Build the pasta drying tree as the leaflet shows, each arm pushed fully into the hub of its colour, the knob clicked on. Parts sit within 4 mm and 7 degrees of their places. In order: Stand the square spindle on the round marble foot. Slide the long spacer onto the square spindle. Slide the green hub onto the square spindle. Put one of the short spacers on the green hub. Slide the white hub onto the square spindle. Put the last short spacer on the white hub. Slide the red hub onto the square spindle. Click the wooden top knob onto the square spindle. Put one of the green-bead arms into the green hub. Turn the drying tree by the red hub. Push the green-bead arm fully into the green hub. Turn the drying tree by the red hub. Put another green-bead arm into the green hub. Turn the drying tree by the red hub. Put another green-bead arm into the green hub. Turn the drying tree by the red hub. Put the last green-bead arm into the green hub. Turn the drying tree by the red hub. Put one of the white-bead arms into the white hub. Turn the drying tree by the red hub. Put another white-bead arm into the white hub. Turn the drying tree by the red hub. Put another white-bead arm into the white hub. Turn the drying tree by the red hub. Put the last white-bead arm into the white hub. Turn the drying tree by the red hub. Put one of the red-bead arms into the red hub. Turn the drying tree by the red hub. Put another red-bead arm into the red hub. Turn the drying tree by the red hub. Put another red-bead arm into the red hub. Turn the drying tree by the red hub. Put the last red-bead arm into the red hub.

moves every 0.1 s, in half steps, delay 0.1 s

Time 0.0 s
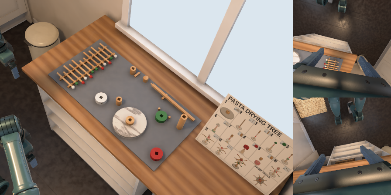C557 R426771356500600500425500566110e453731287 L390772449500600500424500565110e324735419

hold
B503500498
B510501492
B520502483
B531503474
B541504466
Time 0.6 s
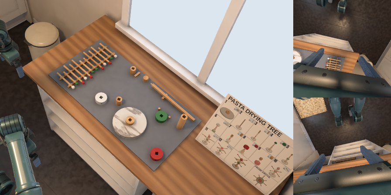C557 R430771358500600500427500568110e454731288 L398772452501600500426501567110e329735422

B549504459
B556504453
B562504448
B568505444
B570505442
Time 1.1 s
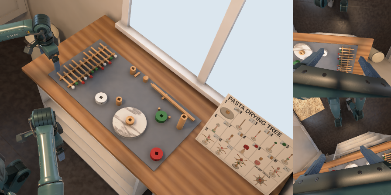C557 R453771366500600500439500579110e465731292 L437772464500600500438500578110e362735444

B571504441
B570504441
B568504443
B566504445
B562504448
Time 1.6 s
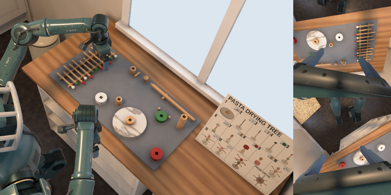C557 R485771370500600500457500590110e481731296 L490772470500600500456500590110e412735466

B556504453
B548504460
B539504467
B529503475
B519502484
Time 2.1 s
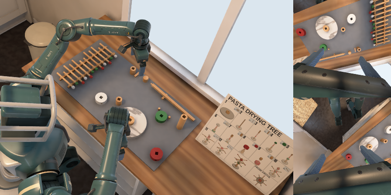C557 R508771369500600500471500596110e494731297 L528772467500600500470500595110e453735475

B509501492
hold
hold
hold
hold
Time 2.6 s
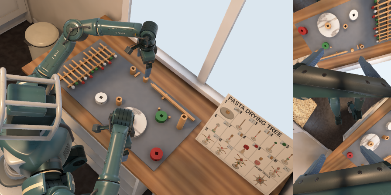C557 R511771369500600500473500596110e496731296 L532772466500600500472500596110e460735476

L504504501498490500460
L508510499498476498460
L514518500496456497460
L518526498495438495460
L522530499491428495460
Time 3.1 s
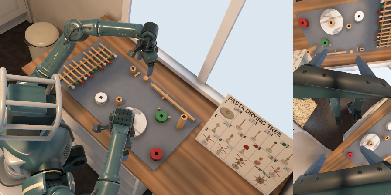C557 R511771369500600500473500596110e496731296 L535774466502600498451503587085e461736477

L525530497490424497460e505514509
L524530499488422498460e512522516
L526530500488420498463e510522515
L524532499488420498500e508520513
L525532497486420498500e508520513
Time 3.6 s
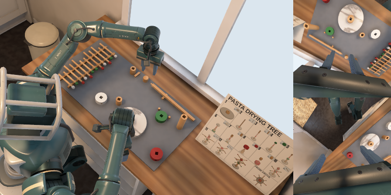C557 R511771369500600500473500596110e496731296 L541782466508599492407510535040e463740479

L525530497486422500500
L526530500484422502500
L527530498484422502500e509520509
L525532497482420502500
L524532499481422504500
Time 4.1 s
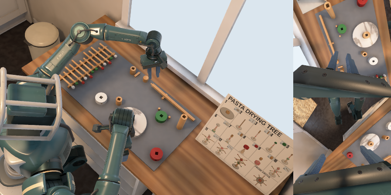C557 R511771369500600500473500596110e496731296 L547790465515598486407509465026e465744481

L524530499481424506500
L525530497479424507500e511520508
L525530497477422507500
L524530499477424507500
L526530500477424509500
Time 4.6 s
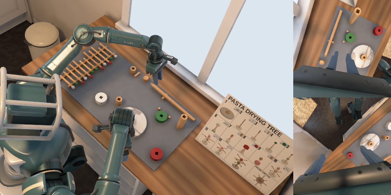C557 R511771369500600500473500596110e496731296 L554798465521596480451493413026e468749483

L527530498476424511500e512524504
L525530497474424511500e511524506
L524532499474426511500e508516501
L524530499472426512500e510518501
L525530497472426512500e511524506
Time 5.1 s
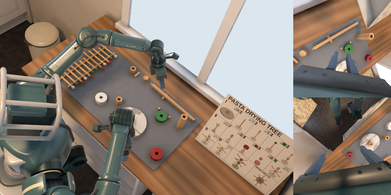C557 R511771369500600500473500596110e496731296 L560806464527593475516470406026e470753484

L526530500470426514500
L524530499470428514500
L525530497468428516500
L525530497467430518500
L526530500467430518500e514526498
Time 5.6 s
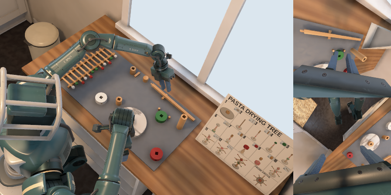C557 R511771369500600500473500596110e496731296 L567814464533589469571455446026e473759484

L524530499467430518500
L524530499465430520500
L524530499465432521500
L525530497463432521500
L525528497463432521500e512530498
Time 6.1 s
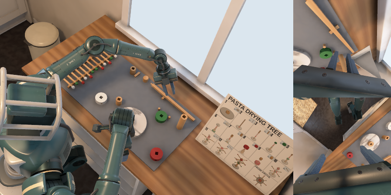C557 R511771369500600500473500596110e496731296 L573822464538585464592464512026e477765483

L524528499463434521500
L524530499463438521500
L522526499465444520500
L516520500474456517500
L510512499482472512500
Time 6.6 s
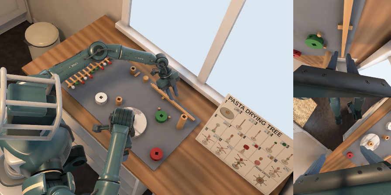C557 R511771369500600500473500596110e496731296 L579829463544580460574493567026e481772481

L506506499491486505500
L502502500
hold
L500500500500500500500
hold
L502510498
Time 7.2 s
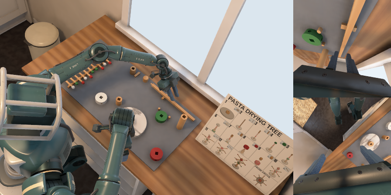C557 R511771369500600500473500596110e496731296 L580830463545580460567500574026e482774480

L502520498
L507534495
L509540493
L509544491
L507536495500498500500
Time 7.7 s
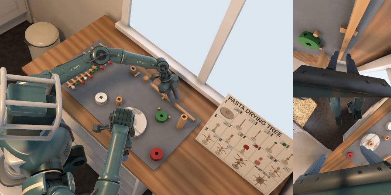C557 R511771369500600500473500596110e496731296 L581836462545580459567500574026e484778479

L505526495
L504516497500500500474
L502508498
hold
hold
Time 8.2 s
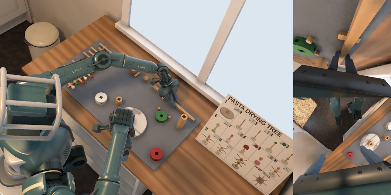C557 R511771369500600500473500596110e496731296 L583843461545580460567500574015e485782477

hold
hold
L500498500
L500484502
L497466504500502498500
L488442511505510495500
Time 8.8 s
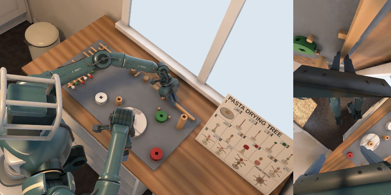C557 R511771369500600500473500596110e496731296 L583841462545580460567500574013e485781477

L475422519510518489500
L463410531515530482500
L453408538519538476500
L446412543524544475500
L444414541524546473500
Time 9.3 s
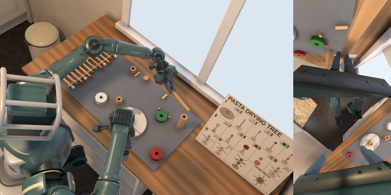C557 R511771369500600500473500596110e496731296 L574820468547578459581481556013e476770486

L448424527526548471500
L450444509528550471500
L452462485531554468500
L454480468531556464500e452490528
L455488458533558462500
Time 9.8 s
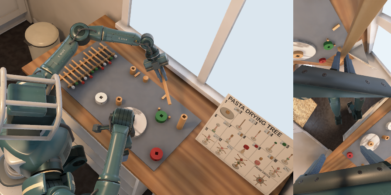C557 R511771369500600500473500596110e496731296 L561805471549576456586449508013e461763497

L456490454533558462500
L456490452533558462500
L454492451536558460500
L454492453536558460500
L456492454536556460500
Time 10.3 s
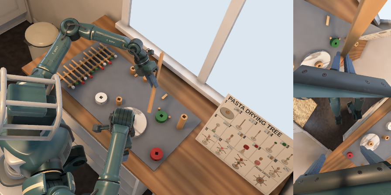C557 R511771369500600500473500596110e496731296 L549802459551572454552431450013e450763503

L456492452536556458500
L456492452536556458500
L456492454538556459500
L456492454538554459500e477502509
L456492452538554459500e477502509
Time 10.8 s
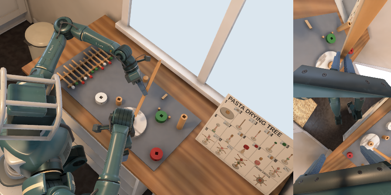C557 R511771369500600500473500596110e496731296 L538800447554569451493446416013e442765507

L456490454538552459500e481502506
L456492454538552459500e483504506
L458494456536550460500e485502504
L465502461531542466500
L473510472524530475500
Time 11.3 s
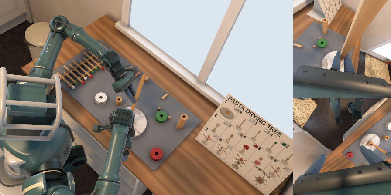C557 R511771369500600500473500596110e496731296 L527798435556565449442487420013e437766508

L484512484512518485500
L493512493505508495500
hold
L500504500500500500500
hold
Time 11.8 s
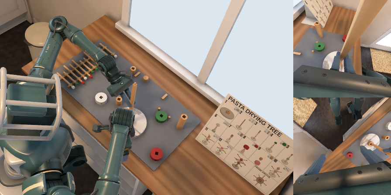C557 R511771369500600500473500596110e496731296 L524801431556565448432500426013e436767509

hold
L502504498500498500500
L502508498500496500500
L503512496498496500500
L504516499498496500500
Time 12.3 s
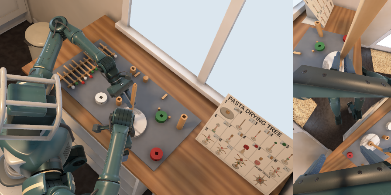C557 R511771369500600500473500596110e496731296 L524802431557564449434500425013e437767509

L502518498
L502514500500498500500
L500510500
L500506500
L500504500
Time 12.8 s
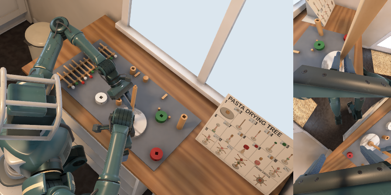C557 R511771369500600500473500596110e496731296 L525805431558564450435499424013e437768509

hold
hold
hold
L500506500
L500512500
L500520500
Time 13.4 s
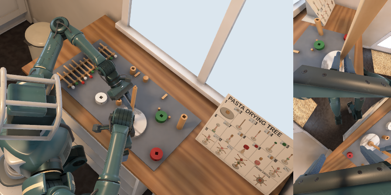C557 R511771369500600500473500596110e496731296 L525806431558564450435499424013e437768509

L500526500
L500524500
L500516500500500500515
L500508500
hold
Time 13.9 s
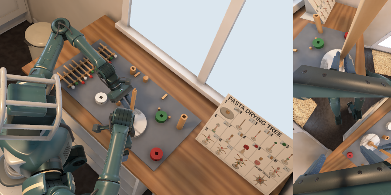C557 R511771369500600500473500596110e496731296 L525812431558564450435499424019e438770509

hold
L500498502
L493492507
L486484514
L480476526
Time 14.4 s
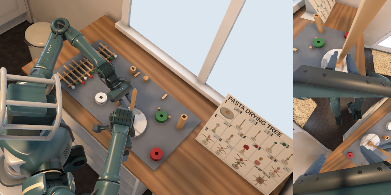C557 R511771369500600500473500596110e496731296 L524811432558564450435499424028e437770509

L482476542500500500518
L500486559500502500500
L523502568
L553518556500504500500e514506500
L576528536500504500500e552498491
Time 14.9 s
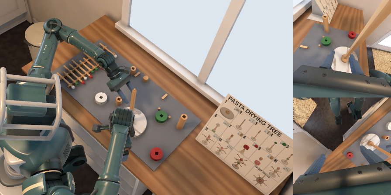C557 R511771369500600500473500596110e496731296 L524808445558564449434499425046e429774512

L594530507502504500500e579488482
L605528486
L608520474500502498500
L611516471500502500500
L613514469500502500500
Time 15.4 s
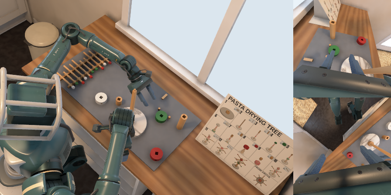C557 R511771369500600500473500596110e496731296 L550815445556564447432500427046e449773506

L611512469
L607510470500500498500
L598508473500500498500
L578506478
L552504485
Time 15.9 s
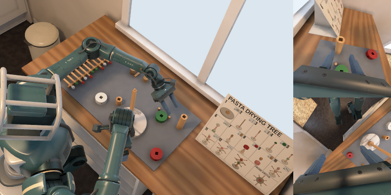C557 R511771369500600500473500596110e496731296 L576818438555564447431500428046e473778491

L525500491
hold
hold
hold
hold
hold
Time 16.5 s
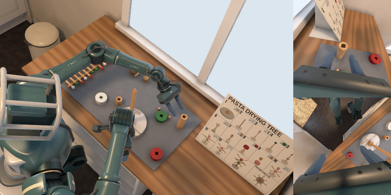C557 R511771369500600500473500596110e496731296 L581818436555564447431500428046e479780486

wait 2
L507506495
L514516488500502500500
L521526479
L526532475
L528530473
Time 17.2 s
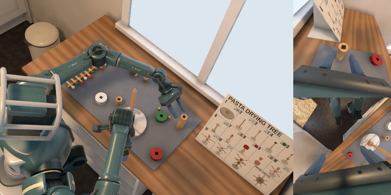C557 R511771369500600500473500596110e496731296 L584821434555564447430500428046e481782483

L523528477
L516520484
L509512491
L505506495
hold
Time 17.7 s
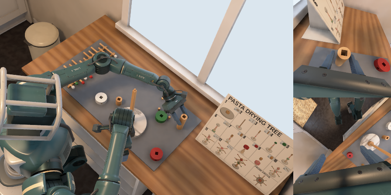C557 R511771369500600500473500596110e496731296 L589827429555564446430500428046e486786476

hold
L500498500500500500460
L500498502500500500460
L500500502500500500460
L500500500
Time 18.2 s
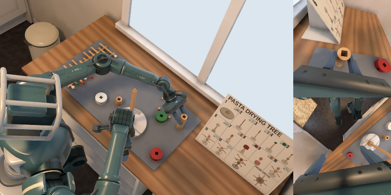C557 R511771369500600500473500596110e496731296 L589827429555564447430500428032e486786476

L500498500
L500486500
L496468499
L486440500e490456513
L474420500
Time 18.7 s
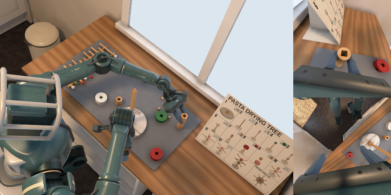C557 R511771369500600500473500596110e496731296 L589824429555564446430500428030e486784476

L459406503
L447408501
L439404502
L437406502
L437404502
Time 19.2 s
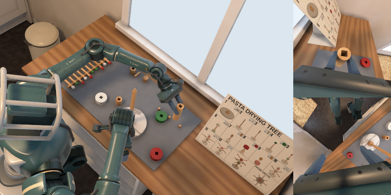C557 R511771369500600500473500596110e496731296 L578801429555564447430500428030e477769484

L437406502502502500500
L437406502
L437404502
L437404502e454454512
L437408502
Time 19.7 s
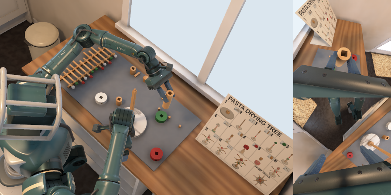C557 R511771369500600500473500596110e496731296 L561776429555564447430501429030e465757491

L437408502
L439408502
L437408502
L435414501
L427434500
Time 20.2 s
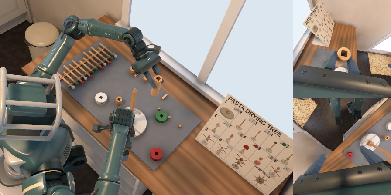C557 R511771369500600500473500596110e496731296 L545753430555564447430500429030e455747492

L421460501e447486517
L429492503e448498523
L441512502
L464522501
L484518500
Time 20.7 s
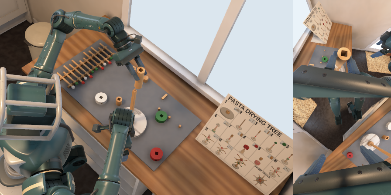C557 R511771369500600500473500596110e496731296 L527744430555564446430501429030e443745497

L496510499
hold
hold
hold
L502504498500502500500
L504510499
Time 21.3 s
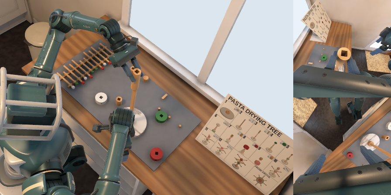C557 R511771369500600500473500596110e496731296 L525747430555564446430500429030e441746498

L502518498498502500500
L502524498
L500524500
L500520498
L500514500
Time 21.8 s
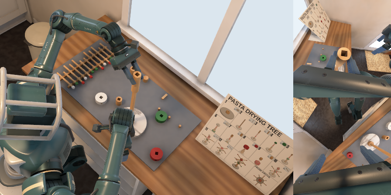C557 R511771369500600500473500596110e496731296 L526751430554564445429500430030e441748500

L500510500
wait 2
L500500500
hold
L500502500
L500512500
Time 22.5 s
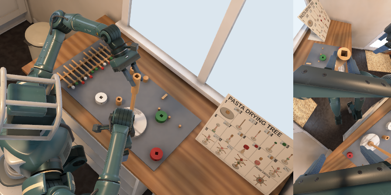C557 R511771369500600500473500596110e496731296 L526754430554564445429500430030e441749500

L500528500
L500550500
L500570502e490522515
L500586502
L500590500
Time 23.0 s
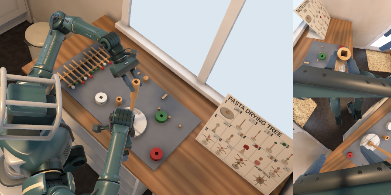C557 R511771369500600500473500596110e496731296 L526765430554564445429500430030e440753503

L500592500
L500592500
L500590500
L500592500e497524510
L500592500
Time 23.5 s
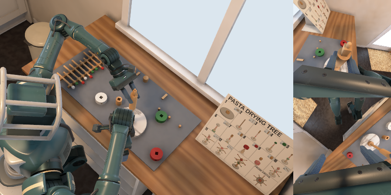C557 R511771369500600500473500596110e496731296 L526789430554564445429500430030e439762507

L500590502
L498588502
L498582500
L500570500
L502552500e508512501
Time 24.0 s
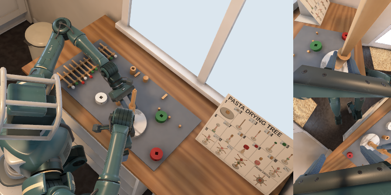C557 R511771369500600500473500596110e496731296 L525812430554564445429500430030e439769509

L500532500e504500499
L500516500500500500516e502502500
hold
hold
L500500500
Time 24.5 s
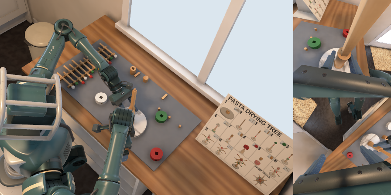C557 R511771369500600500473500596110e496731296 L526818430554564445429500430045e440771509

L498498502
L493494505
L488484513
L480472526
L476460541500500500528
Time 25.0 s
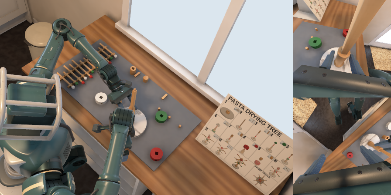C557 R511771369500600500473500596110e496731296 L524816431554564445429500430046e438771509

L484452558
L499450568
L521464569
L542486562
L564514549500498502500e537492493
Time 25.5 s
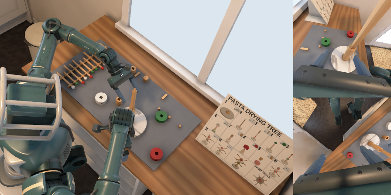C557 R511771369500600500473500596110e496731296 L524805447554564445429500430074e427774512

L581536539
L589550528
L588558522
L580562507
L572570490502498498500
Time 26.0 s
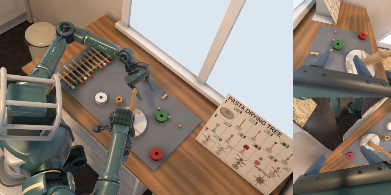C557 R511771369500600500473500596110e496731296 L545816456554564445429499429074e442775509

L557572469
L544570459
L529554466500498500500
L517536476
L508518489
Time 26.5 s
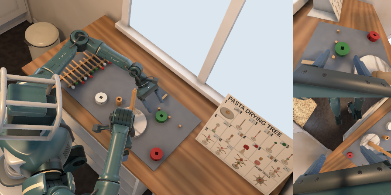C557 R511771369500600500473500596110e496731296 L557832449554565446430500429074e457781503

hold
L500500500
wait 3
L507506493
L514514488
L521524479
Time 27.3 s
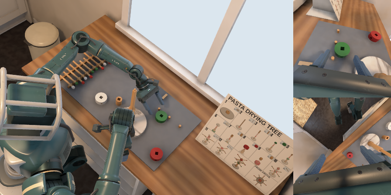C557 R511771369500600500473500596110e496731296 L558834447555564447430500428074e459782502

L526528475
L526528473e531506478
L523526477
L516518484
L509512491500498500460
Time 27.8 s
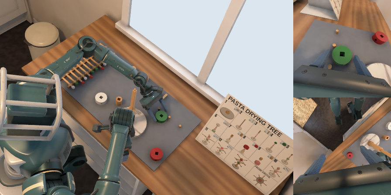C557 R511771369500600500473500596110e496731296 L564841441555564447430500428074e467784497

L504504497500498500460
L502502500500500500460
L500500500500500500460
L500498500500500500490
L500484500500500500490
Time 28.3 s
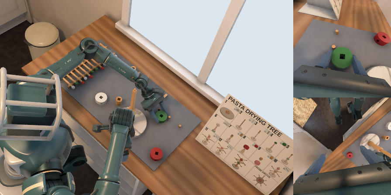C557 R511771369500600500473500596110e496731296 L565842440555564447431500428059e468785496

L502462502500500500490
L507430505
L511406508
L517390512500502500500
L517386512
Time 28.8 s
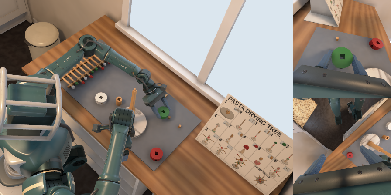C557 R511771369500600500473500596110e496731296 L566830441555565447431500428059e467779496

L505386509
L488388500500502500500e484446498
L467390493
L451394489500504500500
L443394486
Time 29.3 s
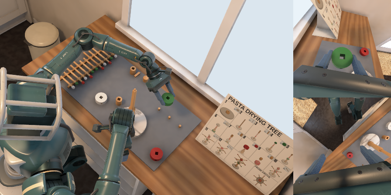C557 R511771369500600500473500596110e496731296 L565801442554564446429500429059e464767496

L444396484500504500500
L444394484
L444396484500504500500e464454499
L442402484
L436412481500504500500
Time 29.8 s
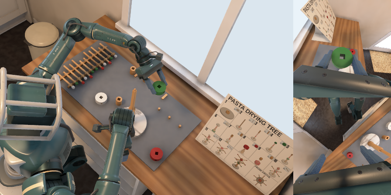C557 R511771369500600500473500596110e496731296 L551773438553564444428500431059e454755497

L423438473
L415464470
L419494471500502500500
L435512475
L460520484
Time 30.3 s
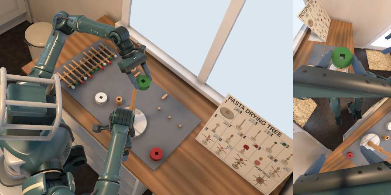C557 R511771369500600500473500596110e496731296 L531759432552564444426500432059e443750500

L483516494e485500504
L494510497
hold
hold
hold
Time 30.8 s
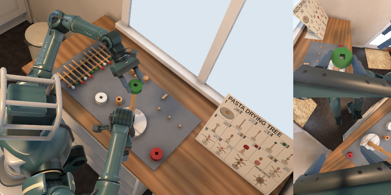C557 R511771369500600500473500596110e496731296 L525763430552564443426500433059e439751502

L502506500500502500500
L500512502
L500518502500504502500
L500522502
L500520500500504500500
L500516500
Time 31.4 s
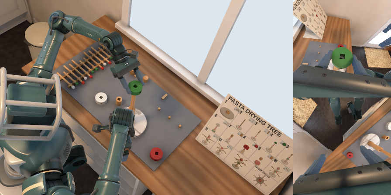C557 R511771369500600500473500596110e496731296 L525766430550565442424499435059e439753502

L500512500
L500508500
L500504500
hold
hold
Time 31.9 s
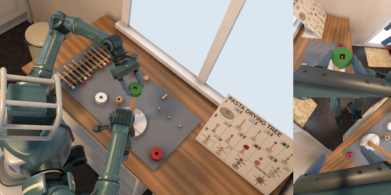C557 R511771369500600500473500596110e496731296 L525769430549564441424500435059e439754503

hold
L500512500
L500530500
L500554500
L500572500
L500586500
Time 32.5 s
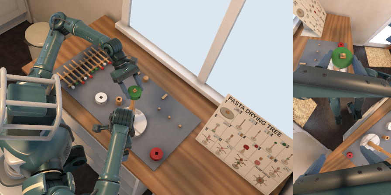C557 R511771369500600500473500596110e496731296 L525777430549564442424500435059e439756504

L500592502e494524511
L500592502
L500586500
L498572500
L498554500
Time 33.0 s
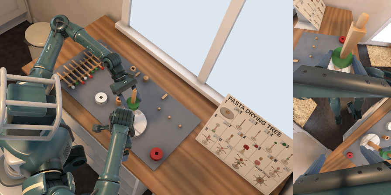C557 R511771369500600500473500596110e496731296 L525800430549564441424500435059e439763507

L500532500
L502516500500500500516
hold
hold
hold
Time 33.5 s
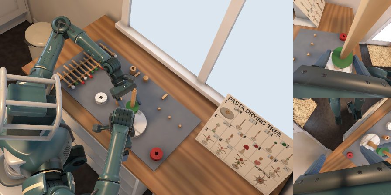C557 R511771369500600500473500596110e496731296 L525806430549564441424500435074e439766508

L498498502
L493492507
L488486515
L480480528500502500500
L472482541500508500471
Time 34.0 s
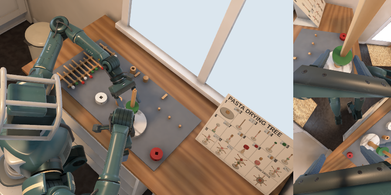C557 R511771369500600500473500596110e496731296 L524804432549564441424500436075e437767509

L469502552500518502500
L469528562502528502500
L473554569502538502500
L474570573502544500500
L476578575502548500500e506528503
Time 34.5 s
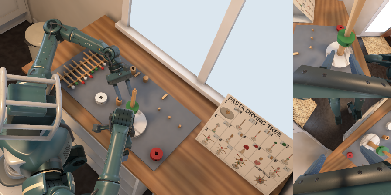C557 R511771369500600500473500596110e496731296 L516810447534565433411499454046e428775512

L476578575500548500500e516518500
L476574571498546500500
L477568566498542500500
L483552550498532498500
L490532533498522498500
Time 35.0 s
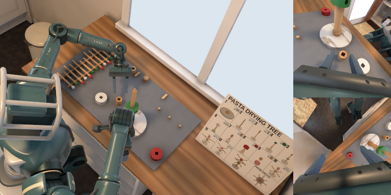C557 R511771369500600500473500596110e496731296 L510829465506564424400499492046e432782512

L494516515
L497506506502504500500
hold
hold
L501506492
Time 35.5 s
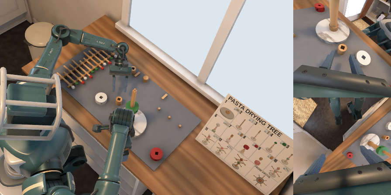C557 R511771369500600500473500596110e496731296 L508832469501564423400500499046e434783512

L500514482
L500524470
L501532462500498500500
L501532462
L501528466
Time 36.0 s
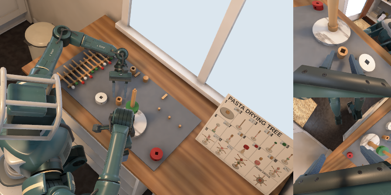C557 R511771369500600500473500596110e496731296 L509837462501564423400500498046e435784512

L501520476
L500512486500500500460
L501504494500500500460
L500502498500500500460
L500500500500500500463
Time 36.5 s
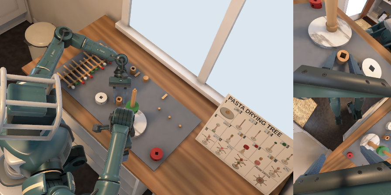C557 R511771369500600500473500596110e496731296 L509841457501564423400500498032e437786512

hold
hold
L500498500
L500484500
L500462502500498500500e492484501
L501432508502494500500e479476503
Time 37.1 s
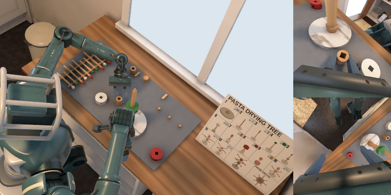C557 R511771369500600500473500596110e496731296 L509838457501564423400500498030e437786512

L500410516502492500500e475468503
L499394522504486501500
L501390524504480501500
L506388515504476501500
L514390500504470501500
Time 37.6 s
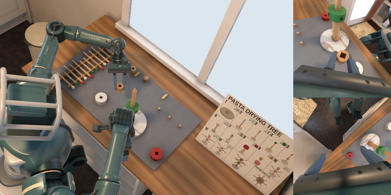C557 R511771369500600500473500596110e496731296 L509814462511567426401500485030e430779512

L523392479504464501500
L529392464504460501500
L530394456502460500500e508452489
L530394456502458500500
L530394458500458500500
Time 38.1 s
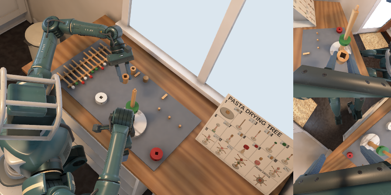C557 R511771369500600500473500596110e496731296 L515786455533569436411500454030e428770511

L530394456498458498500
L532400454497458496500
L533408448497458496500
L535434434497462496500e523428461
L536462424497466496500
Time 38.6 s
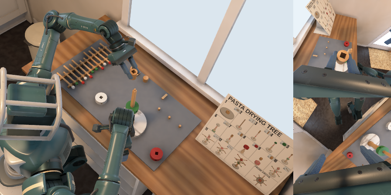C557 R511771369500600500473500596110e496731296 L524760443556567451434501425030e433755505

L532492426496474497500
L527512437496480497500
L517520462496490497500
L506516483
L500510498498498500500
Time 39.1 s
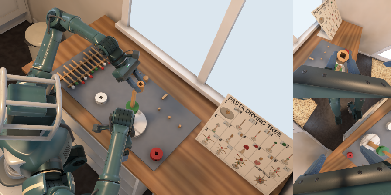C557 R511771369500600500473500596110e496731296 L530760427565564460448500415030e439743496

hold
L500500500
L500500500
hold
L493500505500502500500
L487502508500504500500
L480506511500504500500
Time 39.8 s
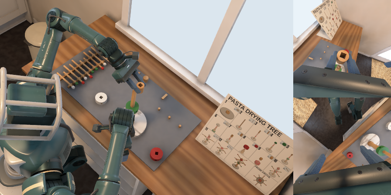C557 R511771369500600500473500596110e496731296 L530761428566564460448500414030e439743497

L478512513500504500500
L483516510500504500500
L491522505
L498522502
L500518500
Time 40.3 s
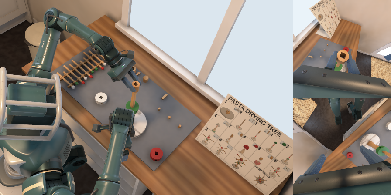C557 R511771369500600500473500596110e496731296 L526764430564564458446500416030e435747500

L500512500e496498499
L500508500
hold
L500502500
hold
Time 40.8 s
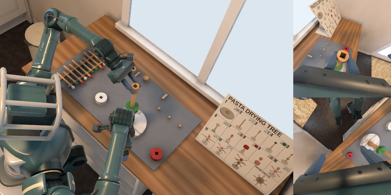C557 R511771369500600500473500596110e496731296 L526767430564564458446500416030e435747501

hold
L500510500
L500524500
L500546500
L500560502
L500574502
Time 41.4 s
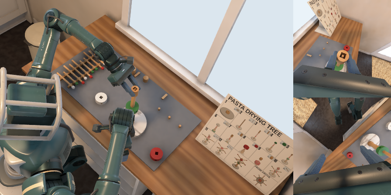C557 R511771369500600500473500596110e496731296 L526774430564564458446500416030e435749502

L500580502e501520510
L500578500e503516508
L500572500e505516507
L500560500e505514507
L498544500e506510503
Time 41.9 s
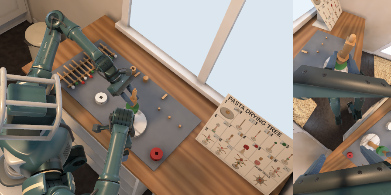C557 R511771369500600500473500596110e496731296 L526793430564564458446500416030e436754504

L500524500
L500512500500500500516
L500504500
hold
hold
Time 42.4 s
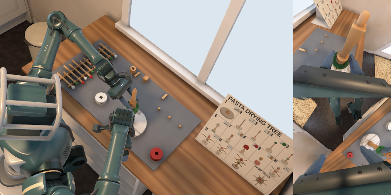C557 R511771369500600500473500596110e496731296 L526798430564564458446500416046e436756505

R502502500500502500464 L500498502
R506510503504510499500 L493492505
R513522506508524497500 L482484512500502500528
R525540509515542496500 L469480524500506500500
R537558513521560495500e498514473 L460484539502512502500
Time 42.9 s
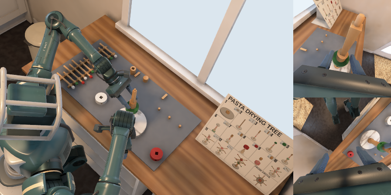C557 R513774369502600504485496599082e496732295 L523796432564564458445500417055e434756506

R542568516527570496500e496516469 L463512553502524502500
R544570516531574498500e498518469 L467542564503538504500
R546570518532574502500e508528471 L470570575505548505500
R548572517536574505500e516540470 L467580578505554505500
R546570516535572507500 L458580573502554502500
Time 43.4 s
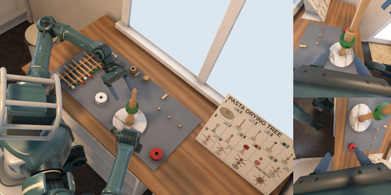C557 R525792373512596525545472585074e497737288 L514805448547567443423500436074e422771512

R546570516537572511500e519540476 L447578567500552502500
R546570516540572516500e523548477 L431576563498552500500
R546570516542570518500e528560473 L420574558498550498500
R546568516544568520500e527564477 L416568553496548497500
R546568516545566524500e525568479 L421564550496544499500
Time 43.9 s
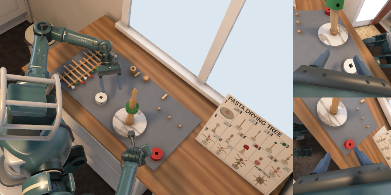C557 R537810378524586545587460529074e502749282 L497824464518566427403500476074e414782513

R547566514547562526500e523574479 L440550540496534499500
R547566512547560528500e522574483 L460532527498524500500
R547564512546558530500 L480516513500514500500
R543558512544550530500
R533546509535538523500
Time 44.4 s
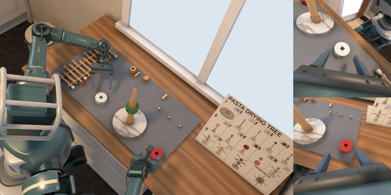C557 R549828381534571562593485467074e509767278 L485834472501564423400500499074e411785513

R522528505524526515500
R512514504513514508500
hold
R500500500
hold
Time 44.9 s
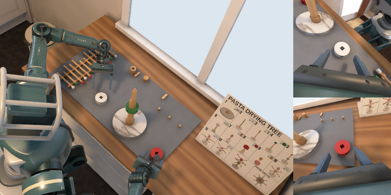C557 R553833382537564567587500451074e510776277 L486834472501564423400499499074e412785513

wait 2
L501506492
L500514482
L500524470500498498500
L501530462
L501532462
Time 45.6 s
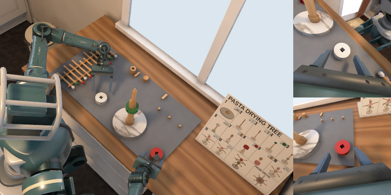C557 R553833382537564567587500451074e510776277 L486836469501564424400500498074e412785513

L500528468
L501520478
L500512486500500500460
L501504494500500500460
L500502498500500500460
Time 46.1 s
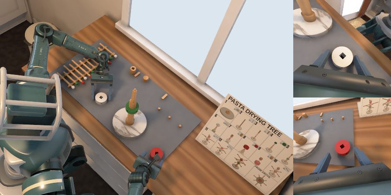C557 R553833382537564567587500451074e510776277 L486842461502564424400500498071e414785513

L500500500500500500460
L500500500500500500490
L500500500500500500490
L500498500500500500490
L500484500
L502464498500498500500
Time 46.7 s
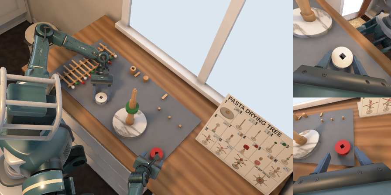C557 R553833382537564567587500451074e510776277 L486842461502564424400500498059e414785513

L507436495502494500500
L512412489504488501500
L516396486506482503500
L523392481506478503500
L525390479506474503500
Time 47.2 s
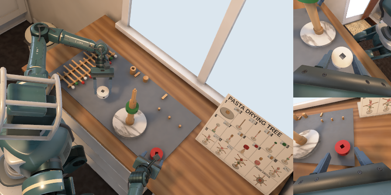C557 R553833382537564567587500451074e510776277 L489822459509567426401499488059e411784513

L527388477506472503500e510470497
L527390479506472503500
L527388479506472503500
L527388479506472503500
L527388477506472501500
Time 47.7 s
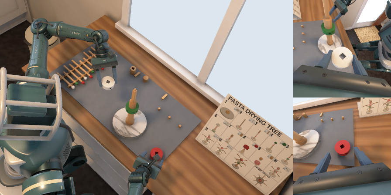C557 R553833382537564567587500451074e510776277 L496793453524572434407498464059e414776513

L527388477504472501500
L527388479502472500500e528436484
L527390479502472500500e527430477
L527392477502470498500e526426471
L532410474502466498500
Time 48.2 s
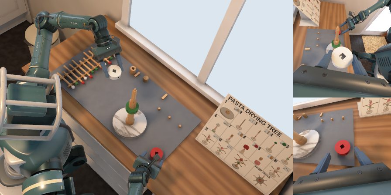C557 R553833382537564567587500451074e510776277 L503764448539574445418499442059e422761509

L538434471503458496500
L551472465501448494500
L560502458497438492500
L563522454494434487500
L563530454492432485500e526448459
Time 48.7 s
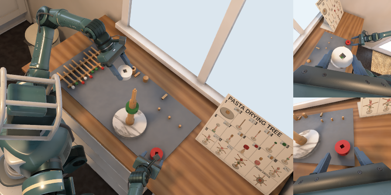C557 R553833382537564567587500451074e510776277 L515754439561572467451502413059e427745501

L552534461494442485500e534456460
L540534471493458489500e539474469
L522528483495474493500e528488484
L509520493
L502510498500496498500
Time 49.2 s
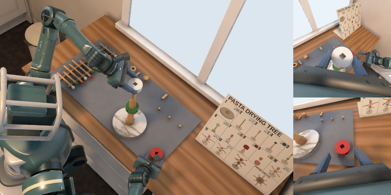C557 R553833382537564567587500451074e510776277 L526762431576564491489500401059e435736492

hold
L500502500500500500500
hold
hold
L500504502
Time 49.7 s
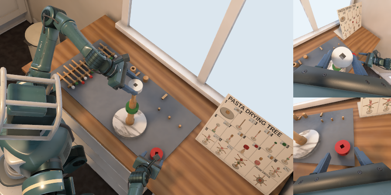C557 R553833382537564567587500451074e510776277 L526763431577564492489500401059e436736492

L500512502498502502500
L500520502496504501500
L502524502496506501500
L502522502
L500518500500502500500
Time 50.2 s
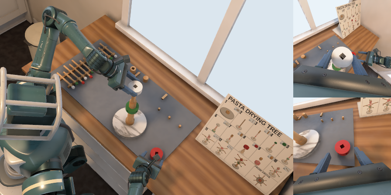C557 R553833382537564567587500451074e510776277 L526767431576564488486498401059e436739494

L500514500
L500508500
L500504500
hold
hold
L500510500
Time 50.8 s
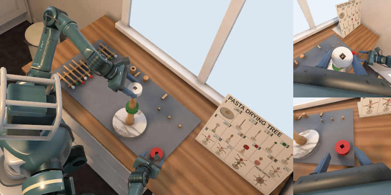C557 R553833382537564567587500451074e510776277 L526769431576564488486498401059e436740495

L500522500
L500542500
L500558502e505512507
L500566500e507512507
L498566500e511514506
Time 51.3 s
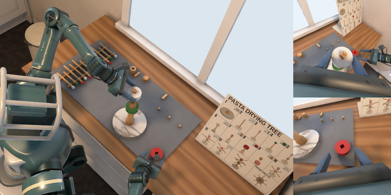C557 R553833382537564567587500451074e510776277 L526779431576564488486498401059e437742496

L500554500e511512506
L500540500
L500522500
L498512500500500500515
L500504500
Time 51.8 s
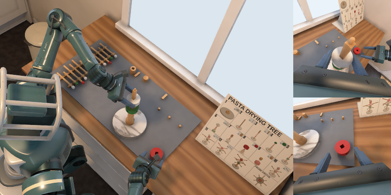C557 R553833382537564567587500451074e510776277 L526790431576564488486498401059e440744497

hold
hold
L498498500
L490492501
L481484506
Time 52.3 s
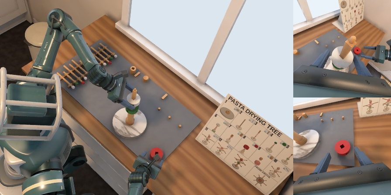C557 R553833382537564567587500451074e510776277 L526790431576564488486498401074e440745497

L470470514500504500500
L464462527500506502472
L471460551502514502500
L484462575501522504500
L498468593501528504500
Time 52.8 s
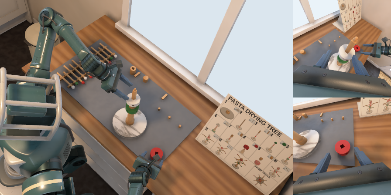C557 R553833382537564567587500451074e510776277 L518782439574565483479499402060e430749503

L504472605501532504500e454566530
L508478608504534503500e465552520
L509484610502534502500e478544515
L509494610502534500500e488534511
L507500610502534500500
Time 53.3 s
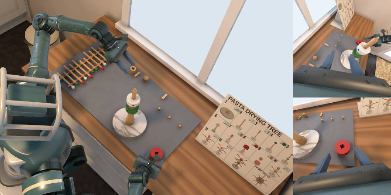C557 R553833382537564567587500451074e510776277 L520776467565567464453498412046e419765510

L508506608502534500500
L506512602500532500500
L506536590500528498500
L504560577500524498500
L504586563500518498500
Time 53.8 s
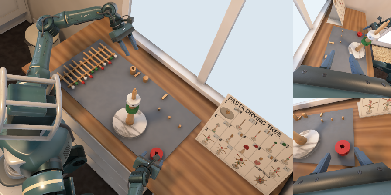C557 R553833382537564567587500451074e510776277 L521781493553567447430498428046e422769511

L503600553500516498500e508520503
L502608549498514498500
L500604546498514498500
L500608548500514498500
L502608549500514498500
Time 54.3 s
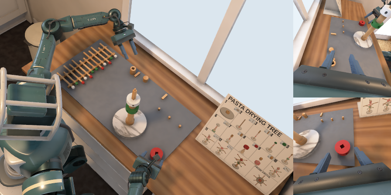C557 R553833382537564567587500451074e510776277 L521807506546565439421499439046e426775512

L502602545498514498500
L501596540498514498500
L500572532500510498500
L501546520500506498500
L501522510
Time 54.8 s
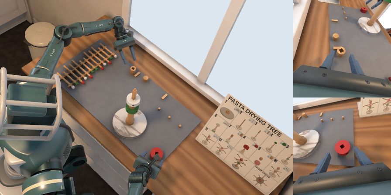C557 R553833382537564567587500451074e510776277 L521830516540564434415500448046e437783511

hold
hold
hold
L500500500
L500502500
L505506495
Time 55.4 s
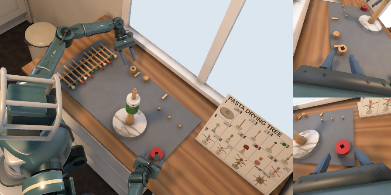C557 R553833382537564567587500451074e510776277 L521832517540564434414500448046e439785511

L508514487
L513524476502500500500e508498501
L516532468
L518530468
L516526474
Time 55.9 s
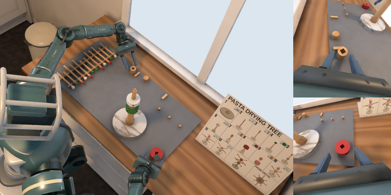C557 R553833382537564567587500451074e510776277 L524837512539565435414500448046e439785511

L513518482
L508512489500500500460
L503506494500500500460
L500502498500500500460
L500500500500500500466
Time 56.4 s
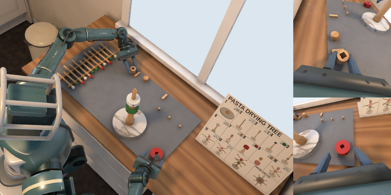C557 R553833382537564567587500451074e510776277 L526841508540565435414500448032e441786511

hold
hold
L500496500
L500482498
L501464494500502500500
L498438482500504500500
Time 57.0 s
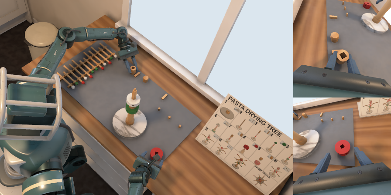C557 R553833382537564567587500451074e510776277 L526839508539564435414500448031e440786511

L497418465500506502500
L497406447500508500500
L499406431500510500500e484462500
L498404423500512500500
L498406423500514500500
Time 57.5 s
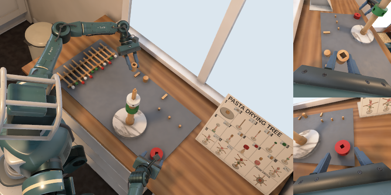C557 R553833382537564567587500451074e510776277 L526817496535565432411500454031e436778511

L498406423500514500500
L496408423500512502500
L496408423500512502500
L498406423500512500500e514460486
L498408423500512500500e519456482
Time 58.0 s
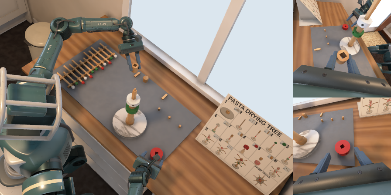C557 R553833382537564567587500451074e510776277 L526793476527565429407500464031e437770509

L498406423500512500500e525450477
L498406423500512500500
L498406423500512500500
L499408421498512500500
L497418419498514500500
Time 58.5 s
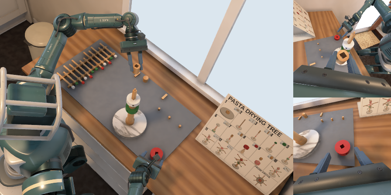C557 R553833382537564567587500451074e510776277 L525768456519566427403500475031e444757503

L498438413498514500500
L496466407500514500500e531468468
L497496415498514500500e524480475
L498514427498512500500
L500522458
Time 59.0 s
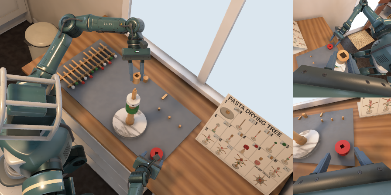C557 R553833382537564567587500451074e510776277 L524758433509565424401499487031e452749495

L500518482500502500500
L501510496
hold
hold
hold
L498506502498502500500
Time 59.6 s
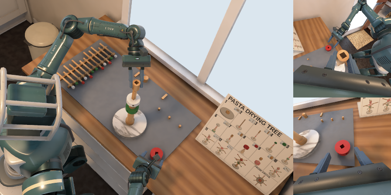C557 R553833382537564567587500451074e510776277 L525761429508565424401499489031e454750494

L498512502
L498518502498502498500
L500522502498502498500
L500522502498502500500
L500518502
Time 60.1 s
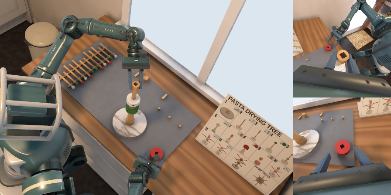C557 R553833382537564567587500451074e510776277 L524765430507563423400500491031e453752496

L500512500
L500510500
hold
hold
hold
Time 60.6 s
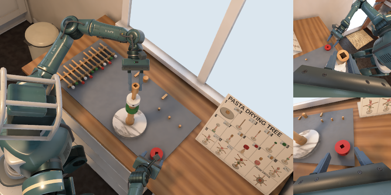C557 R553833382537564567587500451074e510776277 L524768430507563423400500491031e453753497

L500510500
L500524500
L500546500
L500556500
L500554500e494516511
L500544500
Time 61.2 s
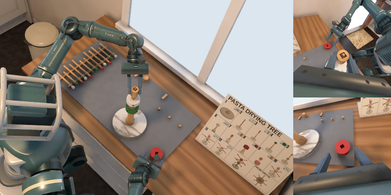C557 R553833382537564567587500451074e510776277 L524776430507563423400500491031e453757499

L500528500
L500516502500500500515
hold
hold
hold
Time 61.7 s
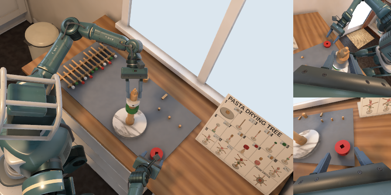C557 R553833382537564567587500451074e510776277 L524782430507563423400500491045e452759500

L500498500
L499492508
L499484520
L499480540
L502482557500498500500
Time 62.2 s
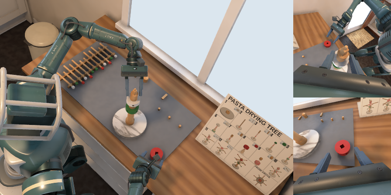C557 R553833382537564567587500451074e510776277 L524780433507563423400500491046e451759501

L507506572500492500500
L513536581500488500500
L519560585500486500500e477526519
L521572588500484500500
L520578590502482500500
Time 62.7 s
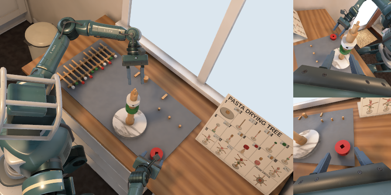C557 R553833382537564567587500451074e510776277 L527787452514563424402500482046e447763505

L522580590502482500500
L522578588500484500500
L522578588500482500500
L520578590502482500500
L520576590502482500500e506526503
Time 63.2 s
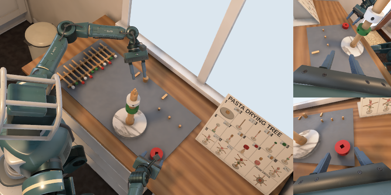C557 R553833382537564567587500451074e510776277 L532808475525563427406500467046e444773508

L522578590500482500500e514528500
L522578590500482500500e523532497
L521574586500484500500e529532492
L520568577502484500500
L516552559502488498500
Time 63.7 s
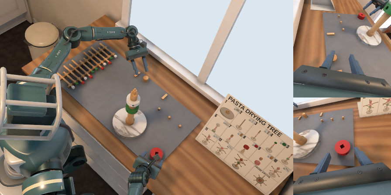C557 R553833382537564567587500451074e510776277 L537827499536564432412499453046e448781508

L511534540500492498500
L505516521
L501506506
hold
hold
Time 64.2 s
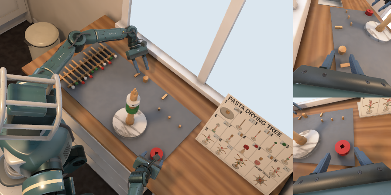C557 R553833382537564567587500451074e510776277 L539834506539564434414500449046e453786506

R505506507
R510514515
R515526524
R518532529
R518532531
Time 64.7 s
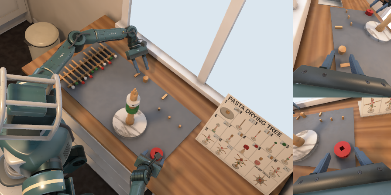C557 R555837386537564567588500452074e513777280 L539834506540564434414500449046e453785506

R517526526
R512518518e515504524
R507512511e510500517
Re503500504
hold
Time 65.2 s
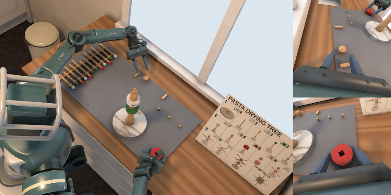C557 R558842391537564567588500452074e518780287 L539834506540564434414500449046e453785506

hold
R500502500500500500460
R500502500500500500460
R500500500500500500460
R500500500500500500460
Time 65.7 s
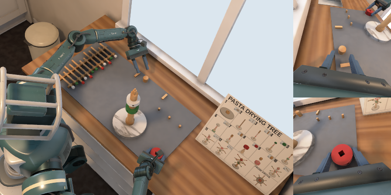C557 R558842391537564567588500452060e518780287 L539834506540564434414500449046e453785506

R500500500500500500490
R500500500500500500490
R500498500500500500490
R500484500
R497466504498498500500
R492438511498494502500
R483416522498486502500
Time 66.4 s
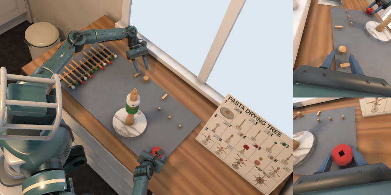C557 R558839391537564567588500452058e518778287 L539834506539564434414500449046e453785506

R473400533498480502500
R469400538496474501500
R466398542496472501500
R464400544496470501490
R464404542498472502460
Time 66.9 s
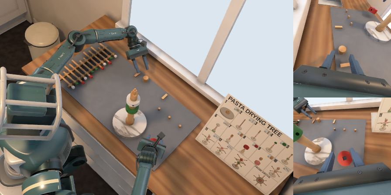C557 R552815400524567570595500468048e516763290 L539834506540564434414500449046e453785506

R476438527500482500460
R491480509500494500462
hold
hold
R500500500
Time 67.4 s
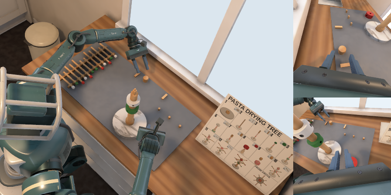C557 R547802405514568572598500481011e517761294 L539834506539564434414500449046e453785506

hold
R500504498500502500540
R501516496500508500540
R499532490500516500540
R500556482500528500540
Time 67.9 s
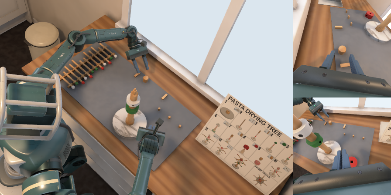C557 R547803405516568572598500478008e517761293 L539834506540564434414500449046e453785506

R501572476500536500540
R497576475502540498540
R500576474502540498539e513538494
R502576472504540499500e521574491
R506572473506542499500e521578491
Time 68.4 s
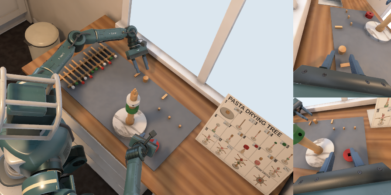C557 R546820399537567564587499451053e516761293 L539834506540564434414500449046e453785506

R503556478506534497500
R502538486504524497500
R501520492502512498500
hold
hold
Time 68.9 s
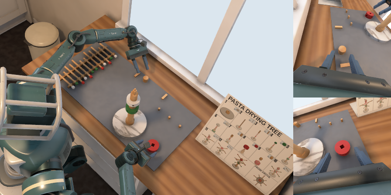C557 R547834394553564555572500431074e520775292 L539834506540564434414500449046e453785506

R505506505
R513516512
R520526519
R525532524500502502500
R525532526
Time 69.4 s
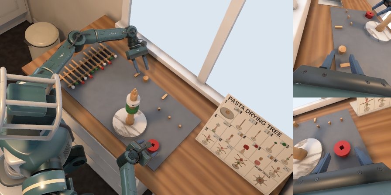C557 R549836396553564555572500431074e521777294 L539834506540564434414500449046e453785506

R523526523
R516518516
R509512509500500500460e505502511
R503506504500500500460e503496508
R502502500500500498460
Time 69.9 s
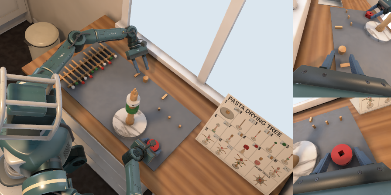C557 R554842401553565555572501430070e524781300 L539834506540564434414500449046e453785506

R500500500500500500460
R500500498500500500490
R500500500500500500490
R500498500500500500490
R500484500
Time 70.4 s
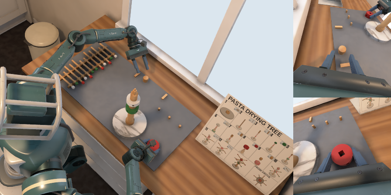C557 R554843401553564555572500430058e524781301 L539834506540564434414500449046e453785506

R500462498498498500500
R499432492498492500500
R498408486498488502500e475426472
R495396477496482501500e464414467
R493392477494476503500
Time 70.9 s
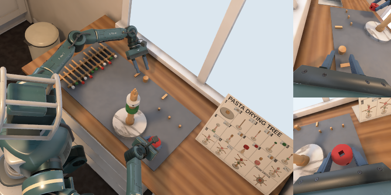C557 R554827399550566557575500434058e521771297 L539834506540564434414500449046e453785506

R486390486492468503500
R479390503494462503500
R469392522494456503500
R461394535496452503500
R456394544496448503500
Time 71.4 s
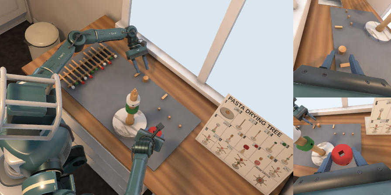C557 R549798399528570565592499461058e513755291 L539834506540564434414500449046e453785506

R456396544497448504500
R454394544502446502500
R456396542506448503500
R457400547506450503500
R457408553506452503500
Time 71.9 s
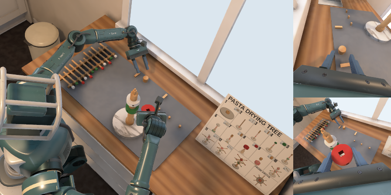C557 R537771411494570571600501507058e517754301 L539834506540564434414500449046e453785506

R453434566508454501500
R453462576510460501500
R460490575510470501500e510504578
R467510564508478501500e506508559
R481518540504488501500
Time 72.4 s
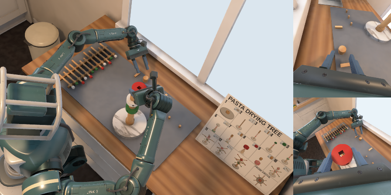C557 R526759429468565569591501541058e521753323 L539834506540564434414500449046e453785506

R492516517502494500500
R499510504
hold
hold
hold
R500502502498502500500
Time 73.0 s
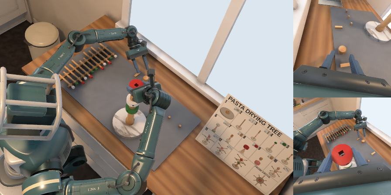C557 R524762432465564568589500545058e522755328 L539834506540564434414500449046e453785506

R497504504498502502500
R495512505498502502500
R495518505498502502500
R497522504
R500520500
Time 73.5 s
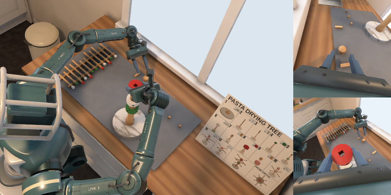C557 R523765434466565568590502543058e522755328 L539834506540564434414500449046e453785506

R502518498
R500514500
R500510500
R500506500
hold
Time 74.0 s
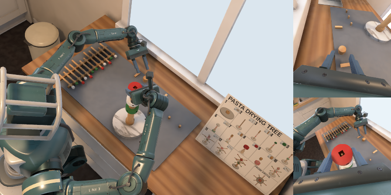C557 R523769433466565568590502543058e523757327 L539834506540564434414500449046e453785506

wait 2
R500502500
R500506500
R500512500
R500514500
R500516500
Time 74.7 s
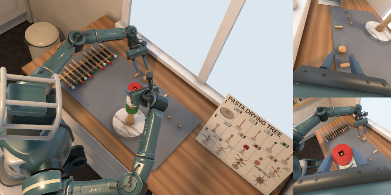C557 R523770433466565568590502543058e523758327 L539834506540564434414500449046e453785506

R500516500
R500512500
R500508500500500500516
hold
hold
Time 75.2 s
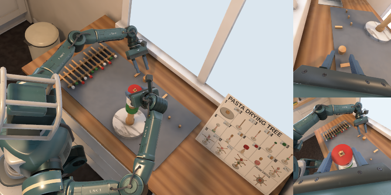C557 R523774433466565568590502543063e524760326 L539834506540564434414500449046e453785506

hold
R500498498
R503492492
R509482481
R517466464
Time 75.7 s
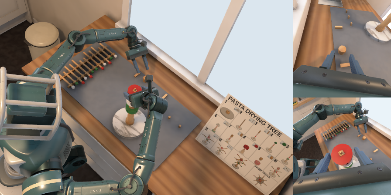C557 R523773433466565568590502543074e524760326 L539834506540564434414500449046e453785506

R525452451
R530444441
R532442440
R525452449
R519468464e492482487
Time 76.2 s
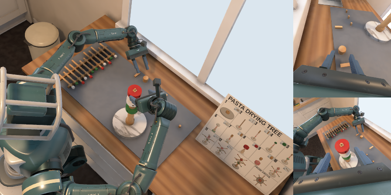C557 R530761420466565568590502543074e522757319 L539834506540564434414500449046e453785506

R508484483e495486495
hold
R500500500
hold
L500500498
L503506492
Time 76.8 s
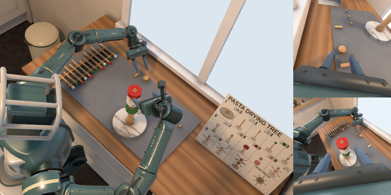C557 R532757416466565568590502543074e521754317 L539834506539564434414500449046e453785506

L508514487
L515524478
L518528470
L518530470
L516526474502498502500
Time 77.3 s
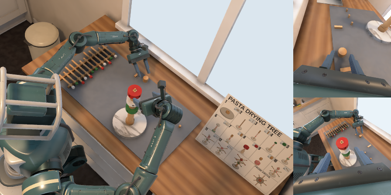C557 R532757416466565568590502543074e521754317 L541838501539564434414500449046e454787505

L511518481
L506512489500500500500
hold
L502502498
hold
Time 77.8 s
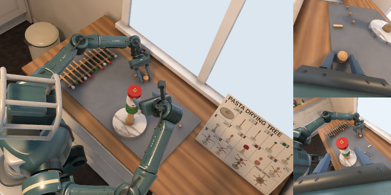C557 R532757416466565568590502543074e521754317 L544843497539564434414500449046e456788504

L500500500500500500460
L500500500500500500460
L500500500500500500460
L500500500500500500467
hold
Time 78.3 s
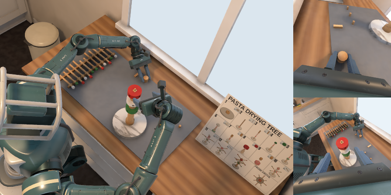C557 R532757416466565568590502543074e521754317 L544842497539564434414500449030e456788504

hold
L498490500
L498476500
L497454492
L495430479500504500500
L489412462500506500500
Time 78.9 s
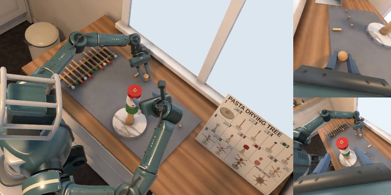C557 R532757416466565568590502543074e521754317 L544836496539564434414500449030e454786505

L483404449500508500500e470450510
L480404439500510500500e473450506
L481406435500510500500e479456503
L481408435500510502500e482462500
L481404435500510500500e488460496
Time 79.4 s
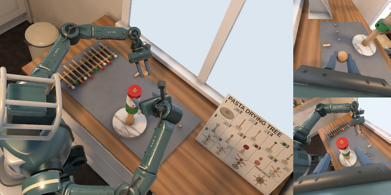C557 R532757416466565568590502543074e521754317 L540812481534564432411500455030e447774507

L481406435500510500500e493460493
L481406433500510500500
L479406435500510500500
L481406435500510500500
L481406435500510500500
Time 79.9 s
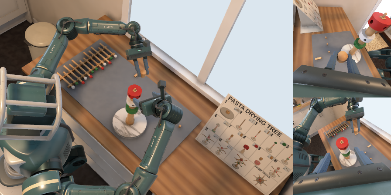C557 R532757416466565568590502543074e521754317 L534787465528565429407501463030e445764506

L481406433500510502500e511454477
L479408433500512500500e513452476
L481410433500512500500e514456474
L479426429498510500500e513464476
L476450420498512500500
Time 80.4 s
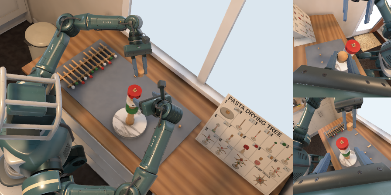C557 R532757416466565568590502543074e521754317 L529763447521565427404500472030e448753500

L476478420498512500500
L479506431500510500500
L486520452500508500500
L493520475
L497514492
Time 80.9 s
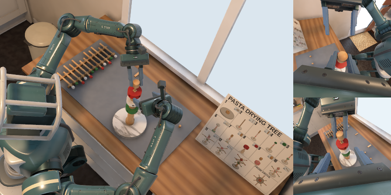C557 R532757416466565568590502543074e521754317 L525761430515565425402500481030e450750497

hold
L500502500
hold
hold
L500504500
L500506502498500500500
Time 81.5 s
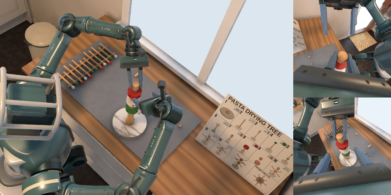C557 R532757416466565568590502543074e521754317 L524762430515565425402500481030e450750497

L500508502
L500506502498498502500
L500506500500492502500
L502506500500486500500
L502506500500482500500
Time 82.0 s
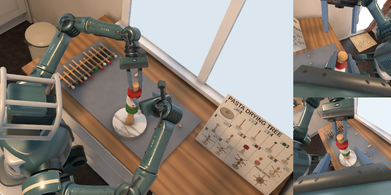C557 R532757416466565568590502543074e521754317 L525764430517564425403499477030e450751498

L502506500500480500500e475492507
L502510500500480500500
L500510500500482500500
L500506502500488500500
hold
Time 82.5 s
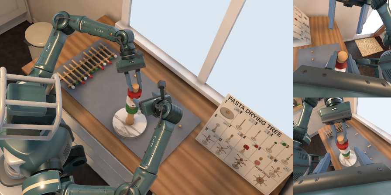C557 R532757416466565568590502543074e521754317 L525766430529564429408499462030e444750500

hold
hold
L500506498
L501512496
L503516496
L503522496
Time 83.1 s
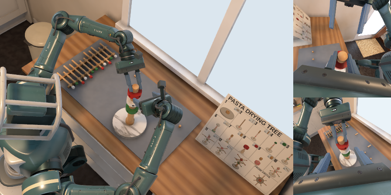C557 R532757416466565568590502543074e521754317 L525767430530563429408500461030e443751500

L502526498
hold
L502520502
L502514502
L499502504
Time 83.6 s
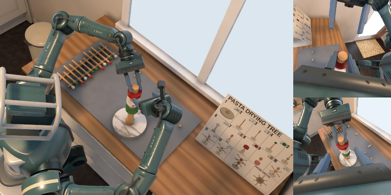C557 R532757416466565568590502543074e521754317 L525767429531562428408500461030e443751501

L499490504
L500484502
L498480500
hold
hold
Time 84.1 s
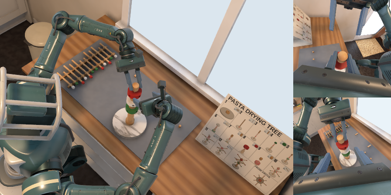C557 R532757416466565568590502543074e521754317 L525764430530564429408500461030e444750500

L500500500
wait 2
L500506502
L500512500
L500518500
L500518500500500500517
hold
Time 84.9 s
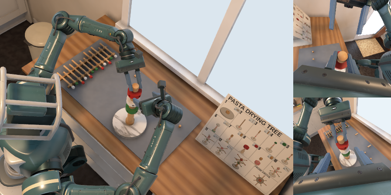C557 R532757416466565568590502543074e521754317 L525766430530564429408500461030e444751500

hold
hold
L500500502
L497494508
L494486515e488494500
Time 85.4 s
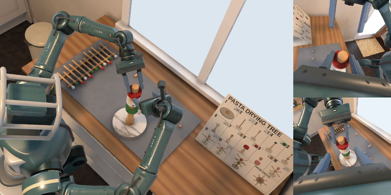C557 R532757416466565568590502543074e521754317 L525768430530564429408500461047e443751501

L488474527
L485470534
L488472531
L491480521
L496490512
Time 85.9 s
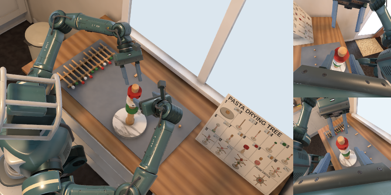C557 R532757416466565568590502543074e521754317 L522762437530564429408500461047e440751502

hold
L500500500
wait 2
R500494500e500494502 L500494500e498490498
R500484500e500482502 L500484500e498480500
R500470500e500470500 L500470500e500470500
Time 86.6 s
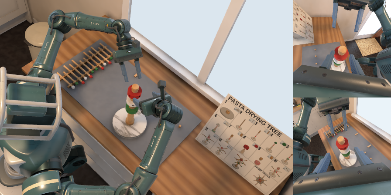C557 R532756416466565568590502543074e521754317 L522760438530564429408499461047e439750502

R500460500e500460502 L500460500e502462500
R500450500e499454504 L500450500e502456498
R500448500e499452504 L500448500e502454498
R500452500e500454502 L500452500e500454500
R500454500e500454502 L500454500e500454500
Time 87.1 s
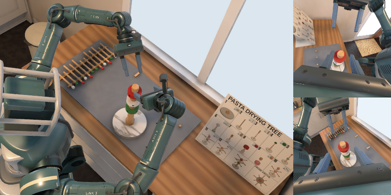C557 R532745416466565568590502543074e521744318 L522749438530564429408500461047e439740501

R500460500e500458500 L500458500e500456500
R500458500e500458500 L500458500e500458500
R500458500e500458502 L500458500e500458500
R500458500e500458500 L500460500e500458500
R500460500e500458500 L500458500e500458500
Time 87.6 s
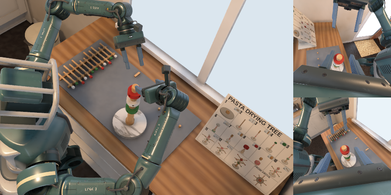C557 R532734416466565568590502543074e521733318 L522738438530564429408500461047e439729501

R500458500e500458500 L500458500e500458500
R500460500e500460500 L500460500e500460500
R498462500e500460500 L500462500e500460500
R500462500e500460500 L500460500e500460500
R500460500e500460500 L500460500e500460500
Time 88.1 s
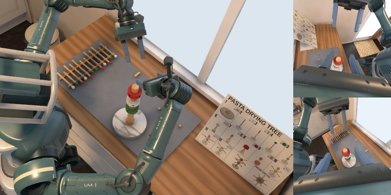C557 R532723416466565568590502543074e521722318 L522727438530564429408500461047e439718501

R500460500e502460502 L500462500e500460500
R500460500e502460500 L500462500e500460500
R500466500e502462498 L500466500e500462502
R500478500e503468494 L500476500e499468504
R500490500e503484496 L500490500
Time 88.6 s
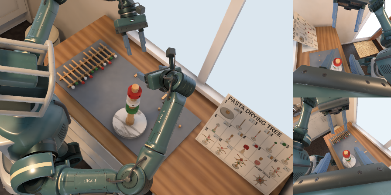C557 R532713416466565568590502543074e521712318 L522717438530564429408500461047e439708501

hold
hold
hold
hold
hold
B498504500
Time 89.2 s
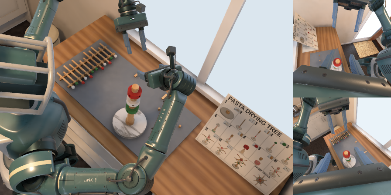C557 R532712416466565568590502543074e521710317 L521716438530564429408500461047e439706502

B493510500
B488519500
R496498503498500498500 B483526500
B480531500
B478533499
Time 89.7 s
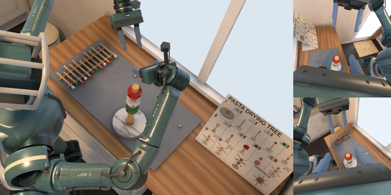C557 R526712421466565568590502543074e515710323 L516716443530564429408500461047e433706507

B479533499
B481530500
B483526500
B487519500
B492512500
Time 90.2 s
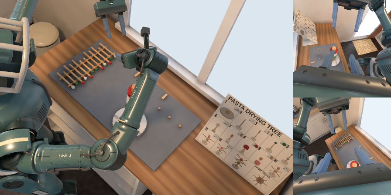C557 R511712434466566567590502543074e501709335 L501716456530564429408500461047e419706520

hold
hold
hold
hold
hold
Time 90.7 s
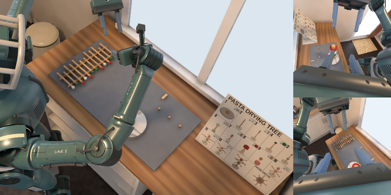C557 R509712436466566567590502543074e498709338 L499716458530564429408500461047e416706522

hold
hold
R504516497498504500500 L499512506501494508470
R509538495496510499500 L498526516501486520500
R519568491494518499500 L498546528503476535500
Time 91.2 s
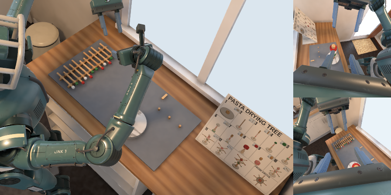C557 R509713436467566567590502543074e498710337 L498717458529564429408498460042e416706522

R526592487492526497500 L499562536506466547500
R530610484490530497500 L498576542507458555500
R530616484488532496500e498520457 L496580548508452560500e503488492
R530618484490532499500e495514463 L495582550510450558500
R530616484490534497500e496516467 L495582550513448556500e513496494
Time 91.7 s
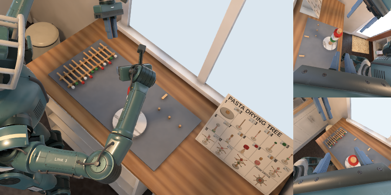C557 R516737432484572568598502521074e498716327 L498733468520578440433466434017e416705521

R531612482492532497500e497518475 L496582548515444552500e518512500
R528602486494530497500 L495580550517442551500e522518503
R520580489494522497500 L495582550520442547500e524522503
R513552492496516499500 L495580550522440545500e526520501
R507526495498508500500 L495580550525438542500e526520500
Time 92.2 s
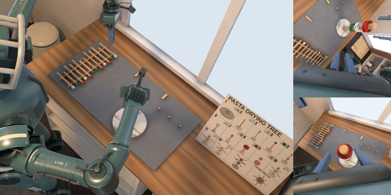C557 R523764428503576565600500494074e498719321 L496754481505590458493458410017e421707521

L495580550527438540500e528528502
L495578550527438536500e530528500
L497578550530436532500e531528498
L497578550534434529500e531530498
L496578548535436527500e531528496
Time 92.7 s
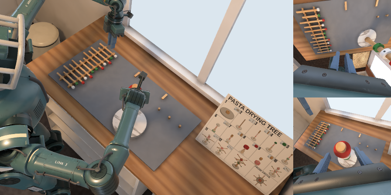C557 R524767427506577564600500491074e498720321 L495775494490597479554487417017e428714521

L495576550535436523500e531528494
L495578552538434519500e535534493
L497576550540436516500e533544494
L497578550545436514500
L497578550545436510500e536542487
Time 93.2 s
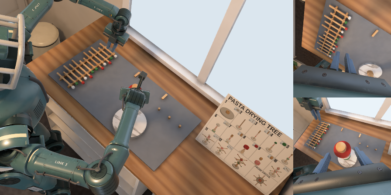C557 R524767427506577564600500491074e498720321 L494795507475597500590523462017e436723520

L498574548548438506500e539542483
L495576550548438504500e534552484
L497574550550440501500e535554480
L497576550551442497500
L498574548553444493500e533558476
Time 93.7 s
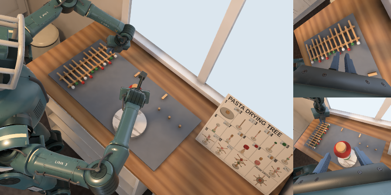C557 R524767427506577564600500491074e498720321 L493815520462590523591532527017e446735516

L498570546552448491500e532566472
L496562542548454490500
L498548532537466493500
L499532520525478495500
L501514510513488496500
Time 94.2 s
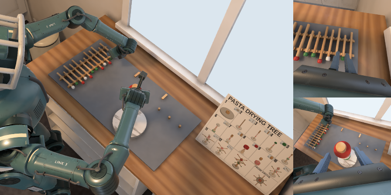C557 R524767427506577564600500491074e498720321 L492832531453578541570505571017e454750508

R500500500
hold
hold
R501506506 L496506503
R500514512 L491514509
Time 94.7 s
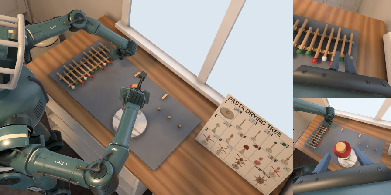C557 R524767427506577564600500491074e498720321 L492834532452577543566500575017e455752507

R502524518 L483524518500502502500e485520510
R503530523 L479530521
R503528521 L477532521
R502520514 L481528518
R501508506 L488518513
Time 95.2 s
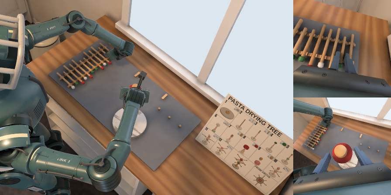C557 R524773432506577564600500491074e500722325 L488840536452576543567500574017e452756509

R500502502500500500473 L493512507500500500483
hold
hold
hold
hold
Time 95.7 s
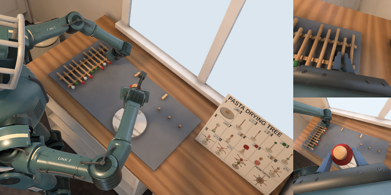C557 R525774433506577564600500491059e500722326 L486843538452576543567500574009e451758509

hold
hold
R500498500500490500500 L500490500
R500498500500480500500 L501480496498502500500
R500498500500464500500 L502466484494510499500
R498498500500448498500 L502458468488520498500
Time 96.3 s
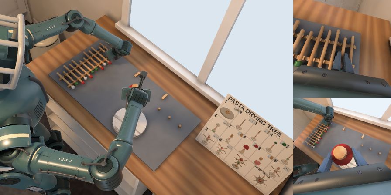C557 R525774433500577564600500500058e501724326 L486840537453577543568501573009e450756510

R496498499502438500500 L506458442482538498500
R496500499502432498500 L509466418474552497500
R494500499502434500500 L511470403472562498500
R496502499502438500500 L512474397472568498500
R496504499502450500500 L512476393476572497500
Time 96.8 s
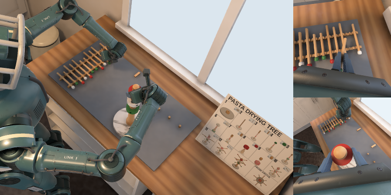C557 R524774432467577555586500551058e504734335 L488830519473586543592510538009e444745517

R496504499502466500500 L512474393478572495500
R496504499502480500500 L513472391483574494500e500472498
Re500502512 L513472391487574494500
L512474393493574493500
L515472391497574492500
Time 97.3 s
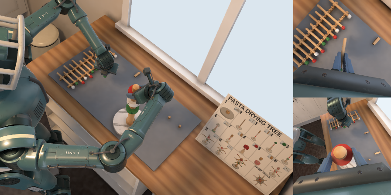C557 R524774432457577548575500566058e505737344 L492823490505593536596506471009e443737518

L512474393501574490500
L513470391506576489500
L512470393510574487500
L512470393512572485500e543480453
L515470391516572484500e548474442
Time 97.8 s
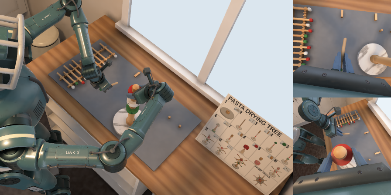C557 R524774432457577548575500567058e505736343 L495816462536589527557502418009e450733511

L514470393521570483500e550476432
L512470395522566483500e548478426
L511472405522558483500e542480429
L508478428518542486500e530484443
L504486454512528489500e517490462
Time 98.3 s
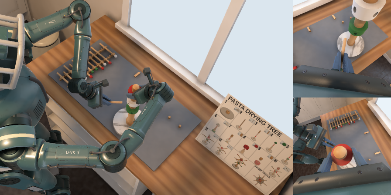C557 R524774432457577548575500567058e505736343 L498808436561578515504515401009e463727494

L503494478505514495500
L503498494502506498500
hold
L500500502
hold
L505502505500502498500
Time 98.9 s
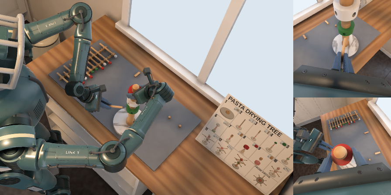C557 R524774432457577548575500567058e505736343 L498807432565575512495519402009e465725489

L513502508499504496500
L515502512499504494500
L515502510499504494500
L513500506
L514500502
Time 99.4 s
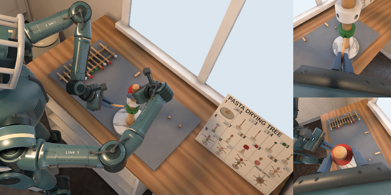C557 R524774432457577548575500567058e505736343 L501807433568573509493519402009e464726491

L512500500490500501500
L508500499477500503500
L508500499469500502500
R498504500 L510500499471500502500e474512541
L508500499482498502500
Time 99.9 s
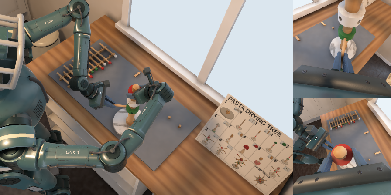C557 R524774432457577548575500566058e505736343 L503807433567574499492506400009e460728498

hold
hold
L506500503500500498500
hold
hold
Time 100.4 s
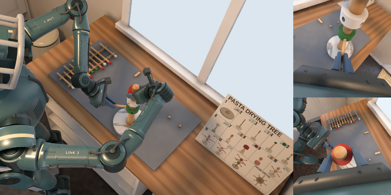C557 R524774432457576548575500566058e505736343 L504807433566574493493497400009e458729501

R498512500 L512500500
R496518501 L520500499
R492520501 L530498500
R488522500 L540498501
R486522502 L546498500
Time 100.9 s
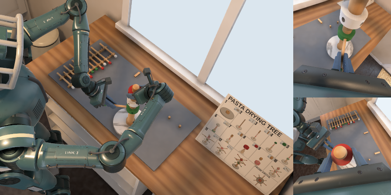C557 R524774432458576549575499566058e505736343 L504807433566575493492497400009e458729501

R486520502 L544496500
R492514503 L526494501501498496500
R498506502 L512494504500498498510
R498504502 L510494503503498496508e503492494
R498504500 L500502500502500498500
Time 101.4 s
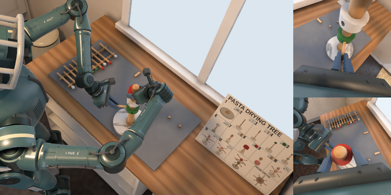C557 R524774432458576549575499566058e505736343 L508807433565576493493497400014e458728501

L498500500
L496500501
L490492503
R500504500 L479480503
L469466508
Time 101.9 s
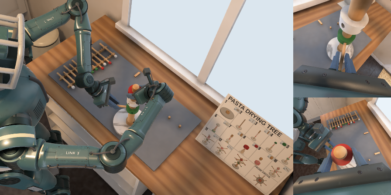C557 R524774432457576549575499567058e505736343 L507806433565576494493498400017e459727500

L460456513
L464460513e473468519
L476472511e480474513
L489486507e489486507
Le496492503
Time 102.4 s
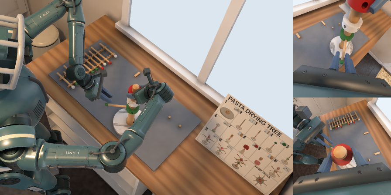C557 R524774433457576549575499567058e505736343 L498797436565575494493498400017e453721505

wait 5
L502502500
hold
hold
hold
L494506499501500508483
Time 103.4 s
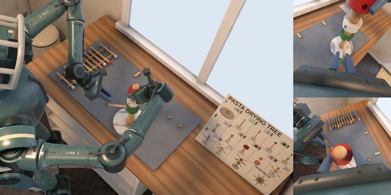C557 R524774433457576549575499567058e505736343 L498796436565576494493498400017e453720505

L488514498502502518500
L480524497504502531500
L474530499505502539500
L470532496506502543500
L470532496505502541500e515494478
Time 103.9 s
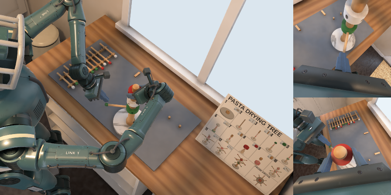C557 R524774433457576549575499567058e505736343 L494801435549587495492499400000e453718503

L480536497504502531500e517504482
L490540499502502518500e516516486
L498538500501500510500
L504526501
R498510500 L508510499500500500500
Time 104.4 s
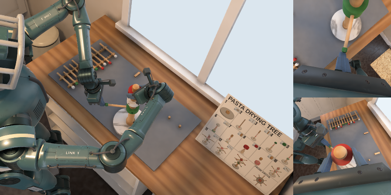C557 R524774433457576549575499567058e505736343 L490810435527596497491500400000e457720499

R496514499 L514498500501500496500
R492518499 L518492498
R490522501 L524490499499500496500
R488522502 L531488498
R486522502 L533488498499500494500
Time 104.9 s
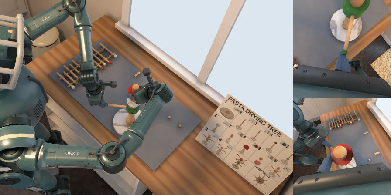C557 R523774432458576549575499566058e505736343 L491811434527596497491500400000e458721498

R490518503 L522494501
R494512501 L508498503501498496517
R498508502 L497484504
R500504500 L496462503501500496500
L514444504498500484500e478464511
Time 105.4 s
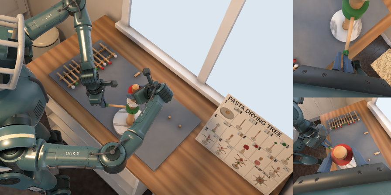C557 R523774432458576549575499566058e505736343 L492810435527596497491500400012e458721499

L538438505496500471500
R498504500 L556442505497500465500
L562446504497498465500
L528480504498500482500
L510494501499500492500
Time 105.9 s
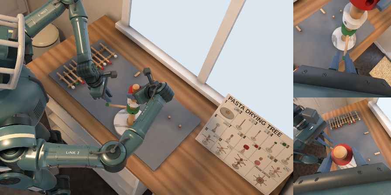C557 R524774432457577548574499567058e505736344 L499796436546589496491500400017e453714502

hold
hold
L488508498501498508483
L474518495502498516500
L461530491502498527500
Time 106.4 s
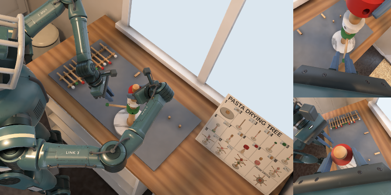C557 R524774432457577548574499567058e505736344 L500796436548588496491500400014e453714502

L453540488502496533500e519508480
L463546489500496526500e521514479
L481546493502498516500
L494536499
L502524500
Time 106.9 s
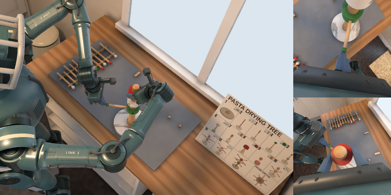C557 R524774432457577548574499567058e505736344 L491806433528596498494500400000e457718498

R496510499 L508512499
R496516501 L512506500
R492518501 L518500498498500498500
R490522501 L522500499499500496500
R488520502 L528496500
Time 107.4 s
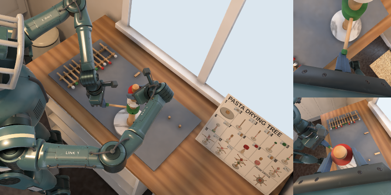C557 R523774432457576548574499567058e505737343 L492809433527596498493500400000e459720497

R488520502 L530496500501498494500
R490516503 L518494502
R494512503 L503490504501498496517
R498506502 L496472503500500498500
R500502502 L494450503498500498500e479464509
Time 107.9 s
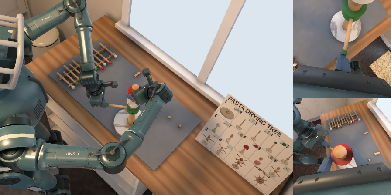C557 R523774432458576549574499567058e505737343 L492809433528596498494500400001e459720497

L514442504498500486500
R498502500 L538446505498500471500
L546460506498500467500
L540472505498500471500
L526486503498500482500
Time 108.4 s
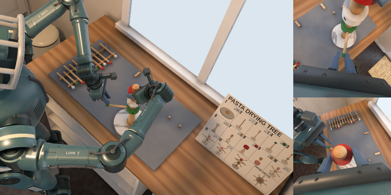C557 R524774432457576548574499567058e505737343 L497797434542591497494500400017e454713500

hold
hold
hold
hold
L488508498501500508483
L476518495502498516500
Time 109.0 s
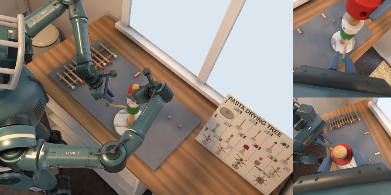C557 R524774432457576548574499567058e505737343 L501795435550587497494500400017e453714500

L461528491502496527500
L453538490502496533500
L463542493500498526500e516514486
L480544495500498516500
L494536497
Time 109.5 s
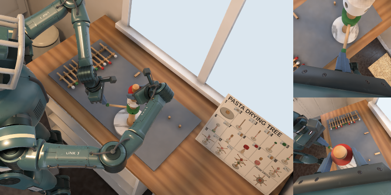C557 R524774432457576548574499567058e505737343 L492803433530595499496500400000e457716497

L502526498
R498508500 L508514499
R496514501 L512506500
R494520501 L518502500500500498500
R490522501 L522502501501500496500
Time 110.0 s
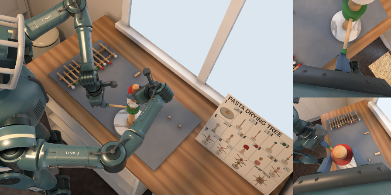C557 R524774432457576548574499567058e505737343 L492809432528596499497500400000e459719496

R488524500 L528502500
R486524502 L532500500499500494500
L534496501
hold
hold
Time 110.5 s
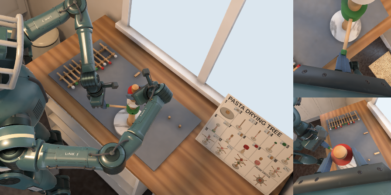C557 R523774432458576549575498566058e505737342 L493810432527596499496500400000e460721495

L530498502
L530500500
L530500500
hold
hold
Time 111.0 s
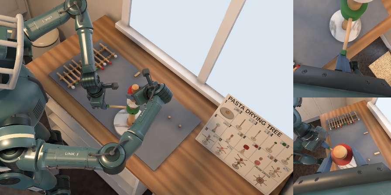C557 R523774432458576549575498566058e505737342 L493811431527596499496500400000e460721495

hold
R492518503 L514494504501498494500
R494512503 L499490506501498496517
R497506504 L491468507500500500500e485474508
R500502502 L487446504500500498500e478460511
R502502500 L509440505500500486500e476460513
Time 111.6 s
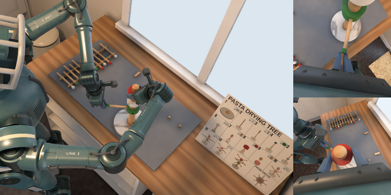C557 R523774432457576548574499567058e505737343 L492806432527596499496500400012e459719496

R500502500 L533446507500500474500
L547462508498500467500
L546474506498500469500
L528488504499500480500
L510496501
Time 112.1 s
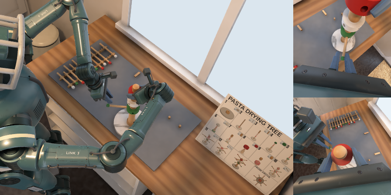C557 R524774433457576548574499567058e505737343 L500796434548588498496500400017e454713499

hold
hold
R498502500498498500517 L494508515497490506500
L487516535492476511500
L475528563485458518500e475516539
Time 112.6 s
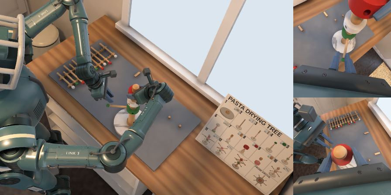C557 R523774432457577548574499568063e505737343 L500796436548588499501498400017e454714499

L466536584483442524500e465520552
L461542598482430526500e458526557
R500498500500504500500 L458546605484424526500e454532554
R502500500500516502500 L455546607488422527500e451528552
R502498500500528500500 L456546605493422525500
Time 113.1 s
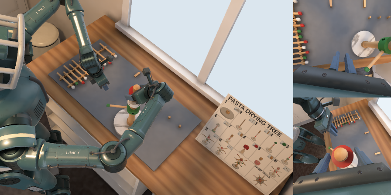C557 R523774433458577548575500566075e505737343 L490806459526596507556491418017e445720513

R502498502500540500500e495484451 L460544602497422524500e456542542
R502498502500552500500 L463544598501420522500e465548534
R504500503500560500500 L467542592507420521500
R504500501500562500500 L473540583511420520500e488538515
R502498500500560500500 L478540576516422518500e497538508
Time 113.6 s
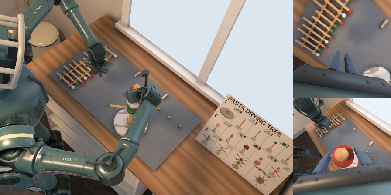C557 R524774433482577561596500529075e504733332 L480818485497599516597506476017e434729523

R502498502500560502500 L478540574518422517500
R502500502500562502500e483436494 L480540576524424517500
R504500503500562502500 L482538574528424516500
R502500500500562500500 L483538568531428512500e513540496
R502502500500562502500 L483536564531434510500e510544497
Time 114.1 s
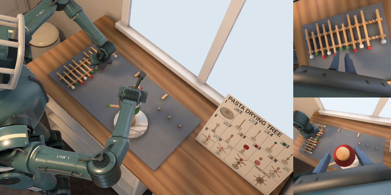C557 R525774433516577562597500475075e499718327 L475828504469592523587518546017e436737523

R500500500500562502500 L485526550525450509500
R502500500500562502500 L491516533517468506500
R504500499500560500500 L496508516510484503500
R502500498500556500500e491470551
R500502498502542500500
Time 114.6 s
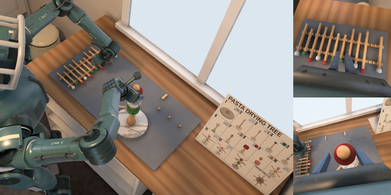C557 R526774432546577545570499429075e494703338 L472833513455586525565513575017e438744521

R500500498502528502500
R500502498500514502500
R502500500
hold
R500500500500500500500
hold
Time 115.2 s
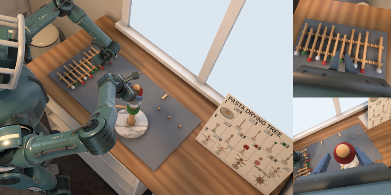C557 R526774432553577537557500418075e493700344 L472833513455586525566513574017e439744521

hold
R502500498 L498506502
R504498497500500500473 L493514505
R509498495 L487526510
R507498495 L482532512
R504500497 L483532510500500498500
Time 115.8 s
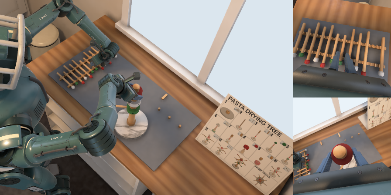C557 R527774431553576537557500418060e493700343 L470837515455586525566513574017e438745521

L487528508e487520506
L491522507e489522505
L495512505500500500483e489518505
L498504502
L498502500
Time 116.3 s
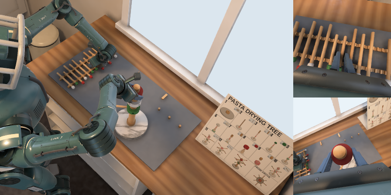C557 R527774431553577537557500418058e493701343 L468842517456586525566512574010e436750523

hold
hold
R500498500500492500500
R500498500500482500500 L500498500
R498498502500466500500e503506466 L500488500500502500500
R496498503500450500500 L501476496498504500500
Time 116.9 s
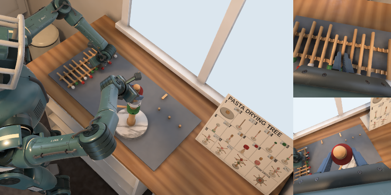C557 R527774431549577541564500423058e494701341 L468842517456586525566512574008e435750523

R493496505502442500500 L506464485492512497500
R494496503502436500500 L512456467486524496500
R496494503502434498500e525574447 L522458444477542493500
R496494501504434499500 L528464425469560490500
R496494501504434499500 L532468413467570488500
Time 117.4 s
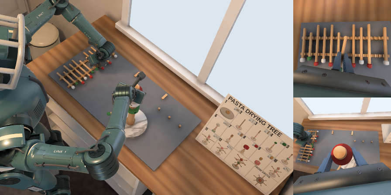C557 R526774432522577559593500464058e497710330 L471833508465591523582517555008e433745525

R494494501502434498500 L533470408470574486500
R494496503502434498500 L533472408472576484500
R494496501504434499500 L535470406476576483500
R492496501504434499500 L535468408481576479500e515482490
R492498501502434498500 L533470408485578478500
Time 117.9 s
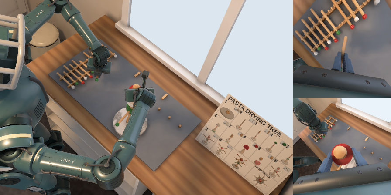C557 R525774432487577562598501520058e502729328 L480825484492599515599510488008e434742524

R492500501502436498500 L535468408489580476500
R494502499502440500500 L535470408493578477500
R496502499502452500500 L535468406500578474500
R496504499502466500500 L535468406504578472500e540482471
L535466406506576471500e543478465
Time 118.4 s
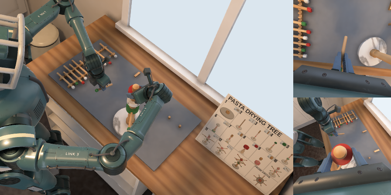C557 R524774432459577549578501563058e505736341 L489816460521598504566489426008e441739520

R496504499502490500500 L535466408510574469500e544482461
L534466410514572470500e544484459
L531468417514566470500e540482457
L523474434511552475500
L516484456508534483500
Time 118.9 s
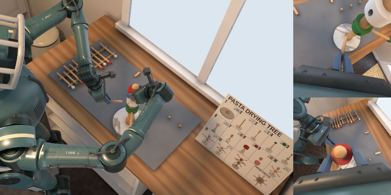C557 R523774432457576548575500566058e505736343 L498808437545589493505490401008e452734509

L509492477505516491500
L503498492503506496500
L500500500
hold
hold
L504500501500498500500
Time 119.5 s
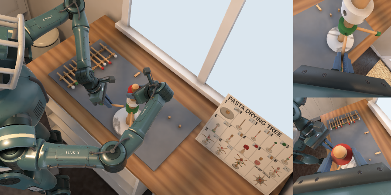C557 R523774432457577548575500566058e505736343 L499806433550586491493493400008e455732506

L506502501500496500500
L510502501500496500500
L510502499
L510500499510498499500
L508500501520500499500
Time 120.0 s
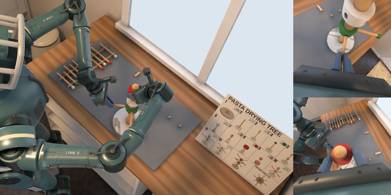C557 R523774432457576548575500566058e505736343 L501806433550586492496493400008e456733505

L510500501528500500500
L510500501528500500500
L508500501518500498500
hold
hold
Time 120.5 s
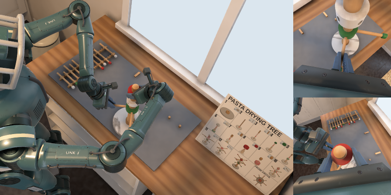C557 R523774432457576548575500566058e505736343 L503806433550586509496513401008e462730496

R498512502 L512500502e501492496
R496520499 L518500500
R492522501 L528498500
R488524500 L538498499
R488524502498496500500 L540498499
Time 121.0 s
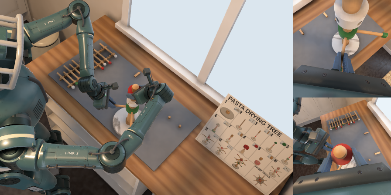C557 R523774432457576549575499566058e505737343 L504806433550586509495514401008e462729495

R488522500 L532498500
R494514501 L518498502500500498500
R500506500 L508498503500500498510
R500504500 L506498503500500498508
hold
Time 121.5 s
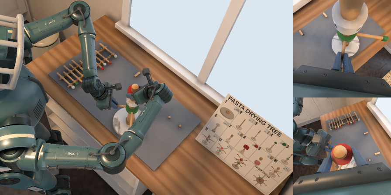C557 R523774433457576549575499566058e505737342 L506806433548587510496514401011e463729494

hold
R500504498 L498498500
L490490499
R500502498 L482476498
L474460500
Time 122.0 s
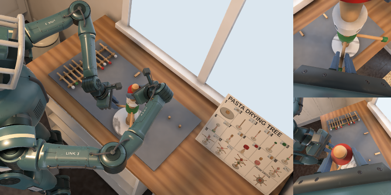C557 R523774433457576549575499566058e505737343 L506805433549587510495514401017e463729494

L471450504
L473454504
L481466506e487472508
L492482503
hold
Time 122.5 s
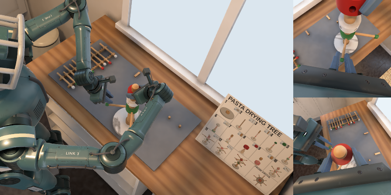C557 R523774433457576549575499566058e505737343 L499795434549587510495514401017e459722497

hold
hold
R500502498498496500517 L494508513496490503500
L486516532491476509500
L474528559484456514500
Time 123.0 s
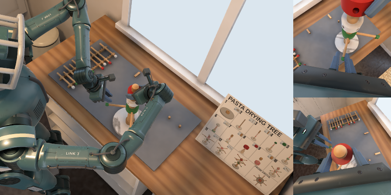C557 R523774432457576549574499567066e505737343 L498795435547588510500512401017e458721498

R500500502498498500500 L463538582479440519500
R500500502498500500500 L455546595477430521500e446532569
R500500502500504500500 L452548599479426523500e441530565
R500498500500514500500 L452546601485422522500
R502498500500526500500 L454544599489422523500
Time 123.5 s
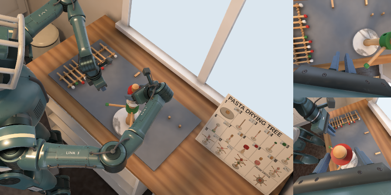C557 R523774433458576549575500566075e505737343 L488805458523596514554499416017e447729513

R502498500500540500500 L455546597493420521500
R504498501500552500500 L459546595499418522500
R504498501500558500500e487470444 L464544586505420521500e471518520
R506500499500562500500 L469542581507420521500e483516510
R506498499500562500500 L476542573511422520500e493516505
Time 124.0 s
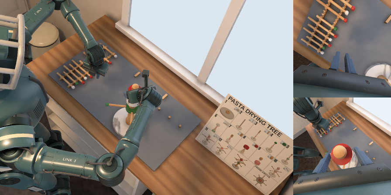C557 R524774433481577561595500530075e504733331 L477817482492598517595512472017e434736524

R504498501500562502500 L478542572517422521500
R504498501500560502500 L478540570522422519500
R504502501500560502500 L479540568526424518500
R504500501500560502500 L481538566530430518500
R502500500500562502500 L484536560530436518500
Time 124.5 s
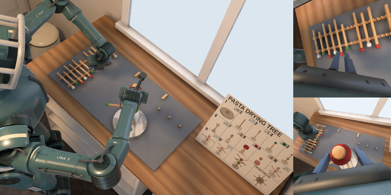C557 R526774432516576562597500476075e499719326 L471828500463591518586527543017e434742524

R504500499500562502500 L488528547524450513500
R504500499500562500500 L490518531517466508500
R506500497500560500500e485458550 L494508515510484503500
R504500497500556502500
R504500497500542502500 L502500500
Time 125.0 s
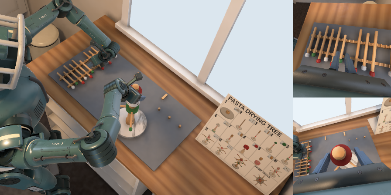C557 R527774431546576546571500430075e494703336 L468833509449584517564524573017e437747522

R502500498500528500500
R502500498500514500500
hold
R500500500
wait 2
R498500502 L496506501
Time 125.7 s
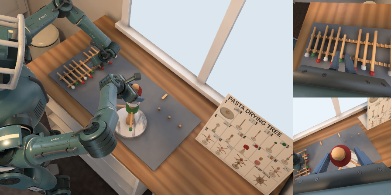C557 R527774431553577537558500418075e494701342 L468833509449584518565524572017e437747522

R496500503500500500473 L492514503
R494500503 L483524506
R494500503 L481532508
L481532508
L483528508
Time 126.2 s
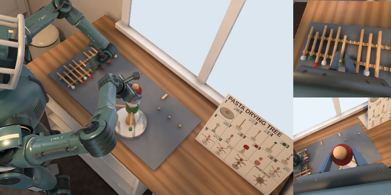C557 R526774432553577537558500418059e494701343 L465838510449584518565524572017e436748522

L487520504
L492512503500500500483
L498506502
L500502500
hold
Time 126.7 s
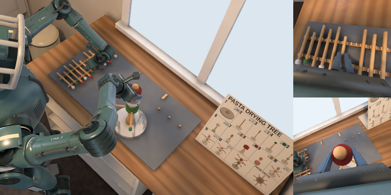C557 R526774432553577537558500418058e494701343 L463842511449584518565524572009e435751523

R500500500500498500500
R500498500500492500500
R500498502502482500500 L500498500
R500496502502466500500e503508466 L500488500e500488500
R496496503500448500500 L500476498498502500500
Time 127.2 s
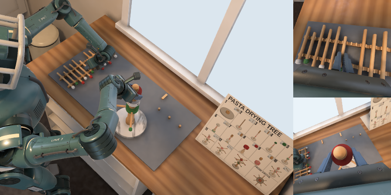C557 R526774432550577540563500422058e494702341 L463842511449584518565524572008e435751523

R496494503502438500500 L506464485492512497500
R496494501502438498500 L514456470487524494500
R496494503502436498500e523572447 L523458451479542489500
R498494502502436498500 L529464431472556484500
R498494500504436499500 L535470418468566480500
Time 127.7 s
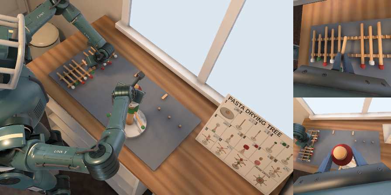C557 R525774433522577559594500465058e497711330 L466832503458589518580527553008e433745524

R496494499504434499500 L538470414470572480500
R494494501504434499500e511546495 L538472414475574478500e515482492
R496494499502434498500e517558521 L540472415479576479500
R494496501502434498500 L540470413483578478500
R494498499502436500500 L538468412487578476500
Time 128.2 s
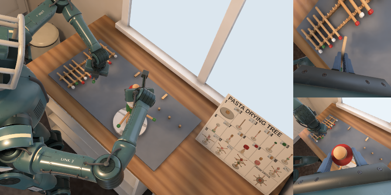C557 R525774433486577562598500521058e502728328 L477825481487598514598515486008e436740523

R492498499504436501500 L538468412493578475500
R492500501504440501500 L540468413497578475500
R494502499502452500500 L540468413503578474500e543478467
R496502499502468498500 L538466412505576474500e543476463
R496504499502482498500 L538466412512574473500e549476454
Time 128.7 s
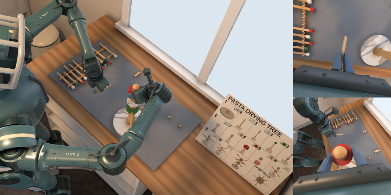C557 R524774433459576550577501563058e505736341 L487816458518598510566496425008e445737517

L540466413516574472500e549478448
L538468416518572472500e545476448
L535470422520566474500e542476445
L528476439517550478500
L520482458512534485500
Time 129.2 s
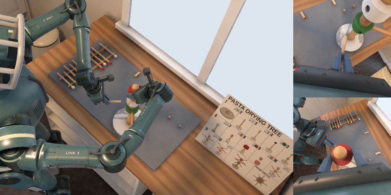C557 R523774433457576548575500566058e505736343 L497808437545589504507501400008e457730503

L509490479505518493500
hold
hold
L502502502500500500500
hold
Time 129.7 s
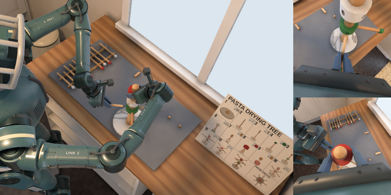C557 R523774433457576548575500566058e505736343 L498806433550587502496505400008e459729500

L502500500
L503500496500496500500
L507502495500494500500
L509502493500492500500
L511502493500492500500
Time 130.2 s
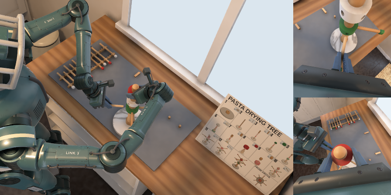C557 R523774433457576548575500566058e505736343 L499806432550586503498505400008e460729498

L511502495
L510500497
L510500499510500499500
L510500501522500499500
L510500501530500500500
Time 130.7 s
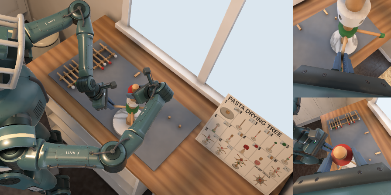C557 R523774433457576548575500566058e505736343 L502806431550586509501510400008e462729495

L512500502528500500500
L510500501518500500500e513486463
Le504488482
hold
hold
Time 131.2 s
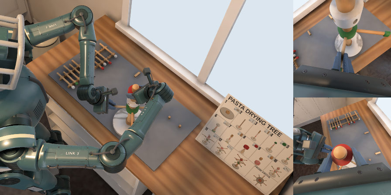C557 R523774432457576548575500566058e505737343 L503806431550584523501526403009e467726485

R498512500 L512500502
R496518499 L520500503
R492522501500494500500 L530500502500500500500
R490524501 L540498501
R488524502 L544498502
R488522500 L538496503
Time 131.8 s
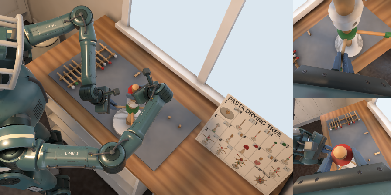C557 R523774432458576549575499566058e505737343 L505806431548585523501526403009e467726485

R494514501 L518496502500500498500
R500504502 L508496503500502500510
R500502502 L506498503500502500508
hold
L498500500
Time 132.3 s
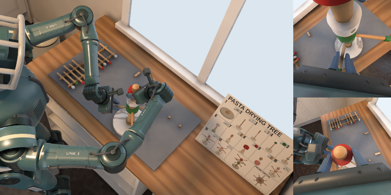C557 R523774433457576549575500567058e505737343 L507806432546586523500526403017e467727485

R498502498 L496498499
L492490497
R500502498 L485476494
L475460493
L470448496
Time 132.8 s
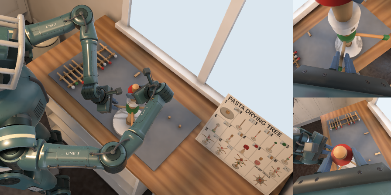C557 R523774433457576549575499567058e505737343 L505804431546586523500526403017e466725485

L474454499
L482466500
L490482499
hold
hold
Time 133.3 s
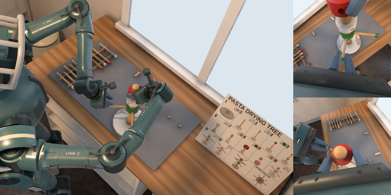C557 R523774433457576549575499567058e505737343 L499794430547585523500526403017e464719487

hold
R498502498498496500517 L491506509505508505500
L479510517513520510500
L465518532522536519500
R500498502 L452524542529550528500e483482524
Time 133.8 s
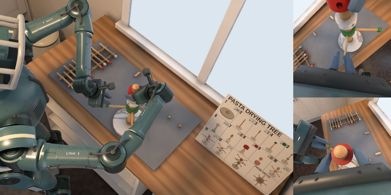C557 R523774432456576548574500567072e505737343 L497795433545586524490531406017e463719488

R500498502500502500500 L443526551534560533500
R500498502500508500500 L438528552534564535500
R502500500500520500500 L443530549531566537500
R504500501500534500500 L451530546531566539500
R504498501500550500500e493480445 L460528543529568540500
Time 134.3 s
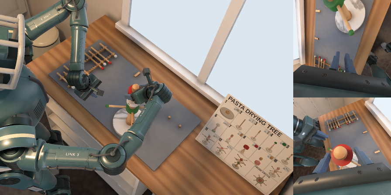C557 R523774433461576552580500560075e505737341 L482802445532591528433542439017e458716495

R504498501500560500500 L467528538527568540500
R502496500500564500500 L469528538523568539500
R502500500500566500500 L469528536521568541500e493498509
R504498501500566502500 L471526536518570543500e493496509
R504498503500564502500 L471526536516570543500e493500509
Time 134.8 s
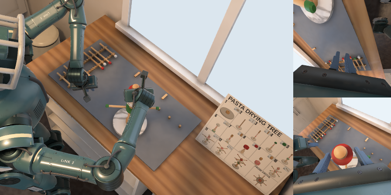C557 R524774433494576564599500510075e502730327 L474809455518593532402519499017e456716498

R504498501500564502500 L471528536514568542500e493522521
R502500502500562502500 L471528534513568542500e492534529
R502500500500562502500 L471526534509566542500e487542537
R502502498500564502500e485444538 L471526534507566541500e480552544
R504500499500562502500 L471526534504568543500e481550538
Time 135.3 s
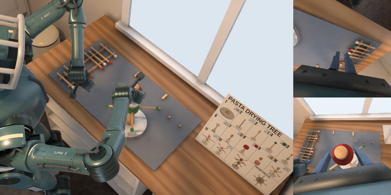C557 R525774432529576558590500456075e497712329 L466816464503593536419481556017e454721504

R506500499500560500500 L471528536504570545500e479548536
R506500499500550500500 L473526537500570544500e475546533
R502500498500534500500e500494528 L471526536498568546500e476542531
R500498498500518502500 L471526534496568546500e474542529
L469526534494568548500e477534523
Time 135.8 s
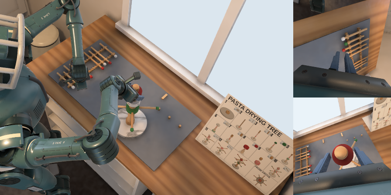C557 R526774432550576541564500423075e496705339 L458823474489592538478460589017e447734514

R500500500500502500500 L469526536492568547500e472536525
L471526534488566547500e473536523
L471526534486564547500e471536520
L473524533486562545500e480520515
L478520525489550535500
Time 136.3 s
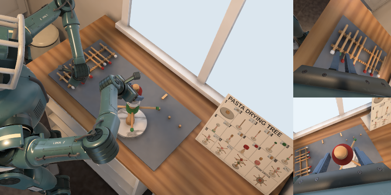C557 R526774432550577540562500422075e496705339 L450830483474588540547475585017e440743520

L486512516493534523500
L493506509496518514500
L497502504
hold
hold
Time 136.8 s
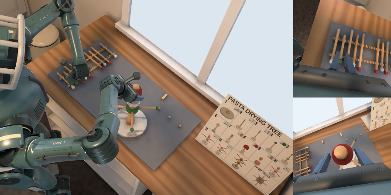C557 R526774432550577540562500422075e496705339 L448833486470586542567488574017e439744521

hold
L497506504
R502500498500500500473 L495516507
L492526511498498500500
R502502498 L488532515
L488534515e485526506
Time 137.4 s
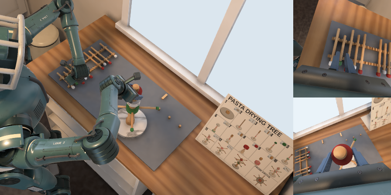C557 R527774432550577540562500422059e496705339 L446836488470586541566488574017e438746521

R500502500 L490530513e479532509
L495522509e483524508
L495512507500500500483
hold
hold
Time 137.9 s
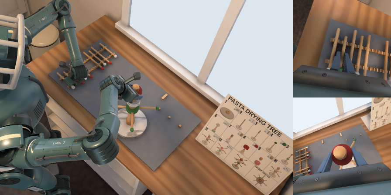C557 R527774432550576540563500422058e496705339 L444842491469586541566488574009e435751523

hold
hold
R500502500500492500500 L502490500
R500500502500482500500 L502476498500498498500
R500500502500466500500 L507462493503488490500
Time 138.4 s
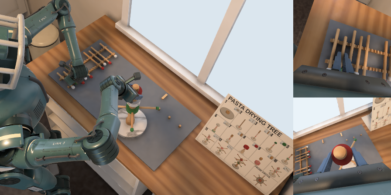C557 R526774431549577542565500424058e496705339 L444841491470586541566488574008e434751523

R497498504500450500500 L512456485504476482500
R496498503502438500500 L524460475508460473500
R496496503502436500500 L533466466509446463500
R496496503502434498500 L538472461510438457500
R496496501502436498500 L538474461508434455500
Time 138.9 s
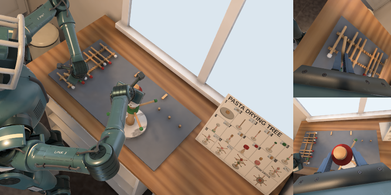C557 R526774432526578558591500459058e497711330 L450831485477590537534471590008e433747524

R496496501502436498500 L538474459506432454500
R496496501504434499500 L538474459504430454500
R496496499504434499500 L538474459502430456500
R496496499504434499500 L538474459500428458500
R494498501502436498500 L538474461495430459500
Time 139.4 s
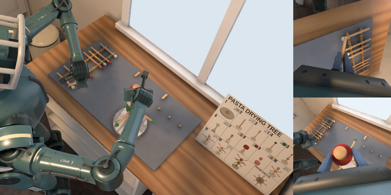C557 R525774432491577563599501514058e502728327 L460824474493594533464467587008e437748522

R494498501502436498500 L538474461493428459500e518502486
R494500499502440500500 L538474461491428460500e517498490
R494502499502444500500 L538472459489428460500
R494504499502456500500 L538472457485428462500
R496504499502470500500 L538472459483428463500
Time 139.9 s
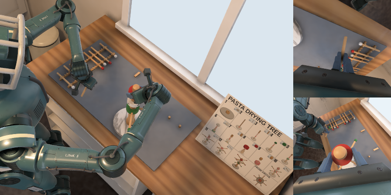C557 R524774432461577551580501560058e505736339 L470817464508596526412495547008e441749519

R496504499502482500500 L538474461480428465500
L540472459480428465500
R498504500 L540472459476428469500
L540472459474428468500
L538474459472428470500
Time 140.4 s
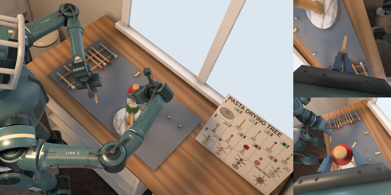C557 R524773432457576548575500566058e505737343 L480810453523596518405526483008e446752515

L538474459470430470500
L538480459468430471500
L540488459465430473500
L540496459461430475500
L538502461461432477500
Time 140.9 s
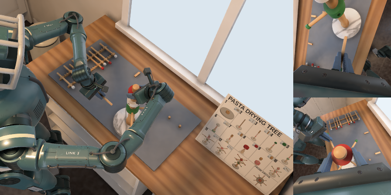C557 R524773432457576548575500566058e505737343 L490805442538592511444532424008e451758509

L536508460461436479500
L533508464462442479500e505536476
L528506471470456484500
L519504482479472489500
L509502491489484494500
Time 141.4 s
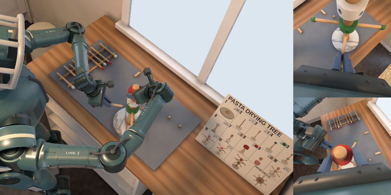C557 R524773432457576548575500566058e505737343 L498806433549587505492510401008e453768503

hold
L500500500
hold
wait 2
L506502497
L513504496500498502500
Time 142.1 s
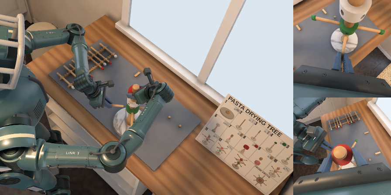C557 R524773432457576548575500566058e505737343 L499806433551586504497507400008e453769502

L515502496
L512500498498500500500
L510500499488500500500
L508500499478500501500
L510500501472500500500
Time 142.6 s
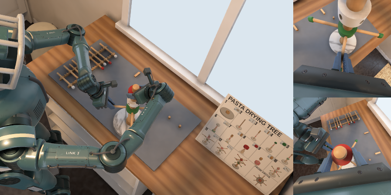C557 R524773432457576548575500566058e505737343 L502807432550587500498501400008e453770501

L510500499474500500500
L508502499482500500500
hold
hold
hold
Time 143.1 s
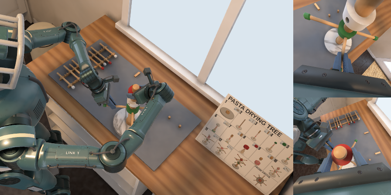C557 R524773432457576548575500566058e505737343 L503807432550586487498486401008e447772507

R496512499 L510500499
R494520499 L518500500
R492524501 L528498500500500500500
R488524500 L538496499
R486526500498494500500 L540496499
R486524500 L536496501501500496500
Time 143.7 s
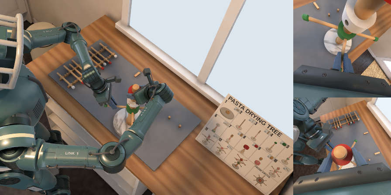C557 R523774432458576549575499566058e505737343 L505807432547587486498486401008e448772506

R492514501 L518496500500500498500
R498506502 L506496501500498500510
R498504500 L502496502500498498508
hold
L498500500
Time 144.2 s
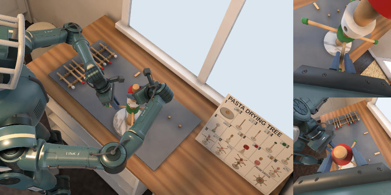C557 R524774432457576549575499566058e505737343 L507806432546588487499486401016e449771505

R498504500 L498498500
L492490501
L485478506
L476462511
L470450516
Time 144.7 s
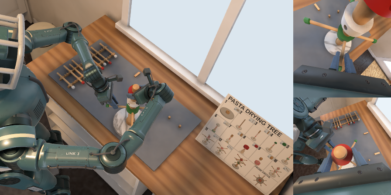C557 R524774432457576549575499566058e505737343 L505804432547587487498486401016e449770506

L474456517
L482468514
L491484509
hold
L500500500
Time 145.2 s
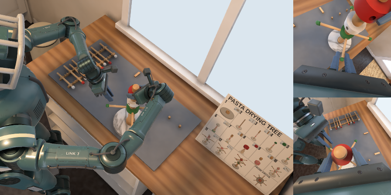C557 R524774432457576549575499566058e505737343 L500795436547587487498486401016e447766510

hold
R498504500498496500517 L500502502500500502500
L500508516497490506500
L499516538496478512500
R500500500 L499528568493458519500e470502528
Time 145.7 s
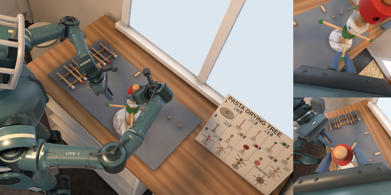C557 R523774432457576548574499567071e505737343 L500796438545588488503485401016e446766510

L497536594490442527500e459502535
L495542610490430529500e455504532
R502498500500506500500 L494546616492426529500
R502500500500518502500 L494546616494424527500
R502500500498532502500 L494546618499422526500
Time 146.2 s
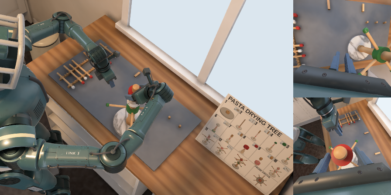C557 R523774433458576549576500565075e505737343 L498806464526597501559485420016e437767517

R502500500498546500500 L494544618503422525500
R504498501500556498500e490472440 L494544618507422521500
R504498501500562500500 L494544618511420520500
R504498501500562500500 L494544616516422516500
R504500501500560500500 L494542616518422515500
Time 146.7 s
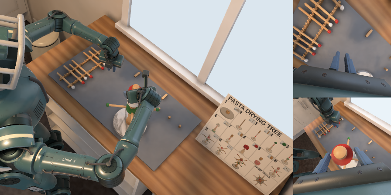C557 R524774433484577562597500525075e503732331 L497817494500599515598503479016e431768520

R504500501500556502500 L494542618522422513500
R502498500500544502500 L496542619527424510500
R500498500500528502500 L496542617531426508500
R500500500500514500500 L497540613533428507500
L498536603534434505500
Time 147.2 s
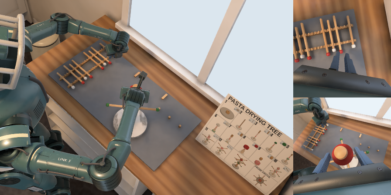C557 R525774432508577564599500487075e500722325 L495828525475593528587510547016e434770518

L500526579526452501500
L499516552518470500500
L500508526510486501500
hold
hold
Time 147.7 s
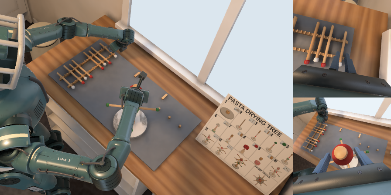C557 R525774432509577564599500487075e500722326 L494833540462586533567501574016e442771512

hold
L497506504500500498500
R502502498500500500473 L493514507
L488526511
L486532512502500500500
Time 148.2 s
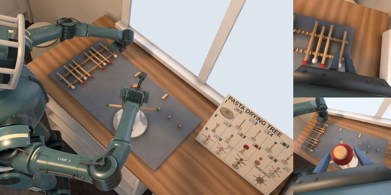C557 R525774432509577564599500487070e500722326 L493835541463587533567500574016e441771512

L484534514
L486528512500500498500
L491522509
L495514505500500500484
hold
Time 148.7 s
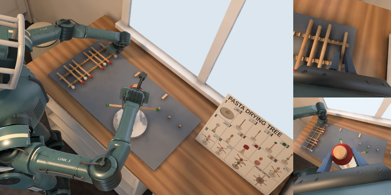C557 R525774432509577564599500487059e500722325 L490842544464587534567499574016e439774512

hold
hold
hold
hold
hold
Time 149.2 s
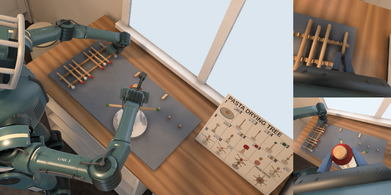C557 R525774432509577564599500487059e500722325 L490843544463587534567500574009e440774512

hold
L500498500
R500500500500494500500 L500488500
R500498500500484500500 L501476496500502500500
R498498500500470500500 L500460482494512499500
R496496499500458500500 L499450462490526499500
R496496501500446500500 L499448433484546498500
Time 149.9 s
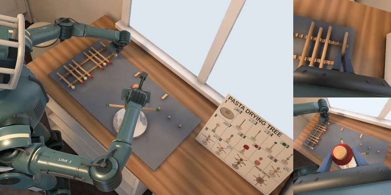C557 R525774432503577564600500496059e501725326 L490838543464587534569500572009e437773514

R494496501502442500500 L498452411480562499500
R494496501504440501500 L498454397478570499500
R492496499504442501500 L499454391478574499500
R494498499502444500500 L499454387482578498500
R496500499502450500500 L501454389486580498500
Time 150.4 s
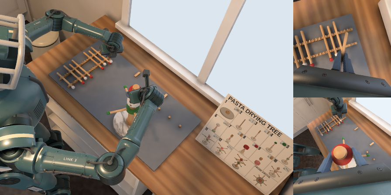C557 R524774432472577558590500543058e504734334 L490825520485593533596507526009e427769522

R496500499502462500500 L501454389490580497500
R496502499502474500500 L501454387493580495500e510484501
R496502499502484500500 L501454387497580494500
L501454389503580494500
L501452387507580493500
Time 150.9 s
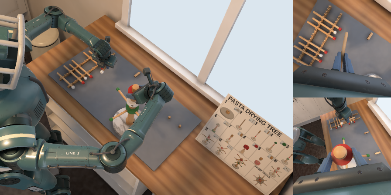C557 R523774432457577548575500567058e505737343 L490813492511595528590503456009e427765524

L501452389509576491500
L505454390511574491500
L507458388515570492500e568484461
L513460387515562490500e579462452
L517462387515556490500e582458442
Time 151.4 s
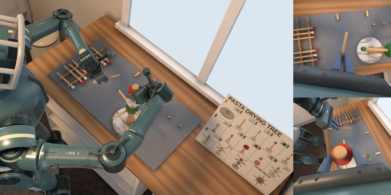C557 R523774432457577548574500567058e505737343 L491801462534591521542505409009e440763517

L519466392517552490500e581446436
L518470399517546492500e571452435
L515476421513534494500e552466446
L509484449509522495500
L505492476503512496500
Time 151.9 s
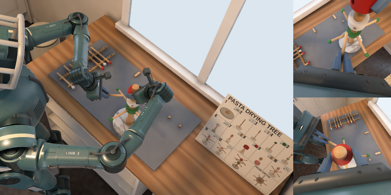C557 R523774432457576548574500567058e505737343 L495793436549585516501518402009e459752501

hold
hold
hold
L503500504500504502500
L505498509502510502500
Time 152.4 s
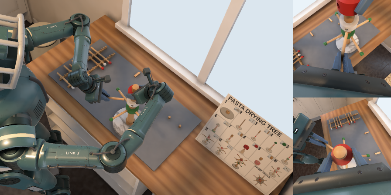C557 R523774432457576548574500567058e505737343 L496792433552584514496519402009e460751499

L508498513502512502500
L509498511500510502500
L509500507500506502500
L510500501498502502500
L510500499488500500500
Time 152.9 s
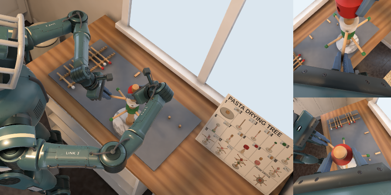C557 R523774432457576548574500567058e505737343 L498791435551585511488520403009e458750503

L508500497477500503500
L508500497471500504500
L510500497471500504500
L508502499482500502500
hold
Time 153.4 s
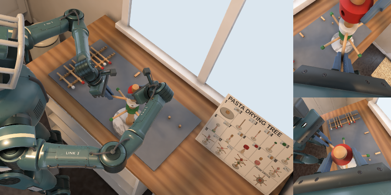C557 R523774432457576548574500567058e505737343 L500791435549587495487501401009e452753509

hold
hold
R498506500500496500500 L510500499
R496510501 L516500498
R490512503 L527498498500500502500
R483514504 L537498497
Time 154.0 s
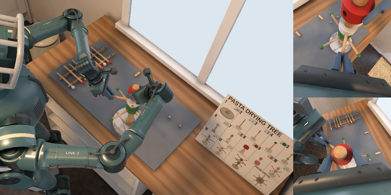C557 R524774432457576548575500566058e505737343 L500791435548587492487498401009e452754509

R481514504 L541498497
R483514504 L533498496
R490508503 L516496500501498496500
R497504504 L506496503500498498510
R500502502 L502498502500500498508
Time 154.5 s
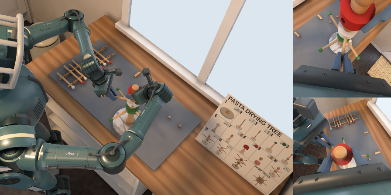C557 R523774432458577549575499566058e505737342 L503791434545589492487498401009e453754508

hold
hold
L498498502
L492488503
R500502500 L485476504
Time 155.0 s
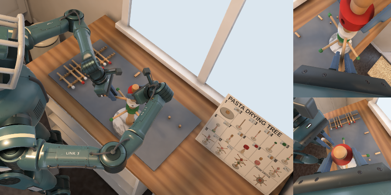C557 R523774432457576548574500567058e505737343 L504791434546589492487498401017e453753508

L477460507
L472450512
L476452515
L484466512
L493482505
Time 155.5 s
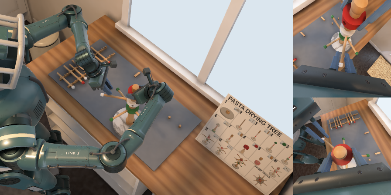C557 R523774432457577548574500567058e505737343 L498781437546588492487498401017e451749511

hold
hold
L500502500
R500502500500498500517 L500502502500498502500
L498508514497490506500
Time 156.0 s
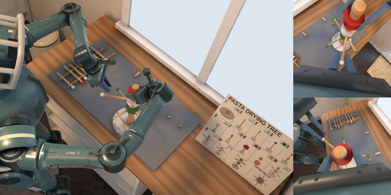C557 R523774432457576548574500567059e505737343 L497779437546588492487498401017e451747511

L496518528495480509500e486502512
R500498500e500494502 L491532549490462517500
L487544569487448522500
L485552583486436526500
R500502500500504500500 L484558589488430527500
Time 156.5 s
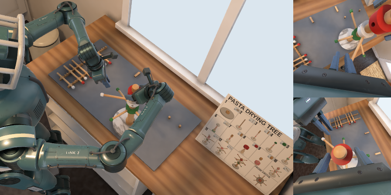C557 R523774432457576548574500567075e505736343 L495786449535594497518490402017e446750516

R502500500500514500500 L484558591492426527500
R502500500500526500500 L484558591495426526500
R502498500500542500500 L484556591499426524500
R504498501500554500500 L484556591501426522500
R504498501500560500500 L484554591505426521500
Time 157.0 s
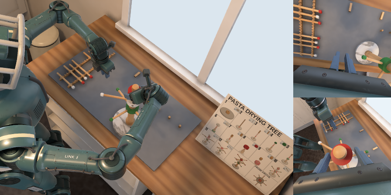C557 R524774433469576556587500549075e505735337 L490801472511599507576496435017e435755522

R504500501500560502500 L482554588509426519500
R504500503500562502500e485454464 L484554589514426518500
R504500503500562502500 L484556591516426518500
R502498500500562500500 L484554591520426517500
R502500500500562500500 L484554591524426515500
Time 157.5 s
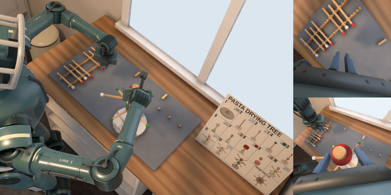C557 R525774433502576564600500496075e501726326 L486815496485598516599515497017e429759524

R502500500500562502500 L484552589529428512500
R502502500499562504500 L484552587531432510500
R504502501500562502500e477428547 L485548583531436510500
R504500499500562502500 L486544577531442508500
R504500499500560502500 L490534559526456505500
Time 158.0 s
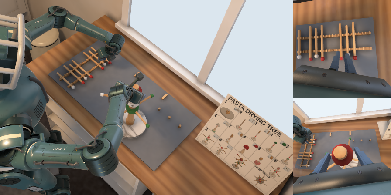C557 R526774432536576554583500445075e496708332 L482828518462589524579518559017e431764522

R504500499500554500500 L493522537518472504500
R502500498500542500500 L498510516508486501500
R500500498500528502500e494486529
R500500498500514502500
hold
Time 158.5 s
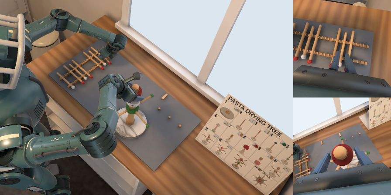C557 R526774432552577537558500418075e494701342 L480832525455586525566512574017e433766520

hold
hold
L497508504
R500498500500500498472 L493516505
L489528509
L485534510
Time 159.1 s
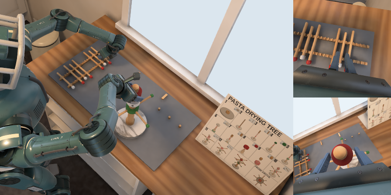C557 R527774431553577537557500418075e494701343 L480834526456586526566512574017e433767520

L482536512
L485530510e494502503
L491522507
L496512503500500500483
L498506502
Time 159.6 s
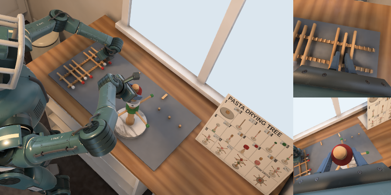C557 R527774431553576537557500418059e493701343 L476842528455586526566512574017e431768520

hold
hold
R500500500500498500500 L500500500
R500498500500490500500 L500490500
R500498500500480500500 L500478498498502500500
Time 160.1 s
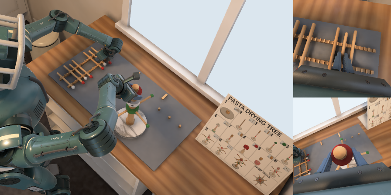C557 R527774431553576537557500418059e494701343 L476842528455586526566512574008e431768520

R500496502500466500500 L504460486494510497500
R497496504500450500500 L506448471486522496500
R496496503502440500500 L509446451478538495500
R494494503502436498500 L513448433473552492500
R496494503502434498500e521568446 L517448422469562490500
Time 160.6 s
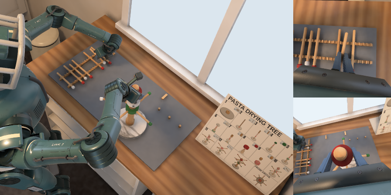C557 R526774432538577550580499440058e495705335 L477832523462589524577516562008e427764524

R498494502504434499500 L518450414467568488500
R498494500504434499500 L518450412470570486500
R496494501504434499500 L516448411474572484500
R494494501502434498500 L516448411478574483500
R494494501502434498500 L518448412482574481500
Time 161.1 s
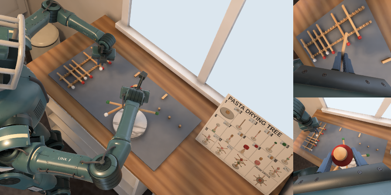C557 R525774432505577563600500493058e500723326 L482819501485598516599515502008e424760527

R494496501502432500500 L518448410487574480500
R494496499502434500500 L518446410489574478500
R492498499502436500500 L518446412493574477500
R492500499502440500500 L518446412495574475500e523484493
R494502501502454500500 L518448410500574474500e530484490
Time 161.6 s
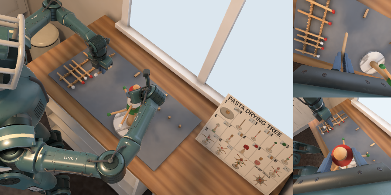C557 R524774432470577556588500547058e504734336 L487805478511599506579495439008e427757526

R496502501502468500500 L518452408504572472500e536488485
R496502499502480500500 L522458400508570471500e547492478
L522468396510566471500
L522478394512562471500
L521484402512554471500
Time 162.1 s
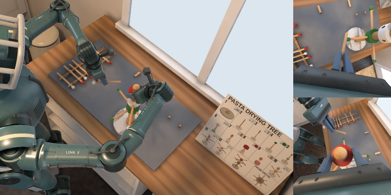C557 R524774433457577548574500567058e505736344 L492794453536593495524486404008e438754521

L519488422511542477500
L511492447508528485500
L507496475503514492500
L503500492
hold
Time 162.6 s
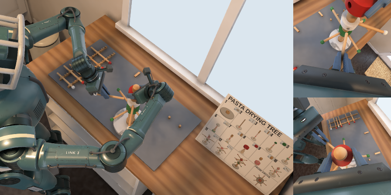C557 R524774433457577548574500567058e505736344 L496791435549587488489493401008e448754512

L500500500
hold
L506498499
L514498500
L516498500
L514500500502500500500
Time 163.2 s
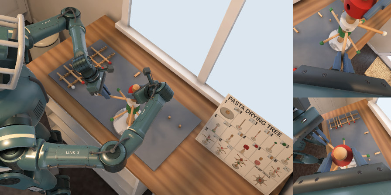C557 R524774433457577548574500567058e505736344 L497791435549587488489493401008e449754512

L512500500510500497500
L510500499521500497500
L508500499529500496500
L510500499529500496500
L510500501518498498500
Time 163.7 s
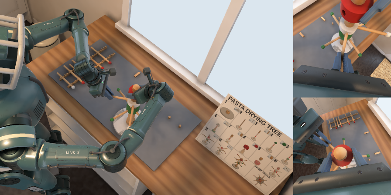C557 R524774432457577548574500567058e505736344 L500790435550586499488506401008e454752507

hold
L502500502502500500500
hold
hold
R496508499 L508500499
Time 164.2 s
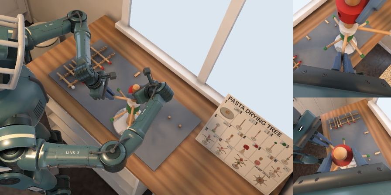C557 R524774433457577548574500567058e505736344 L501790435551586506488514402008e457750504

R494512501 L516500498
R490514501 L527498498
R483514504 L537498497
R481514504 L539498497
R481514504 L531498498498500498500
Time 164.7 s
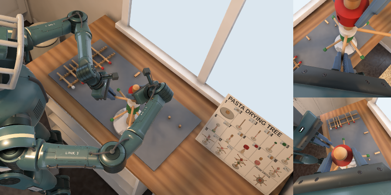C557 R523774432458577548575499566058e505736343 L503790434549587507488515402009e458750502

R489508505 L518496500498500498500
R497504504 L506496503498498498510
R498502502 L502498502498500498508
hold
R498502500
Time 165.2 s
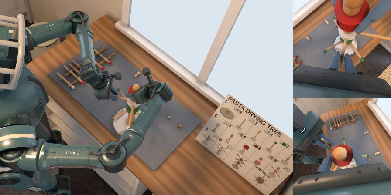C557 R523774432458577548574499567058e505736343 L504790434548588507488514402017e459750502

L498498500
R500502500 L492488501
L484476500
R500502500 L475460503
L471448504
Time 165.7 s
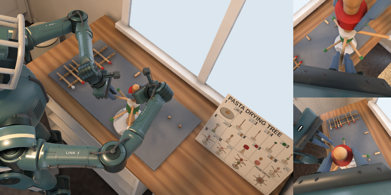C557 R523774433457577548574499567058e505736343 L503788434548587506488514402017e458749503

L473452506e497464504
L481466506e497470504
L492482503e498488502
hold
hold
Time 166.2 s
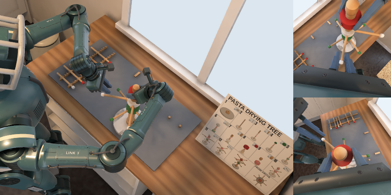C557 R524774433457577548574500567058e505736344 L497778435548587506488514402017e457743504

hold
R500502500500496500517 L495502505506508503500
L488504513513520508500
R500500500 L479506521524536513500
L470508526532552520500
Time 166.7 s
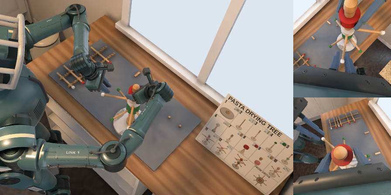C557 R524774433457577547574500568072e505736344 L496778436547588507481518403017e457742505

R500498500500502500500 L463510531535562523500
R500500500500504500500 L461514535535566527500
R500500500500514500500 L461520535533568527500
R502498500500526500500 L463526535530570528500
R504498501500542500500 L461536533529570528500
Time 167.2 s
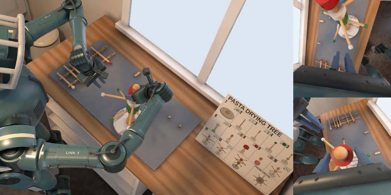C557 R523774433459577549576500565075e505736342 L487781444533594512431533436017e452739510

R504498501500554500500 L461544533526570530500
R504498501500560500500 L461548535524572531500
R502498500500560500500e486464452 L461548535522572531500
R502498500500560502500 L459548533520572533500
R504498501500562502500 L459548535518574535500
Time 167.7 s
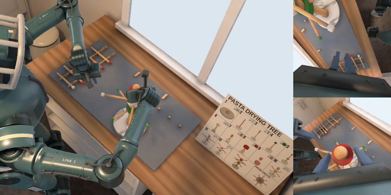C557 R524774433485577562597499524075e503731329 L477792453517597518402518497017e447742515

R504500501502562500500 L461546533514574534500
R502500500500562500500e479426503 L461546533510572534500
R502500500500562502500 L461546533507572535500
R502500500500562502500 L461546535507572537500
R504500501500562502500 L461546535505572537500e480510513
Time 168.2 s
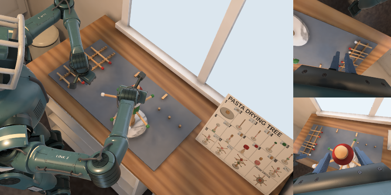C557 R526774432520577561595499470075e498715327 L466804462501597523420487559017e441746520

R504500499500562502500 L461546535501572538500e480508511
R504500499500560500500 L461546533497572538500e480506511
R503500496502556500500e489472549 L461546533495572540500e481512509
R502500498502542500500 L461544533493570539500e483514508
R502500498500528502500 L461544533490570541500
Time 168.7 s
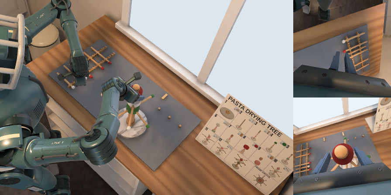C557 R526774432548576543567499426075e494702339 L456817471484595528480469593017e436749523

L461546533488570541500
R500500500500504500500 L461546533486568541500
L463542531484564540500
L466538530483558538500
L473530523486544530500
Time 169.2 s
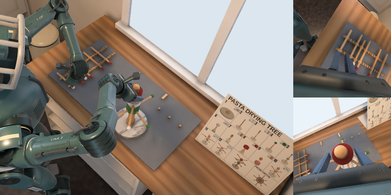C557 R527774431553576537557500418075e494701343 L446828479469589532546485588017e432752524

L482520516491530519500
L493510507495516509500
hold
hold
hold
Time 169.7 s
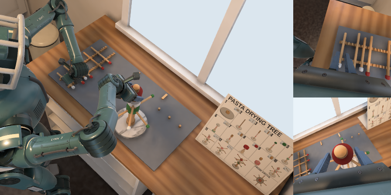C557 R527774431553576537557500418075e494701343 L442833483462587533567500574017e431754525

hold
hold
L498498498
hold
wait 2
R502500500 L499508504
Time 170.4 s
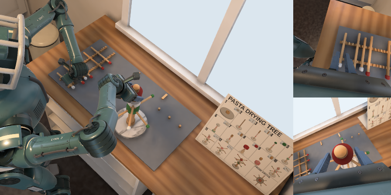C557 R527774431553576537557500418075e494701343 L442833483463587533566500575017e431754525

R502500498500500502472 L495516507
R502500498 L490528511
R502500500 L488534513
R502500500 L488536513
L488530511
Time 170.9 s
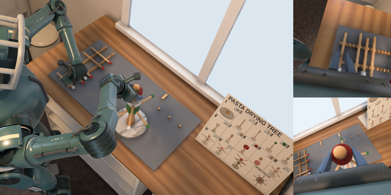C557 R527774431553577537557500418059e494701342 L440839485462587533567500575017e429756525

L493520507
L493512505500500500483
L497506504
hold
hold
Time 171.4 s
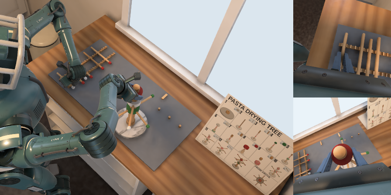C557 R527774431552577537557500418059e494701342 L438843487462587533567500575009e428758525

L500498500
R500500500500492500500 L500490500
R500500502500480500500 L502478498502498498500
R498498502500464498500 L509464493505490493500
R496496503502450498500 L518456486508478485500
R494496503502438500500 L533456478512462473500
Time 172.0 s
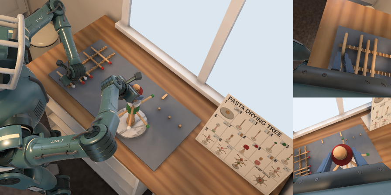C557 R527774431548577542566499425059e494703339 L439839486463587534564498576009e427756526

R496496503502434500500 L544462470517448466500e521486493
R497496506504434501500e523570449 L551468466517438460500
R496496503504434501500 L553470465516434458500
R494496501504432501500 L551472463512432457500
R492496501504432501500 L551472463510432457500
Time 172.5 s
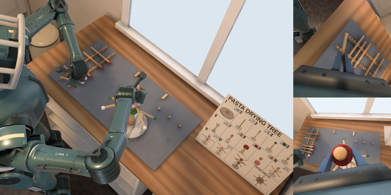C557 R526774432519578560596500470058e499716327 L450829479476592531519473594009e432753524

R492496501504432501500 L553470465508430457500
R494496501504434501500 L553470465506432458500
R492498503502434500500 L553470463503430460500
R492498501502434500500 L553470463501430460500
R490500501502436500500 L553470465497428459500
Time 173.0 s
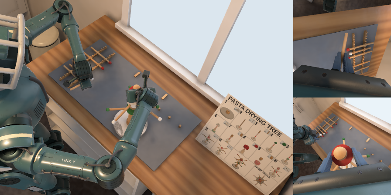C557 R525774432482577561596500527058e503731330 L464821469493596528451472583009e438753521

R492502499502440500500 L551470465495428459500
R494502499502454500500 L547470464491428460500
R496504499502468500500 L541470463489430462500
L537470463487430464500
R498504500500490500500 L531470462485430464500e520502485
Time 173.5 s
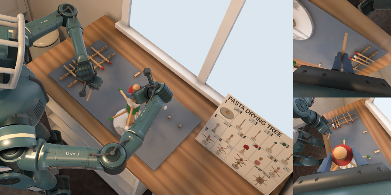C557 R524773432458577549576500565058e505736342 L477813460510597524406501535009e444755516

L529468462481430463500
R498504500 L529468464479430465500
L529468464476430467500
L529470464474432468500
L529468462470432468500e523488479
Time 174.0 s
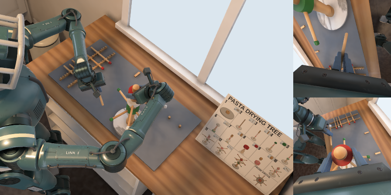C557 R524773432457576548574500567058e505737343 L485805450527594520409531472009e449757511

L529468462468432467500e523488481
L529466464466432469500e519502478
L529468464464434471500e519496480
L529470464463438473500e521488477
L525472467465442475500e519498478
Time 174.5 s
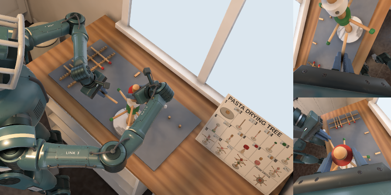C557 R524774432457576548574500567058e505736343 L492796440542590514453535419009e455756506

L519476476472456480500e515496482
L512486485480472487500e507488491
L507492493489486492500e505484495
hold
hold
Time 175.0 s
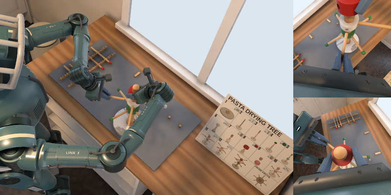C557 R523774432457576548574500567058e505736343 L497791435552585511489519402009e458753502

L502500500
hold
L508500503500504502500
L513498506500508502500
L516498504
L512500502
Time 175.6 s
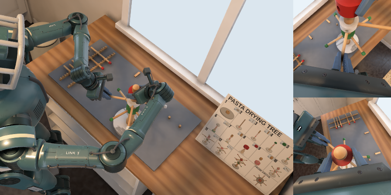C557 R523774432457576548574500567058e505737343 L498791435551585510487519403009e457753503

L510500497490500501500
L508500497477500503500
L508502499471500504500
L508502497471500504500
L506500499
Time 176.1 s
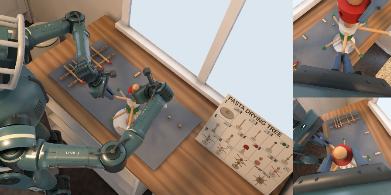C557 R523774432457576548574500567058e505737343 L501791435550587498485506401009e454755507

L504500501494500501500
hold
hold
R496508499 L510500499
R494512501 L518500498500500500500
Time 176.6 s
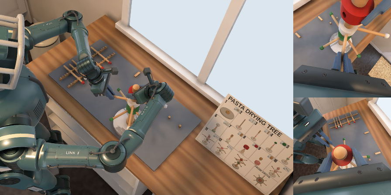C557 R524774432457576548574500567058e505737344 L501791435549587491485498401009e451756509

R490514503 L529498496
R485516504 L535498497
R481516504 L533498496
L529496498500500498500
R490510503 L518498498500498500500
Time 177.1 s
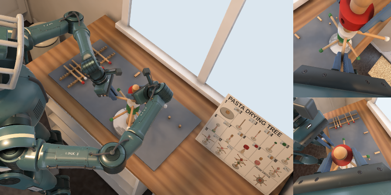C557 R523774432458577549575499566058e505737342 L504791434546588491485498401009e453756508

R498506502 L506498501500498500510
R498504502 L502498502500498498508
hold
hold
L498498500
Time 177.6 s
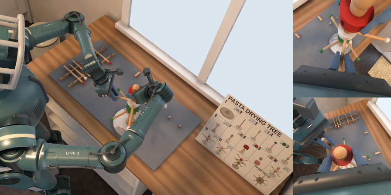C557 R524774432457577548575500566058e505737343 L505791434546589492486499401017e453756507

L492490501
L485476504
R500504500 L477460509
L472450514
L476454515
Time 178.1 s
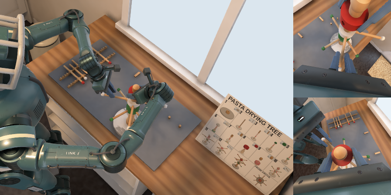C557 R524774432457576548575500566058e505737343 L501784435546588492486499401017e453753508

L484466512
L493482507
hold
L500500500
hold
R498504500500496500517 L500500500500502500500
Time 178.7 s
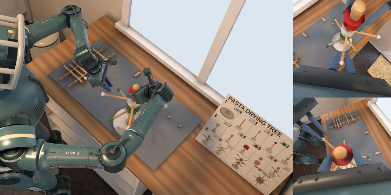C557 R524774432457576548575500566058e505737343 L498778437546589492486498401017e451750511

L497502506506510501500
R498502500 L492504513514520504500
L485506524526536505500
L477508535535550509500
L472510541541562512500
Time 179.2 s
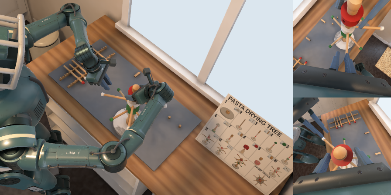C557 R523774432456576547574500568075e505737344 L496779441542591495467510406017e450748512

R500500500500504500500 L472512543541566514500
R502500500500514500500 L472520545540568516500e479478517
R502500500500528500500 L470526544540570517500
R504498501500542500500 L470536542536570519500
R504500499498552500500 L470544542534570521500
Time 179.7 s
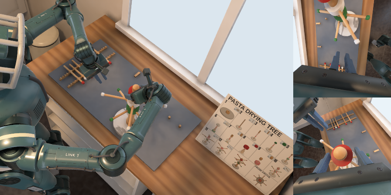C557 R524774433463576553582500557075e505736340 L488784452530595507419529449017e445743517

R504498501500558500500 L470546542533570523500
R504498501500560500500e486466452 L468546542531570524500
R504498501500562502500 L468546542529570526500
R504498501500562502500 L470546542527570528500
R504498501500562500500 L470546542524572530500
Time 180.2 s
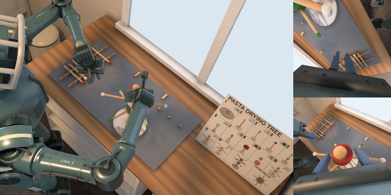C557 R525774432495577564600500508075e502729327 L480796463518597518402515514017e439745521

R504500501500562500500e481426506 L470546542522572531500
R504500501500562502500 L468544542520570533500
R502500500500562502500 L470544542518570535500
R504500499500562502500 L470546542517572537500
R504500499500562502500 L470546542515570538500
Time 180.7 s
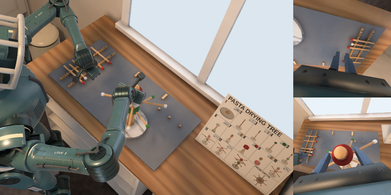C557 R526774432530577557589500454075e497711329 L472808474504596529431482570017e435747523

R506500497500560502500 L470544542513568540500
R504500499500554500500e491472549 L470544540509568542500
R502500498500542500500 L468544540506568543500
R500500498500528500500 L468546542506568545500e496500503
R502502498500514502500 L468544542504566545500
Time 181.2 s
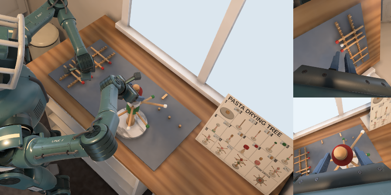C557 R527774431552577539560500420075e494702340 L464820485490592539494461592017e432749525

L472544541502566547500
R500500500 L473542539500562546500
L473538535498556544500
L478528527497544534500
L487518518499528522500
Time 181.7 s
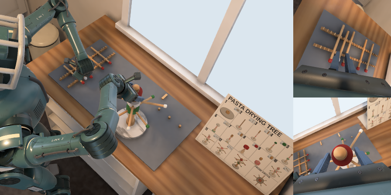C557 R527774431553577536557500418075e494702342 L456831495478585548556471577017e432750525

L495510509498514512500
hold
L498500500500500500500
hold
L500500500
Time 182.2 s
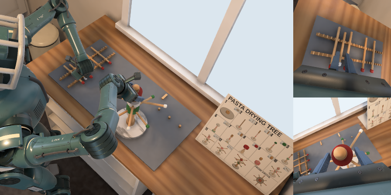C557 R527774431552577537557500418075e494702342 L455832497477584549565476572017e432751525

hold
L499508504
R498502500500500500472 L495516507
L492526513
R498502500500500498500 L492532517
L491532519500498500500
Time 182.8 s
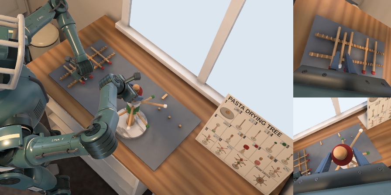C557 R527774431552577537557500418060e494702342 L454835498477584549565476572017e431752525

L492530517
L494522511
L497512508500500498483
L499504504
hold
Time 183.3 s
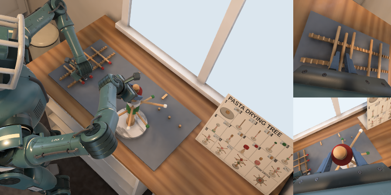C557 R527774431553576537557500418059e494702342 L453842502476584549564476573013e429754525

hold
hold
R500500500500492500500 L500490500
R500500502500480500500 L500478498500498500500
R500498502500464500500 L505462493499490492500
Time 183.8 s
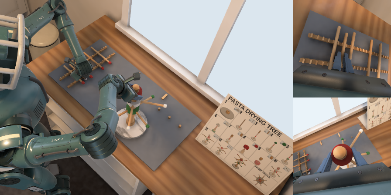C557 R527774431552577537558500419059e494702342 L452841502477584549564475573008e429754526

R497496504502450500500e502514456 L512454483500478482500
R495496505502436500500 L520456470502462470500
R495496505504434499500 L525464461503450460500
R496494503504434499500e524574445 L528468455500442454500
R496494501504432499500 L528470453498436453500
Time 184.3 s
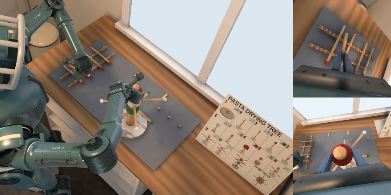C557 R526774432532577555586499449058e496707332 L456831496482588545539464585008e427751527

R496494501504432499500 L530472454496434455500
R496496501504434499500 L531472452494432455500
R494496503502434498500 L530472454492432457500
R494496501502432498500 L530470454489432458500
R492496501502434500500 L530470454487432460500e513498494
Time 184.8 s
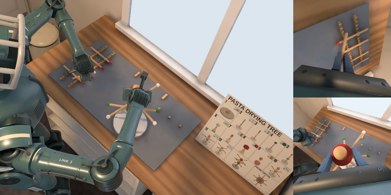C557 R525774432497577564600500505058e501727326 L464823484496594535470465589008e428752526

R494498499502434500500 L531470452485430460500
R492500501502436500500 L531470452483430461500
R492500501502440500500 L531470452480428465500
R494502501502454500500 L530470454480430467500
R496504499502468500500 L529468451478428469500
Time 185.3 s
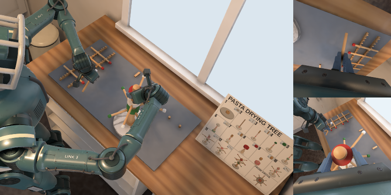C557 R524774432464577553583500556058e505736339 L473816472510597524416495554008e432752524

R496504499502482500500 L529468451474428470500
L531468452471428472500
L533470452469430474500
L532470454469430476500
L530468454467430477500
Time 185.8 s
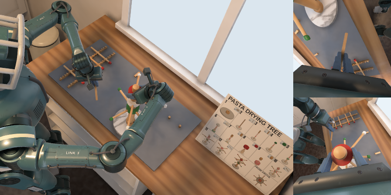C557 R524774433457576548575500567058e505737343 L480807459524596513403525491008e437755521

L531468452464430479500e522508483
L531468452462432481500
L530468454460432483500
L530468454457432486500
L531466452457434488500
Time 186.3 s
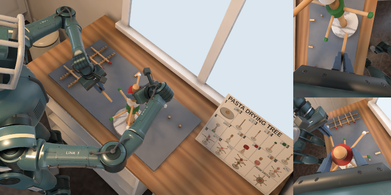C557 R524774433457576548575500567058e505737343 L488799447537593501434527430008e443759516

L530468454457436488500
L526472459459442490500
L520478468467456493500
L513484480478472495500
L507492491490486499500
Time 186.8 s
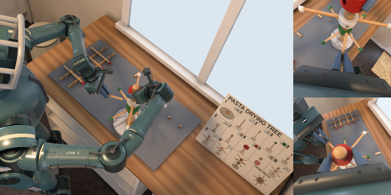C557 R524774433457576548575500567058e505737343 L495791436547588490481499402008e448765510

L503498496496496499500
hold
hold
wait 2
L500500502
hold
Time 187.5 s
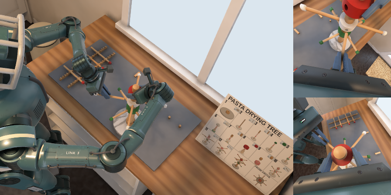C557 R524774433457576548575500567058e505737343 L496790435549587489487495401008e448765509

hold
hold
L506500503
L512500504
L514500502
L512500498498502500500
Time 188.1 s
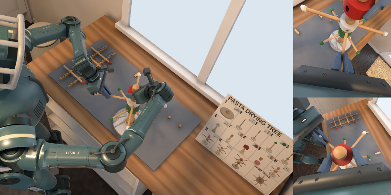C557 R524774433457576548575500567058e505737343 L497790436549587489487495401008e448765509

L510500497488502500500
L508500499477500503500
L508500499471500504500
L510500499473500502500
L508500499484498502500
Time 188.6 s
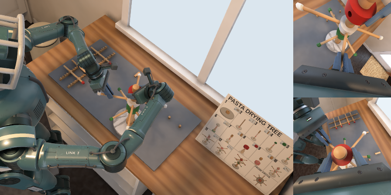C557 R524774433457576548575500567058e505737343 L500790435547585477486481403008e444767512

hold
hold
hold
R496508499 L510500499498500500500
R494512499 L516498498
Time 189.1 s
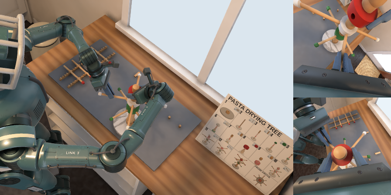C557 R524774433457576548575500567058e505737343 L501790435547584471487474404008e442769513

R490514501 L527498498500500500500
R483516504 L537498497
R479516503 L539498497
R479514503 L533496498501498496500
R487510504 L518496500500498498500
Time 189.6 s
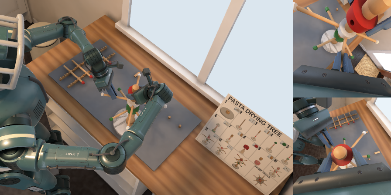C557 R523774432459576549576499565058e505737342 L504790434543585470486474404009e444768511

R496504503 L506496503500496498510
R498504502 L502498502500496498508
hold
hold
L498498500
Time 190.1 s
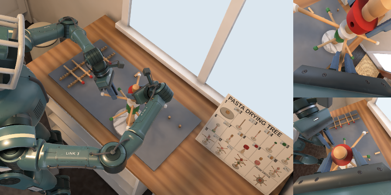C557 R523774432458576549575499566058e505737343 L504790434543585471488474404017e445768511

R498502500 L491490505
L485476510
L477462519
L474454525
L476458525
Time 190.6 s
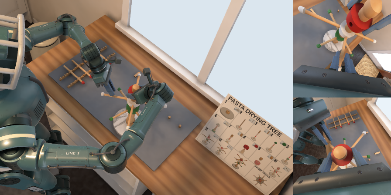C557 R523774433458576549575500566058e505737343 L500784437544585471488474404017e443766513

L483468520
L490484511
hold
hold
hold
R500502500500496500517 L500508512499492506500
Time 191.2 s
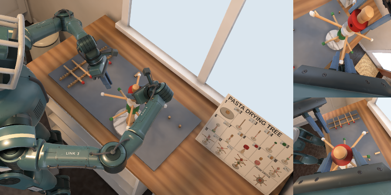C557 R523774433458576549575499566058e505737343 L497779441544585471488474404017e441762516

L498518528496480514500
L495534552495464526500
L490546571493452533500
R500500500500500500500 L489554585493440537500
R500500500500506500500 L488556589495434540500
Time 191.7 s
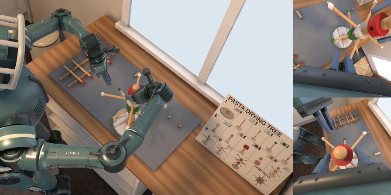C557 R523774433457576548574499567075e505737343 L496785450535591477515471405017e437764519

R500500500500518500500 L488558591499432540500e472498516
R502498500500532500500 L488556589501432536500
R504498499500548500500 L488556591505430535500
R504498499500558500500 L487556593510430534500
R504498501500564500500e487466446 L488556591514430530500
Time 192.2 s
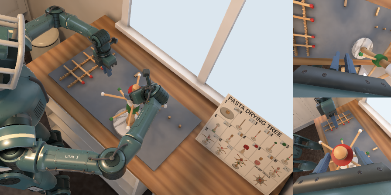C557 R524774433468577556587500550075e505736336 L493800474512599491574485434017e429764523

R504500501500564502500 L488556591516428528500
R504498501500562502500 L488554591519428525500
R504498501500556502500 L488554591523430523500
R504498501500544500500 L488554591527430522500e509502495
R502500500500528500500e490462499 L490554591530430520500e515494496
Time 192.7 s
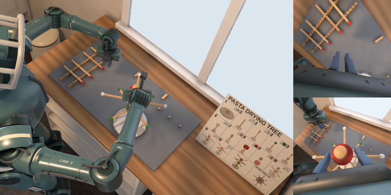C557 R525774432502576564600500497075e501726325 L489814498488599506599512492017e427766523

R500502498500514500500 L490552591534432517500e519496492
L490552589536434515500
R500500500500502502500 L491548585539438513500
L490544577537444511500
L492534559529458506500
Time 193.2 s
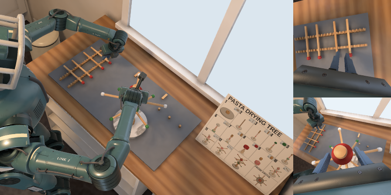C557 R525774432511576564599500484075e500720325 L486827521464591520581520555017e433767520

L495522538520474503500
L498510518510488501500
L499504506504496501500
hold
hold
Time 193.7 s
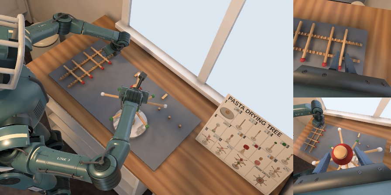C557 R525774432511576564599500483075e500721325 L485833530456586525566512574017e436769517

hold
hold
L497506504
R502500500500500500472 L493514505
L487526508
R502502500498498500500 L484534512
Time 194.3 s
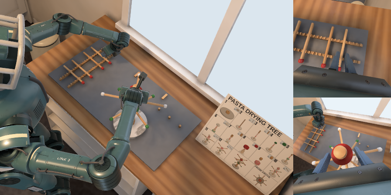C557 R526774432511576564599500483075e500721325 L484835531456586526566512574017e436769517

L484534512
R500500500500500500500 L487530510
L489520507
R500500500 L493512505500500500483
L498504502
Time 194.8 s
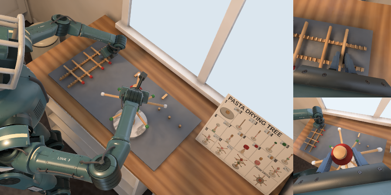C557 R526774432510577563599500484059e500721326 L480842533456586526566512574017e434772517

L500502500
hold
R500500500500498500500 L500498500
R500500500500492500500 L500488500
R500498500500484500500 L501474496498502500500
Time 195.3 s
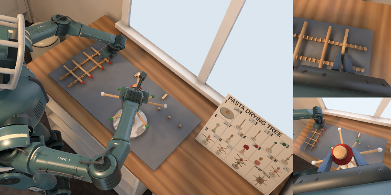C557 R525774432510577563599500485058e500721326 L480842533456586526566512574008e433772517

R498498500500470498500 L502452484492512499500
R496496501500454498500 L503436466486526496500
R496496501502444498500 L504426444477544493500
R494496501502440498500 L506424424469558490500
R494496501502438500500 L508420412467566488500
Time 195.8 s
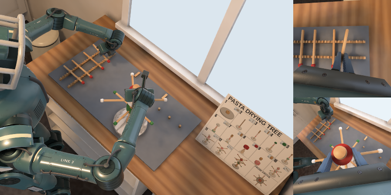C557 R525774432489577562598500518058e502729328 L481827525465591524582517554008e428767522

R494498499504440501500 L508420410470570486500
R494498499504444501500 L508420408474574484500
R494500499502450500500 L508420408476574483500
R494502501502460500500 L509420406480576481500
R496502499502472500500 L508418408485576480500
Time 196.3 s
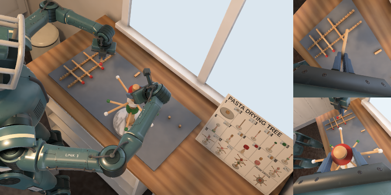C557 R524774432461577551579500561058e505736339 L484807501492599515599510490008e422760527

R496502497502484500500 L509418406489576478500
L509418406493576479500
R498502500 L511418407497576477500
L511420407501574474500
L511430405506572473500
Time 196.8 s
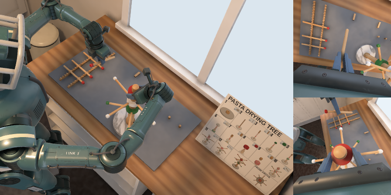C557 R523774432457577548575500566058e505737343 L486785477519598505570490429008e426755526

L514444399507566475500e554480477
L517464391509560475500
L519482386509554477500
L520494384511550477500
L520498394511544479500
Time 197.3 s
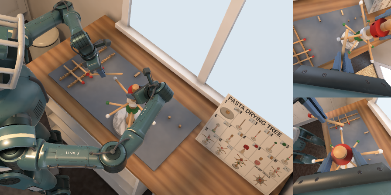C557 R523774432458577548575500566058e505736343 L490775449541591496518487403008e442752518

L515498417508532483500
L509498445506520489500
L504500472503510492500
hold
hold
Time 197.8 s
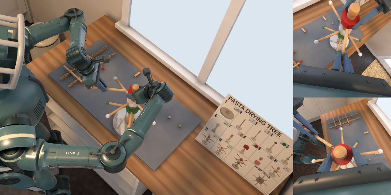C557 R523774432457577548575500566058e505736343 L493774433550586492496493400008e454751507

hold
hold
L508500499
L512502498
L514502498
L512500498502500500500
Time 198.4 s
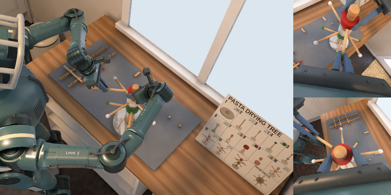C557 R523774432457577548575500566058e505736343 L494774433550586492496493400008e454751507

L510500499512500500500
L508500501522500499500e524462475
L508500501528498500500e528440473
Re499498504 L510500501528498500500e526436473
hold
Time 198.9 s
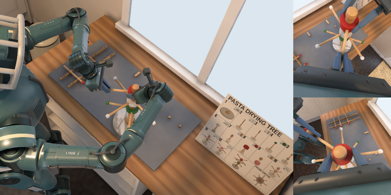C557 R523774432457577548575500566058e505737343 L497775433550586503496506400008e458745503

L504500501506500499500
hold
L502500500500500500500
hold
hold
R496504501 L510500501e497490504
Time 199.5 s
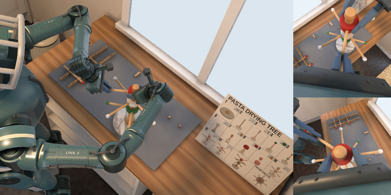C557 R524774432457577548575500566058e505736343 L497775433550586510497514401008e460740500

R492504501 L518498500e498482502
R486504502 L526498500e500484498
R477506503500494500500 L534498501e501486496
R471506504 L540498501
R471504504 L536496501499500496500
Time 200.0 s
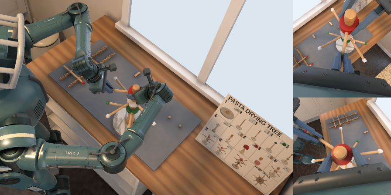C557 R524774432459577548575499566058e505736342 L500774433548587510496514401009e460736500

R483504504 L518496500498500498500
R493502505 L504496503498498498510
R496502503 L500496502498498498508
R500502500
L498502500
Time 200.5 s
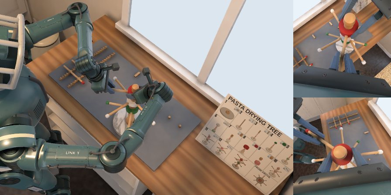C557 R523774432458577548574499567058e505736343 L501774433547588510496513401017e460736500

L498500500
R500502500 L492490499
L484476498
R500502500 L474460500e490450503
L471448502e485440506
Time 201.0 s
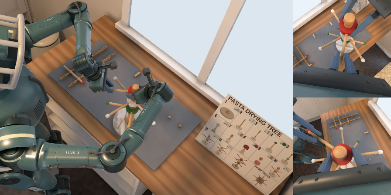C557 R523774432457577548574500567058e505736343 L499771432547588510496513401017e460735500

L473452504e485452506
L481464506e487466504
L491482505502500500500e492476503
hold
hold
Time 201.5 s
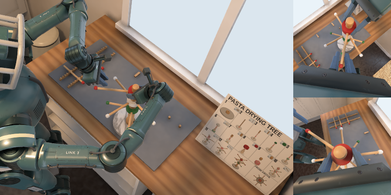C557 R524774432457577548574500567058e505736343 L494761434547588510496514401017e457723501

hold
R500502500500502500500 L498510512496490503500
R500502500500508500500 L496520530491478507500
R500502500500512502500 L491536555487460510500
R500502500500514502517 L488548575482444516500
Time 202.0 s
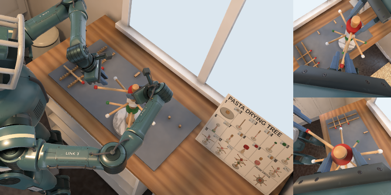C557 R523774432459577549577499564058e505736342 L493764437543589511506510401017e456725503

R502502500500510500500 L486556589481432518500
L485560595483426518500
L483560597486424516500
R500496500 L483560597490422517500
R500490500500502500500 L483560595494422515500
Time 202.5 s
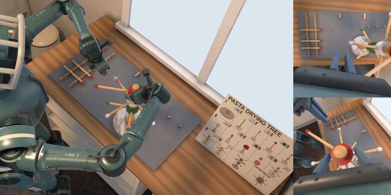C557 R524774432462577551580500560075e505736340 L489779461520596517563501422017e445735516

R502484500500504500500 L481564594498422514500e458524529
R502478500500516500500 L482566590502426512500
R502478500500528500500 L482572586504428513500
R502484500500544500500 L483576584509432511500
R504494503500556500500e489470450 L483582582511432512500
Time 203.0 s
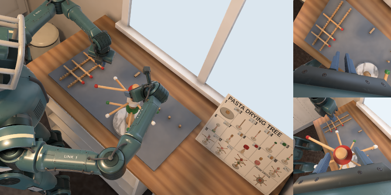C557 R524770433470577556588500548075e504734337 L484797485494597522597511480017e434743524

R504498503500560500500 L483582580513434510500
R504498501500562500500 L483582582517434508500
R502500500500564502500 L483582580521434509500
R502500500500564502500e479436489 L483580578523436509500
R504500501500562502500 L484578577523440509500
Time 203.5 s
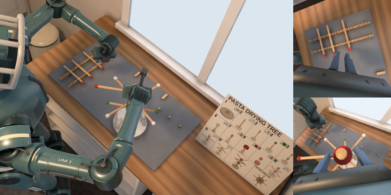C557 R525769433504577564600500494075e501724326 L479818506470592525590518540017e430751525

R504500501500562502500 L485570569523446507500
R502500500500564502500 L489552553520460505500
R502502500500564500500 L493534535514474502500
R502502498500562500500 L498516516508488501500
R504504499500560502500e485458554 L499506504502496500500
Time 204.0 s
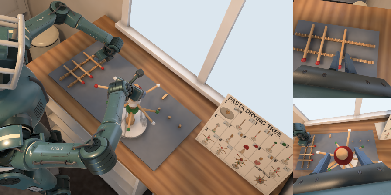C557 R526769432537577552582499443075e495705332 L476832520456586526567513573017e433758523

R504512499502548502500 L500500500
R502520498502534500500
R500522498500520500500
R500520500
R500512500
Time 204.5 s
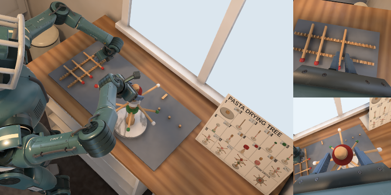C557 R527773432552576538560500420075e493700342 L476833520456586526567513573017e433758523

hold
hold
hold
L498508502
R500498498500500500473 L493516505
L485528508502498500500
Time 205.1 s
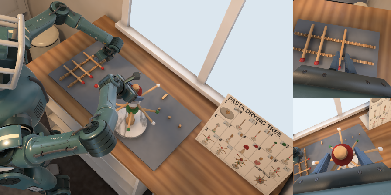C557 R527774432552576538559500420075e493701343 L476833520456586526567513573017e433758523

R500498498 L483534510
L483536510
L485530508
R500498500 L489520507
L494512503500500500483
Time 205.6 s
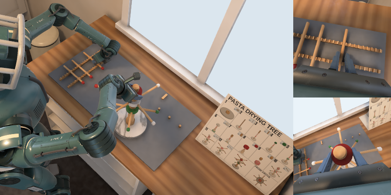C557 R527774431552577538559500420058e493701342 L472841523455586526566512574017e431761523

L498506502
hold
hold
hold
R500500500500492502500
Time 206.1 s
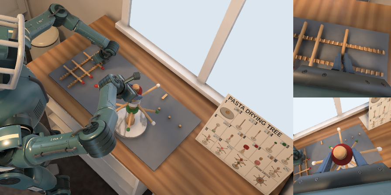C557 R527774431552576538559500420058e493700342 L471842523455586526566512574008e430762523

R500498502500482500500e500502482
R498498502502466500500
R497496504500452500500
R496496503502438498500
R497496504502434498500e518552444 L500500500
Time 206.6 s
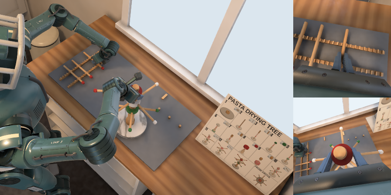C557 R526774431542577547574500433058e494702337 L471842523455586526566512574008e430762523

R497494504504434499500e526578445 L500490500
R497494504504434499500 L501476496498500498500
R496494501504434499500 L502454484494506497500
R494494501504434499500 L504438470492514497500
R494496501504434499500 L511428447486526496500
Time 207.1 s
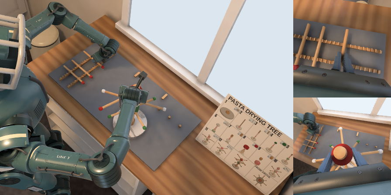C557 R526774432510578562599501484058e500720326 L471837522457587525567512573008e429760524

R494496499504434499500 L516422429480534495500e499464508
R494496501504434499500 L519420416479540493500
R494498501502436498500 L520422414479542493500
R494500501502438498500 L520424412479544493500
R494502499502442500500 L520422412479544491500
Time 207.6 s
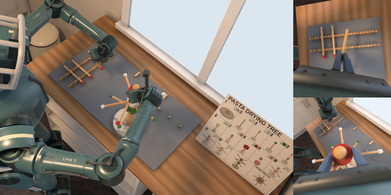C557 R524774432475577559592501539058e504733333 L476818504469592523587517547008e428752526

R494502499502456500500 L518422412483544492500
R496504499502468500500 L520422410483546490500
R496504499502482500500 L520424412485546490500e537468481
Re501500510 L520422414487544490500e539448479
L522420410489546488500e544444472
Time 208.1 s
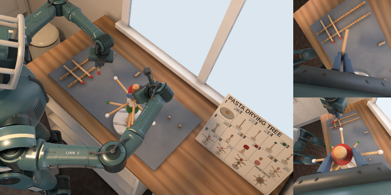C557 R524773433457576548575500566058e505736343 L481798481486597517599514505008e435745523

L520424410489548488500e542456469
R498504500500496500500 L519430416490550487500
L519442422492554485500
L519460432494562481500
L518478440497568479500
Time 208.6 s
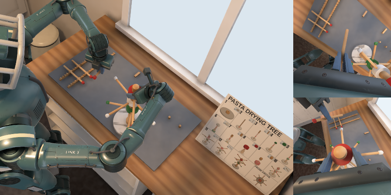C557 R524773432457576548575500567058e505735343 L486779458504599511592501461008e446734515

L515490446499572476500
L513496447503574474500
L513500447508576471500
L515498450510574469500
L513498451514570470500
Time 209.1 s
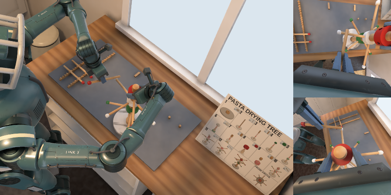C557 R524773432457576548575500567058e505735343 L490775444530595502549487414008e449734512

L512498455516564472500e507494493
L509498463513550478500
L505496476508532485500
L504498488505516493500
hold
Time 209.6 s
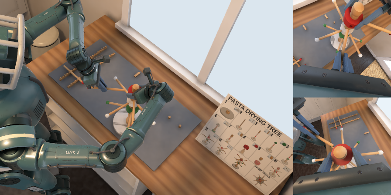C557 R524774432457576548575500567058e505736343 L493775433549587493498492400009e451733510

hold
hold
L506498499498498500500
L512498498498496500500
L514498498500496500500
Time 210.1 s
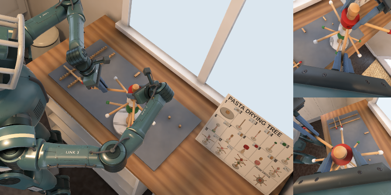C557 R524774432457576548575500567058e505736343 L494774433550586492497493400009e451733510

L512500500502498500500
L510500501512500500500
L508500501522500499500
L512498500527500498500
L514500500527500498500
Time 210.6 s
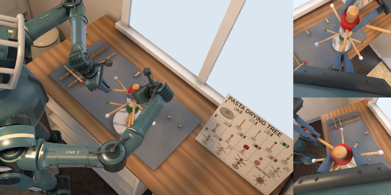C557 R524774432457576548575500567058e505736343 L496774433550587502498503400009e455731506

L514500502516500498500
L512500502506500497500
hold
hold
L506500501494498497500
L500500500488498498500
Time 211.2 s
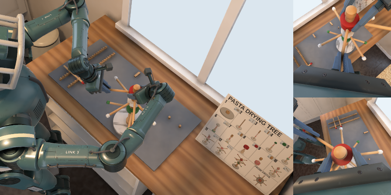C557 R524774432457577548575500566058e505736344 L497774433550586510497514401009e458728501

L492500501480500499500
L484500502474500499500
L482500502476500499500
L488500500484500500500
L494500499492500501500
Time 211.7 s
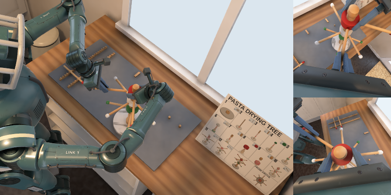C557 R524774432457577548575500567058e505735343 L494774433551586496498497400009e453733508

hold
hold
hold
L506500501500502500500
L512500504
L514500504500502500500
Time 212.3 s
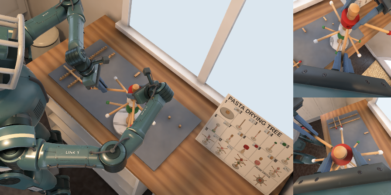C557 R524774432457576548575500567058e505735343 L493774433551586493497493400009e452734510

L512502502502502500500
L510500499512500500500
L508500499522500499500
L510498499527500498500
L512500500526500500500
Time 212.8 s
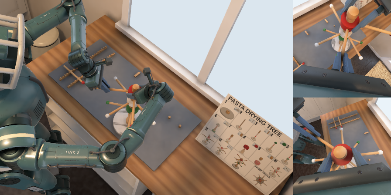C557 R524774432457576548575500567058e505736343 L496774433550586499496501400009e454732507

L508502501518500500500
hold
hold
hold
R494504499 L508500499
R492506499 L516500500
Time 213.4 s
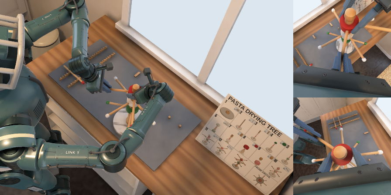C557 R524774432457576548575500567058e505736343 L497774433551585510496514401009e458729501

R484506500 L526498500
R477506503 L536498501e503498496
R473506504 L538498499498500498500e503496494
R473506504 L532496500498500498500
R483504504 L516496502498498498500
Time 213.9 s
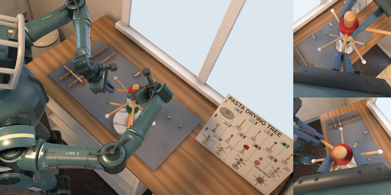C557 R524774432459577549576499566058e505735342 L500774433548587510495514401009e459728500

R493504505 L504496503498498498510
R496504503 L500496502499500496508
R498504500 L496500499500500498500
L498500500
L500498500
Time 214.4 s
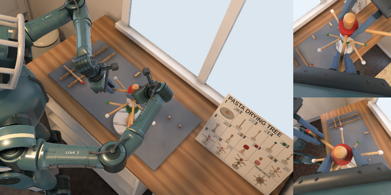C557 R523774432458577548574499567058e505735343 L501774433548587510496514401017e459728500

R500504500 L492488499
R500502500 L484476498
L476460501
L469450504
L473452504
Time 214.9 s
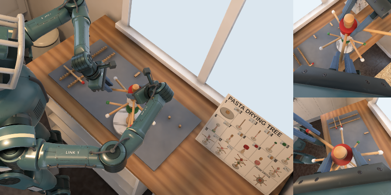C557 R524774432457576548574499567058e505736343 L498769433548587510496514401017e458725500

L481466504
L492484503
L496494501
hold
L500500500
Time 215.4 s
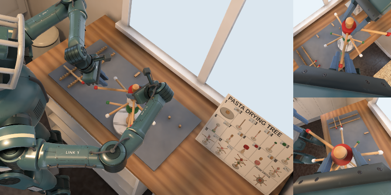C557 R524774432457576548574499567058e505736343 L494761433548587510496514401017e456721501

L500502500500502500500
R500502500500502502500 L497504506506510503500
R500502500500508502500 L492508513513520508500
R500502500500512502500 L484512526524536515500
R500502500500514500517 L477516535532552520500
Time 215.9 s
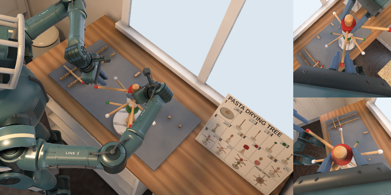C557 R523774432459576550577500564058e505736342 L492762435546588511485519403017e455722502

L472520541537562525500
R500500500498504500500 L472524541537566527500
L472532543536568529500
R502498500 L470540542534570531500
R500492500500502500500 L470548542530568530500
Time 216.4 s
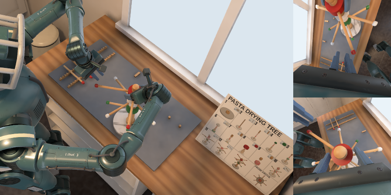C557 R524774432462577551580500560075e505735340 L485769446532593518431536437017e451724508

R500484500500504500500 L470554542528570532500e481522524
R500478500500516500500 L468558544528572534500e478518525
R502476500500528500500 L468558542526572534500
R504484501500544500500 L470556542521572535500
R504494501500556500500 L470558540519570537500
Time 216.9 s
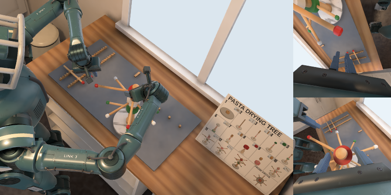C557 R524769433469577556588500548075e504733337 L477783457518595524402519499017e446729514

R504498501500562500500 L470560542517572539500
R502498500500562500500 L470558542515572538500
R504498501500562502500 L468556542511572538500
R504498501500564502500e478432487 L468556542509572540500
R504500501500564502500 L468558542507572541500
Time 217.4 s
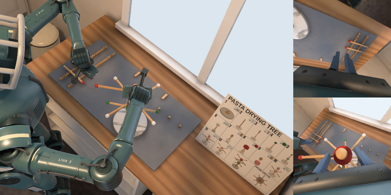C557 R525769432503577564600500494075e501724326 L469798468503595530421484559017e441737520

R502500500500564500500 L470558542505570541500
R502500500500564502500 L470558540502570543500e484512512
R502500500500564502500 L470556542500570542500e487512508
R504502499500562502500 L470554540498570542500
R504506497500560500500 L468556542496570546500
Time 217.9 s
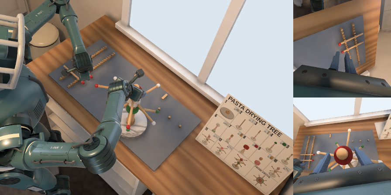C557 R526769432537577552581500442075e494704332 L461813479488593535481463591017e436741523

R502512498500548500500e489474551 L470556542494570546500
R502520498500534502500e494488542 L470556540490568545500
R502522498500520502500 L473554539488564545500
R500518500 L475550535488558543500
R500512500 L480538528491546533500
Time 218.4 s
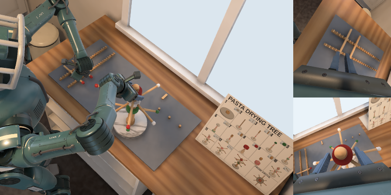C557 R527773431552577538559500419075e492698343 L453828489474588539549477584017e432746525

L487524518493530521500
L493512509496516512500
hold
hold
hold
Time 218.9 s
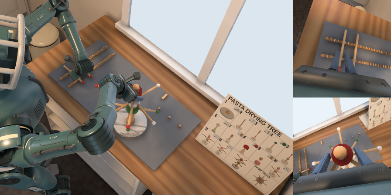C557 R527774431552577538559500419075e492699344 L451833493469586542567488574017e433748524

hold
R500498500 L497506504
R500498498500502500473 L497516506500498498500
L492528511
R500498500 L492534515
L490534515
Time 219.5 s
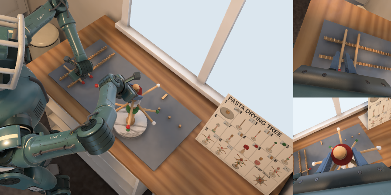C557 R527773431552577537558500419059e492699343 L450836494469586541566488574017e432749525

L492530513498500498500
L493520509
L495512505500500500483
hold
L500502500
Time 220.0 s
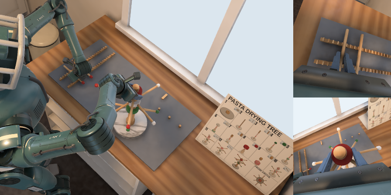C557 R527773431552577537558500419058e492699344 L448842497470586541566488574010e430752525

hold
R498500500500498500500 L500498500
R498500500500490500500 L500490500
R500498500500482500500 L500476500500498498500
R500496502502466500500 L505460493503488490500
R497496504502450498500 L510448483504476482500
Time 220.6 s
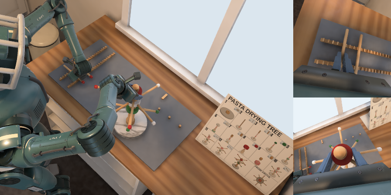C557 R527773431550577540562500422058e492699342 L448840497470586541566487574008e429751526

R495496505504438499500 L520444472508460471500
R497494504504436497500 L525446463509446463500
R497494504504434497500e528578441 L530448458510436457500e506482499
R498494502504434499500 L532450456508434455500e510482497
R498494500504434499500 L532452456506432454500
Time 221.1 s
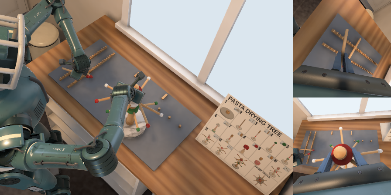C557 R526774432525577558592500461058e497710330 L453826489479590537527469591008e428746527

R496494501504434499500 L530452456504432456500
R494496503504434499500 L530452456500430456500
R494496501504434499500 L530452456498430457500
R492496501502434498500 L530450456495428459500
R494498501502434498500 L532450456493430461500
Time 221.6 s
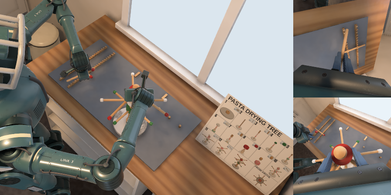C557 R525774432489577563599501517058e502729328 L462814478495595532457469585008e432744525

R494500501502436500500 L532450454491428460500
R494502499502442500500 L530452456489428462500
R494504499502456500500 L530450456487428462500
R494504499502470500500 L530450456483428463500e525476481
R496504499502482500500 L532450454480428465500e524474485
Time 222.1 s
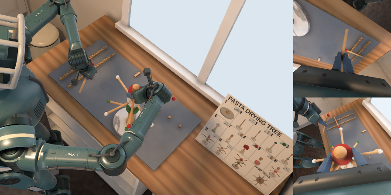C557 R524773433460577551579500561058e505735341 L470800466510596525409498542008e438741522

R498504498 L532450454478428467500e527480479
L532450456476428467500e527490477
R498504498500494498500 L530450456474428468500e525486481
L530450456472430470500e525486479
L532450454470430470500
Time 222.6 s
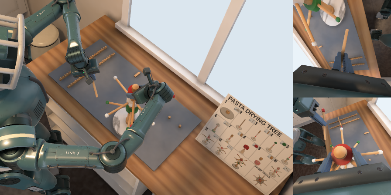C557 R523773432457576548575500566058e505736343 L478787454525595518407529476008e445736517

L532458454468430471500
L532464454463430473500
L532474456461432475500
L532482456461434477500
L532486456461436479500
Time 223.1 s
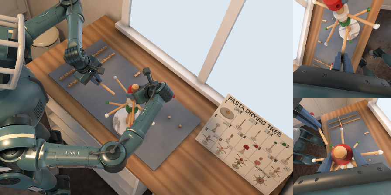C557 R523773432457576548575500567058e505736343 L486777442540591510449531420008e451735510

L530488460460442481500
L522490469468456484500
L513494480479470489500
L507498491491484495500
L503500496
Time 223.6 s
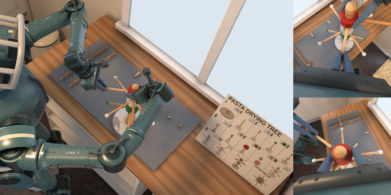C557 R523773432457576548575500567058e505736343 L492774434551586504494509401008e457738505

hold
hold
L504502499500502502500
L510504499499502504500
L512504500
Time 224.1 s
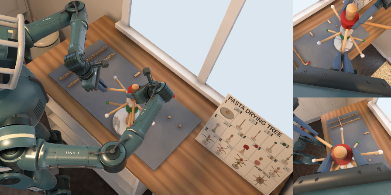C557 R523773432457576548575500567058e505736343 L493774433550586504496507400008e457738504

L512502498498500502500
L510500497488500500500
L508498499478500501500
L508500501472500500500
R500504500 L510500499472500500500
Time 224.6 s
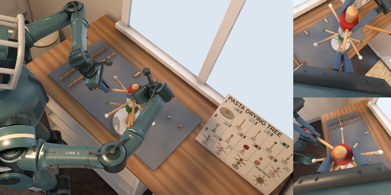C557 R523773432457576548575500567058e505736343 L496774433549587494495496400008e455740507

hold
L504500499494500501500
L502500498
Le497492504
hold
hold
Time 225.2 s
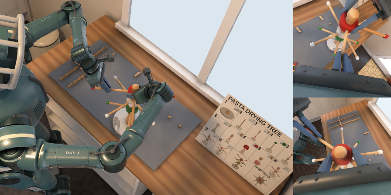C557 R523773432457576548575500567058e505736343 L497774433549586486496486401008e451743511

R498506500 L508500499
R494506499 L516500498
R488506500 L527498498
R480506501 L534498499
R473506504 L538496499
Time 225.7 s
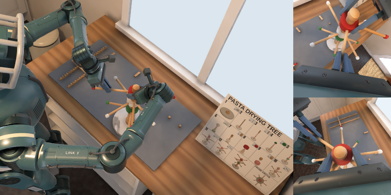C557 R524773432458577549575500566058e505736342 L498774432548587486495486401008e452743510

R473506504 L532496500499498496500
R485506506 L516496502498498498500
R495504505 L504496503500498500510
R497504504 L502496502500498498508
L498500500
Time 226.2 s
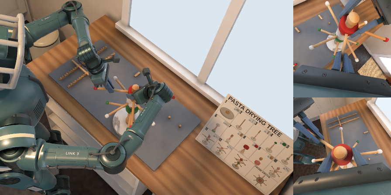C557 R523773432458577548575499566058e505736342 L501774432545588486496486401013e453743509

hold
L498500502
R500504500 L492490503
L483476506
L476460511
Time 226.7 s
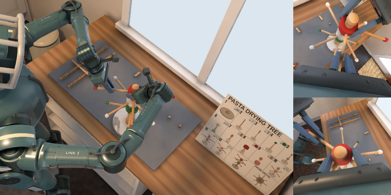C557 R523773432457577548575499567058e505736343 L500773433546588486496486401016e452742510

L472452516
L476456517
L482468514
L491482509
hold
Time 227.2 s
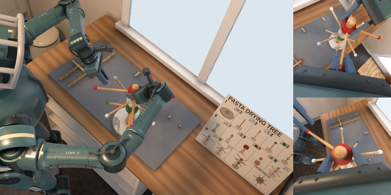C557 R523773432457576548575500567058e505736343 L494763436546587486496486401016e449737513

hold
hold
hold
R500502500500502500500 L499506506506508501500
R500502500500508500500 L494514515516522502500
R502502500500512500500 L488524529528538504500
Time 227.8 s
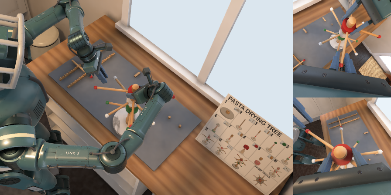C557 R523773432458576549576499565058e505736343 L493763437545588486492489401016e449737513

R502502500500514502517 L483532538536554505500
L480538544541564508500
R500500500500504500500 L477540547543568510500
L477540547543570512500
R500498500 L477540547541572512500
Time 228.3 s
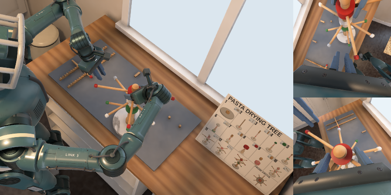C557 R523774432462576552580500560075e505736340 L488771448535594496444518419016e444738517

R500490500 L477538547539572513500
R500482500500504500500 L477538547536574517500
R502478500500516500500 L477538547536574521500
R502478500500528500500 L477540547534574521500
R504486501500544500500e491472458 L477540547531574522500
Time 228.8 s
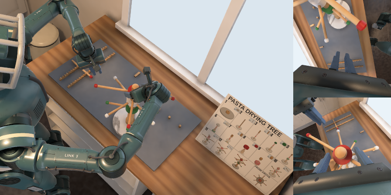C557 R524770433466576555585500553075e505734338 L482782460523597509405524479016e438740521

R504492501500556500500 L477540547529576526500e480502511
R502496500500562500500 L477542547527576528500e480500511
R504496501500562500500 L477546547525574528500
R504498501500562502500 L475554547522574531500
R504500501500564502500 L475560547520574533500
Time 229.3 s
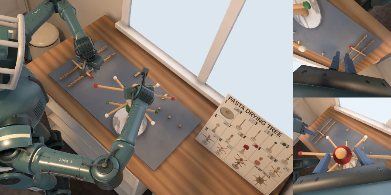C557 R525769432497576564600499506075e501725327 L476793472510597522411499546016e433742525

R504500501500564502500 L478560545518572535500
R502500500500562502500e472414525 L476560545515572536500
R502500500500564502500 L475560547513574540500
R502500498500564502500 L476560545511572540500
R504502499500562502500 L476562545509572542500
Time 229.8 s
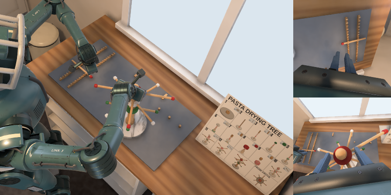C557 R526769432531576557588500452075e495706330 L470809484496594533463468587016e429746526

R504504497500560502500 L476562545508572543500
R504512499500548502500 L476560545506570545500
R502518498500534500500 L476558545502568547500
R500522498500520500500 L478556543500564546500
R498520498 L479552539500560544500
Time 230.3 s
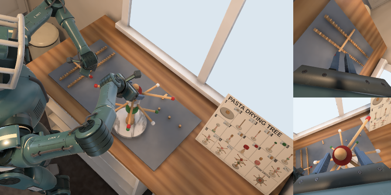C557 R527771431552576539560500420075e491697342 L463825496483588544534464587016e428750526

R500512500 L484540528499546534500
Re497498504 L489528519499530524500
L496512512498516512500
L497504504
L500500500500500500500
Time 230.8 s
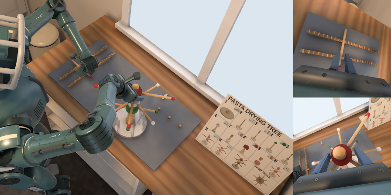C557 R527773431552576538559500419075e491697344 L460833502477584549566476572016e429752526

hold
hold
L497506504
R498502500500500500473 L497514508e500498500
L494526513500498500500
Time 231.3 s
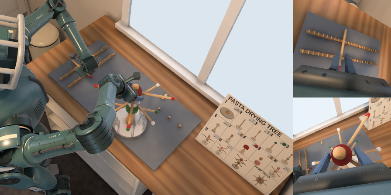C557 R527773431552576538559500419075e491697344 L460833502477584549565476572016e429753526

R498502502500500502500 L494532517
L489534519502498500500
L492528517
L494520511
L497512506500500500484
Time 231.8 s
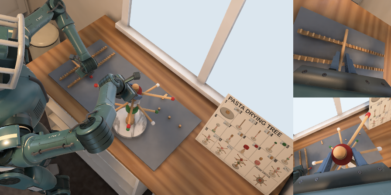C557 R526773431552577538559500419058e491697344 L458841507476584549564476572016e428755526

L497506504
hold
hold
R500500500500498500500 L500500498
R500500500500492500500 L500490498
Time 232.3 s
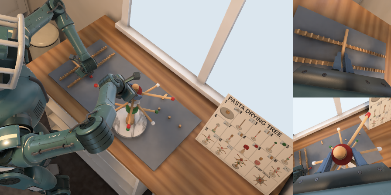C557 R526773431552577538559500419058e491697344 L457842507476584549564476572008e428755526

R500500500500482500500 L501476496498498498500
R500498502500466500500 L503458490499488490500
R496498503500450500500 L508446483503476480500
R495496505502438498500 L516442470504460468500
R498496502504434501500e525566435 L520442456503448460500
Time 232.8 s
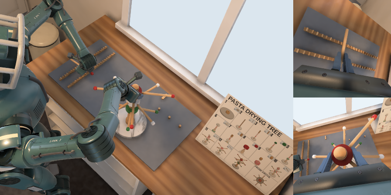C557 R526773432540577549578500437059e493700339 L459833505479586547553469579009e425752527

R498496502504434501500 L523446451502440454500
R498494500504436499500 L523450451500438454500
R496494503504436499500 L525450451498436453500
R496496501504434499500 L525448449494434453500
R496496501504434499500 L525446449492432455500
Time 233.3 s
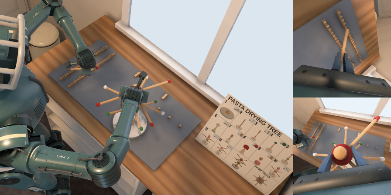C557 R525774432507578563599500488058e499718327 L465819492492591540489460591009e425750528

R494496499504434501500 L523446449492430457500e517486494
R494496501504434501500 L523448447489430458500
R494498501504434501500 L525446447487430460500
R492500501502436500500 L525446449483428461500
R492502501502442500500 L525448449481428461500
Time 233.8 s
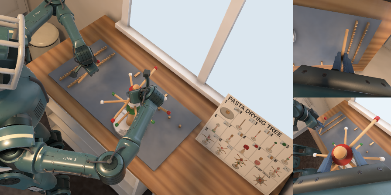C557 R525774432472577558590501543058e504732333 L471805478506595530427483566009e430747526

R494502499502454500500 L523452447479428463500
R496504499502466500500 L523456447478428467500
R496504499500480500500 L525462447474428468500
L525468447472428468500
L525470447472428470500
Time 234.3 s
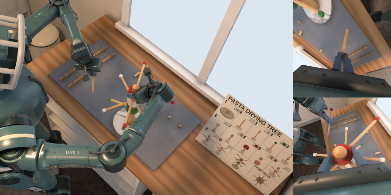C557 R524773432457576548575500566058e505736343 L478793465520596519402519508009e436746522

L525470447469428474500e531498480
L525470447465428475500
L525470449463430477500
L525468447462430479500
L525468447460430481500
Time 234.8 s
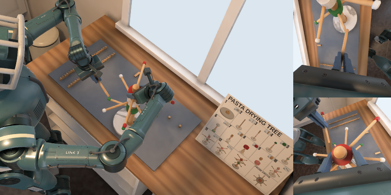C557 R524773432457576548575500566058e505736343 L484785451533594508424531443009e444747517

L525468447458430480500
L525468449456432482500
L523470451457436486500
L523472453457440488500
L517478462465452491500
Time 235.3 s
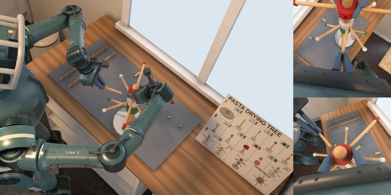C557 R524773432457576548575500566058e505736343 L491777437545589497476509403009e452749510

L511484475477468493500
L506492489488484496500
L503498496
hold
hold
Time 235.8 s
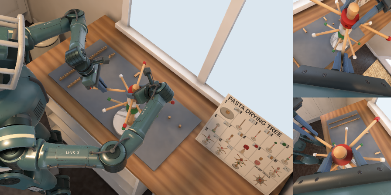C557 R524773432457576548575500566058e505736343 L493774433550586494496495400009e455751506

L503500506500506500500
L506500515500514500500
L507500521500518500500
L507502521500520498500
L508502519500520498500
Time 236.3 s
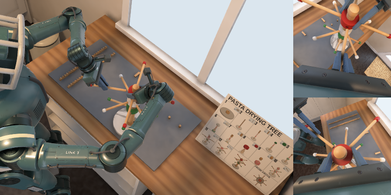C557 R524773432457576548575500566058e505736343 L494774436549586489487495401009e452752510

L508500515500516500500
L509500509500510500500
L510500501498504500500
L510500497488500502500
L508500497477500505500
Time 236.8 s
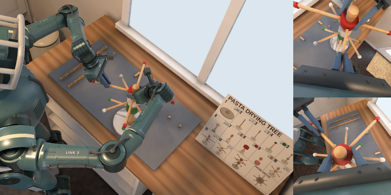C557 R524773432457576548575500566058e505736343 L496774438548586483477494403009e447753514

L508500497471500506500
L510500497473500506500
L508500499483500506500
hold
hold
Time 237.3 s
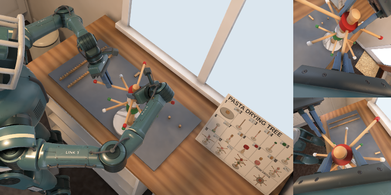C557 R524773432457576548575500566058e505736343 L498774438544583466477474406009e442757517

hold
R494504499 L508500497
R492506501 L517498496
R486506502 L525498493
R477506507500494500500 L533498492
R470506510 L537496493498498498500
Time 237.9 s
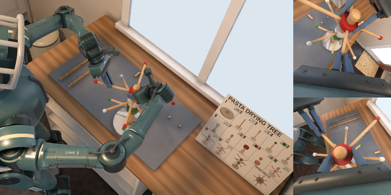C557 R524773432458577548575500566058e505736343 L499774437542584466477474406009e443757516

R470506510 L533496494
R483506506 L516496498501498496500
R493504505 L504496503500496498510
R496504503 L500498502500496498508
L498500502
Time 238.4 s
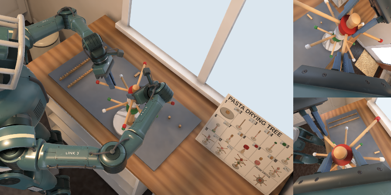C557 R523773432458577548575499566058e505736343 L502774437540585467478473406013e445757515

L498500502500500498500
R498504500
L493490505
R500504500 L487478510
L479462521
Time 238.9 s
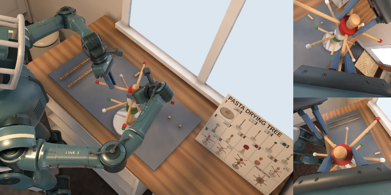C557 R523773432457577548575500567058e505736343 L501773437541585467479474406017e445756515

L476454527
L478458527
L485468520e486476512
L492484511
hold
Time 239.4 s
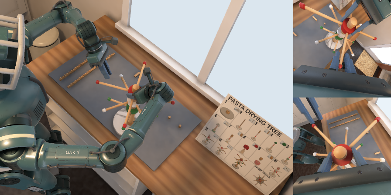C557 R524773432457577548575500567058e505736343 L495763443541585467479474406017e441751519

hold
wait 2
R498502500500504500500 L491488505500500500540
R500502500500512500500 L478472511500500500540
R500500500500524502500 L459452517500500500540
R502498500500532502500 L449442519500500500532
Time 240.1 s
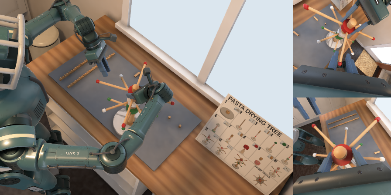C557 R524774432459577550577500564058e505736342 L493760445541585467479474406028e439749520

R502498500500530500500 L455448518
R502498500500522500500 L468462514
R502498500500512500500 L485480508
hold
hold
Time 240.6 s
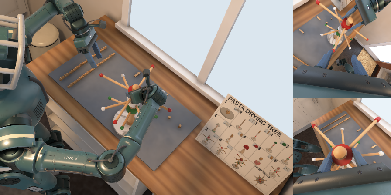C557 R524774433470576557589500546058e504734335 L484749448542585467479474406060e435743523

hold
R500498500500496500500
R500498500500490500500
R500500500500486500500
R500500500500486500500
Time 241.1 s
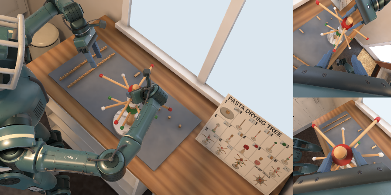C557 R524773432468576556587500550058e504734336 L484749448541585467479474406060e435743523

R500500500500490500500 L498500500
R500500500500496500517
R500500500500498500500
hold
hold
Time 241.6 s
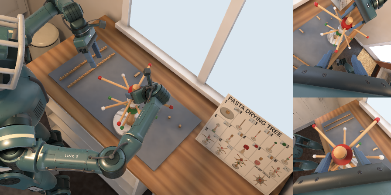C557 R524773432464576554583500555073e505735338 L484749448541585467479474406060e435743523

hold
R498494500
R500484498
R505464493e498476500
R510448487
R517430476
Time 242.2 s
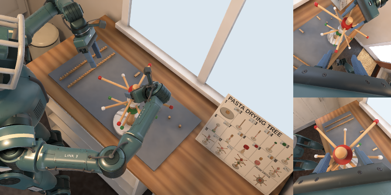C557 R524770432464576554583500555075e505733338 L484749448541585467479474406060e435743523

R520422468
R525420465
R523426467
R518442472
R512464483
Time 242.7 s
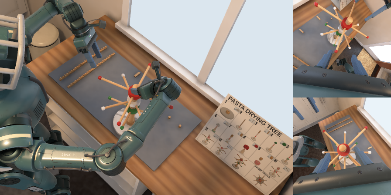C557 R529750424464576554583500555075e503725337 L484749448541585467479474406060e435743523

R507484493
hold
R500500500
hold
hold
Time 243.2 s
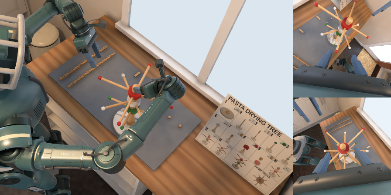C557 R531745422464576554583500555075e503723338 L484749448541585467479474406060e435743523

hold
hold
hold
hold
hold
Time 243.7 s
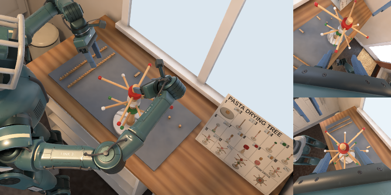C557 R531745422464576554583500555075e503723337 L484749448541585467479474406060e435743523

done
